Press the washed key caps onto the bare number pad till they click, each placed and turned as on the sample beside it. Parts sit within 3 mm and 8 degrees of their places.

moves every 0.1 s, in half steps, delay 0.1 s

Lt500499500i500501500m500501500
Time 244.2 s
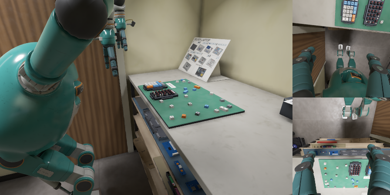C524 R463537409500600500467500594126t500425646i512574647m488574647e471493336 L467523484501600499533499406126t500575645i512426647m488426647e418483539

L500508500t500491500i500509500m500509500
L500520500t500488500i500512500m500512500
L500522500t500489500i500511500m500511500
Lt500492500i500511500m500511500
Lt500493500i500511500m500511500
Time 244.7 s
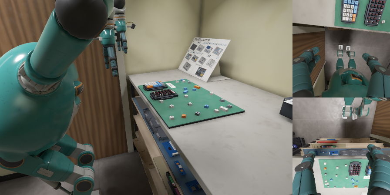C524 R463537409499600500467500594126t500425646i512574647m488574647e471493336 L467527484501600499533499406109t500564646i512438647m488438647e418484539

Lt500494500i500511500m500511500
Lt500494500i500511500m500511500
Lt500494500i500511500m500511500
Lt500493500i500511500m500511500 B501499497
Lt500492500i500511500m500511500 B503496488
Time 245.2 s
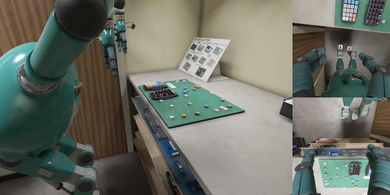C524 R463537409499600500467500594126t500425646i512574647m488574647e471493336 L467527484501600499533499406081t500553646i512455647m488455647e418484540

Lt500491500i500512500m500512500 B506491477
Lt500491500i500512500m500512500 B509486465
Lt500491500i500512500m500512500 B512481454
Lt500491500i500506500m500506500 B514478444
Lt500489500i500506500m500506500 B515475436
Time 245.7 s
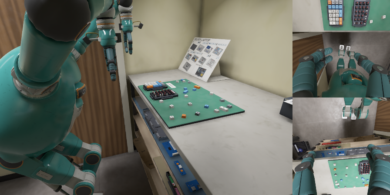C524 R467537393500600500479500598126t500425646i512574647m488574647e467493322 L479527467501600499521499402052t500540646i512472647m488472647e434484530

Lt500488500 B517472430
Lt500498499i500502499m500502499 B518470426
Lt500492498i500508498m500508498 B518469423
Lt500495500i500501500m500501500 B518468421
Lt500492498i500504499m500504499 B519468421
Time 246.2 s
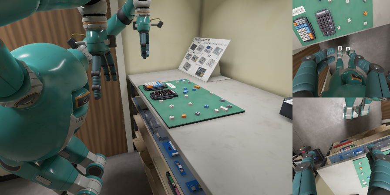C524 R468537360499600500503500600126t500425646i512574647m488574647e449493289 L498527429500600499497499400037t500531645i512477646m488477646e472484499

Lt500487497i500507498m500507498 B518470424
Lt500500501i500497500m500497500 B517471428
B516474435
Lt500506502 B514477442
Li500497501m500497501 B512481451
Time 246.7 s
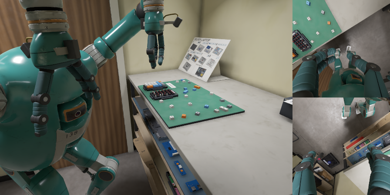C524 R458537321499600500532500595126t500425646i512574647m488574647e422493261 L507527378500600499468499405029t500524646i512478646m488478646e501484455

B510485461
B507489473
B504494485
hold
hold
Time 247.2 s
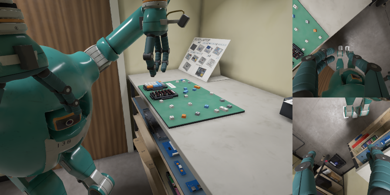C524 R452537307500600500542500591126t500425646i512574647m488574647e406493250 L507527359500600499458500409033t500525646i512476647m488476647e511484433

hold
hold
hold
L506514508500496500500
L515530521500492500500
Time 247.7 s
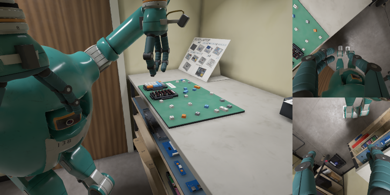C524 R452537308499600500542500591126t500425646i512574647m488574647e407493250 L507527359500600499458499409033t500525646i512476647m488476647e511484433

L528550533500486500500
L535566544500480500500
L541580552500476500500
L545586557502476501500e505536560
L547590560502474501500
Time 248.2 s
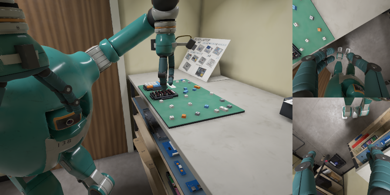C524 R452537308499600500542500591126t500425646i512574647m488574647e406493250 L516544370500600499474499404033t500525646i512476647m488476647e514491444

L547592560500474500500
L547592560500474500500
L547592560500474500500
L544590557500476500500
L538582549501478498500e495526532
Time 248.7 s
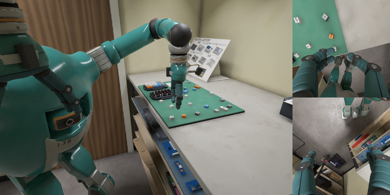C524 R452537308499600500542500591126t500425646i512574647m488574647e406493250 L528568386500600500497500400033t500525646i512476647m488476647e514502459

L530566538502482499500
L521548527500488500500
L512526516500494500500
L505508506
hold
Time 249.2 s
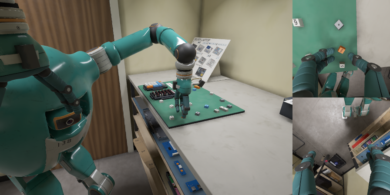C524 R452537308499600500542500591126t500425646i512574647m488574647e406493250 L534582394500600500509500400033t500525646i512476647m488476647e513508464

hold
L500500500
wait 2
L500508500t500495500i500505500m500505500
L502516499
L502516499t500495500i500505500m500505500
L500510500t500495500i500505500m500505500
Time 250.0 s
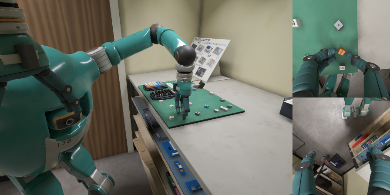C524 R452537308499600500542500591126t500425646i512574647m488574647e406493250 L535584394500600500509500400025t500521646i512479647m488479647e513509464

L500506500t500495500i500505500m500505500
Lt500495500i500505500m500505500
Lt500494500i500505500m500505500
Lt500494500i500505500m500505500
Lt500493499i500505500m500505500
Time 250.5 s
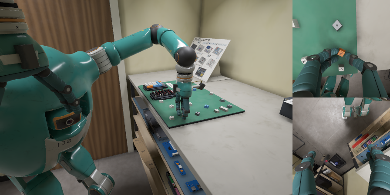C524 R452537308499600500542500591126t500425646i512574647m488574647e406492250 L535584394500600500509500400015t500517646i512485647m488485647e513509464

Lt500493499i500505500m500505500
Lt500498499i500501500m500505500
Lm500505500
L499502504t500496499i500503499m500501500
L499492504t500495499
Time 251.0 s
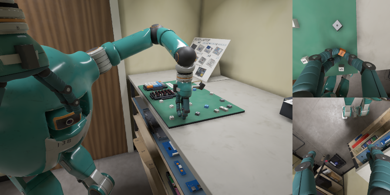C524 R452537308499600500542500591126t500425646i512574647m488574647e406493250 L535584394500600500509500400008t500515646i512488647m488493647e513509464

L498478506500498500500m500499499
L499462516500484500500t500497499
L498454535500468500500
L496460561500446500500
L493472586502426501500
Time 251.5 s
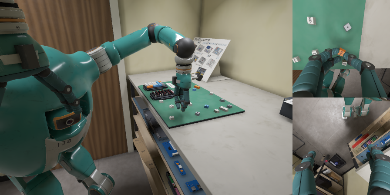C524 R452537308499600500542500591126t500425646i512574647m488574647e406493250 L535576399500600500525500403007t500513646i512487648m488492646e510507468

L492486604502410501500
L491494612500400500500
L490498616500396500500
L490500618502396501500
L490502616502396501500e418528559
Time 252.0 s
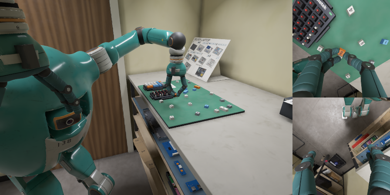C524 R452537308499600500542500591126t500425646i512574647m488574647e406493250 L532573429500600499591500458007t500513646i512487648m488492646e492511489

L491502614502396501500e421530549
L494504605502404501500e427528541
L494508596502416501500
L494508575502434501500
L496506555502450501500
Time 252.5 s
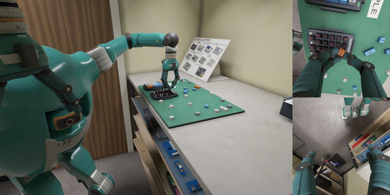C524 R452537308499600500542500591126t500425646i512574647m488574647e406493250 L530575457500600500591500542007t500513646i512487648m488492646e472517501

L498502529502472501500
L501500511
hold
L501500498501500498500
hold
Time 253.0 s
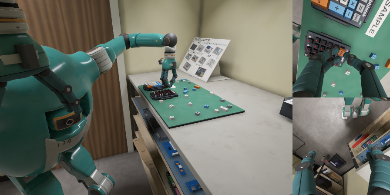C524 R452537308499600500542500591126t500425646i512574647m488574647e406493250 L530575463500600500582500557007t500513646i512487648m488492646e467518503

L500500500500500500500
hold
hold
hold
L501510502500496500500
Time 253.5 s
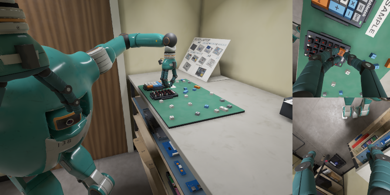C524 R452537308499600500542500591126t500425646i512574647m488574647e407493250 L530575463500600500582500557007t500513646i512487648m488492646e467518503

L503516503500490500500
L503514503
L502508501
hold
hold
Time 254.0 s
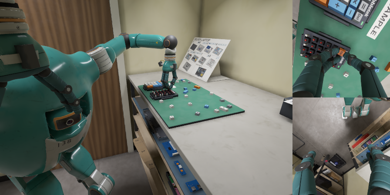C524 R452537308499600500542500591126t500425646i512574647m488574647e407493250 L530578463500600500579500561007t500513646i512487648m488492646e467517503

hold
L500502500t500499499i500502499
Lt500500501i500501500
L499502502500502500500t500502500i500498500m500498500
Lt500503500i500497500m500497500
Lt500504499i500496500m500495500
Lt500506499i500494499m500492500
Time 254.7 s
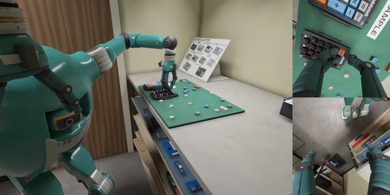C524 R452537308499600500542500591126t500425646i512574647m488574647e407493250 L530578463500600500580500560010t500515647i512486648m488491646e467517503

Lt500504499i500495499m500492500
Lt500502500m500494501
hold
Li500501500
L497500497498500501500t500499500i500501500
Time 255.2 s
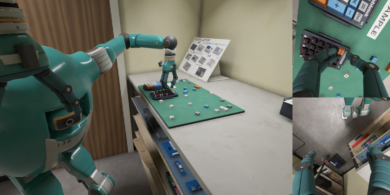C524 R452537308499600500542500591126t500425646i512574647m488574647e406493250 L530578463500600500580500560022t500520646i512480647m488482647e467517503

L483492493490500512500
L472484489483500522500e502508501
L479488492489500517500
L492500498496500507500
L498510499
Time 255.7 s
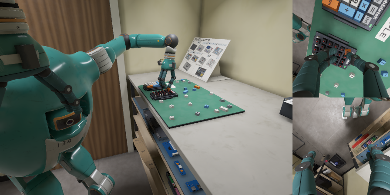C524 R452537308499600500542500591126t500425646i512574647m488574647e407493250 L526576461489599492579513560023t500522646i512481647m488482647e467519503

L498516499t500497499
L496520499t500497499
L496524499t500497499
L494524498t500497500
hold
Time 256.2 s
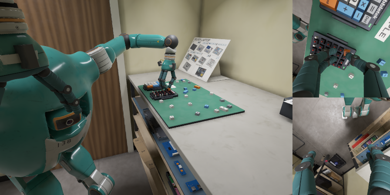C524 R452537308499600500542500591126t500425646i512574647m488574647e407493250 L527577462491599493579512560021t500520644i512481647m488482647e467518503

hold
L492502498t500505502i500495500m500494500
L495486494496502505500t500506502
L513488485497514503500t500505501
L535496473500532500500
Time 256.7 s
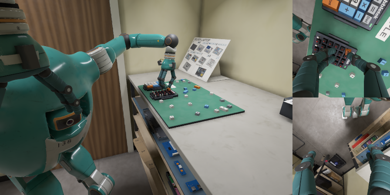C524 R452537308499600500542500591126t500425646i512574647m488574647e407493250 L526576461490599492579513559028t500523646i512478647m488478647e467518503

L564504454501556498500t500501500
L585508438501578496500
L603508422502594494500
L611506416500602492500
L616504413497608491500e603480406
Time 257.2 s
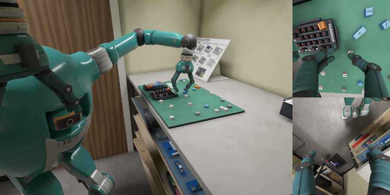C524 R452537308499600500542500591126t500425646i512574647m488574647e407493250 L544577448489599500599511507033t500526646i512476647m488476647e489513491

L616504413496608493500e594484396
L618504414494608492500e585492390
L614510417493606494500e575510389
L606510423493600494500
L596512431493588494500
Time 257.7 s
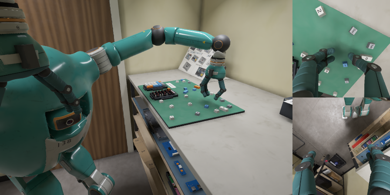C524 R452537308499600500542500591126t500425646i512574647m488574647e407493250 L578579423497600503553504415033t500526646i512476647m488476647e514510463

L577510446495570496500
L556508460497552497500
L532504478497530497500
hold
hold
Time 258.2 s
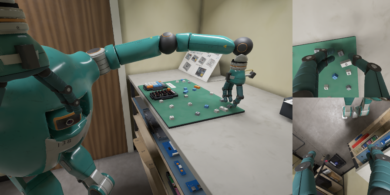C524 R452537308499600500542500591126t500425646i512574647m488574647e407493250 L593581411500600500507500400033t500526646i512476647m488476647e524518440

hold
L502500501500500500500
hold
hold
hold
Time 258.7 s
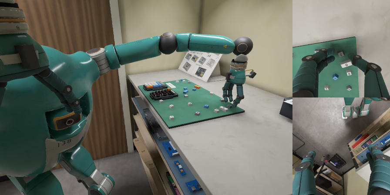C524 R452537308499600500542500591126t500425646i512574647m488574647e406493250 L593581412500600500506500400033t500526646i512476647m488476647e524518440

L500512500t500494500i500505500m500505500
L502522501
L500522500t500494500i500505500m500505500
L500512500t500494500i500505500m500505500
L500506500t500494500i500505500m500505500
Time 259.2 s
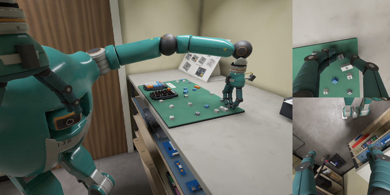C524 R452537308499600500542500591126t500425646i512574647m488574647e406493250 L593584412500600500506500400023t500520646i512481647m488480647e524520440

Lt500494500i500505500m500505500
Lt500493499i500505500m500505500
Lt500493499i500505500m500505500
Lt500493499i500505500m500505500
Lt500499500i500505500m500501500
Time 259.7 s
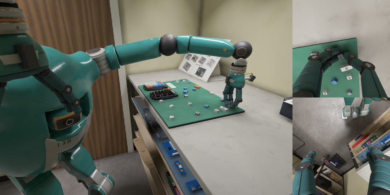C524 R452537308499600500542500591126t500425646i512574647m488574647e406493250 L593585411500600500506500400009t500513646i512488647m488486647e524520440

Lt500500499i500505500
Li500505500
L499500502t500496499i500500499m500504499
L499490502i500499499
L498476501
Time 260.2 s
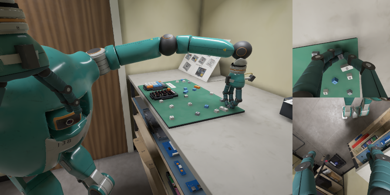C524 R452537308499600500542500591126t500425646i512574647m488574647e406493250 L593584412500600500506500400006t500513646i512494646m488486647e524520440

L484466512500490500500
L467464526500478500500
L444470548500462500500
L423478563500450500500
L404488576500438500500e437470619
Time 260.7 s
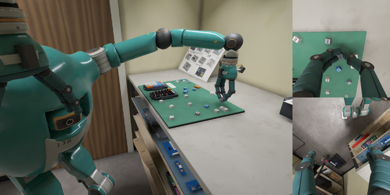C524 R452537308499600500542500591126t500425646i512574647m488574647e406493250 L584576419500600500527500404006t500512646i512492646m488486648e520514452

L397496580500432500500e423480619
L392500582499430502500
L391500584501430502500
L391502584501428502500
L394504583499430502500
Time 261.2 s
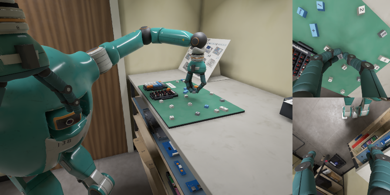C524 R452537308499600500542500591126t500425646i512574647m488574647e406493250 L556575441501600500578499438006t500512646i512492646m488486648e499510483

L401506579499434502500
L412506570501442502500e406528555
L432506553501454502500
L451506538499466502500
L472504523499482502500
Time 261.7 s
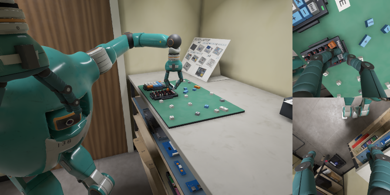C524 R452537308499600500542500591126t500425646i512574647m488574647e407493250 L535577458501600500598499483006t500512646i512492646m488486648e473517501

L489502509500494500500
L498500501502498501500
hold
L502500499
hold
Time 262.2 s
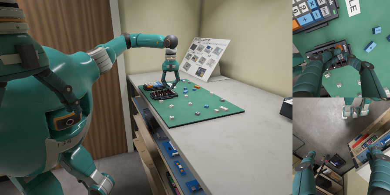C524 R452537308499600500542500591126t500425646i512574647m488574647e407493250 L531577461500600500600500492006t500512646i512492646m488486648e469517502

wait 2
L501502498t500499499m500502499
L501502496t500501500m500501500
L501502496500498500500t500502500i500498500m500498500
Lt500503500i500497500m500497500
Lt500504500i500495500m500496500
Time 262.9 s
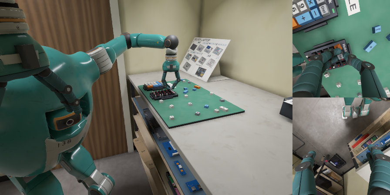C524 R452537308499600500542500591126t500425646i512574647m488574647e407493250 L531577460500600500600500492007t500513646i512492646m488486648e469517502

Lt500507499i500492500m500494499
Lt500505499i500492500m500497499
Lm500499499
Li500497501
Lm500501500
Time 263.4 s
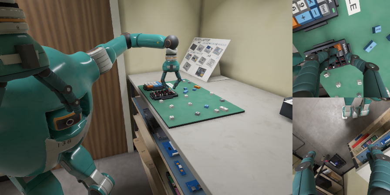C524 R452537308499600500542500591126t500425646i512574647m488574647e407493250 L531577460500600500600500492021t500520645i512483646m488480647e469517502

Lt500499500
hold
Li500499500
hold
Li500498500
hold
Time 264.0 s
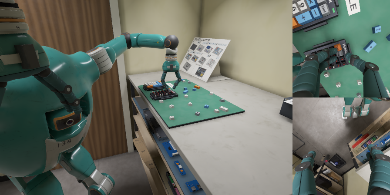C524 R452537308499600500542500591126t500425646i512574647m488574647e407493250 L531577460500600500600500492021t500519645i512482646m488481647e469517502

Li500498501
hold
hold
hold
hold
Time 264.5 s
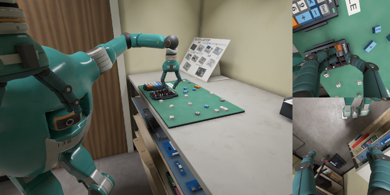C524 R452537308499600500542500591126t500425646i512574647m488574647e407493250 L531577460500600500600500492021t500519645i512481647m488481647e469517502

hold
L500500500i500501500
L500492500
L498484501499500502500
L484488497500500515500
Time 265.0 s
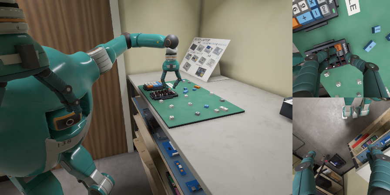C524 R452537308499600500542500591126t500425646i512574647m488574647e407493250 L531576460500600501600500492021t500519645i512481647m488481647e469517502

L473496494502500528500
L480504496502500521500
L492508498
L498508499
L500506500
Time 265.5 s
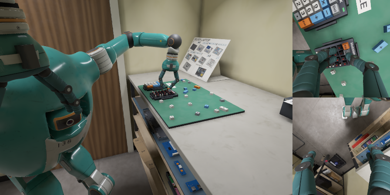C524 R452537308499600500542500591126t500425646i512574647m488574647e407493250 L527576459486599501599514492021t500519645i512481647m488481647e473516501

L502504501
L502502499
L502502499
L502502499
L504502499
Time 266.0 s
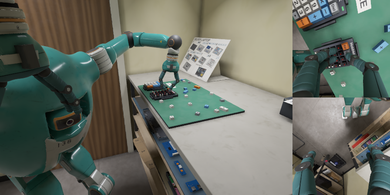C524 R452537308499600500542500591126t500425646i512574647m488574647e407493250 L527577459487599501599514492021t500519645i512481647m488481647e473516500

hold
hold
Lt500501501
L500496500t500502501
L502490501
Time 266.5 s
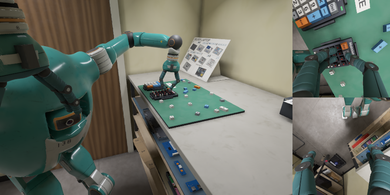C524 R452537308499600500542500591126t500425646i512574647m488574647e407493250 L528577459487599501599513492020t500518645i512481647m488481647e474515500

L513490500
L521490500
L516494501
hold
hold
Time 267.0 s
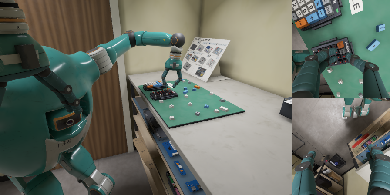C524 R452537308499600500542500591126t500425646i512574647m488574647e407493250 L531575459486599501599514492022t500520646i512481647m488481647e476515499

hold
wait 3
L481504501e488508507
L466508502e475516513
L474508503e481508509
L491508502e493500502
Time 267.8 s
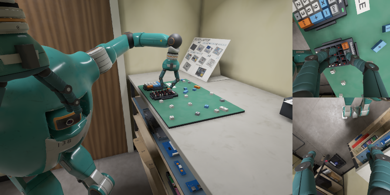C524 R452537308499600500542500591126t500425646i512574647m488574647e407493250 L527576459487599501599513492022t500520646i512481647m488481647e473516501

L498512499
L500514500
L498518501t500501500
L498522501
hold
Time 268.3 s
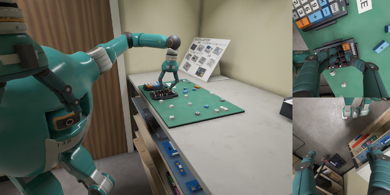C524 R452537308499600500542500591126t500425646i512574647m488574647e407493250 L527577459488599501599512492020t500518644i512481647m488481647e472516501

hold
Lt500505503
Lt500505504
L493514502t500511504i500495500m500495500
L493498502t500514504
L497482503t500515504
L512486514499498502500t500513503
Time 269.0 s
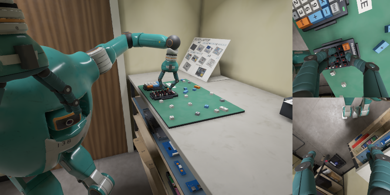C524 R452537308499600500542500591126t500425646i512574647m488574647e407493250 L527577459488599501599512492022t500518644i512480647m488479647e472516501

L527498527500494500500t500501500
L548506548501488498500t500495498
L566508566500484494500t500494498e516502494
L578508580500480492500e521500492
L585508586500478492500e534496485
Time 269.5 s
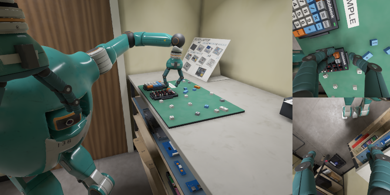C524 R452537308499600500542500591126t500425646i512574647m488574647e406493250 L536576469489599500599511500034t500527646i512477647m488476647e474516500

L588510589502478492500
L589510587503478490500
L584512582503480490500
L574512574503482490500
L558510559502486492500
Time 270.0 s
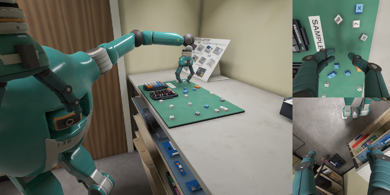C524 R452537308499600500542500591126t500425646i512574647m488574647e406493250 L559579492496600499598504520032t500526646i512477647m488476647e487514493

L542510542502490494500
L525506522
L510502507502498499500
hold
hold
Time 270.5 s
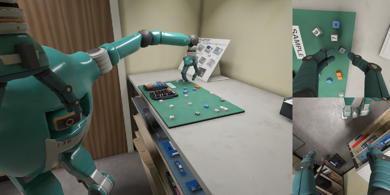C524 R452537308499600500542500591126t500425646i512574647m488574647e406493250 L568581502500600500596501528032t500526646i512477647m488476647e496515487

L500500500
hold
hold
L502512501t500494500i500506500m500506500
L502522501
L502520501t500494500i500506500m500506500
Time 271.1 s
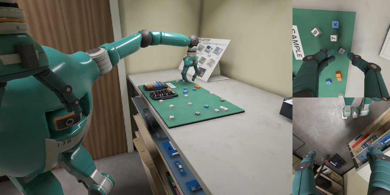C524 R452537308499600500542500591126t500425646i512574647m488574647e407493250 L569582502500600500596500528028t500523646i512479647m488479647e496515487

L500512500t500494500i500506500m500506500
L500506500t500494500i500506500m500506500
Lt500494500i500506500m500506500
Lt500494500i500506500m500506500
Lt500493499i500506499m500506499
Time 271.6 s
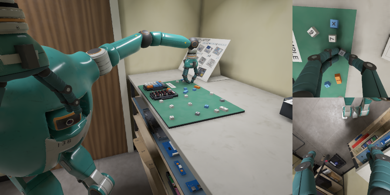C524 R452537308499600500542500591126t500425646i512574647m488574647e407493250 L569584502500600500596500528012t500516646i512487647m488487647e497515487

Lt500498499i500501499m500506499
Lm500506500
Lt500496499i500504499m500501500
hold
L498500501t500495499
L498490501
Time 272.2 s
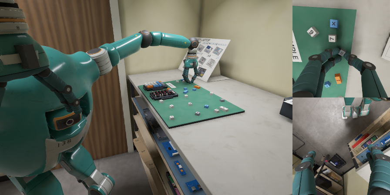C524 R452537308499600500542500591126t500425646i512574647m488574647e407493250 L569584502500600500596499528007t500515646i512488647m488494647e497515487

L497478497
L490468484498496499500t500497499
L476466468500492500500
L460470446500486500500
L445480425500482500500
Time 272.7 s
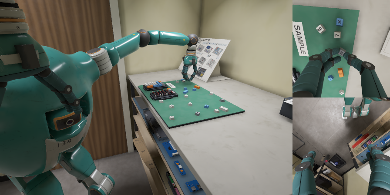C524 R452537308499600500542500591126t500425646i512574647m488574647e407493250 L567578499500600500595500531007t500514646i512488648m488493647e492514490

L433488409499478502500e441508537
L425494400499476502500e447514532
L423500395499476502500e457516525
L424504398499474502500
L429506404499476502500
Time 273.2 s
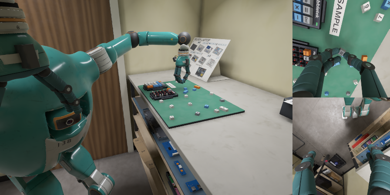C524 R452537308499600500542500591126t500425646i512574647m488574647e406493250 L549575475501600501587499549007t500514646i512488648m488493647e478516499

L436506414499480502500
L450508431498484501500
L462512451498488501500
L479508473499492502500
hold
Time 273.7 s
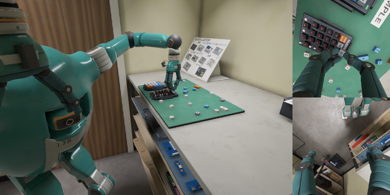C524 R452537308499600500542500591126t500425646i512574647m488574647e407493250 L534577455501600500578499563007t500514646i512488648m488493647e474516500

hold
L500502500
hold
hold
hold
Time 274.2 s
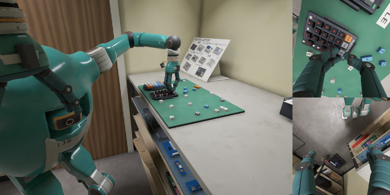C524 R452537308499600500542500591126t500425646i512574647m488574647e406493250 L533578453500600500577500564007t500514646i512488648m488493647e475516500

L500502500t500499499i500502499
L500504500500498500500t500499500i500501500
Lt500502500i500498500m500498500
Lt500503500i500497500m500497500
Lt500504500i500496500m500495500
Lt500507499i500492499m500490500
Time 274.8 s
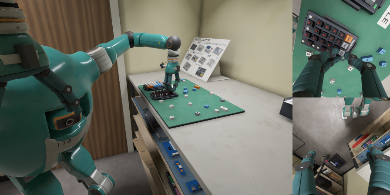C524 R452537308499600500542500591126t500425646i512574647m488574647e406493250 L533578453500600500576500565011t500516646i512486648m488491647e475516500

Lt500504499
Lt500501499i500493499
Li500498500
Li500501500
L496500499498500501500i500502500
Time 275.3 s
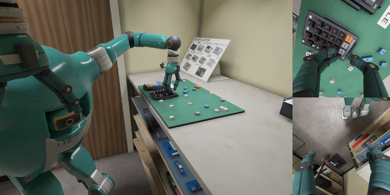C524 R452537308499600500542500591126t500425646i512574647m488574647e406493250 L533578453500600500576500565023t500520645i512479647m488482647e475516500

L485492495490500512500i500502500
L474484490482500520500
L479488492485500516500e497510503
L492502498
L500510500
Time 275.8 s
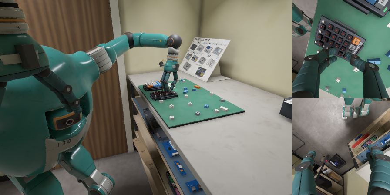C524 R452537308499600500542500591126t500425646i512574647m488574647e406493250 L529576452490599491575514564022t500520645i512481647m488482647e474517501

L500514500
L498518499
L498522499
Lt500502502
L497520497t500503503
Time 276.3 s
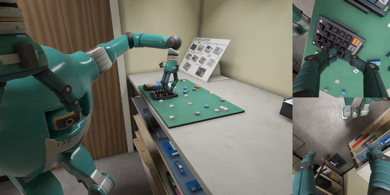C524 R452537308500600500542500591126t500425646i512574647m488574647e407493250 L529577452491599491575513564019t500517644i512481647m488482647e474517501

Lt500504503
L495518496499500504500t500505504
Lt500506504
L497516497t500511504i500495500m500495500
L497500497t500514503
L501486496499502504500t500515503m500495500
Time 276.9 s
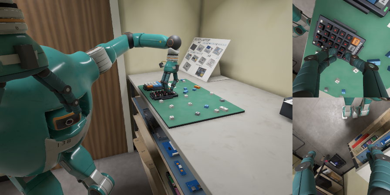C524 R452537308499600500542500591126t500425646i512574647m488574647e406493250 L529577452491599492575512565022t500519645i512479647m488480647e474517500

L519488493499516502500t500513502
L540498485501532498500t500501500
L569506473501554496500t500495498
L595508462502576494500t500494498
L614508455500592492500t500496499
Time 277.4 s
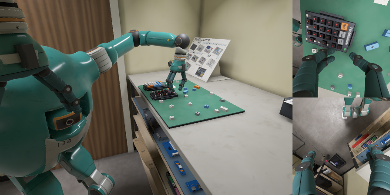C524 R452537308499600500542500591126t500425646i512574647m488574647e406493250 L540576447489599495591512539035t500528646i512476647m488476647e483514496

L623506451500600492500
L628506449498604491500e591486406
L628510449497604491500t500499500
L620510454495598490500
L604514460494586492500
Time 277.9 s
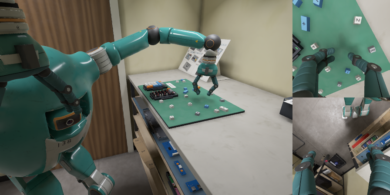C524 R452537308499600500542500591126t500425646i512574647m488574647e407493250 L573578434495600502587505450032t500525646i512476647m488476647e508510472

L584510469496568493500
L561508477497550495500
L535504488497530495500
L514502496499512498500
hold
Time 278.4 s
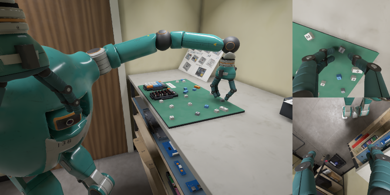C524 R452537308499600500542500591126t500425646i512574647m488574647e407493250 L589581428500600500554500416032t500525646i512476647m488476647e520516454

hold
hold
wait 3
L500512500t500495500i500504500m500504500
L500522500t500494500i500505500m500505500
L498520499t500494500i500505500m500505500
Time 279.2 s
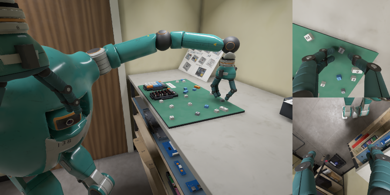C524 R452537308499600500542500591126t500425646i512574647m488574647e407493250 L590581428500600500554500416031t500524646i512477647m488476647e520516454

L501512498t500494500i500505500m500505500
L500506500t500494500i500505500m500505500
Lt500494500i500505500m500505500
Lt500494500i500505500m500505500
Lt500494500i500505500m500505500
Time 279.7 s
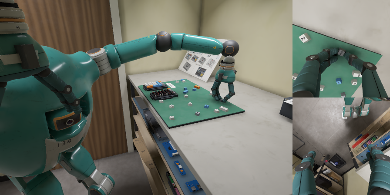C524 R452537308499600500542500591126t500425646i512574647m488574647e406493250 L589585428500600500554500416014t500515646i512484647m488484647e520517454

Lt500499500i500503500m500505500
Li500501499m500505500
Lm500505500
Lt500499499i500500499m500505500
L500500500t500497499i500502500m500501500
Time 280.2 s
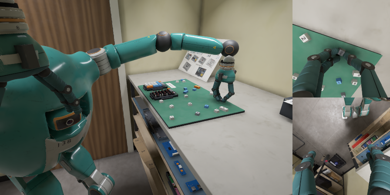C524 R452537308499600500542500591126t500425646i512574647m488574647e407493250 L589584428500600500554500416008t500514646i512486647m488491647e520517455

L500490500t500496499
L498476501500498500500i500503499m500499499
L484466506500486500500
L463464512500470500500t500498499
L438470525500446500500e459466567
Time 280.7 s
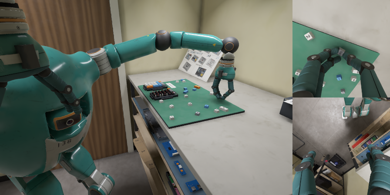C524 R452537308499600500542500591126t500425646i512574647m488574647e407493250 L588580428500600500557500418006t500512646i512485647m488493646e519515456

L417480534500426500500e443470585
L398490541500412500500e432482595
L387496543502402501500
L382502544501398502500
L383504542499398502500
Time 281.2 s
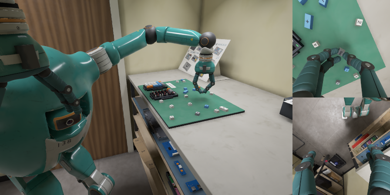C524 R452537308499600500542500591126t500425646i512574647m488574647e407493250 L565575437501600500596499473006t500512646i512485647m488492646e503510479

L392506539499406502500
L406508536499416502500
L424510530501434502500
L446508521501450502500
L470504510499472502500
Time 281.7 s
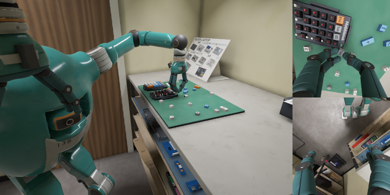C524 R452537308499600500542500591126t500425646i512574647m488574647e406493250 L538577447501600500586499550006t500512646i512485647m488492646e482514496

L489502503499490502500
L499500502
hold
hold
hold
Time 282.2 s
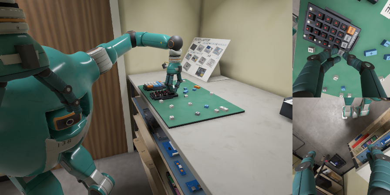C524 R452537308499600500542500591126t500425646i512574647m488574647e407493250 L534578449500600500579500561006t500512646i512485647m488492646e478515498

hold
L500502500500498500500t500499500i500502500
L501504502500496500500t500501500i500501500
Lt500502500i500498500m500498500
Lt500503500i500497500m500497500
Lt500504500i500496500m500495500
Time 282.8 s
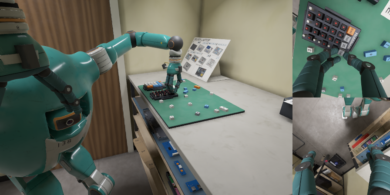C524 R452537308499600500542500591126t500425646i512574647m488574647e407493250 L535578449500600500578500562009t500514646i512484647m488492646e478515498

Lt500506500i500495500m500492501
Li500498500m500492501
Li500499500
hold
hold
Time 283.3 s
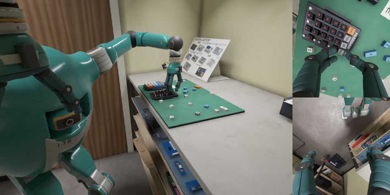C524 R452537308499600500542500591126t500425646i512574647m488574647e407493250 L535578449500600500578500562021t500520646i512481647m488483647e478515498

L483490493490500512500
L468484488483500522500e494510505
L475490493487500517500
L492502498
L501510498
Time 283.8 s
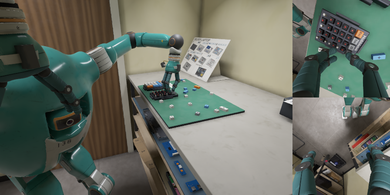C524 R452537308499600500542500591126t500425646i512574647m488574647e407493250 L530576447489599491578514562022t500520646i512481647m488482647e477516499

L501514498
L498518499
L499522498
hold
L497520497
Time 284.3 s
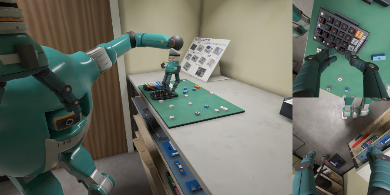C524 R452537308500600500542500591126t500425646i512574647m488574647e407493250 L530577448491599492577512562019t500517644i512481647m488482647e477516499

Lt500503502
Lt500504503
L497516497t500505503
L497500497
L496484499t500505503
L494482513t500504502
L491488529t500500499
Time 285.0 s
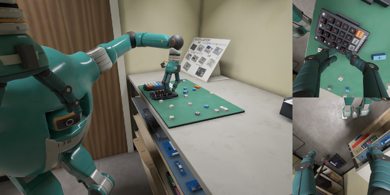C524 R452537308499600500542500591126t500425646i512574647m488574647e407493250 L530577447490599492578513562022t500520646i512481647m488482647e477516499

L486496546t500498499
L484500554e461516518
L486500546e466516515
L490500534
L496506522
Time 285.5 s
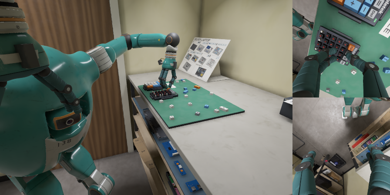C524 R452537308500600500542500591126t500425646i512574647m488574647e406492250 L527574458489599491577514562022t500520646i512481647m488482647e469519503

L500508508
L500510500
L500510500
L500512500
L500516500
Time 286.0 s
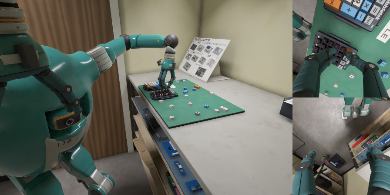C524 R452537308499600500542500591126t500425646i512574647m488574647e406493250 L526576461489599492578514562022t500520646i512481647m488482647e467519503

L498522499
L499526498
hold
hold
L495522496t500505503
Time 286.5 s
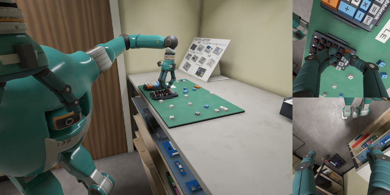C524 R452537308500600500542500591126t500425646i512574647m488574647e407492250 L527578462491599493578512562018t500516643i512481647m488482647e467519503

hold
L495518494t500511504i500496500m500495500
L495500494t500514504i500495500m500494500
L497482497496502505500t500515504
L510484503498514501500t500513503e511506497
L519496508500528500500t500502500e518502495
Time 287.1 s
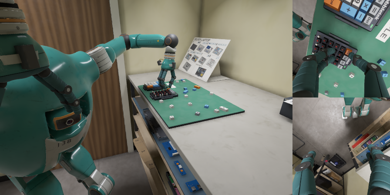C524 R452537308499600500542500591126t500425646i512574647m488574647e406493250 L526575461489599492578513561036t500529647i512476647m488477647e467519503

L532506512501548496500t500496499e526494491
L545508518502566494500t500494498e533490487
L554508522502580492500
L558508524500588492500
L559510526498592491500
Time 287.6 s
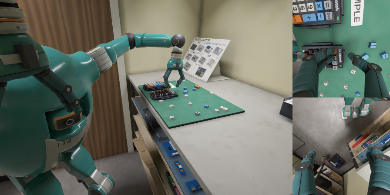C524 R452537308499600500542500591126t500425646i512574647m488574647e406493250 L537577466491600499599509510033t500526646i512476647m488476647e474518500

L559510526498592491500
L555512525497586491500
L548514523496576493500
L539512518497560495500
L528508512497544495500
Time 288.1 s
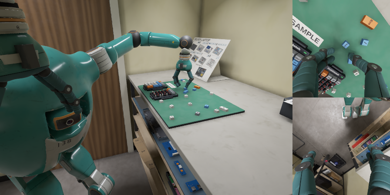C524 R452537308499600500542500591126t500425646i512574647m488574647e406493250 L552580472498600501579502438033t500526645i512476647m488476647e482515497

L515504506499524498500
L506502502499510498500
hold
L500500500500500500500
hold
hold
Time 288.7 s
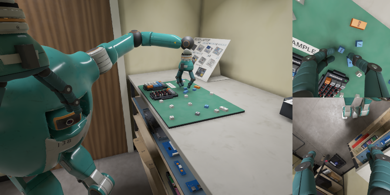C524 R452537308499600500542500591126t500425646i512574647m488574647e406493250 L555581474500600500568500426033t500526645i512476647m488476647e483514496

hold
L499512502t500495500i500506500m500506500
L499522502500498500500
L500520500t500495500i500507500m500506500
L500512500t500495500i500507499m500506500
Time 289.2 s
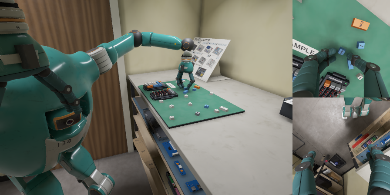C524 R452537308499600500542500591126t500425646i512574647m488574647e406493250 L555584474500600500568500427024t500522645i512480647m488480647e484514495

Lt500495500i500507499m500506500
Lt500495500i500506500m500506500
Lt500495500i500505500m500506500
Lt500495500i500505500m500506500
Lt500499500i500501500m500506500
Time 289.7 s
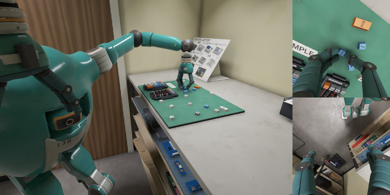C524 R452537308499600500542500591126t500425646i512574647m488574647e406493250 L555584474500600500568500427010t500515646i512488647m488488647e484514495

Lm500506499
Lt500497499i500503499m500502499
L500502500m500500499
L500500500
L500490500
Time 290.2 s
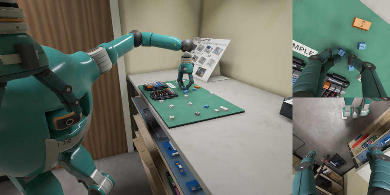C524 R452537308499600500542500591126t500425646i512574647m488574647e406493250 L555584474500600500568500427007t500514646i512487647m488493646e484514495

L498476499500498500500i500504499e499510504
L490466497500486500500e489508507
L482464490500472500500e484506510
L467474486502452501500
L456480479500434500500
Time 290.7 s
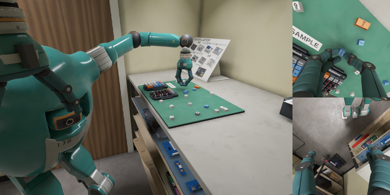C524 R452537308499600500542500591126t500425646i512574647m488574647e406493250 L553578473500600500576500435007t500514646i512488648m488493646e481516497

L446490478500420500500
L440494476500412500500
L439500473499408502500e464516516
L439502473499408502500
L443506475501414502500
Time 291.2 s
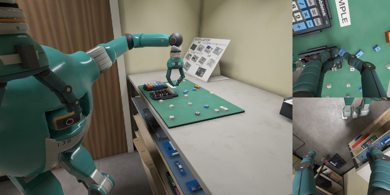C524 R452537308499600500542500591126t500425646i512574647m488574647e406493250 L537575466500600500600500510007t500514646i512488648m488493646e472518502

L450508479501424502500
L461506482500440500500e477508508
L470504487500454500500e481510507
L483504493500474500500
L494502498499490502500
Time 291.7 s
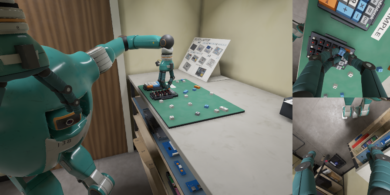C524 R452537308499600500542500591126t500425646i512574647m488574647e406493250 L526577461500600500578499562007t500514646i512488648m488493646e465520504

hold
hold
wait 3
L500502500t500499500i500502499
L502502501t500501500i500501500
L502502501t500502500i500498500m500498500
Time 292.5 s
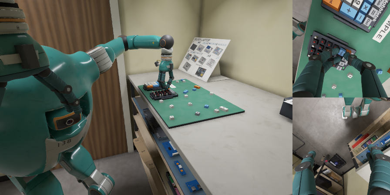C524 R452537308499600500542500591126t500425646i512574647m488574647e406493250 L525577461500600500577500564007t500514646i512488648m488493646e464520504

Lt500503500i500497500m500497500
Lt500504500i500495500m500495500
Lt500505499i500494499m500491500
Lt500503499
Lt500501500i500498500
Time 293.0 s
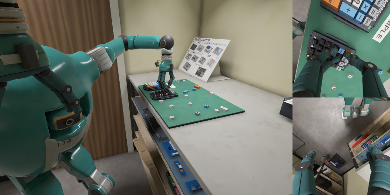C524 R452537308499600500542500591126t500425646i512574647m488574647e406493250 L526577461500600500577500564014t500518646i512484648m488489646e464520504

Li500499500m500497501
hold
L496500499498498501500i500501500
L483494495490498512500
L473488492484500520500
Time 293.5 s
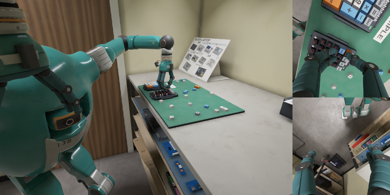C524 R452537308499600500542500591126t500425646i512574647m488574647e406493250 L525577461499600500577501564022t500520646i512481647m488482647e464520504

L479492494487502515500
L492502498494500507500
L498512499
L501518498
L501520498
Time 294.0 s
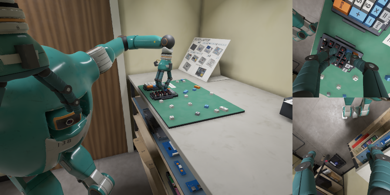C524 R452537308499600500542500591126t500425646i512574647m488574647e406493250 L521577460489599491576514563021t500519645i512482647m488482647e464520504

L499524498
L497524497t500502501
hold
Lt500504503
Lt500505504
L495518496t500511504i500495500m500495500
L495498496t500513504m500494500e502508501
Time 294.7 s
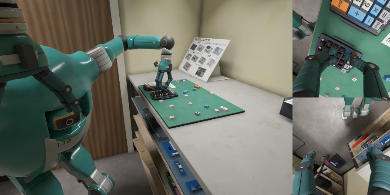C524 R452537308499600500542500591126t500425646i512574647m488574647e407493250 L522578460491599492576512564018t500517643i512482647m488482647e464520504

L499480498497504503500t500514504
L520484504500512500500t500512502
L539498508501524498500t500501499
L568508510503540497500t500496498
L592510515504554495500t500494499
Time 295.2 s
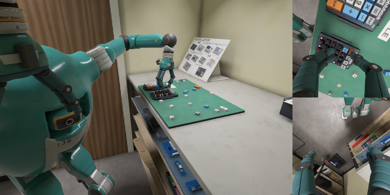C524 R452537308499600500542500591126t500425646i512574647m488574647e406493250 L524575460490599493580512559038t500531647i512477647m488476647e467520503

L609512518503566490500t500496499
L617514520502574488500
L613514519502572488500
L603514518499564489500
L581512514498550491500
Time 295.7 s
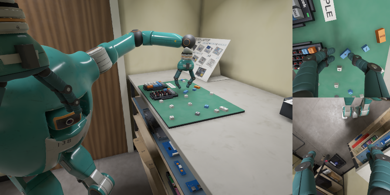C524 R452537308499600500542500591126t500425646i512574647m488574647e406492250 L553578465495600500600505501032t500525645i512477647m488476647e487513493

L559510511500536492500
L533506508500520494500
L511502503501508498500
L502500501
hold
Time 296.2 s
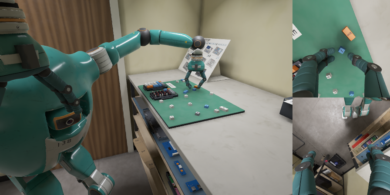C524 R452537308499600500542500591126t500425646i512574647m488574647e406492250 L567581468500600500596500473032t500525645i512477647m488476647e495512487

hold
hold
hold
L500512500t500495500i500506499m500506499
L501522498500502500500
L501520498i500506500m500506500
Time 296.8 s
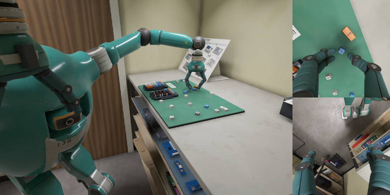C524 R452537308499600500542500591126t500425646i512574647m488574647e406492250 L567582468500600500596500472027t500523645i512479647m488478647e496512487

L501512498t500495500i500505500m500505500
L500506500t500495500i500505500m500504500
Li500505500m500505500
Lt500495500i500505500m500505500
Lt500495500i500505500m500505500
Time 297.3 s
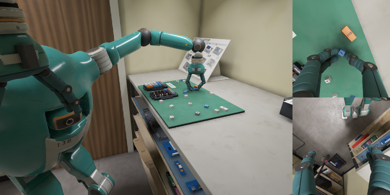C524 R452537308499600500542500591126t500425646i512574647m488574647e406492250 L567585468500600500596500472014t500516645i512487647m488485647e496513486

Lt500495500i500505500m500505500
Lt500500499i500501500m500505500
Lt500501499i500500499m500505500
Lm500505500
L500502500t500497499i500503499m500500499
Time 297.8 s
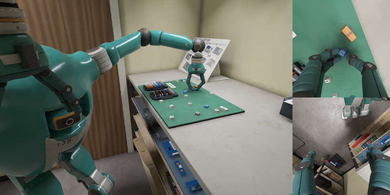C524 R452537308499600500542500591126t500425646i512574647m488574647e406492250 L567584468500600500596500472009t500516645i512488647m488492647e496513486

hold
L500494500
L500482500t500498500
L492470498498494499500
L477464493500484500500
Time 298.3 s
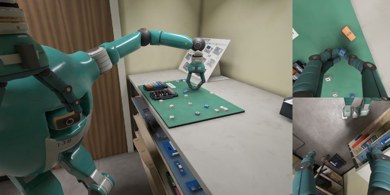C524 R452537308499600500542500591126t500425646i512574647m488574647e406492250 L567583468500600500596500472008t500515645i512488647m488492646e496513487

L453468488500470500500
L429474481500454500500
L409484477500442500500e436520546
L398494472502434501500e432530545
L397502469499432502500e434530539
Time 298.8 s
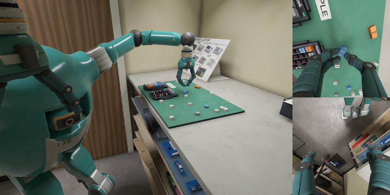C524 R452537308499600500542500591126t500425646i512574647m488574647e406493250 L550575463501600500599499510008t500515646i512488647m488492646e484514495

L402506473499436502500e439520530
L417508477499446502500e449516522
L436508483499458502500
L462504489499472502500
L483502495499486502500
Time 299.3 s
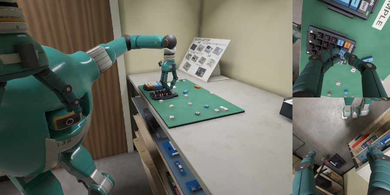C524 R452537308499600500542500591126t500425646i512574647m488574647e406492250 L528577457501600500583499556008t500515646i512488647m488492646e469520503

hold
hold
hold
hold
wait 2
L498504501500498500500t500499499i500501499
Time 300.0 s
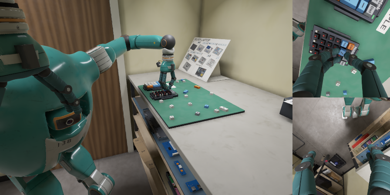C524 R452537308499600500542500591126t500425646i512574647m488574647e406493250 L527577456500600500581500559008t500515646i512488647m488492646e468520503

Lt500499500i500501500
L498504499t500502500i500498500m500498500
Lt500503500i500497500m500497500
Lt500505500i500496500m500495500
Lt500506500i500494500m500492500
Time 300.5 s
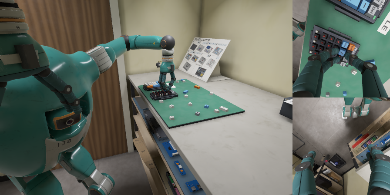C524 R452537308499600500542500591126t500425646i512574647m488574647e406493250 L527577456500600500580500560012t500517645i512486647m488490646e468520503

Lt500505500m500493501
Lt500504500i500497500
Lt500503500
Lm500498500
L498498501499500502500
L486492498492500512500i500500499m500499500
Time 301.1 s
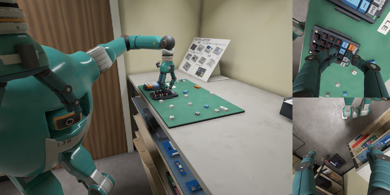C524 R452537308499600500542500591126t500425646i512574647m488574647e406493250 L527578456500600500580500560024t500523645i512481647m488482646e468520503

L475488494483500522500t500497500
L480494496487500517500
L492504500t500497500
L500512500499500502500
L501516498t500499500
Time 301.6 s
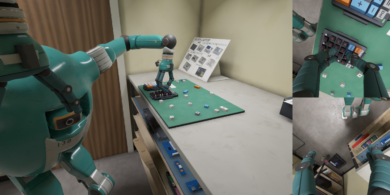C524 R452537308499600500542500591126t500425646i512574647m488574647e406493250 L522576456489599492580514559022t500521645i512481646m488482646e467520503

L500520500
L499524498
L497524497t500502502
hold
Lt500504503
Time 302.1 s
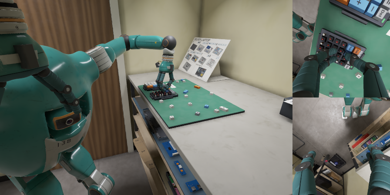C524 R452537308500600500542500591126t500425646i512574647m488574647e407493250 L523578456491599492579512559019t500517643i512481646m488482646e467520503

Lt500505504
L495518496t500511504i500495500m500495500
L495498496t500513504
L498482499t500514504m500495500e502508501
L510484516499506502500t500512503
L519496533500514500500t500501500
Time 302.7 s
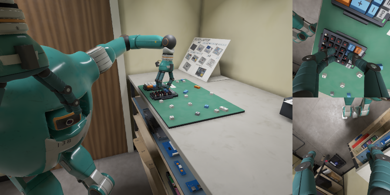C524 R452537308499600500542500591126t500425646i512574647m488574647e406493250 L523576456489599492580513559033t500527647i512477646m488477646e467521503

L535506558501522498500t500496498
L547508579501530496500t500494498
L557508594502538494500e507500498
L563506604502542492500e514500496
L565504609503544490500e523496492
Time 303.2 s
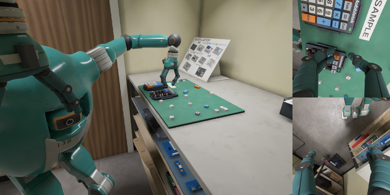C524 R452537308499600500542500591126t500425646i512574647m488574647e406493250 L533577473490599495591511540033t500526646i512476646m488476647e469520503

L565506609503544490500e528492490
L564508609502544492500e538490484
L564508607502542492500e546486478
L560512599500540492500e552486474
L555514589500536492500
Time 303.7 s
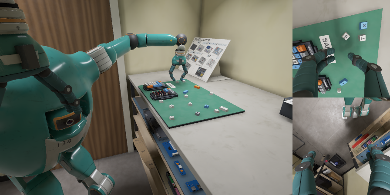C524 R452537308499600500542500591126t500425646i512574647m488574647e406493250 L550578502495600499600505501032t500525646i512476646m488476647e478518499

L543510571502528494500
L532506553502520494500
L519504529501512496500
L507502511
hold
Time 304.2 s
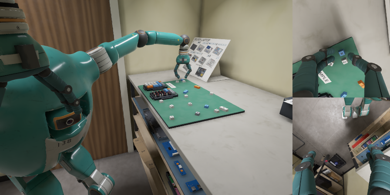C524 R452537308499600500542500591126t500425646i512574647m488574647e406493250 L560581519500600500598500479032t500525646i512476646m488476647e491515491

hold
hold
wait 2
L502512501t500495500i500504500m500505500
L501522502
L499520502t500495500i500504500m500505500
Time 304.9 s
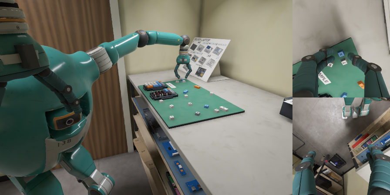C524 R452537308499600500542500591126t500425646i512574647m488574647e406493250 L560582519500600500598500478031t500524646i512477646m488477647e492515491

L500512500t500495500i500504500m500505500
L501506498t500495500i500504500m500505500
Lt500495500i500504500m500505500
Lt500495500i500504500m500505500
Lt500494500i500504500m500505500
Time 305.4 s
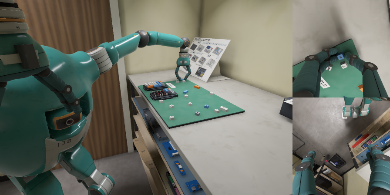C524 R452537308499600500542500591126t500425646i512574647m488574647e406492250 L560584519500600500598500478017t500517646i512483646m488484647e492515490

Lt500494500i500504500m500505500
Lt500494499i500504500m500502500
Lt500499499i500504500m500500499
Li500504500m500500499
L498502501i500504500
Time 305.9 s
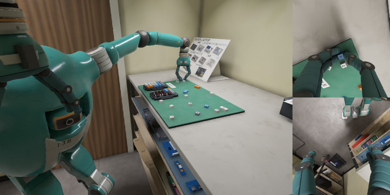C524 R452537308499600500542500591126t500425646i512574647m488574647e406493250 L561584519500600500598500478009t500514646i512489646m488487647e492515490

L498490501i500505500
L496478499i500505500
L493466483t500498499i500500499
L483464466
L470470441500496500500t500497500i500499500m500502500
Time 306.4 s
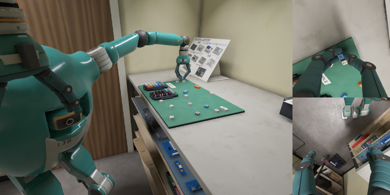C524 R452537308499600500542500591126t500425646i512574647m488574647e406493250 L559580518500600500598500478007t500514646i512494646m488486647e490515492

L458480418500494500500t500498500
L450488404500494500500m500503499
L446494394499494502500
L444498387499494502500
L443502385499494502500
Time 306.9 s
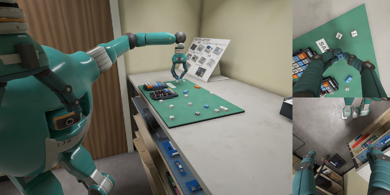C524 R452537308499600500542500591126t500425646i512574647m488574647e406493250 L549575496501600501599499483007t500513646i512493646m488487647e473518501

L440504386498492501500e474506509
L442504387498492501500e488510505
L448506395498494501500e498504501
L453510407497496503500e507498498
L462510426497496503500e511500497
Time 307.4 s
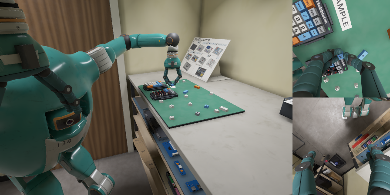C524 R452537308499600500542500591126t500425646i512574647m488574647e407493250 L534575467502600501599499489007t500513646i512493646m488487647e468519503

L472506446
L486504471499498502500
L495502490
hold
L500500500
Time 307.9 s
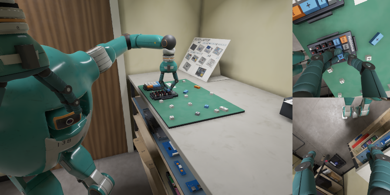C524 R452537308499600500542500591126t500425646i512574647m488574647e406492250 L527577454500600501600500492007t500513646i512493646m488487647e470519502

hold
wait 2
L500504500500504500500t500499500m500501500
L502506499500506500500t500499500m500501500
L502504499500506500500t500502500i500498500m500498500
Lt500504500i500497500m500497500
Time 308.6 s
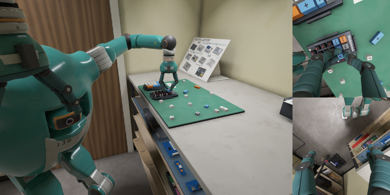C524 R452537308499600500542500591126t500425646i512574647m488574647e406492250 L528577454500600500599500489006t500513646i512493646m488486647e470518502

Lt500505500i500495500m500496499
Lt500507500i500490500m500495500
Lt500507500m500498500
Lt500506500m500499500
Lt500504500
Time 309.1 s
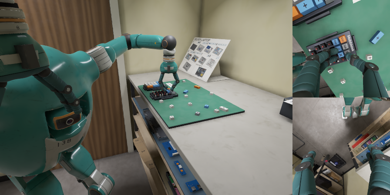C524 R452537308499600500542500591126t500425646i512574647m488574647e406492250 L528578454500600500599500488021t500520645i512484646m488481647e470518502

hold
L496500499499500502500
L484494497502500515500i500499500
L472488496503500526500t500499500
L478492496502500521500t500497500
L492502500
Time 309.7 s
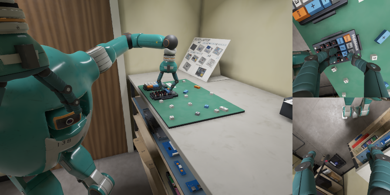C524 R452537308499600500542500591126t500425646i512574647m488574647e406492250 L524576454490600501599510488024t500523645i512482646m488482647e472517501

L499512502
L500516500t500499500
L498522499
L498524501
L496524501
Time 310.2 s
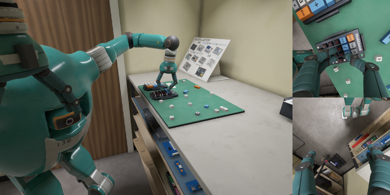C524 R452537308499600500542500591126t500425646i512574647m488574647e406492250 L524577453488599501599512488019t500517644i512481646m488481647e473517501

L493522502501500504500t500504503
Lt500505504
Lt500506505
L491518502t500513505i500495500m500495500
L491500502t500515505
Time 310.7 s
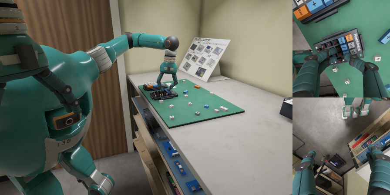C524 R452537308499600500542500591126t500425646i512574647m488574647e406492250 L524578453489599501599511489017t500516643i512481646m488481647e473517501

L494482500t500517504m500495500
L512486489t500515503
L529496473500502500500t500503500
L550506452499502496500t500495498
L566508438500504494500t500493498
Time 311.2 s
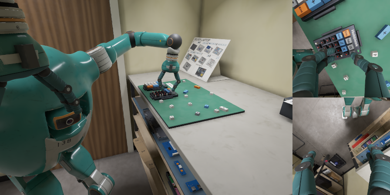C524 R452537308499600500542500591126t500425646i512574647m488574647e406492250 L527576450487599502598513488039t500532648i512477646m488476647e477515499

L581508424500504494500
L588506416498504491500
L590508414499504489500
L590510416499504489500e576484420
L584512421498504491500e566486419
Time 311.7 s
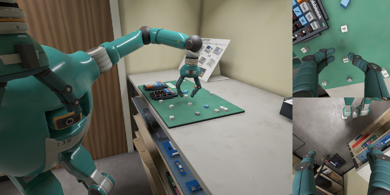C524 R452537308499600500542500591126t500425646i512574647m488574647e406492250 L550578428494600501599506484033t500526646i512477646m488476647e499510483

L576512429498504491500e553492426
L558512444498504493500
L541508460
L523504480499500496500
L509502492
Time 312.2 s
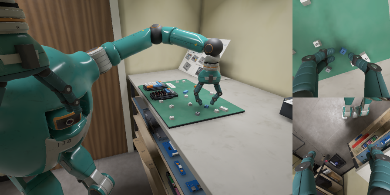C524 R452537308499600500542500591126t500425646i512574647m488574647e407493250 L566581413499600500598501481033t500526646i512477646m488476647e513509465

hold
hold
hold
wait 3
L500512500t500495500i500504500m500504500
L498522499499502502500t500494500m500505500
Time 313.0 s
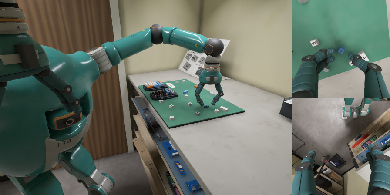C524 R452537308499600500542500591126t500425646i512574647m488574647e406493250 L567581413501600500598500481033t500526646i512477646m488476647e513509464

L498520499t500494500i500504500m500505500
L500512500t500494500i500504500m500505500
Lt500494500i500504500m500505500
Lt500494500i500504500m500505500
L500502500t500494499i500505500m500505500
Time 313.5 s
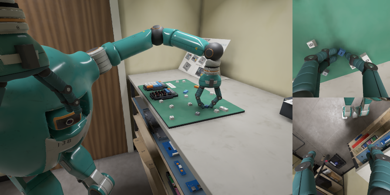C524 R452537308499600500542500591126t500425646i512574647m488574647e406493250 L566584412500600500598500480018t500518646i512482646m488483647e514510464

Lt500494499i500504500m500505500
Lt500494500i500505500m500505500
Lt500499500i500499500m500505500
Li500499500m500505500
L500502500500500500500m500506500
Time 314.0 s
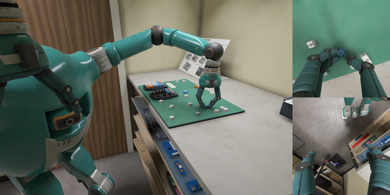C524 R452537308499600500542500591126t500425646i512574647m488574647e406493250 L567584412500600500598500480008t500512646i512485647m488490647e514510464

L500500500t500497499i500502499m500501499
L500490500
L497476503500498500500
L485466514500490500500i500503499
L468464530500480500500
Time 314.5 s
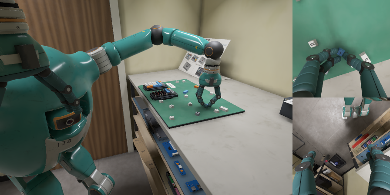C524 R452537308499600500542500591126t500425646i512574647m488574647e406493250 L566582413500600500598500481006t500511646i512485647m488492646e513510464

L447470551500464500500
L427480570500450500500
L412490584500440500500
L406496591500434500500
L409502588501436502500
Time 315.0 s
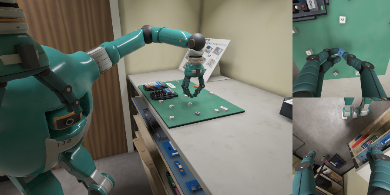C524 R452537308499600500542500591126t500425646i512574647m488574647e406493250 L551576428501600500598499518006t500511646i512485647m488492646e499510482

L418508578501444502500
L434508560501456502500e427528549
L453506544499468502500
L476504524499482502500
L491502510
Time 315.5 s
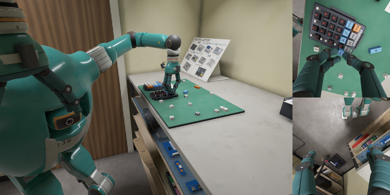C524 R452537308499600500542500591126t500425646i512574647m488574647e406492250 L531577446501600499580500560006t500511646i512485647m488492646e477516499

L499500502502498501500
L500500500
hold
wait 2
L502502501t500499500i500501500
L502502501500498500500t500499500i500501500
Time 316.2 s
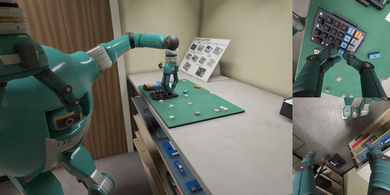C524 R452537308499600500542500591126t500425646i512574647m488574647e406492250 L530577448500600500578500563006t500511646i512485647m488492646e476517500

Lt500502500i500498500m500498500
L500502500500498500500t500503500i500497500m500497500
Lt500505500i500496500m500495500
L500500500t500507500i500495500m500492501
Lt500507500i500498500
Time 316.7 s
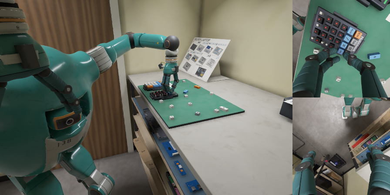C524 R452537308499600500542500591126t500425646i512574647m488574647e406492250 L530577448500600500577500564010t500513646i512483647m488490646e476517500

Li500501500m500494501
Lt500501500m500497500
hold
L498500499498500501500
L483494493490500512500
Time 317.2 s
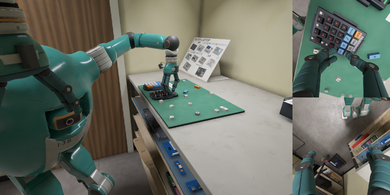C524 R452537308499600500542500591126t500425646i512574647m488574647e406492250 L530577448500600500577500564022t500520646i512481647m488482647e476517500

L470488487484500520500
L478492491487500517500
L490502497494500507500
L498512499
L500518500
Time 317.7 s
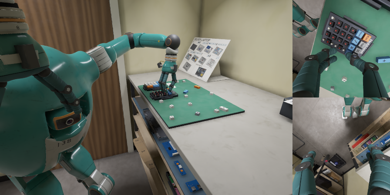C524 R452537308499600500542500591126t500425646i512574647m488574647e406492250 L526576446489599491576514563021t500520646i512481647m488482647e475517500

L500520500
L498524499
L499524498
L497522497t500504502
hold
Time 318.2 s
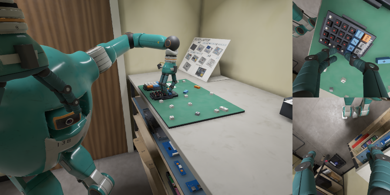C524 R452537308500600500542500591126t500425646i512574647m488574647e406492250 L526578446491599492576512564018t500516643i512481647m488482647e475517500

Lt500506503
L495518496t500511504i500495500m500495500
L495498496t500514504m500494500
L498480499t500515504
L510484516t500512503e497508503
L519496533500500500500t500501500
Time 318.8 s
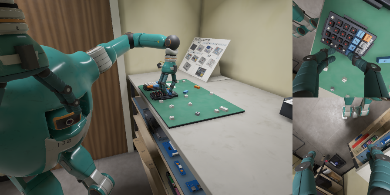C524 R452537308499600500542500591126t500425646i512574647m488574647e406493250 L526576446490599492576513563034t500528647i512477647m488477647e475517500

L533506558502498499500t500495499
L547508579503498497500t500494498
L555506594504498495500
L561506604504496493500e500502500
L562506608504496493500e509502497
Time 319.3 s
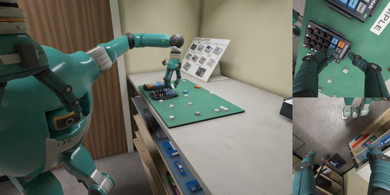C524 R452537308499600500542500591126t500425646i512574647m488574647e406492250 L535576463492599493576511565033t500526646i512477647m488476647e473517501

L564506609506498493500e517496493
L564508609506498493500e527490487
L562510606506496493500e537488482
L558512599506496495500e542492477
L553512587506498495500
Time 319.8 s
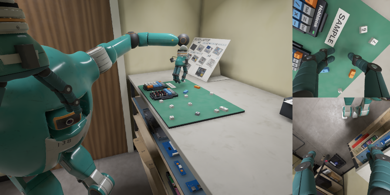C524 R452537308499600500542500591126t500425646i512574647m488574647e406493250 L552578492497600497574504567032t500525645i512477647m488476647e479516498

L544510569506498495500
L531508551
L517504526
L508502509501500498500
hold
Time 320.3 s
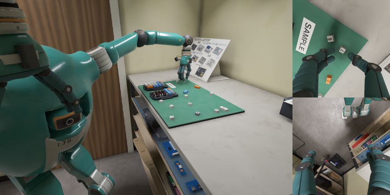C524 R452537308499600500542500591126t500425646i512574647m488574647e406492250 L562581509499600500573501569032t500525645i512477647m488476647e490514492

hold
L500500500
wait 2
L500512500t500495500i500506500m500505500
L498522501500498500500
L498520501t500495500i500506500m500505500
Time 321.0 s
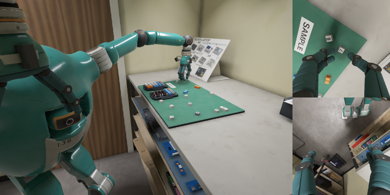C524 R452537308499600500542500591126t500425646i512574647m488574647e406492250 L562581509500600500573500569031t500525645i512477647m488477647e490514491

L500512500t500495500i500506500m500505500
L500506500t500495500i500506500m500505500
Lt500495500i500506500m500505500
Lt500495500i500506500m500505500
Lt500495500i500506499m500505500
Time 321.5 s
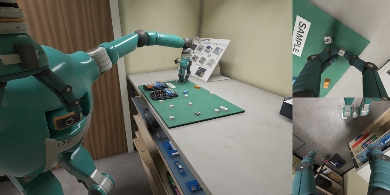C524 R452537308499600500542500591126t500425646i512574647m488574647e406492250 L562584509500600500572500569015t500517646i512486647m488484647e490514491

Lt500497500i500507499m500505500
Lt500501500i500502499m500505500
Lm500505500
Lt500500499m500505500
L502500501t500497499i500504499m500501499
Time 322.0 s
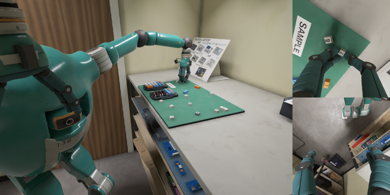C524 R452537308499600500542500591126t500425646i512574647m488574647e406492250 L562584509500600500572500569009t500515646i512488647m488491647e490514491

L502490501
L499476498500504500500
L492466491500516500500
L486464483500532500500
L474470474500554500500
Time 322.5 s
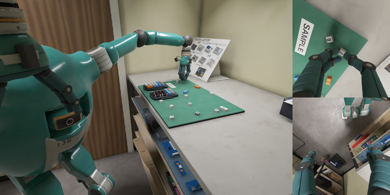C524 R452537308499600500542500591126t500425646i512574647m488574647e406492250 L561580509500600500575500566007t500514646i512488648m488493646e489514492

L465480462500574500500
L459488454500588500500e450516529
L455494449498598499500e450520527
L453498446498602499500e453520524
L453500448500602500500e459516519
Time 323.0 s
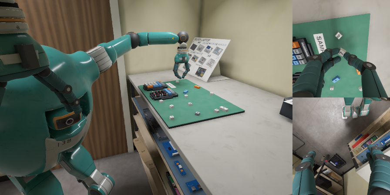C524 R452537308499600500542500591126t500425646i512574647m488574647e406492250 L552575498501600500600499502007t500514646i512488648m488492646e477517499

L453500448499602502500e464512514
L453502448498602501500e469512512
L451502448498602501500e467512511
L453500446498604501500e472516510
L453500448499604502500e477514508
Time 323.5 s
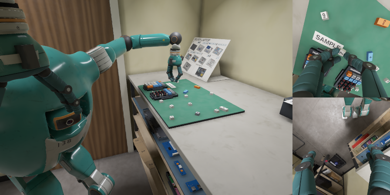C524 R452537308499600500542500591126t500425646i512574647m488574647e406493250 L539575484501600500560500420007t500514646i512488648m488492646e467521503

L453500448498602499500e475512507
L453502448498602499500e477510506
L455502449498602501500e484508504
L458506452499594502500e489508503
L461508457499584502500e491512503
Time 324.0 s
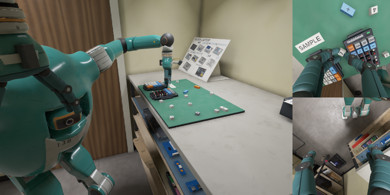C524 R452537308499600500542500591126t500425646i512574647m488574647e406493250 L528575471501600500478500403007t500514646i512488648m488492646e461524505

L469506466499568502500
L478506477498548499500
L489504488498526499500
L497500497500510500500
hold
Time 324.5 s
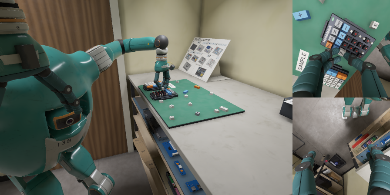C524 R452537308499600500542500591126t500425646i512574647m488574647e406492250 L519577462501600500424500435007t500514646i512488648m488492646e459526506

L500500500
hold
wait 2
L500502500500496500500t500499500i500502499
L499504502500492500500t500501500i500501500
Lt500502500i500498500m500498500
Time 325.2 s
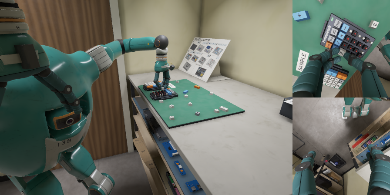C524 R452537308499600500542500591126t500425646i512574647m488574647e406492250 L519577462500600500424501435007t500515646i512488648m488492646e459525506

Lt500503500i500497500m500497500
Lt500504500i500495500m500495500
Lt500505500i500492500m500492501
Lt500502500m500492501
Li500494499
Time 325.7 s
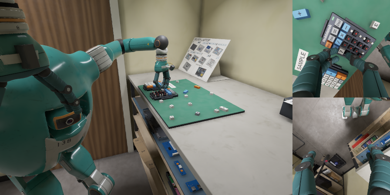C524 R452537308499600500542500591126t500425646i512574647m488574647e406492250 L519577462500600500426501433019t500520646i512483647m488486646e458525506

Li500497499
Li500500499
L504500501i500502500m500499500
L515494505510500488500
L526488510518500480500
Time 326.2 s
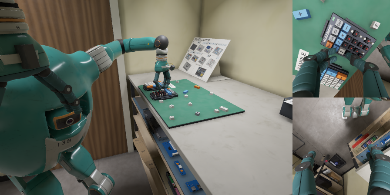C524 R452537308499600500542500591126t500425646i512574647m488574647e406492250 L520577463501600501426502433022t500520646i512480646m488482647e459525506

L519494508515500486500i500501500
L508504502506500493500
L502512501
L500516500
L499522502
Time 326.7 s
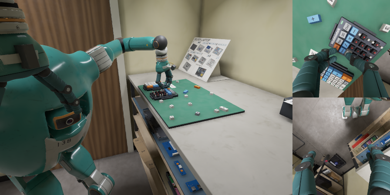C524 R452537308499600500542500591126t500425646i512574647m488574647e406492250 L523577464511599509426514434021t500519645i512481646m488482647e459524506

L501526502
hold
Lt500504502
Lt500505503
Lt500506504
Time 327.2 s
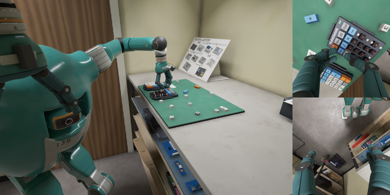C524 R451537307500600500542500591126t500425646i512574647m488574647e406492250 L523578463510599509426513434018t500516643i512481646m488482647e459524506

L505518506t500512504i500495500m500495500
L505500506t500514504m500494500
L505482504502496499500t500515504m500495500
L508482494500484500500t500514503
L514494481500466500500t500503500e534488491
L525502466499440502500t500496499e562482481
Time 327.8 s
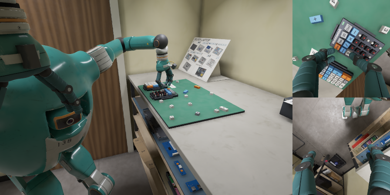C524 R452537308499600500542500591126t500425646i512574647m488574647e406492250 L524575464510599509428514432035t500529647i512477647m488476647e461523505

L537502455499418502500t500494498e576474475
L545502449498402499500t500495499e584466464
L549504442498392499500e583468460
L549506440496388499500
L549506440497386497500
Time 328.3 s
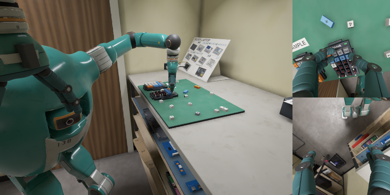C524 R452537308499600500542500591126t500425646i512574647m488574647e406492250 L534576451500599511497511401033t500526646i512476647m488476647e480516497

L549504442497386497500
L549504442497386497500
L549504440499386496500
L547504439499386496500
L547502441499386496500e542484452
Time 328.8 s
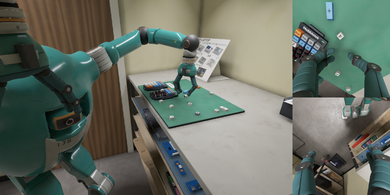C524 R452537308499600500542500591126t500425646i512574647m488574647e406493250 L547577435494600504585508448032t500525646i512476647m488476647e497510484

L547502441500386494500
L549500440502388494500
L547504441501388496500
L547506441504386495500
L547508441504388495500e536488436
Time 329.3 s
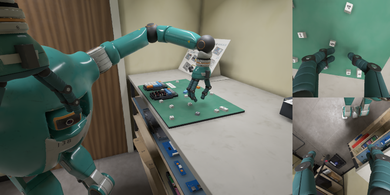C524 R452537308499600500542500591126t500425646i512574647m488574647e407493250 L560578418496600498588504547032t500525646i512476647m488476647e508507471

L544510444503396497500
L540508449503406497500
L530510461502426499500
L523508471502446499500
L511504484502470499500
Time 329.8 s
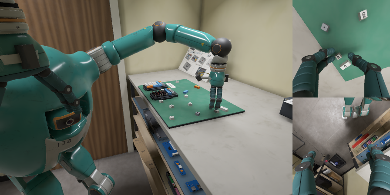C524 R452537308499600500542500591126t500425646i512574647m488574647e406493250 L571580404500600500519501598032t500525646i512476647m488476647e517506454

L504502495500488500500
hold
hold
hold
hold
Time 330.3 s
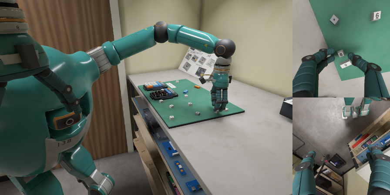C524 R452537308499600500542500591126t500425646i512574647m488574647e406493250 L572581402500600500504500600032t500525646i512476647m488476647e518507452

hold
hold
hold
L499500502
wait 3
L500510500t500494500i500505500m500506500
L500520500
L500522500t500494500i500505500m500506500
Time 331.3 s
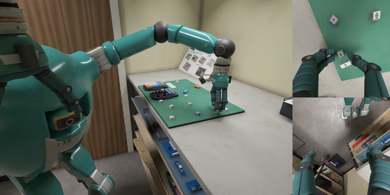C524 R452537308499600500542500591126t500425646i512574647m488574647e406493250 L572581403500600500505500600030t500524646i512477647m488477647e518507452

L501514498t500494500i500505500m500506500
Lt500494500i500505500m500506500
L500502500t500494500i500505500m500506500
Lt500494500i500505500m500506500
Lt500494500i500505500m500506500
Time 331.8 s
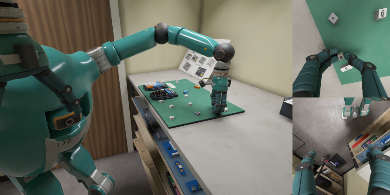C524 R452537308499600500542500591126t500425646i512574647m488574647e406493250 L572584402500600500505500600013t500515646i512485647m488485647e519508452

Lt500500499i500505500m500502499
Li500505500
Li500505500
Li500505500
L499500502t500498499i500501499m500503499
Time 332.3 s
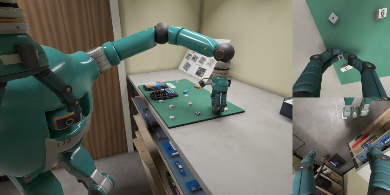C524 R452537308499600500542500591126t500425646i512574647m488574647e406493250 L572584402500600500505500600008t500514645i512492647m488486647e519508452

L499488502
L499476502500504500500t500498500
L492466506500516500500i500499500
L482464518500532500500
L472468531500554500500
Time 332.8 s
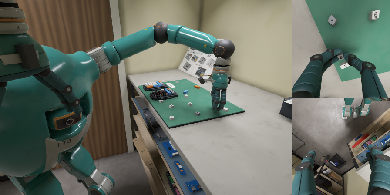C524 R452537308499600500542500591126t500425646i512574647m488574647e406493250 L572580403500600500510500600007t500513645i512493646m488486647e518507453

L462478543500572500500e471490554
L452488550500588500500e464494564
L445496557499598502500e460506571
L444498561499602502500e455510572
L446500561499602502500
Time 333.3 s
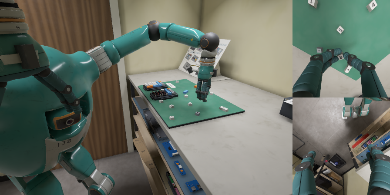C524 R452537308499600500542500591126t500425646i512574647m488574647e406493250 L561575415500600500571500570007t500513646i512493646m488486647e509505469

L445500559499602502500
L445500559499602502500
L447500559500604500500
L447500559500604500500
L445500559499602502500
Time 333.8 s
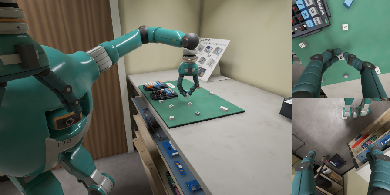C524 R452537308499600500542500591126t500425646i512574647m488574647e406493250 L546575431501600500599499484007t500513646i512493646m488486647e495510486

L445500559499602502500
L445502559499602502500e432530546
L447504557499602502500e431538544
L451506552499596502500e435534535
L457508548500584500500e439530528
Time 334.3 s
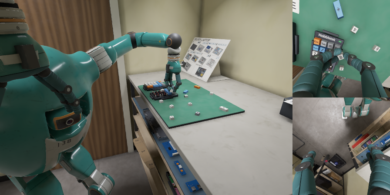C524 R452537308499600500542500591126t500425646i512574647m488574647e406493250 L531575447500600500545500411007t500513646i512493646m488486647e477518499

L466508538500568500500
L475504528499550502500
L485502514499528502500
L494502505
hold
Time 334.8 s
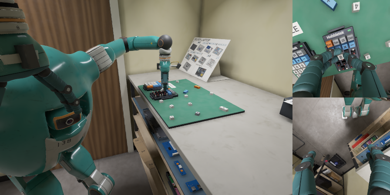C524 R452537308499600500542500591126t500425646i512574647m488574647e406492250 L523577456500600500491500400007t500513646i512493646m488486647e465523504

hold
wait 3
L502502501m500501500
L502504501500498500500t500499500m500501500
Lt500502500i500498500m500498500
Lt500503500i500497500m500497500
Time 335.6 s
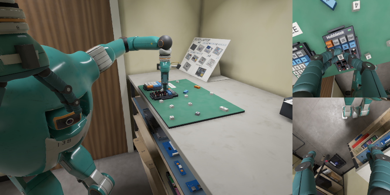C524 R452537308499600500542500591126t500425646i512574647m488574647e406492250 L523577456500600500492500400007t500513646i512493646m488486647e465523504

Lt500505500i500495500m500496500
Lt500505500i500491501m500495500
Lm500498500
hold
Li500497500
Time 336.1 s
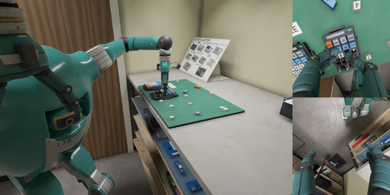C524 R452537308499600500542500591126t500425646i512574647m488574647e406492250 L523577456500600500492500400019t500519646i512485647m488481647e465523504

hold
L499498502502500499500
L495494517517500499500
L493490529528500498500
L496494522521500498500
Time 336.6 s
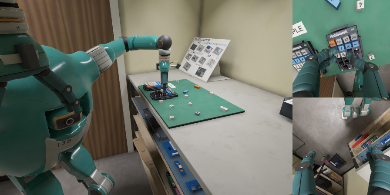C524 R452537308499600500542500591126t500425646i512574647m488574647e406492250 L522577459500600508492508401021t500520646i512482647m488481647e466522504

L498502508
L499510502
L500516500
L500522500e499508502
L499524502
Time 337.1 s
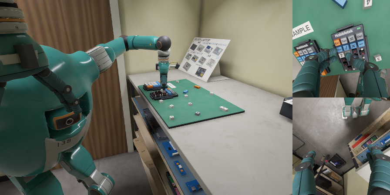C524 R452537308500600500542500591126t500425646i512574647m488574647e406492250 L522577460502599514492514401019t500518645i512482647m488481647e466521504

L498524506
L500522508t500505503
Lt500507504
Lt500508504
L500516508t500513504i500495500m500496499
L500498508t500516504i500494500m500495499
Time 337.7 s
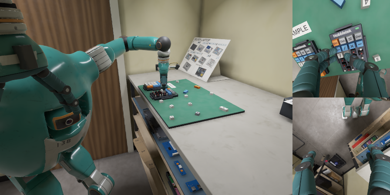C524 R452537307500600500542500591126t500425646i512574647m488574647e406492250 L522578460502599513492513401017t500516643i512482647m488481647e466522504

L501480511504498501500t500517504
L507482517500486500500t500515503m500497500
L516494530498472499500t500502500
L532504553496452499500t500495499e498500499
L545506574494434498500t500493498e500504500
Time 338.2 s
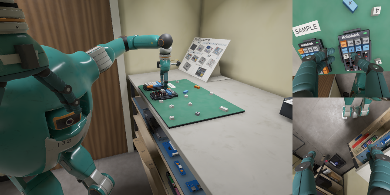C524 R452537308499600500542500591126t500425646i512574647m488574647e406492250 L524575465500599512506512401039t500532647i512476647m488476646e466521504

L553508589494420498500t500495499e504504499
L557510596495412496500t500497499e507498498
L558512601495408494500e516492494
L558512601496408493500e519490493
L554514593496416493500e526492491
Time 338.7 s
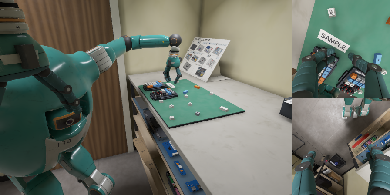C524 R452537308499600500542500591126t500425646i512574647m488574647e406493250 L539577490496600504575506434032t500525645i512476647m488476646e467521503

L549514581498426493500e528496490
L539512564500440494500
L528508546501456496500
L515504525501476496500
L505502510501492498500
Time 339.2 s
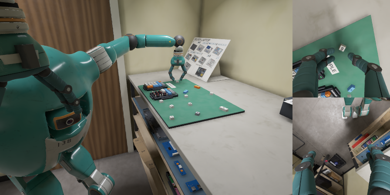C524 R452537308499600500542500591126t500425646i512574647m488574647e406492250 L549580508499600500599501484032t500525645i512476647m488476646e475519501

hold
hold
hold
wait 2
L500512500t500496500i500505500m500504500
L502522501
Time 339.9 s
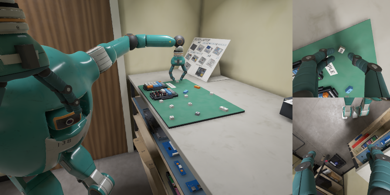C524 R452537308499600500542500591126t500425646i512574647m488574647e406492250 L549581509500600500599500486032t500525645i512476647m488476646e475519500

L502520501t500496500i500505500m500504500
L500512500t500496500i500505500m500504500
Lt500496500i500505500m500504500
Lt500496500i500505500m500504500
Lt500496500i500505500m500504500
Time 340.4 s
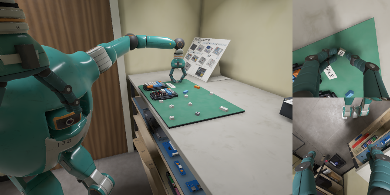C524 R452537308499600500542500591126t500425646i512574647m488574647e406492250 L550584509500600500599500485022t500520645i512482647m488481646e475519500

Lt500496500i500505500m500504500
Lt500496500i500505500m500504500
Lt500496500i500506500m500504500
Lt500501500i500501499m500504500
Lt500501500i500501499m500504500
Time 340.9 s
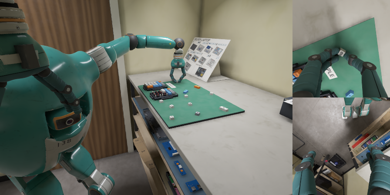C524 R452537308499600500542500591126t500425646i512574647m488574647e406492250 L549584509500600500599500486010t500515646i512487648m488487646e475519500

Lm500505500
L500490500m500505500
L499476496500502500500m500505500
L493466483500508500500t500498499i500502499m500500499
L482464463500514500500
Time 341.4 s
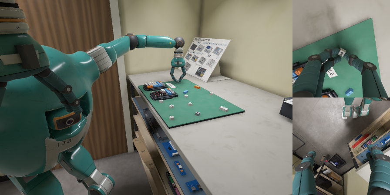C524 R452537308499600500542500591126t500425646i512574647m488574647e406492250 L549582508500600500599500485008t500516646i512487647m488494647e475519500

L467470436500522500500e464514514
L457480414500530500500t500498500i500502500e464516514
L450488395500538500500m500500501e465516512
L443494383499542502500e474514509
L440500378499542502500i500503499e484508506
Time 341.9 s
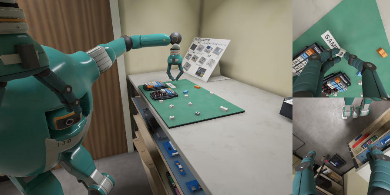C524 R452537308499600500542500591126t500425646i512574647m488574647e406493250 L542575493501600500594499466008t500515645i512487647m488493646e467521504

L442504380499542502500e493500502
L446506388498540501500e504502499
L451508400498536501500
L461508421498528501500
L471506443499520502500
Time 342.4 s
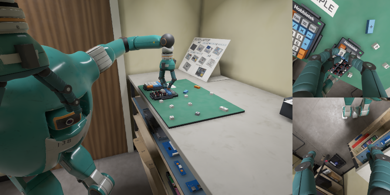C524 R452537308499600500542500591126t500425646i512574647m488574647e406492250 L526576459501600501573500431007t500515646i512488647m488493647e466522504

L484502468498510501500
L495502488498504501500
hold
hold
hold
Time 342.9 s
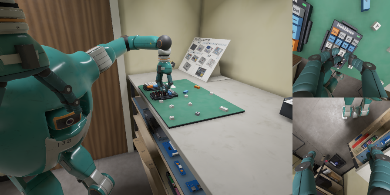C524 R452537308499600500542500591126t500425646i512574647m488574647e406492250 L522577451500600500566500425007t500515646i512488647m488493647e468521503

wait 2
L501502498500502500500t500499500i500501500
L499504498500504500500t500501500i500501500
Lt500502500i500498500m500498500
Lt500503500i500497500m500497500
Lt500504500i500495500m500495500
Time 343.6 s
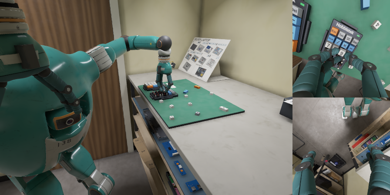C524 R452537308499600500542500591126t500425646i512574647m488574647e406492250 L522577451500600500564500424010t500516646i512487647m488492646e468521503

Lt500505500i500495500m500490500
Lt500502499
hold
Lt500499500i500499499
hold
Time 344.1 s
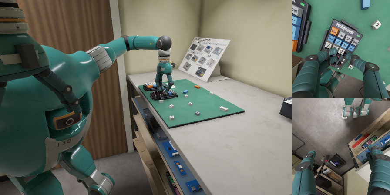C524 R452537308499600500542500591126t500425646i512574647m488574647e406492250 L522577451500600500565500424021t500520645i512481647m488482646e468521503

L499498502504500501500
L495492515514500510500
L492488527520500518500
L494494521515500513500
L498504508
L499512502502500501500e502506501
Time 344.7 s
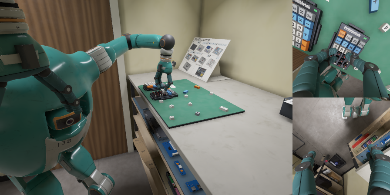C524 R452537308499600500542500591126t500425646i512574647m488574647e406492250 L520576455492599510564513424021t500519646i512481646m488482647e471518502

L500516500
L498520499t500501500
L498524501
L496522505
Lt500505503
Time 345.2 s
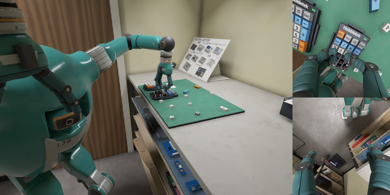C524 R452537307500600500542500591126t500425646i512574647m488574647e406492250 L521578454493599510564512424017t500516643i512481646m488482647e472519502

L494520507t500507504
Lt500507504
L494516507t500514504i500495500m500494500
L496498507t500516504
L499480504503498505500t500517504
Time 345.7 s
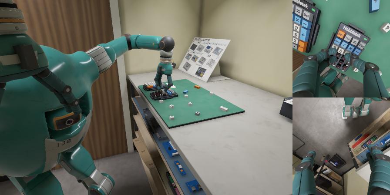C524 R452537308499600500542500591126t500425646i512574647m488574647e406493250 L520577455493599510564512424022t500518644i512479646m488480647e472519502

L511482497499484502500t500514503
L526494491499466498500t500501500
L546502487497440495500t500494499
L562502481498418493500e541488481
L576502477498400491500t500495499e547488476
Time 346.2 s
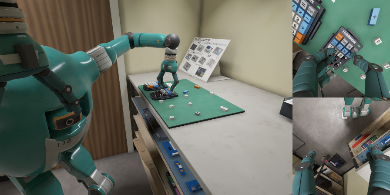C524 R452537308499600500542500591126t500425646i512574647m488574647e406493250 L527575453491599506586511450036t500529646i512476646m488476647e475517500

L581502474499392489500
L576508475499396489500
L570516477501406490500
L555524483502424492500
L539526489504446493500
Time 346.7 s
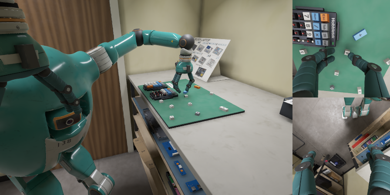C524 R452537308499600500542500591126t500425646i512574647m488574647e406493250 L547578446498600499593503537032t500525646i512476646m488476647e488513492

L521516494504470495500
L507504498501488498500
hold
hold
hold
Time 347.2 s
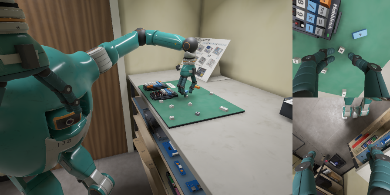C524 R452537308499600500542500591126t500425646i512574647m488574647e406492250 L551580445500600500584500554032t500525646i512476646m488476647e492512490

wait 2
L500512500t500494500i500504500m500505500
L500522500
L500522500i500504500m500505500
L501514498t500494500i500504500m500505500
Lt500495500i500504500m500505500
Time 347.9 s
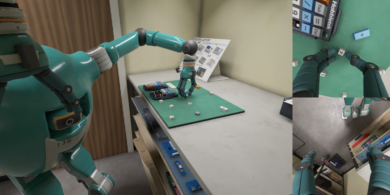C524 R452537308499600500542500591126t500425646i512574647m488574647e406493250 L551584445500600500584500554023t500520646i512480646m488480647e492512489

Lt500495500i500504500m500505500
Lt500494500i500504500m500505500
Lt500494500i500504500m500505500
Lt500494499i500504500m500505500
Lt500493499i500505500m500505500
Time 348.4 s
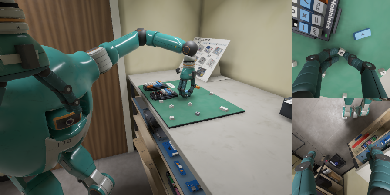C524 R452537308499600500542500591126t500425646i512574647m488574647e406493250 L551584445500600500584500554011t500514646i512485646m488487647e492512489

Lt500499499i500499500m500505500
Lm500505500
L500500500t500497499i500503499m500501500
L500490500m500500499
L499476502500502500500
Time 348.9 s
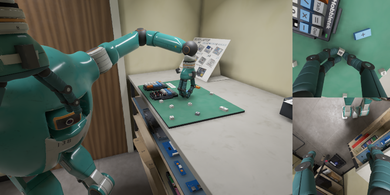C524 R452537308499600500542500591126t500425646i512574647m488574647e406493250 L551584445500600500584500554006t500512646i512484647m488493647e492512489

L493466504500516500500
L486464506500534500500
L476470510498558499500
L467478513498578499500
L459488517500596500500e465514525
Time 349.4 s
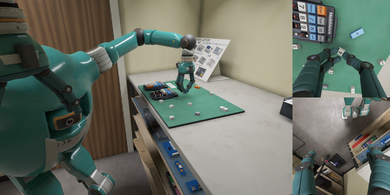C524 R452537308499600500542500591126t500425646i512574647m488574647e406493250 L549577446500600500592500538005t500511646i512485647m488493646e489512492

L454494520499606502500e463520526
L454498520499610502500
L454500520500610500500
L453502519500612500500
L454500520499612502500e458520521
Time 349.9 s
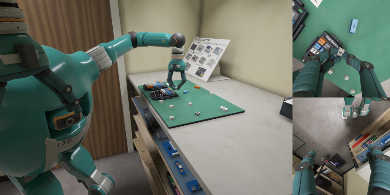C524 R452537308499600500542500591126t500425646i512574647m488574647e406492250 L537575451500600500581500441005t500511646i512485647m488493646e478516499

L454500520499612502500e456524520
L455500518498610501500e454526520
L454502520498610501500e453522517
L455504518500610500500e454524515
L457506518500602500500e454524513
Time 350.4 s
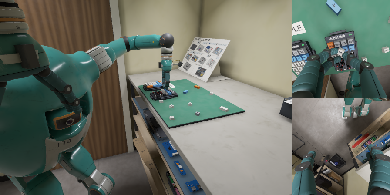C524 R452537308499600500542500591126t500425646i512574647m488574647e406493250 L525575456500600500502500400005t500511646i512485647m488493646e466522504

L462506516499590502500e457504510
L471506514499572502500e465494506
L479506508500554500500
L489502503500530500500
L496500501500512500500
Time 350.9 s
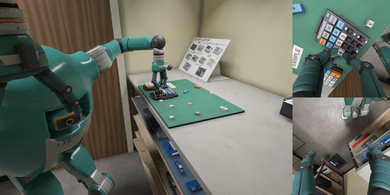C524 R452537308499600500542500591126t500425646i512574647m488574647e406493250 L515577460500600500426500433005t500511646i512485647m488493646e456525506

hold
hold
hold
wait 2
L499504502500498500500t500499499i500502499
L499506502500496500500t500501500i500501500
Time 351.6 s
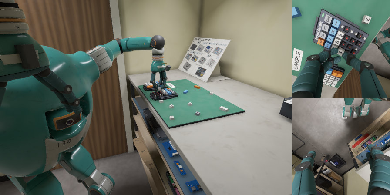C524 R452537308499600500542500591126t500425646i512574647m488574647e406493250 L514577461500600500422500437005t500511646i512485647m488493646e455525506

L500504500500496500500t500502500i500498500m500498500
Lt500503500i500497500m500497500
Lt500504500i500495500m500495500
Lt500507500i500492500m500491500
hold
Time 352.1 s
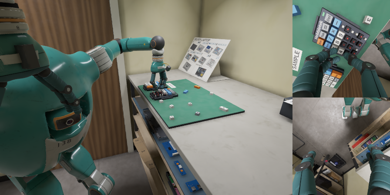C524 R452537308499600500542500591126t500425646i512574647m488574647e406493250 L514577461500600500424500435012t500515646i512482647m488489646e455525506

Li500494500m500494501
Li500496500
hold
L503498503501500498500m500499500
L517494507510500488500
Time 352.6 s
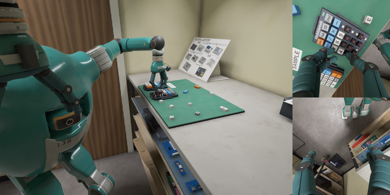C524 R452537308499600500542500591126t500425646i512574647m488574647e406493250 L514577461500600500424500435024t500520646i512475647m488482647e455525506

L530490513516500480500i500503500
L522494509513500483500i500506500
L510502503i500506500
L502512501
L500516500e502504499
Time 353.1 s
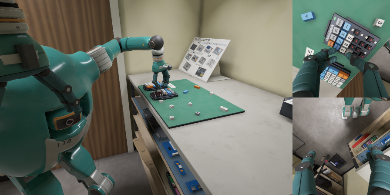C524 R452537308499600500542500591126t500425646i512574647m488574647e406493250 L519576463511599509424514436022t500520646i512480647m488482646e456523506

L498522499e500506500
L499526502t500501500e501502498
Lt500503501e498500499
L505522506t500505503
Lt500506504
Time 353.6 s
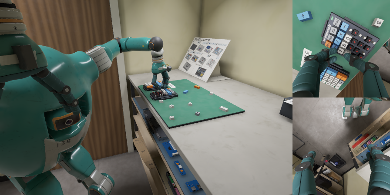C524 R451537307500600500542500591126t500425646i512574647m488574647e406493250 L518578462511599508424513436017t500516642i512481647m488482646e456524506

Lt500507504
L505518506t500513505i500495500m500494500
L505498506t500515505
L503480503502498499500t500517505
L501484484502488501500t500515503
L501496461499476502500t500502500e540490493
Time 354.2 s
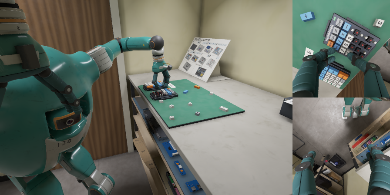C524 R452537308499600500542500591126t500425646i512574647m488574647e407493250 L519576463511599509425514436034t500527647i512477647m488477647e456523506

L503506434499462502500t500495498e565482486
L505506412498448501500t500493498e587472474
L507506393495436503500e604462458
L508506383493430502500t500497499
L507506379493426502500
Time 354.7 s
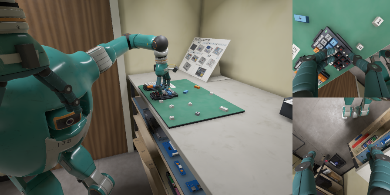C524 R452537308499600500542500591126t500425646i512574647m488574647e407493250 L520576443505599509455511412034t500527646i512476647m488476647e475517500

L508504377494426500500
L507508379494426500500
L506510381492426500500e580468413
L506510389492432498500
L504510401495440496500
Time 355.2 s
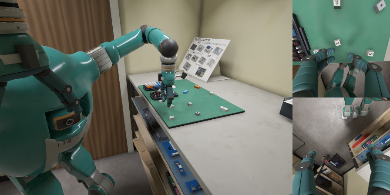C524 R452537308499600500542500591126t500425646i512574647m488574647e407493250 L522579410499600504520504402032t500525645i512476647m488476647e502508479

L503512421495450496500
L503508442495464496500
L503504470496480499500
hold
L501500498500498500500
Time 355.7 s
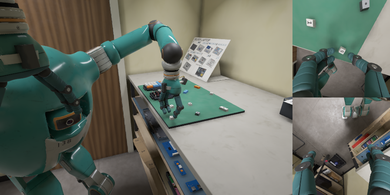C524 R452537308499600500542500591126t500425646i512574647m488574647e407493250 L522581391500600500556500417032t500525645i512476647m488476647e512504464

hold
L500500500
hold
hold
L498512499t500495500i500505500m500505500
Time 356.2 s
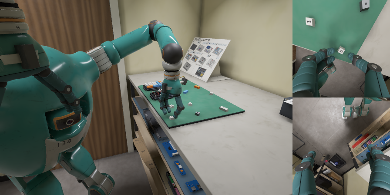C524 R452537308499600500542500591126t500425646i512574647m488574647e406493250 L522581391500600500557500418032t500525645i512476647m488476647e512504463

L497522497
L499520498i500505500m500505500
L500512500t500496500i500506500m500505500
Lt500496500i500505500m500505500
L500502500t500496500i500506500m500505500
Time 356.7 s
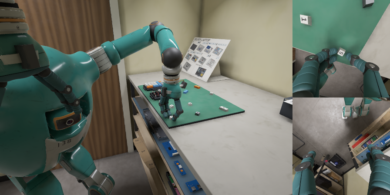C524 R452537308499600500542500591126t500425646i512574647m488574647e406493250 L522584391500600500557500418022t500520645i512482647m488481647e513506462

Lt500496500i500506500m500505500
Lt500496500i500506500m500505500
Lt500496500i500506499m500505500
Lt500501500i500502499m500505500
Lt500501500m500505500
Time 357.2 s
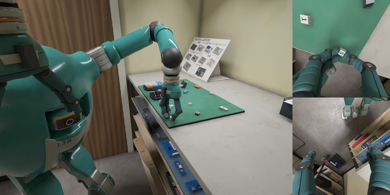C524 R452537308499600500542500591126t500425646i512574647m488574647e406493250 L522584391500600500557500418009t500515646i512488647m488489647e513506462

Lm500505500
L500498500t500499500m500501500
L500488500t500498499i500502499
L499476504500504500500t500497499i500503499
L498468520500514500500
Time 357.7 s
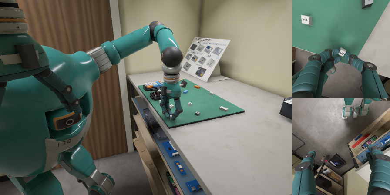C524 R452537308499600500542500591126t500425646i512574647m488574647e406493250 L522583391500600500556500417008t500516645i512488647m488493647e513506463

L496466543500526500500
L493470573500546500500
L491478602499564502500
L489488622499576502500
L488496632499584502500
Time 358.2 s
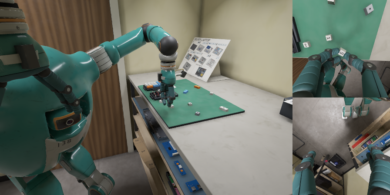C524 R452537308499600500542500591126t500425646i512574647m488574647e406493250 L521576406500600500527500404008t500515645i512488647m488492647e502507478

L487500636500586500500
L488502632500586500500e382546580
L489506622500582500500e393548558
L490508610499574502500e404542542
L493508592502560501500e423530527
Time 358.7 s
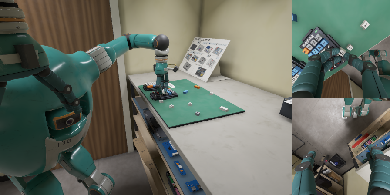C524 R452537308499600500542500591126t500425646i512574647m488574647e406492250 L517576444500600499447499415008t500515645i512488647m488492647e472518501

L495506567502544501500e447520516
L497504539502526501500
L500500515500512500500
hold
L500500500
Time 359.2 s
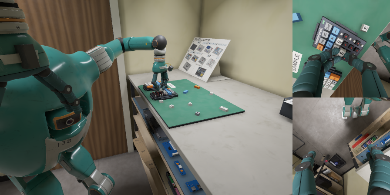C524 R452537308499600500542500591126t500425646i512574647m488574647e406492250 L516577457500600500425500434008t500515645i512488647m488492647e459523505

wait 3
L501502498500502500500t500499500i500502500
L499504498t500499500i500501500
L498504499500502500500t500501500i500499500m500498500
L500502500t500503500i500497500m500497500
Lt500504500i500496500m500495500
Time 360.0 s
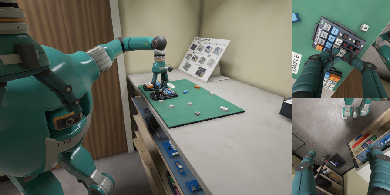C524 R452537308499600500542500591126t500425646i512574647m488574647e406492250 L516577457500600500425500434009t500515646i512487647m488492647e459523505

Lt500506500i500493500m500491500
Lt500503500i500493500m500492500
Lt500501500i500494500m500494500
Lt500499500i500496500
Li500497500
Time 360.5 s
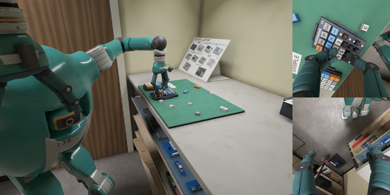C524 R452537308499600500542500591126t500425646i512574647m488574647e406492250 L516578457500600500424500435022t500521646i512481646m488483647e459523505

L502498501502500499500
L515492506510500488500i500499500
L526488510519500479500i500502500
L519494506513500483500
L508504502
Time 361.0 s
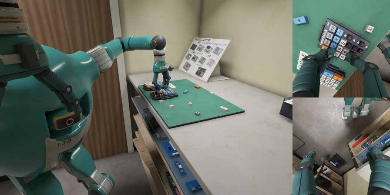C524 R452537308499600500542500591126t500425646i512574647m488574647e406492250 L519576458508599507425510435023t500520646i512479646m488482647e460522505

L502512501
L500516500i500501500
L500520500
L501524502
L503524503
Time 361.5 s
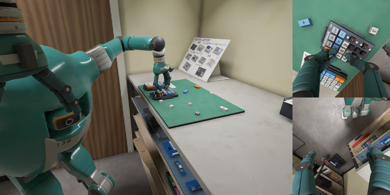C524 R452537308500600500542500591126t500425646i512574647m488574647e406492250 L520577458511599508425514435020t500518644i512481646m488482647e460522505

Lt500504503
Lt500505504
Lt500506504
L507518506t500513504i500495500m500495500e502506499
L507498506t500515504m500494500e502506499
L505480504t500516504i500495500e505502497
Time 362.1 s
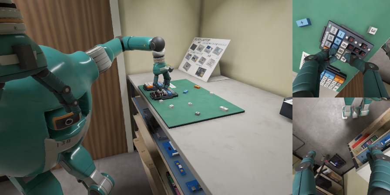C524 R451537307500600500542500591126t500425646i512574647m488574647e406493250 L520578457510599508425513435018t500516643i512481646m488482647e460522505

L510484486t500514503e521492494
L524496470500502500500t500502500e543486488
L542506450496504505500t500495499e572476476
L558508432494504507500t500493498e590466464
L568510418494504507500e603462449
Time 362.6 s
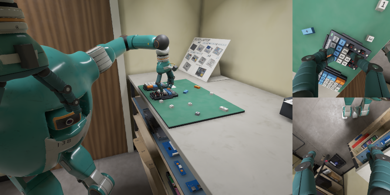C524 R452537308500600500542500591126t500425646i512574647m488574647e406492250 L525576452509599507424511436037t500530647i512476646m488476647e469519502

L575512410494506507500
L572514413494506507500
L563516421494504507500
L549514440494504505500
L536510456497504503500
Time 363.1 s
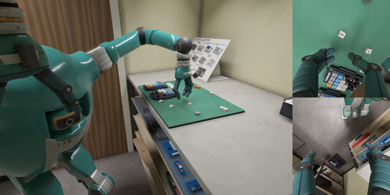C524 R452537308499600500542500591126t500425646i512574647m488574647e407493250 L544579429502600502421502439033t500526645i512476646m488476647e496510486

L520506477498502501500
L509502490
hold
hold
hold
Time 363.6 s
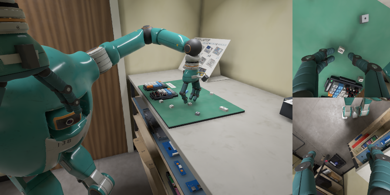C524 R452537308499600500542500591126t500425646i512574647m488574647e406493250 L549581423500600500420500440033t500526645i512476646m488476647e502510480

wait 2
L499510502500498500500t500495500i500505500m500505500
L499520502
L499522502t500495500m500505500
L500514500t500495500i500505500m500505500
Lt500495500i500505500m500505500
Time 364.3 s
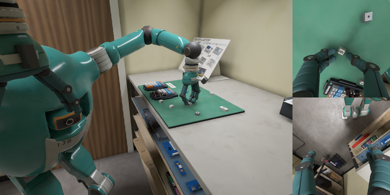C524 R452537308499600500542500591126t500425646i512574647m488574647e406493250 L549584423500600500420500440024t500521645i512480646m488480647e502510480

Lt500495500i500505500m500505500
Lt500495500i500505500m500506500
Lt500495500i500505500m500506500
Lt500495500i500505500m500506500
Lt500501500i500500499m500506500
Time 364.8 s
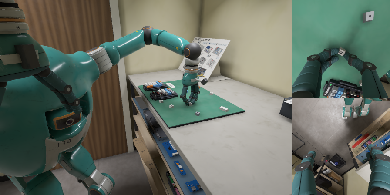C524 R452537308499600500542500591126t500425646i512574647m488574647e406493250 L549584423500600500420500440011t500514645i512486647m488486647e502510480

Lt500501500m500506500
Lt500499499i500502499m500503499
L500500500t500496499m500500499
L500488500i500503500m500500499
L500476500500498500500
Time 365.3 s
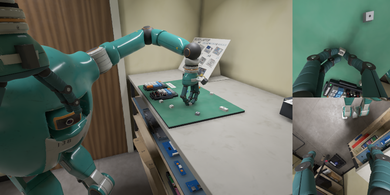C524 R452537308499600500542500591126t500425646i512574647m488574647e406493250 L549584423500600500420500440007t500514646i512486647m488493646e502510480

L497466503500486500500t500498500
L491464510500468500500
L483470516500446500500
L475480520502428501500
L472488525502412501500
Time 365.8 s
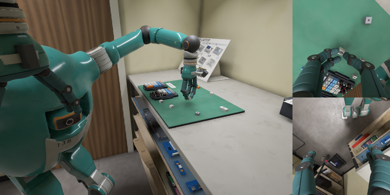C524 R452537308499600500542500591126t500425646i512574647m488574647e406493250 L547577425500600500436500423007t500513646i512486647m488493646e499510483

L469494528500402500500
L469500528500398500500
L467500528502398501500
L468500530502398501500
L468500530502396501500e467512528
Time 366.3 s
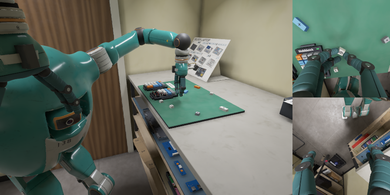C524 R452537308499600500542500591126t500425646i512574647m488574647e406493250 L538575432500600500518500402006t500513646i512486647m488493646e491511490

L467500528502396501500e465516527
L467500526500398500500e463518526
L469502528500398500500e462516524
L469500528502398501500e462516524
L468502530502398501500
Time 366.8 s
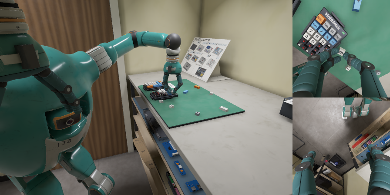C524 R452537308499600500542500591126t500425646i512574647m488574647e406493250 L530575440500600500591500458006t500513646i512486647m488493646e481515497

L469502528502400501500
L469506526502406501500
L473506521500416500500e464516516
L480506517500432500500
L486506512500450500500
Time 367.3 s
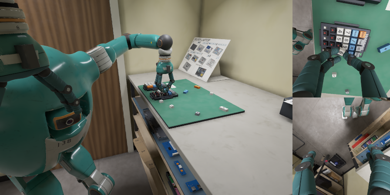C524 R452537308499600500542500591126t500425646i512574647m488574647e406492250 L521576447500600500590500543006t500513646i512486647m488493646e470519502

L491504508500474500500
L497500503500490500500
hold
hold
hold
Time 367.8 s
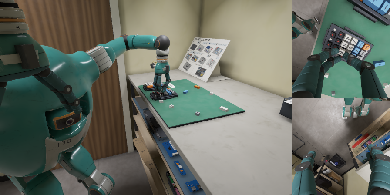C524 R452537308499600500542500591126t500425646i512574647m488574647e406492250 L519577449500600500577500564006t500513646i512486647m488493646e467520503

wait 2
L500504500500502500500t500499500i500502500
L501506498t500501500i500501500
L501504498500502500500t500502500i500498500m500498500
Lt500503500i500497500m500497500
Lt500504500i500496500m500495500
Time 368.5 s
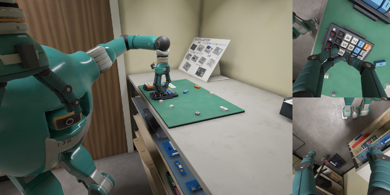C524 R452537308499600500542500591126t500425646i512574647m488574647e406492250 L520577449500600500578500563008t500514646i512485648m488492646e467520503

Lt500507500i500494500m500491501
Li500498499m500492500
Lt500505499m500494500
Lt500503499
Lt500501500
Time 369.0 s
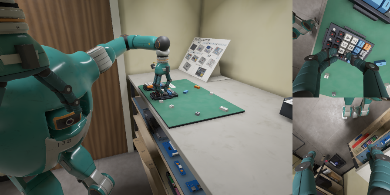C524 R452537308499600500542500591126t500425646i512574647m488574647e406492250 L520577449500600500578500562022t500521645i512481647m488483646e467520503

L498500501499500502500t500499500
L484494497490500512500t500498500
L471488493483500522500t500498500
L477492493487500517500
L492502498
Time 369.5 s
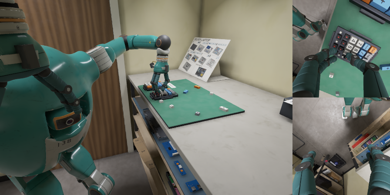C524 R452537308499600500542500591126t500425646i512574647m488574647e406492250 L515576448490599492577512562021t500520645i512481647m488482646e466520503

L498512499
L500518500e499508502
L500520500
L498524499
L497524497t500503502
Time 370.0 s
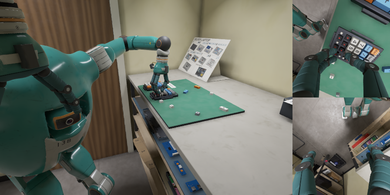C524 R452537308500600500542500591126t500425646i512574647m488574647e406492250 L515578448491599492577512562018t500517644i512481647m488482646e466521504

L495522496
Lt500505504
Lt500506504
L495518496t500513504i500495500m500494500
L495498496t500518504i500492500m500491500
L499480498496504505500t500520504i500492500
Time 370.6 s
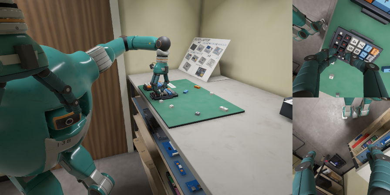C524 R452537308499600500542500591126t500425646i512574647m488574647e406492250 L515577448491599492577512562022t500518644i512479647m488479646e466521504

L515482505499516502500t500517503
L532494512501532498500t500502500
L556504521501554496500t500495498
L577506527502574492500t500493498e547488481
L593502532501590490500t500495499e551486478
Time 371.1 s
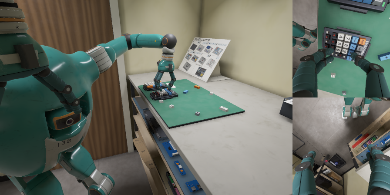C524 R452537308499600500542500591126t500425646i512574647m488574647e406492250 L524575451490599496593511536042t500532646i512473647m488473646e471519502

L598502536500598487500e547484476
L594510536499594489500e542486477
L584520533499584489500
L570522525497568491500
L551522519498550493500
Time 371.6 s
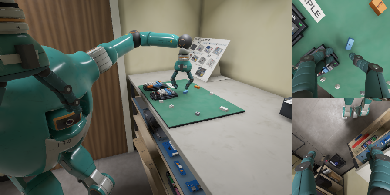C524 R452537308499600500542500591126t500425646i512574647m488574647e406493250 L548578460498600501590502457039t500528646i512473647m488473646e483515496

L526514510499528496500
L510504503501512498500
L502500501
hold
hold
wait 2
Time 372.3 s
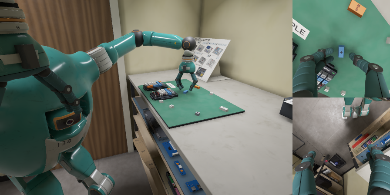C524 R452537308499600500542500591126t500425646i512574647m488574647e406493250 L554581462500600500581500441039t500528646i512473647m488473646e486514494

L500512500t500495500i500505500m500505500
L499522502
L499520502t500495500i500505500
L500512500t500495500i500505500m500505500
Lt500495500i500505500m500504500
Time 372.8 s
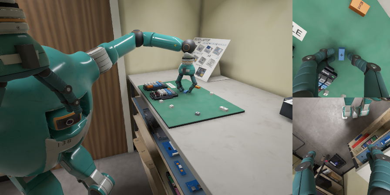C524 R452537308499600500542500591126t500425646i512574647m488574647e406493250 L553584463500600501581500441029t500523646i512478647m488478646e486514494

L500502500t500495500i500505500m500504500
L500502500t500495500i500505500m500504500
Lt500494500i500505500m500504500
Lt500494500i500505500m500504500
Lt500494499i500505500m500504500
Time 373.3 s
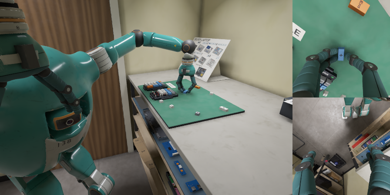C524 R452537308499600500542500591126t500425646i512574647m488574647e406493250 L554584462500600500581500441016t500517646i512485647m488484646e486514494

Lt500494499i500505500m500504500
Lt500498499i500501500m500502500
L498500501t500497499i500501499m500501500
L498490501
L498478499m500500499
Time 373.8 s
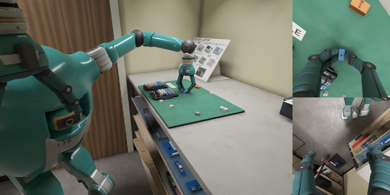C524 R452537308499600500542500591126t500425646i512574647m488574647e406493250 L553584463500600500581500441012t500515646i512487647m488485647e486514494

L484468491500510500500i500502499
L462464480500522500500
L435470466500538500500
L413482455499552502500e457520527
L402494452499558502500e455524526
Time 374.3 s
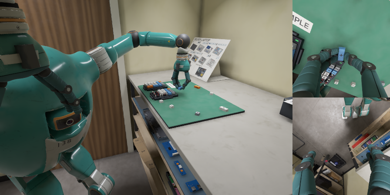C524 R452537308499600500542500591126t500425646i512574647m488574647e406493250 L546577458501600501571500429012t500515646i512487647m488484646e481515497

L406502453498556501500e460524521
L422504462499546502500
L442504470499534502500
L467504484499520502500
L489502495
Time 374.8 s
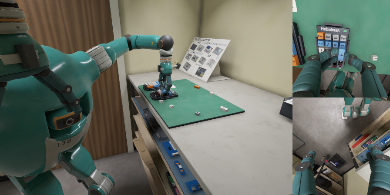C524 R452537308499600500542500591126t500425646i512574647m488574647e406492250 L523577447500600501531500405012t500515646i512487647m488484646e472520502

L499502498
hold
L500500500
hold
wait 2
L500502500500492500500t500499500i500501500m500501500
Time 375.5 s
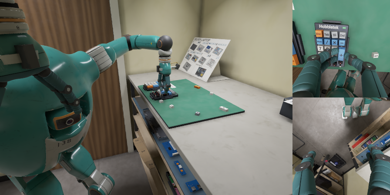C524 R452537308499600500542500591126t500425646i512574647m488574647e406492250 L522577447500600500529500404012t500515646i512487647m488484646e472520502

L500504500500484500500t500499500i500501500m500501500
L500502500500488500500t500502500i500498500m500498500
Lt500503500i500497500m500497500
L500500500500498500500t500504500i500496500m500496500
Lt500504500m500498500
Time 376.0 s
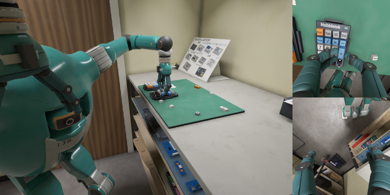C524 R452537308499600500542500591126t500425646i512574647m488574647e406492250 L522577447500600500537500407017t500517646i512484647m488483646e472520502

hold
Lt500501499
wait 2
L494494515513500506500
L489488528526500510500
L494492521521500508500
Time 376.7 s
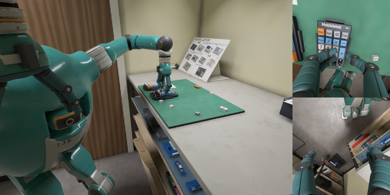C524 R452537308499600500542500591126t500425646i512574647m488574647e406492250 L522577447499600501537501407021t500520645i512482647m488481646e472519501

L498502508
L498512501502500501500
L498518499
L500520500
L499524502
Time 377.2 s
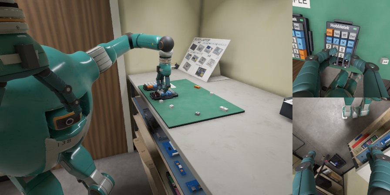C524 R452537308499600500542500591126t500425646i512574647m488574647e406492250 L520577450495599513537513408020t500518644i512482647m488481646e475517500

Lt500503502
L496520507t500505503
Lt500506504
Lt500507505
L496516507t500513505i500494500m500495500
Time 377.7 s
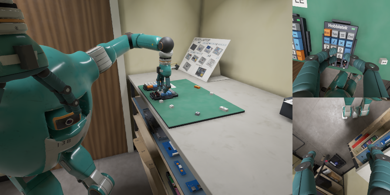C524 R452537307499600500542500591126t500425646i512574647m488574647e406492250 L521578450496599512537512408017t500515643i512482647m488481646e475517500

L496498507t500516505
L497482503503504503500t500517504
L503486484500518500500t500516503
L507498462496534499500t500503500
L511510434492560500500t500495498
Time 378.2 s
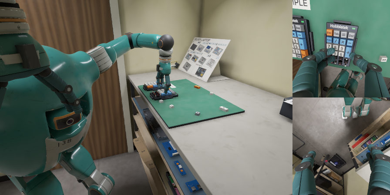C524 R452537308499600500542500591126t500425646i512574647m488574647e407493250 L521575449496599512532513406038t500531648i512476647m488477646e475517500

L514514412489580501500t500493498
L517516403487590502500t500494498
L516518405487588502500
L515516423489574503500
L510512445491554503500
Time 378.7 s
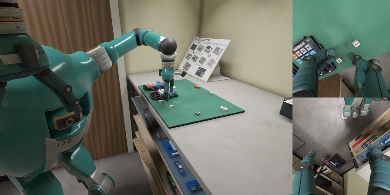C524 R452537308499600500542500591126t500425646i512574647m488574647e406492250 L524579427501600504463504407032t500526645i512476647m488476646e490512491

L505506468495530503500
hold
hold
hold
hold
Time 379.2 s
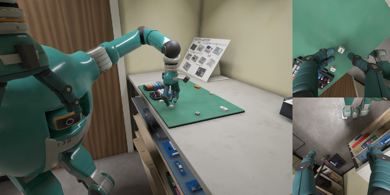C524 R452537308499600500542500591126t500425646i512574647m488574647e406492250 L526581419500600500441500420032t500525645i512476647m488476646e495510486

hold
hold
L500512500t500496500i500506499m500505500
L502522501
L502520501t500496500i500506500
L500512500t500496500i500505500m500505500
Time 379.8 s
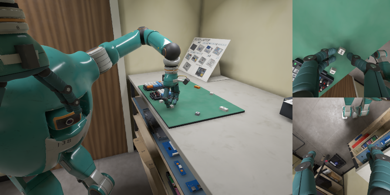C524 R452537308499600500542500591126t500425646i512574647m488574647e406492250 L526583419500600500441500419026t500522645i512480646m488479647e496511486

Lt500496500i500504500m500505500
L500502500t500496500i500505500m500505500
Lt500496500i500505500m500505500
Lt500496500i500505500m500505500
Lt500496500i500505500m500505500
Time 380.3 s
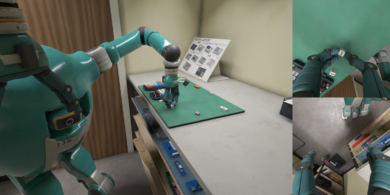C524 R452537308499600500542500591126t500425646i512574647m488574647e406492250 L526584419500600500441500419013t500516645i512487647m488487647e496511486

Lt500501500i500501500m500505500
Lt500501500m500505500
Lm500505500
L500498500t500498499i500502499m500501499
L500488500
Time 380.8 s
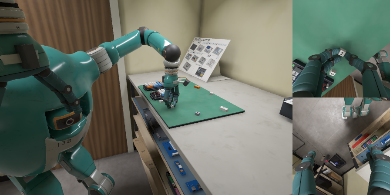C524 R452537308499600500542500591126t500425646i512574647m488574647e406492250 L526584419500600500441500419009t500517646i512488647m488493647e496511486

L499476502500498500500
L494468515500486500500i500503499m500499500
L486466531500468500500
L476472558500446500500
L468480578500424500500
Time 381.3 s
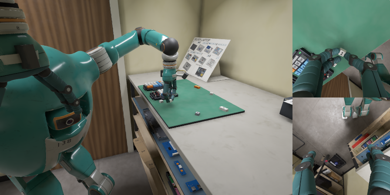C524 R452537308499600500542500591126t500425646i512574647m488574647e406492250 L524577424500600500455500411008t500516645i512489647m488493646e492511489

L460490592500408500500e401528560
L458498598502402501500e394538556
L459506596502404501500
L464510585502414501500
L473508569502432501500
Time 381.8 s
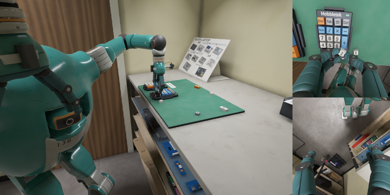C524 R452537308499600500542500591126t500425646i512574647m488574647e406492250 L514576449500600499537499407008t500516645i512489647m488493646e466519503

L481506549502450501500
L490504526500472500500e469510505
L495502509500490500500
L499500502
hold
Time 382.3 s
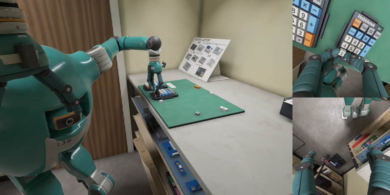C524 R452537308499600500542500591126t500425646i512574647m488574647e406492250 L510577458500600500564500423008t500516645i512489647m488493646e452521506

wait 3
L500502500t500499500i500501500
L499504502500502500500t500501500i500501500
Lt500502500i500498500m500498500
Lt500503500i500497500m500497500
Lt500504500i500495500m500495500
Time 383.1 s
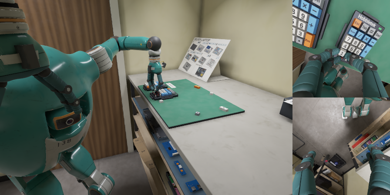C524 R452537308499600500542500591126t500425646i512574647m488574647e406492250 L510578458500600500563500422010t500517645i512488647m488492646e452521506

Lt500503500i500494500m500491500
Lt500501500m500492501
hold
hold
L496492513512500510500
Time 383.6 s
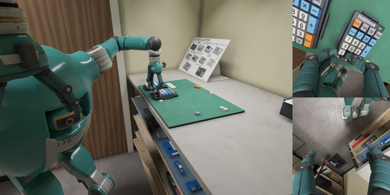C524 R452537308499600500542500591126t500425646i512574647m488574647e406492250 L510578458500600500563500422021t500520645i512482647m488483646e452521506

L491484524521500519500m500499500
L492490519519500514500
L498502508
L499512502
L500516500
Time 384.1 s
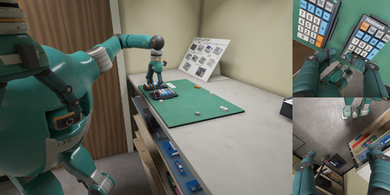C524 R452537308499600500542500591126t500425646i512574647m488574647e406492250 L508576462492599511563514423021t500520645i512481647m488482647e457518505

L500518500
L498524501t500501501
Lt500503502
L494520505501500504500t500505504
Lt500506504
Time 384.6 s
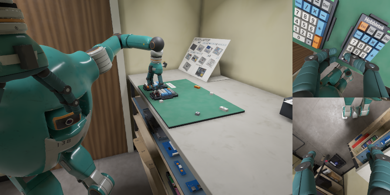C524 R452537307499600500542500591126t500425646i512574647m488574647e406492250 L509578461493599510563512423017t500516643i512481647m488482647e457518505

Lt500507505
L494516507t500513505i500495500m500495500
L494496507t500516505m500494500e502506501
L498480506t500517504e506508500
L517482499502504501500t500514503
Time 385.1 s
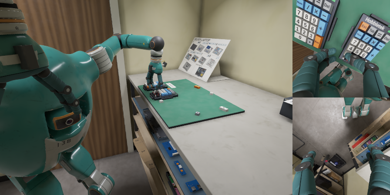C524 R452537308499600500542500591126t500425646i512574647m488574647e406492250 L508577462492599510563513423025t500520645i512478647m488479647e457518505

L540494493500510500500t500501499
L570502488496520499500t500495498
L596502487494526498500t500493498
L615504484495530496500
L626508483495532496500
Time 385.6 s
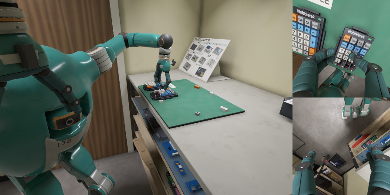C524 R452537308499600500542500591126t500425646i512574647m488574647e406492250 L520575460493599509554512417035t500528646i512477647m488476647e468516502

L630510483495534496500
L630512483493536496500
L630512483493536496500
L630510483493534496500
L622510482493532496500e581500426
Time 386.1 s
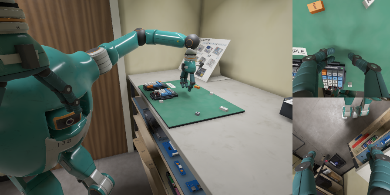C524 R452537308499600500542500591126t500425646i512574647m488574647e406492250 L557578455498600505523505403032t500525646i512477647m488476647e493512489

L609512485495528496500e571500423
L587508488495522496500
L562506494497518497500
L534504498499510498500
L513502498
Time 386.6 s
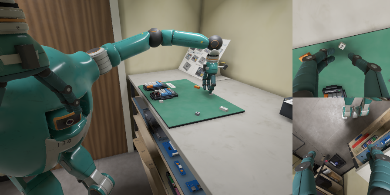C524 R452537308499600500542500591126t500425646i512574647m488574647e406493250 L583580451500600500500500400032t500525646i512477647m488476647e511514470

hold
hold
hold
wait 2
L499510502t500494500i500506500m500505500
L499520502
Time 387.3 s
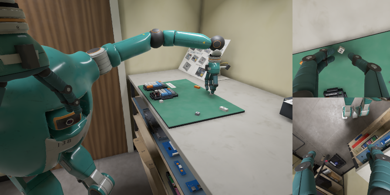C524 R452537308499600500542500591126t500425646i512574647m488574647e406493250 L585581451500600500499500400032t500525646i512477647m488476647e512514469

L499520502500498500500t500494500i500506500m500505500
L500514500t500494500i500506500m500505500
Lt500494500i500506500m500505500
Lt500494500i500506500m500505500
Lt500494500i500506500m500505500
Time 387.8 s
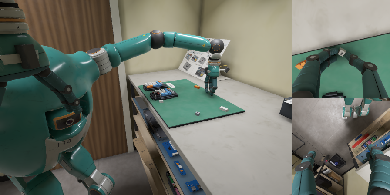C524 R452537308499600500542500591126t500425646i512574647m488574647e406493250 L584584451500600500500500400017t500517646i512484647m488482647e512515469

Lt500499500i500503500m500505500
Li500501499m500505500
Lt500500499m500505500
Lm500505500
Lm500505500
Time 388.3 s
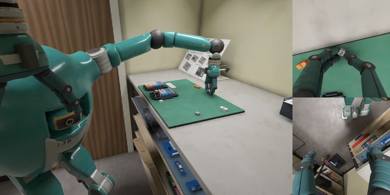C524 R452537308499600500542500591126t500425646i512574647m488574647e406493250 L585584451500600500500500400009t500515646i512487647m488490647e512515469

L500498500t500497499i500502499m500501499
L500488500
L498476501i500503499
L481466501500496500500
L460464501499490502500
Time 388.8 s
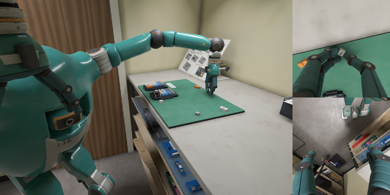C524 R452537308499600500542500591126t500425646i512574647m488574647e406493250 L585583451500600500500500400007t500514646i512487647m488493646e512515469

L432470503499482502500
L407480504500474500500
L389488502500470500500
L379494501499468502500
L374500502499466502500
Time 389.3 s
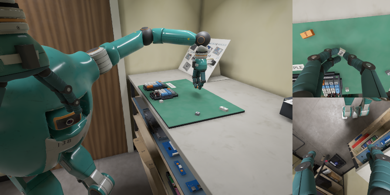C524 R452537308499600500542500591126t500425646i512574647m488574647e406493250 L565575452501600500518500402007t500514646i512487647m488492646e497511485

L374500502499466502500
L374502504499466502500e411520553
L374504502499466502500e412524545
L385506501499468502500e416524536
L395508502501472502500e423520527
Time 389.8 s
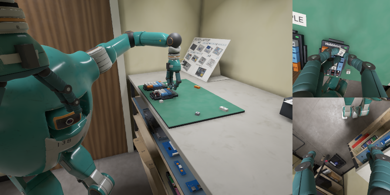C524 R452537308499600500542500591126t500425646i512574647m488574647e406492250 L531575452501600500547499412007t500514646i512487647m488492646e473516501

L418506503499478502500e436518518
L441506501499484504500
L468504501
L487502500499496502500
hold
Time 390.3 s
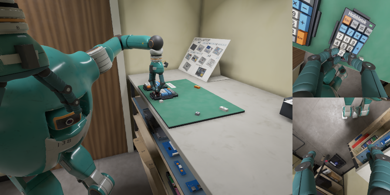C524 R452537308499600500542500591126t500425646i512574647m488574647e406493250 L512577453500600500563500422007t500514646i512487647m488492646e458520505

hold
hold
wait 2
L500502500t500499500i500502500
L500504500t500499500i500501500
Lt500502500i500498500m500498500
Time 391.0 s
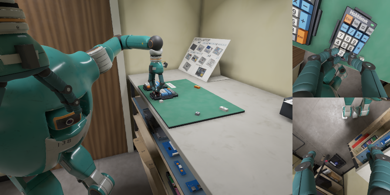C524 R452537308499600500542500591126t500425646i512574647m488574647e406492250 L511577453500600500563500423007t500514646i512486647m488492646e457520505

Lt500503500i500497500m500497500
Lt500505500i500496500m500495500
Lt500505500i500495500m500492501
Li500497500m500492501
Li500499499
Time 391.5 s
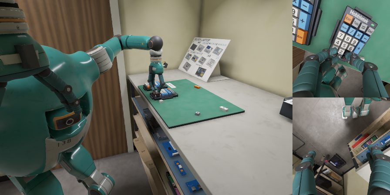C524 R452537308499600500542500591126t500425646i512574647m488574647e406492250 L511577453500600500563500422018t500519646i512482647m488486646e457520505

hold
hold
L494494515514500510500
L489488528524500518500
L494494521517500513500
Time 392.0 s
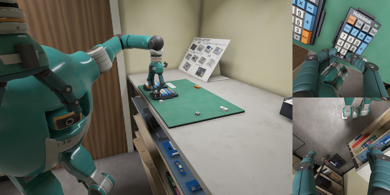C524 R452537308499600500542500591126t500425646i512574647m488574647e406493250 L510576455495600506563508423021t500520646i512482646m488482647e459519505

L498504508
L498512501
L500516500
L499520502
L498524501
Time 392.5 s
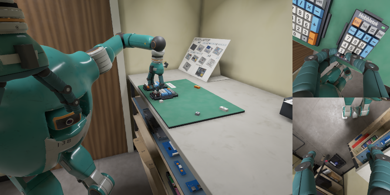C524 R452537308499600500542500591126t500425646i512574647m488574647e406492250 L510577457492599510563513423019t500518645i512482646m488482647e462517504

L497522503
hold
L494520507503500505500t500506503
Lt500507504
L494516507t500509504i500498500m500498499
L494496507t500510505m500498500
L494478505503498503500t500511504e504506499
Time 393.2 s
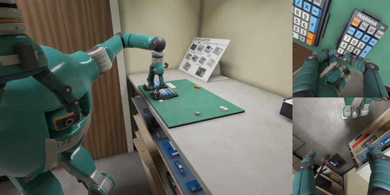C524 R452537307499600500542500591126t500425646i512574647m488574647e406493250 L510578456493599510563512423018t500516643i512481646m488482647e462517504

L502482494502484501500t500508503
L505494483500466500500t500499499
L508502473499442498500t500496498
L513502464497422495500t500495498e520496496
L515500456496404493500e523498492
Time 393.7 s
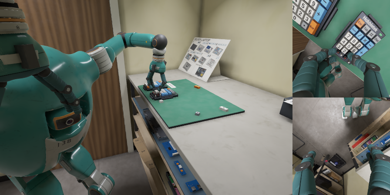C524 R452537308499600500542500591126t500425646i512574647m488574647e406492250 L511575453490599507584512447027t500523646i512480646m488480647e464516503

L517500451498394491500e528494490
L515504450500390492500e528492490
L515510450502390492500e533490487
L514520454502396492500e534490485
L513526458504408493500e536490484
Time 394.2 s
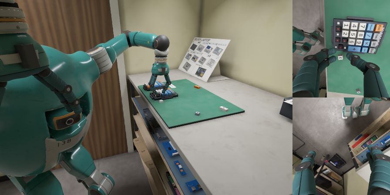C524 R452537308499600500542500591126t500425646i512574647m488574647e406492250 L515577440496600499592504540025t500522646i512480646m488480647e472514501

L508520465504428495500e534494485
L507512475503446497500
L504506487501470498500
L501502496501488498500
L500500500
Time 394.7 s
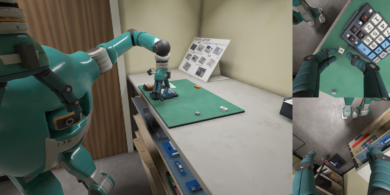C524 R452537308499600500542500591126t500425646i512574647m488574647e406492250 L517581433500600500561500579025t500522646i512480646m488480647e480513497

hold
hold
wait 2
L500512500
L500522500
L500520500
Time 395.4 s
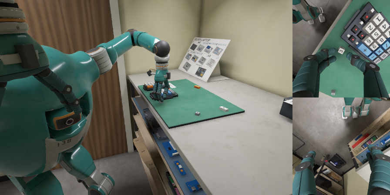C524 R452537308499600500542500591126t500425646i512574647m488574647e406492250 L517582433500600500561500579025t500522646i512480646m488480647e480513497

L500512500
L498506499
hold
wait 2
Lt500495500i500504500m500505500
hold
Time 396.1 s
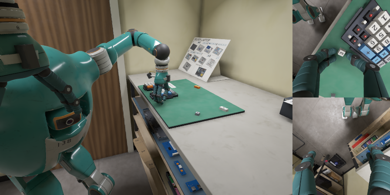C524 R452537308499600500542500591126t500425646i512574647m488574647e406492250 L517585433500600500561500579025t500522646i512480646m488480647e480513497

Lt500495500i500504500m500506500
Lt500495500i500504500m500506500
Lt500495500i500504500m500506500
Lt500495500i500504500m500506500
Lt500495500i500505500m500506500
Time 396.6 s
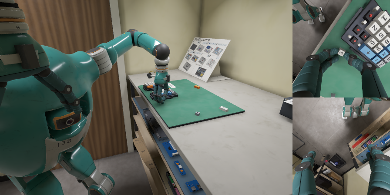C524 R452537308499600500542500591126t500425646i512574647m488574647e406492250 L517584433500600500561500579011t500514646i512485646m488487647e480513497

Lt500500499i500499500m500506500
Lt500497499i500502499m500502499
hold
Li500503499
hold
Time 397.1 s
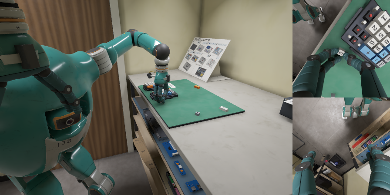C524 R452537308499600500542500591126t500425646i512574647m488574647e406492250 L517584433500600500561500579006t500512646i512485647m488494647e480513497

hold
L500488500
L502476501500502500500
L501466502500516500500
L498464506500534500500
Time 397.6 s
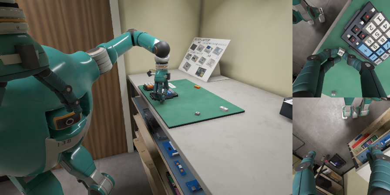C524 R452537308499600500542500591126t500425646i512574647m488574647e406492250 L517582433500600500561500579006t500512646i512485647m488493646e480513497

L497470510499556502500
L496480513499578502500
L495488517500594500500e483508509
L494494519500604500500e482514511
L494498519498608499500
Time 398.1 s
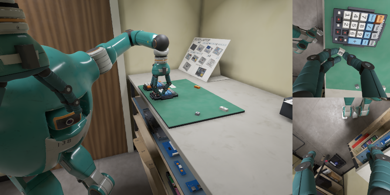C524 R452537308499600500542500591126t500425646i512574647m488574647e406492250 L516575436500600500597500524006t500512646i512485647m488493646e476513499

L496500520498608501500
L494500519500608500500
L494500519500610500500e481508509
L494500519500610500500e481512509
L496500520500610500500e481510509
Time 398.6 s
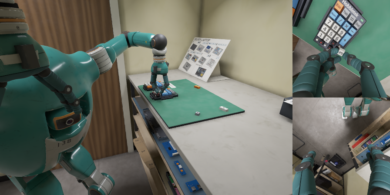C524 R452537308499600500542500591126t500425646i512574647m488574647e406493250 L515575441500600500572500431006t500512646i512485647m488493646e471515501

L494500519500610500500e481512509
L494500519498610501500
L494502519499608502500
L496504522500606500500e482510505
L495506517498600499500e482512505
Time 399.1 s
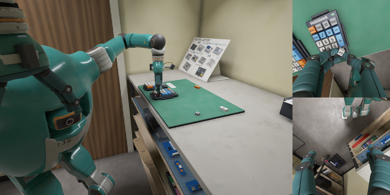C524 R452537308499600500542500591126t500425646i512574647m488574647e406492250 L513575447500600500481500402006t500512646i512485647m488493646e465518503

L495506515498590499500e482510505
L496506513500572500500e486506504
L497506510500552500500e491508503
L499504504500530500500
L499502502500512500500
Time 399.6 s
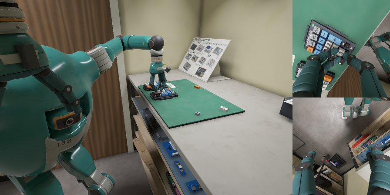C524 R452537308499600500542500591126t500425646i512574647m488574647e406492250 L512576450500600500426500433006t500512646i512485647m488493646e461520505

L500500500
hold
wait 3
L500502500t500499500i500502500
L501504498t500499500i500501500
L501504498500498500500t500502500i500499500m500498500
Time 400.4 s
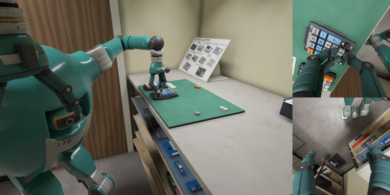C524 R452537308499600500542500591126t500425646i512574647m488574647e406492250 L512577450500600500423500437006t500512646i512485647m488493646e461520505

Lt500503500i500497500m500497500
Lt500504500i500496500m500495500
Lt500506499i500494499m500491500
Li500498499m500492500
hold
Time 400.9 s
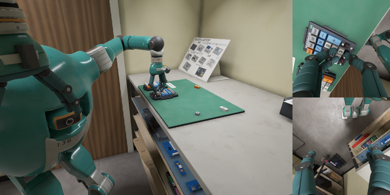C524 R452537308499600500542500591126t500425646i512574647m488574647e406492250 L512577450500600500423500436017t500517646i512481647m488487646e461520505

Li500501500m500497500
hold
L502498501502500499500
L517494507510500488500
L530490511516500480500
L522494509513500485500
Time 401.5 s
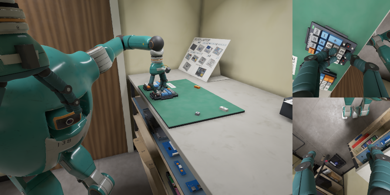C524 R452537308499600500542500591126t500425646i512574647m488574647e406492250 L514577451504600503423505436021t500520645i512481646m488482646e462520505

L508502502
L500512500501500498500
L500516500
L499518502
L501524502t500502501
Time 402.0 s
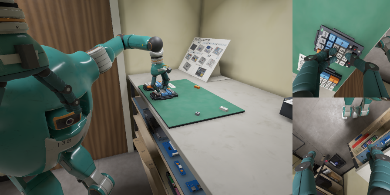C524 R452537308499600500542500591126t500425646i512574647m488574647e406492250 L517577452511599508424514437020t500518644i512481646m488482646e463519504

Lt500503502
L505520506t500505503
Lt500506504
Lt500506505
L505516506t500514505i500495500m500493500
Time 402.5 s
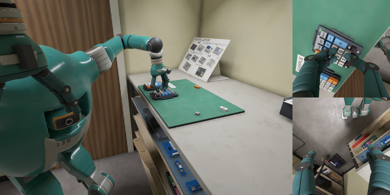C524 R451537307500600500542500591126t500425646i512574647m488574647e406492250 L516578451510599508424513437017t500516643i512481646m488482646e462518504

L505496506t500519505i500492500m500491500
L507480504t500521504e504504499
L517482491t500518502e523500494
L535496475500504500500t500503499
L561506458499506502500t500494498
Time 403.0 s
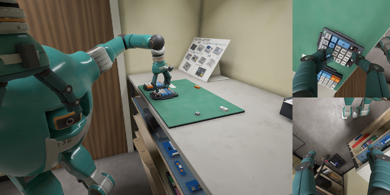C524 R452537308499600500542500591126t500425646i512574647m488574647e407492250 L519575450510599508424513437046t500537647i512474646m488474646e464519504

L584508444497506503500
L600508432496508505500t500494499
L608506424496508505500
L613504421496508505500
L615506422494508505500e598484408
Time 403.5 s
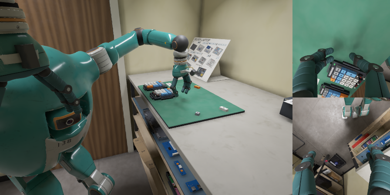C524 R452537308499600500542500591126t500425646i512574647m488574647e407493250 L544577433506600505419508442038t500529645i512473646m488473646e490512490

L615508422494510505500e588486401
L613506423495510503500e582494393
L605510427497508503500
L594512436497506503500
L573512451498506501500
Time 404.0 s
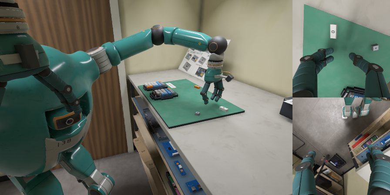C524 R452537308499600500542500591126t500425646i512574647m488574647e406492250 L571579415501600501415502448038t500528645i512473646m488473646e514510463

L552508465498504499500
L530502482498502499500
L512500493
hold
hold
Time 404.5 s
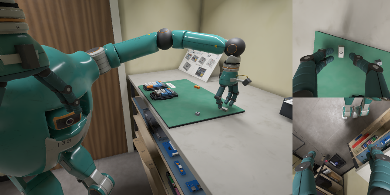C524 R452537308499600500542500591126t500425646i512574647m488574647e406492250 L583581406500600500413500450038t500528645i512473646m488473646e521514448

hold
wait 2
L500512500t500495500i500505500m500504500
L500522500
L500520500t500495500
L500512500t500495500i500505500m500504500
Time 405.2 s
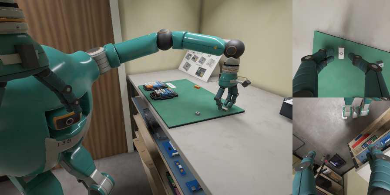C524 R452537308499600500542500591126t500425646i512574647m488574647e406492250 L583582406500600500413500450034t500526645i512475646m488475646e522515448

L500506500t500495500i500505500m500504500
Lt500495500i500505500
Lt500495500i500505500m500504500
Lt500495500i500505500m500504500
Lt500495500i500505500
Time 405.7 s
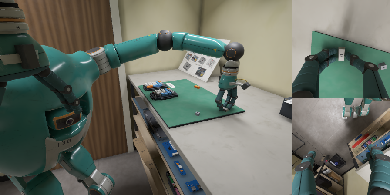C524 R452537308499600500542500591126t500425646i512574647m488574647e406492250 L583585406500600500413500450021t500519645i512482646m488480646e522516448

Lt500495500i500505500m500504500
Lt500498500i500505500m500504500
Lt500501500i500500499m500501501
L500500500t500498499i500502499m500499500
L500488500
L498476501t500496499m500500499
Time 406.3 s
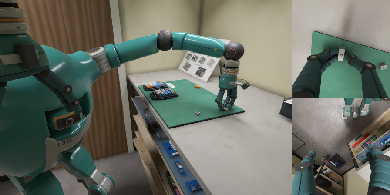C524 R452537308499600500542500591126t500425646i512574647m488574647e406492250 L583585406500600500413500450013t500515646i512486647m488484647e522516448

L484466510t500497499
L465464521500502500500m500502499
L440470539500506500500e465468569
L419478553500506500500
L402488563499506502500
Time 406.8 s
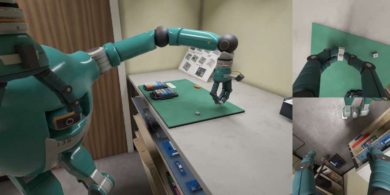C524 R452537308499600500542500591126t500425646i512574647m488574647e406492250 L576577411500600500412500452012t500514646i512486647m488483646e517510457

L394496568499508502500
L390498569501510502500
L390498569501510502500
L389500571499508502500
L389502571499508502500
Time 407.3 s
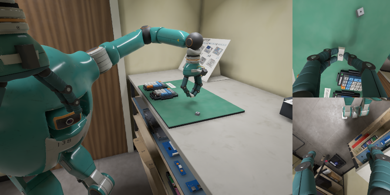C524 R452537308499600500542500591126t500425646i512574647m488574647e406492250 L548575429500600500409500459012t500514646i512486647m488483646e498510484

L389502571499508502500e393530572
L390504569499508502500
L398506563499508502500
L409506559501508502500
L430506546501506502500e414526522
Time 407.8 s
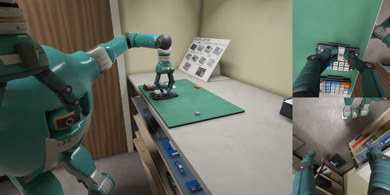C524 R452537308499600500542500591126t500425646i512574647m488574647e406492250 L519576447501600499406500466012t500514646i512486647m488483646e468518503

L449506533501504502500e435524514
L474504517
L491500508
L499500502
hold
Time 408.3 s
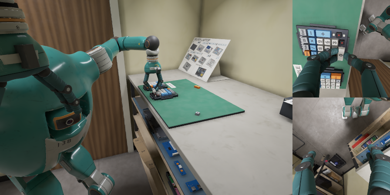C524 R452537308499600500542500591126t500425646i512574647m488574647e406493250 L507577455500600500405500469012t500514646i512486647m488483646e453522506

hold
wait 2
L498502499500494500500t500499500i500501500m500501500
L499504498501488498500t500499500i500501500m500501500
Lt500502500i500498500m500498500
L500502500500496500500t500503500i500497500m500497500
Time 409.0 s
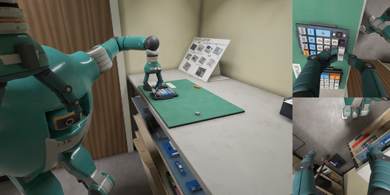C524 R452537308499600500542500591126t500425646i512574647m488574647e406493250 L507577455500600500406500465013t500514646i512485647m488483646e453522506

Lt500504500i500496500m500496500
L500500500t500504500m500498500
Lm500501500
Lm500502500
hold
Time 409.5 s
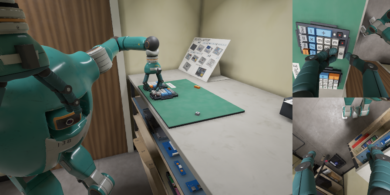C524 R452537308499600500542500591126t500425646i512574647m488574647e406493250 L507577455500600500407500463021t500519646i512481647m488481646e453522506

hold
L515494506506500485500
L528488512510500474500
L521492508508500479500
L508502502
L502512501
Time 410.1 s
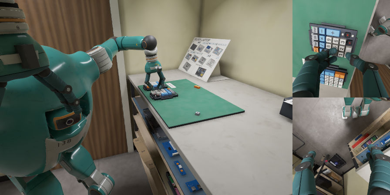C524 R452537308499600500542500591126t500425646i512574647m488574647e406493250 L511576456512599505408513463021t500519646i512481647m488482646e451522506

L500516500
L500520500t500501500
L501524502e498504501
L503522503e497510503
Lt500505503e498502501
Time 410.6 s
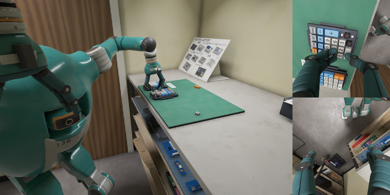C524 R451537307500600500542500591126t500425646i512574647m488574647e406493250 L510578456513599505408514464018t500516643i512481647m488482646e451522506

L507520504t500506504
L507520504501500498500t500507504
Lt500508504
Lt500508505
L505516504t500514505i500495499m500495500
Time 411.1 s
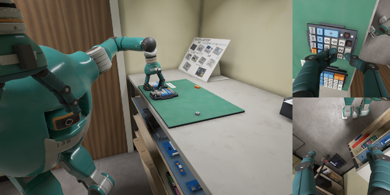C524 R451537307500600500542500591126t500425646i512574647m488574647e406493250 L510578456512599505408513464018t500516643i512481647m488482646e451522506

L505498504t500516505m500494500
L506480500t500517504
L508484486500492500500t500515503i500498500
L520496468500484500500t500502499e552490493
L537506446499474502500t500494498e589480483
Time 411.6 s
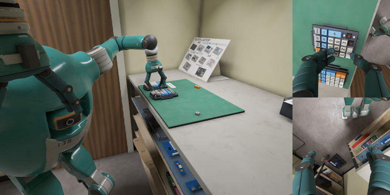C524 R452537308499600500542500591126t500425646i512574647m488574647e407493250 L512575455512599505409513462039t500532648i512477646m488476646e453521506

L550508429499466504500t500492498e614468469
L561506414496460505500e628462450
L566506405496454505500
L567506401496452505500
L567504401495452503500
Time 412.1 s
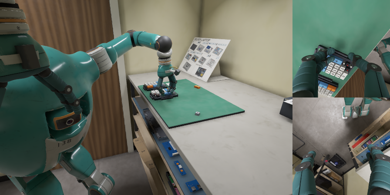C524 R452537308499600500542500591126t500425646i512574647m488574647e407493250 L525577436506600506425509434033t500526646i512476646m488476646e483513496

L569506402493452502500e594482415
L567510403493452502500e583484412
L563510408495456503500e569488416
L555512420496462501500e556498425
L544512438496470499500e539498441
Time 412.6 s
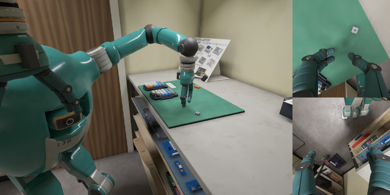C524 R452537308499600500542500591126t500425646i512574647m488574647e406492250 L543579409500600503460503408033t500526646i512476646m488476646e507508473

L530510455496478499500e525500457
L518504474496488499500
hold
hold
L500500500
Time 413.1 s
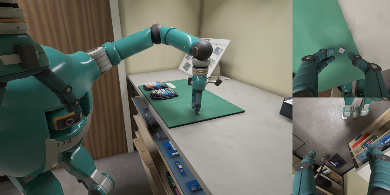C524 R452537308499600500542500591126t500425646i512574647m488574647e406493250 L550581399500600500477500403033t500526646i512476646m488476646e514509463

hold
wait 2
L500510500t500495499i500504500m500504500
L501522498t500494499
L501522498t500495500i500505500m500504500
L500514500t500496500i500504500m500504500
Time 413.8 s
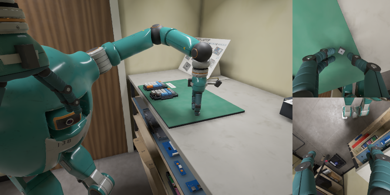C524 R452537308499600500542500591126t500425646i512574647m488574647e406493250 L551583398500600500476500403027t500522645i512479646m488478646e514509463

Lt500496500i500504500m500504500
L498502499t500495500i500504500m500504500
Li500505500m500504500
Lt500496500m500504500
Lt500495500i500505500m500504500
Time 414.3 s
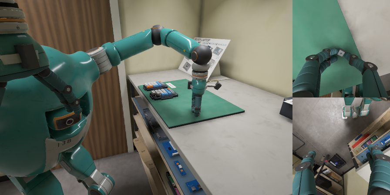C524 R452537308499600500542500591126t500425646i512574647m488574647e406493250 L550585398500600500476500403016t500517645i512484646m488483646e515510462

Lt500495500i500505500m500504500
Lt500500499i500499500m500504500
Lt500501499i500499499m500504500
L502500501m500504500
L500488500m500505500
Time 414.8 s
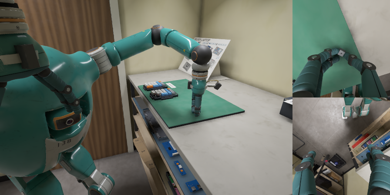C524 R452537308499600500542500591126t500425646i512574647m488574647e406493250 L550585398500600500476500403010t500515645i512487647m488489646e514510462

L498474501500498500500m500505500
L487466515500492500500m500499500
L472464531500482500500t500499500i500501500m500499500
L452470555500470500500t500498500i500502500m500502500
L436480575502460501500t500496500i500504500
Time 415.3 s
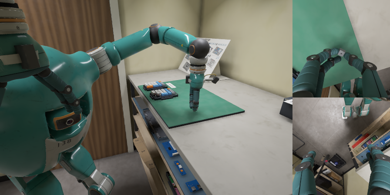C524 R452537308499600500542500591126t500425646i512574647m488574647e406493250 L548578402500600500483500402009t500515645i512486646m488493646e511508467

L423488592502452501500t500496500
L414494600500446500500t500500499i500501500m500500499
L411500603499444502500t500500499i500500499
L411504601501446502500m500499500
L418506592502450501500t500499500i500502499m500500501e385536572
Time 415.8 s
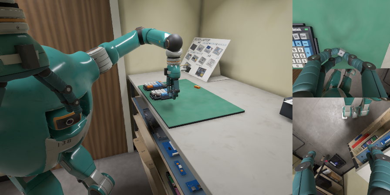C524 R452537308499600500542500591126t500425646i512574647m488574647e406493250 L527575426501600499527499404006t500514645i512486647m488495646e490511491

L427506583502454501500m500501500e389538557
L443506564499464502500e404532540
L458506548499474502500
L477504527501486502500
L493502510502494501500
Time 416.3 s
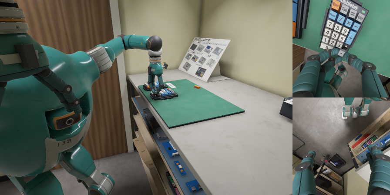C524 R452537308499600500542500591126t500425646i512574647m488574647e406493250 L510576445501600499559499419006t500514645i512487646m488495646e462520504

L499500502
hold
hold
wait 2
L500502500500502500500i500501500
L500504500500504500500t500499500i500501500
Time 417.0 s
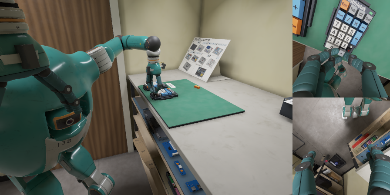C524 R452537308499600500542500591126t500425646i512574647m488574647e406492250 L508577447500600500563500422006t500514645i512487646m488495646e460520505

Lt500502500i500498500m500498500
Lt500503500i500497500m500497500
Lt500505500i500496500m500495500
Lt500505500i500495500m500490500
Lt500503500i500498500m500489501
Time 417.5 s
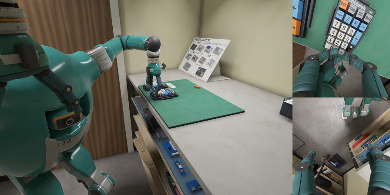C524 R452537308499600500542500591126t500425646i512574647m488574647e406492250 L508577447500600500562500421011t500517645i512484647m488493646e460520505

Lt500501500i500499500
hold
hold
L494494515512500510500
L488488528521500519500m500499500
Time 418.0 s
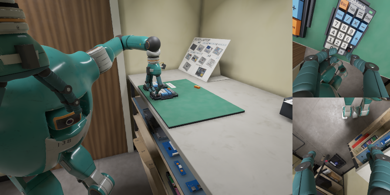C524 R452537308499600500542500591126t500425646i512574647m488574647e406492250 L508577447500600500562500421021t500520645i512482647m488483647e460520505

L492492521519500514500
L498502508
L499512502
L500518500
L500520500
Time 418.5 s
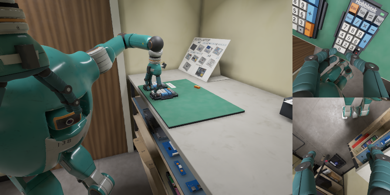C524 R452537308499600500542500591126t500425646i512574647m488574647e406492250 L506577451492599511561514422021t500519645i512482647m488482647e465517503

L498522501
L497522503t500503502
Lt500505503
Lt500507504
L494518507t500508505
L494514507t500514505i500495500m500495500
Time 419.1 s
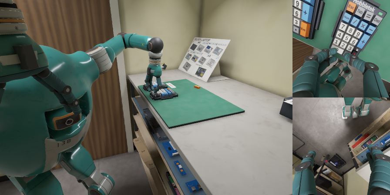C524 R452537307499600500542500591126t500425646i512574647m488574647e406492250 L507578450493599510561512422017t500515643i512482647m488482647e465517503

L494496507t500520505i500491500m500491500e502508501
L498480506501502504500t500522504i500492500m500492500
L517482507499512502500t500519502
L536494513500526500500t500503499
L562502525498544499500t500494498
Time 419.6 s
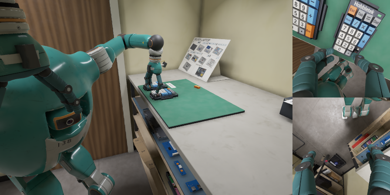C524 R452537308499600500542500591126t500425646i512574647m488574647e407493250 L507575452492599510560513421043t500534647i512474647m488474647e465518504

L583504535494562498500t500491499
L603502541492574498500t500494499e528498492
L613502546492582498500e537498488
L617506548492586498500e545492482
L617512549494586498500e551490478
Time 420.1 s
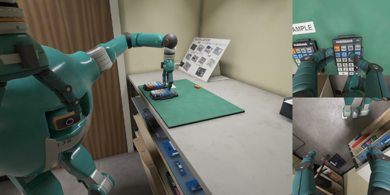C524 R452537308499600500542500591126t500425646i512574647m488574647e406492250 L528575460498600509513509401039t500529646i512473647m488473647e472517501

L617514548494586500500
L617514548491584502500
L610514543493578502500
L599514540496570501500
L579510530496556499500
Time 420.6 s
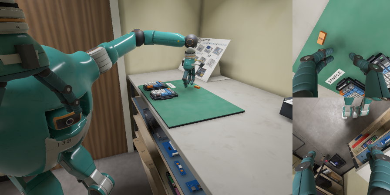C524 R452537308499600500542500591126t500425646i512574647m488574647e406492250 L562579474500600502435501424039t500529646i512473647m488473647e489513492

L556508521498542499500
L532504512500524500500
L513502506500510500500
hold
hold
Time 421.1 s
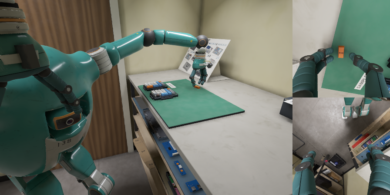C524 R452537308499600500542500591126t500425646i512574647m488574647e406492250 L575581479500600500414500449039t500528646i512473647m488473647e501513482

hold
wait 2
L500510500t500495500i500505500m500505500
L500520500500498500500
L498522499t500495500i500505500m500505500
L500514500t500495500i500505500m500505500
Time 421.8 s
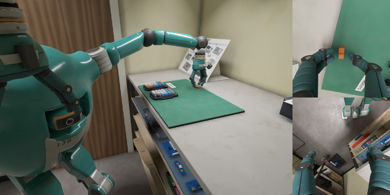C524 R452537308499600500542500591126t500425646i512574647m488574647e406492250 L575583479500600500414500449032t500525646i512476647m488476647e501513483

L500506500t500495500i500505500m500505500
Lt500495500i500505500m500505500
Lt500495500i500505500m500505500
Lt500495500i500505500m500506500
Lt500495500i500505500m500506500
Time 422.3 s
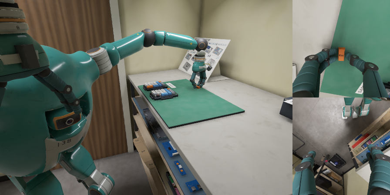C524 R452537308499600500542500591126t500425646i512574647m488574647e406492250 L575584479500600500414500449019t500518646i512483647m488482647e501514483

Lt500495500i500505500m500506500
Lt500499500i500505500m500506500
Lt500498499i500502499m500503499
L498500499
L498490499
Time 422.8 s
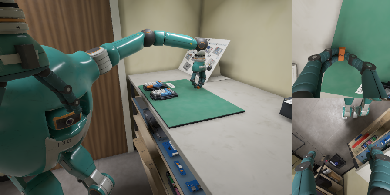C524 R452537308499600500542500591126t500425646i512574647m488574647e406492250 L575584479500600500414500449012t500515646i512487647m488486648e501514483

L498476499500498500500m500501499
L486466492500490500500
L468464482500480500500
L443470468500466500500
L421478456500452500500
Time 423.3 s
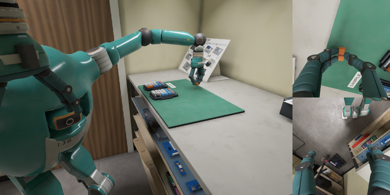C524 R452537308499600500542500591126t500425646i512574647m488574647e406492250 L570577476500600500420500440012t500515646i512486647m488485647e497512486

L405488447499442502500
L399494441499436502500e435516543
L395498439501434502500e439522538
L393500439499432502500
L391502438499432502500
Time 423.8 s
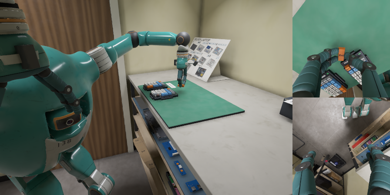C524 R452537308499600500542500591126t500425646i512574647m488574647e406493250 L544575462501600501464501407012t500515646i512486647m488485647e480515498

L393504439499434502500
L402508444499438502500e464514516
L412508451499444502500
L430508460499456502500
L448506472499468502500
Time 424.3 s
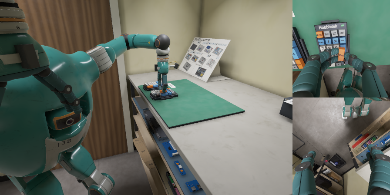C524 R452537308499600500542500591126t500425646i512574647m488574647e406492250 L518576447501600500518500402012t500515646i512486647m488485647e468519503

L472502483499482502500
L490502493499492502500
hold
L500500500499500502500
hold
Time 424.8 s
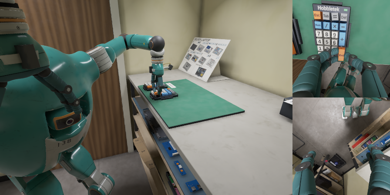C524 R452537308499600500542500591126t500425646i512574647m488574647e406492250 L513577444500600500530500405012t500515646i512486647m488485647e467518503

hold
hold
L502504501500498500500t500499500i500501500m500501500
L501506502t500499500i500501500m500501500
L499504502500498500500t500502500i500498500m500498500
Lt500503500i500497500m500497500
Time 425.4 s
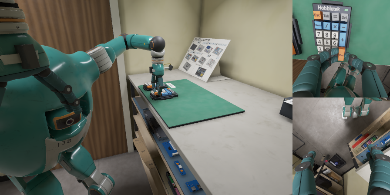C524 R452537308499600500542500591126t500425646i512574647m488574647e406492250 L513577444500600500531500405013t500515646i512486647m488485647e467518503

Lt500504500i500496500m500495500
Lm500497500
hold
hold
hold
L496494513515500505500
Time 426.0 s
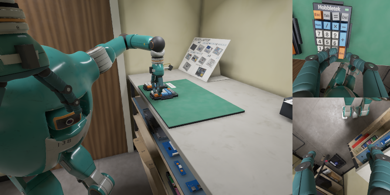C524 R452537308499600500542500591126t500425646i512574647m488574647e406492250 L513577444500600500531500405021t500520646i512482647m488481647e467518503

L492488527527500508500
L494492519521500506500
L498502508
L499512502
L500518500
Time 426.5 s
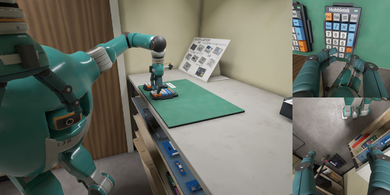C524 R452537308499600500542500591126t500425646i512574647m488574647e406492250 L512576448496599513531514406021t500520646i512482647m488481647e471516502

L500520500t500501500
L499524502
hold
L498520508t500506503
Lt500507504
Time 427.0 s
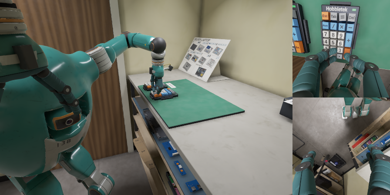C524 R452537307500600500542500591126t500425646i512574647m488574647e406492250 L512578447497599512531512406017t500515643i512482647m488481647e471516501

Lt500508504
L498516508t500513504i500495499m500496499
L498502508t500524504i500487500m500488500
L498484506t500536503i500479500m500480500e504508499
L502472501t500547499i500474500m500475500
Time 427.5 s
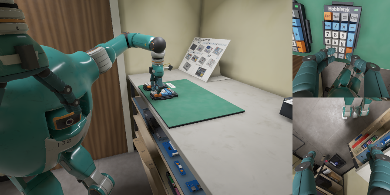C524 R452537308499600500542500591126t500425646i512574647m488574647e406493250 L511577448496599512531513406033t500525645i512475647m488475647e470516502

L504462501498500499500t500535497i500472500m500472500
L509446505494500498500t500521498i500472499m500472499
L516432511492500498500t500515500i500473499m500472499
L525418516492500498500t500507502i500483500
L530410517490500497500i500489500m500488500
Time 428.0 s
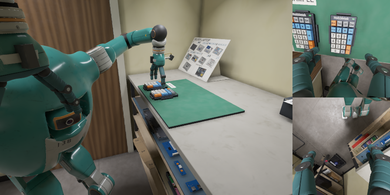C524 R452537308499600500542500591126t500425646i512574647m488574647e406493250 L514563450497600508531509405122t500572645i512433647m488433647e469517502

L532414518490500497500t500503500m500496500e506480493
L532424518492500498500t500502500i500498500e504470493
L527440514494500498500e509476492
L522456511496500499500e508484494
L512476508498500499500e503490497
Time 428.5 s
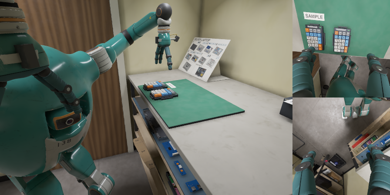C524 R452537308499600500542500591126t500425646i512574647m488574647e406492250 L522543454500600501531501405126t500576646i512426647m488426647e471513501

Le498494499
hold
hold
hold
L502500501
hold
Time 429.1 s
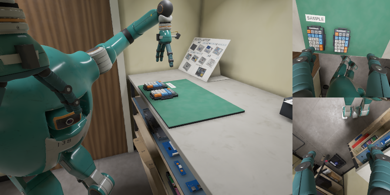C524 R452537308499600500542500591126t500425646i512574647m488574647e406492250 L523541455500600500531500405126t500576646i512426647m488426647e471511500

hold
hold
hold
hold
hold
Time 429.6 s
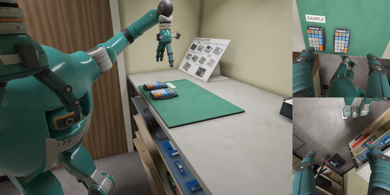C524 R452537308499600500542500591126t500425646i512574647m488574647e406492250 L523541455500600500531500405126t500576646i512426647m488426647e471511500

hold
hold
hold
hold
hold
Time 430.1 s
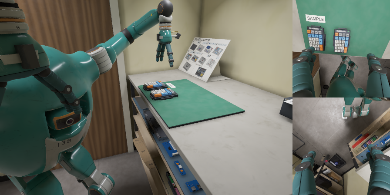C524 R452537308499600500542500591126t500425646i512574647m488574647e406492250 L523541455500600500531500405126t500576646i512426647m488426647e471511500

done
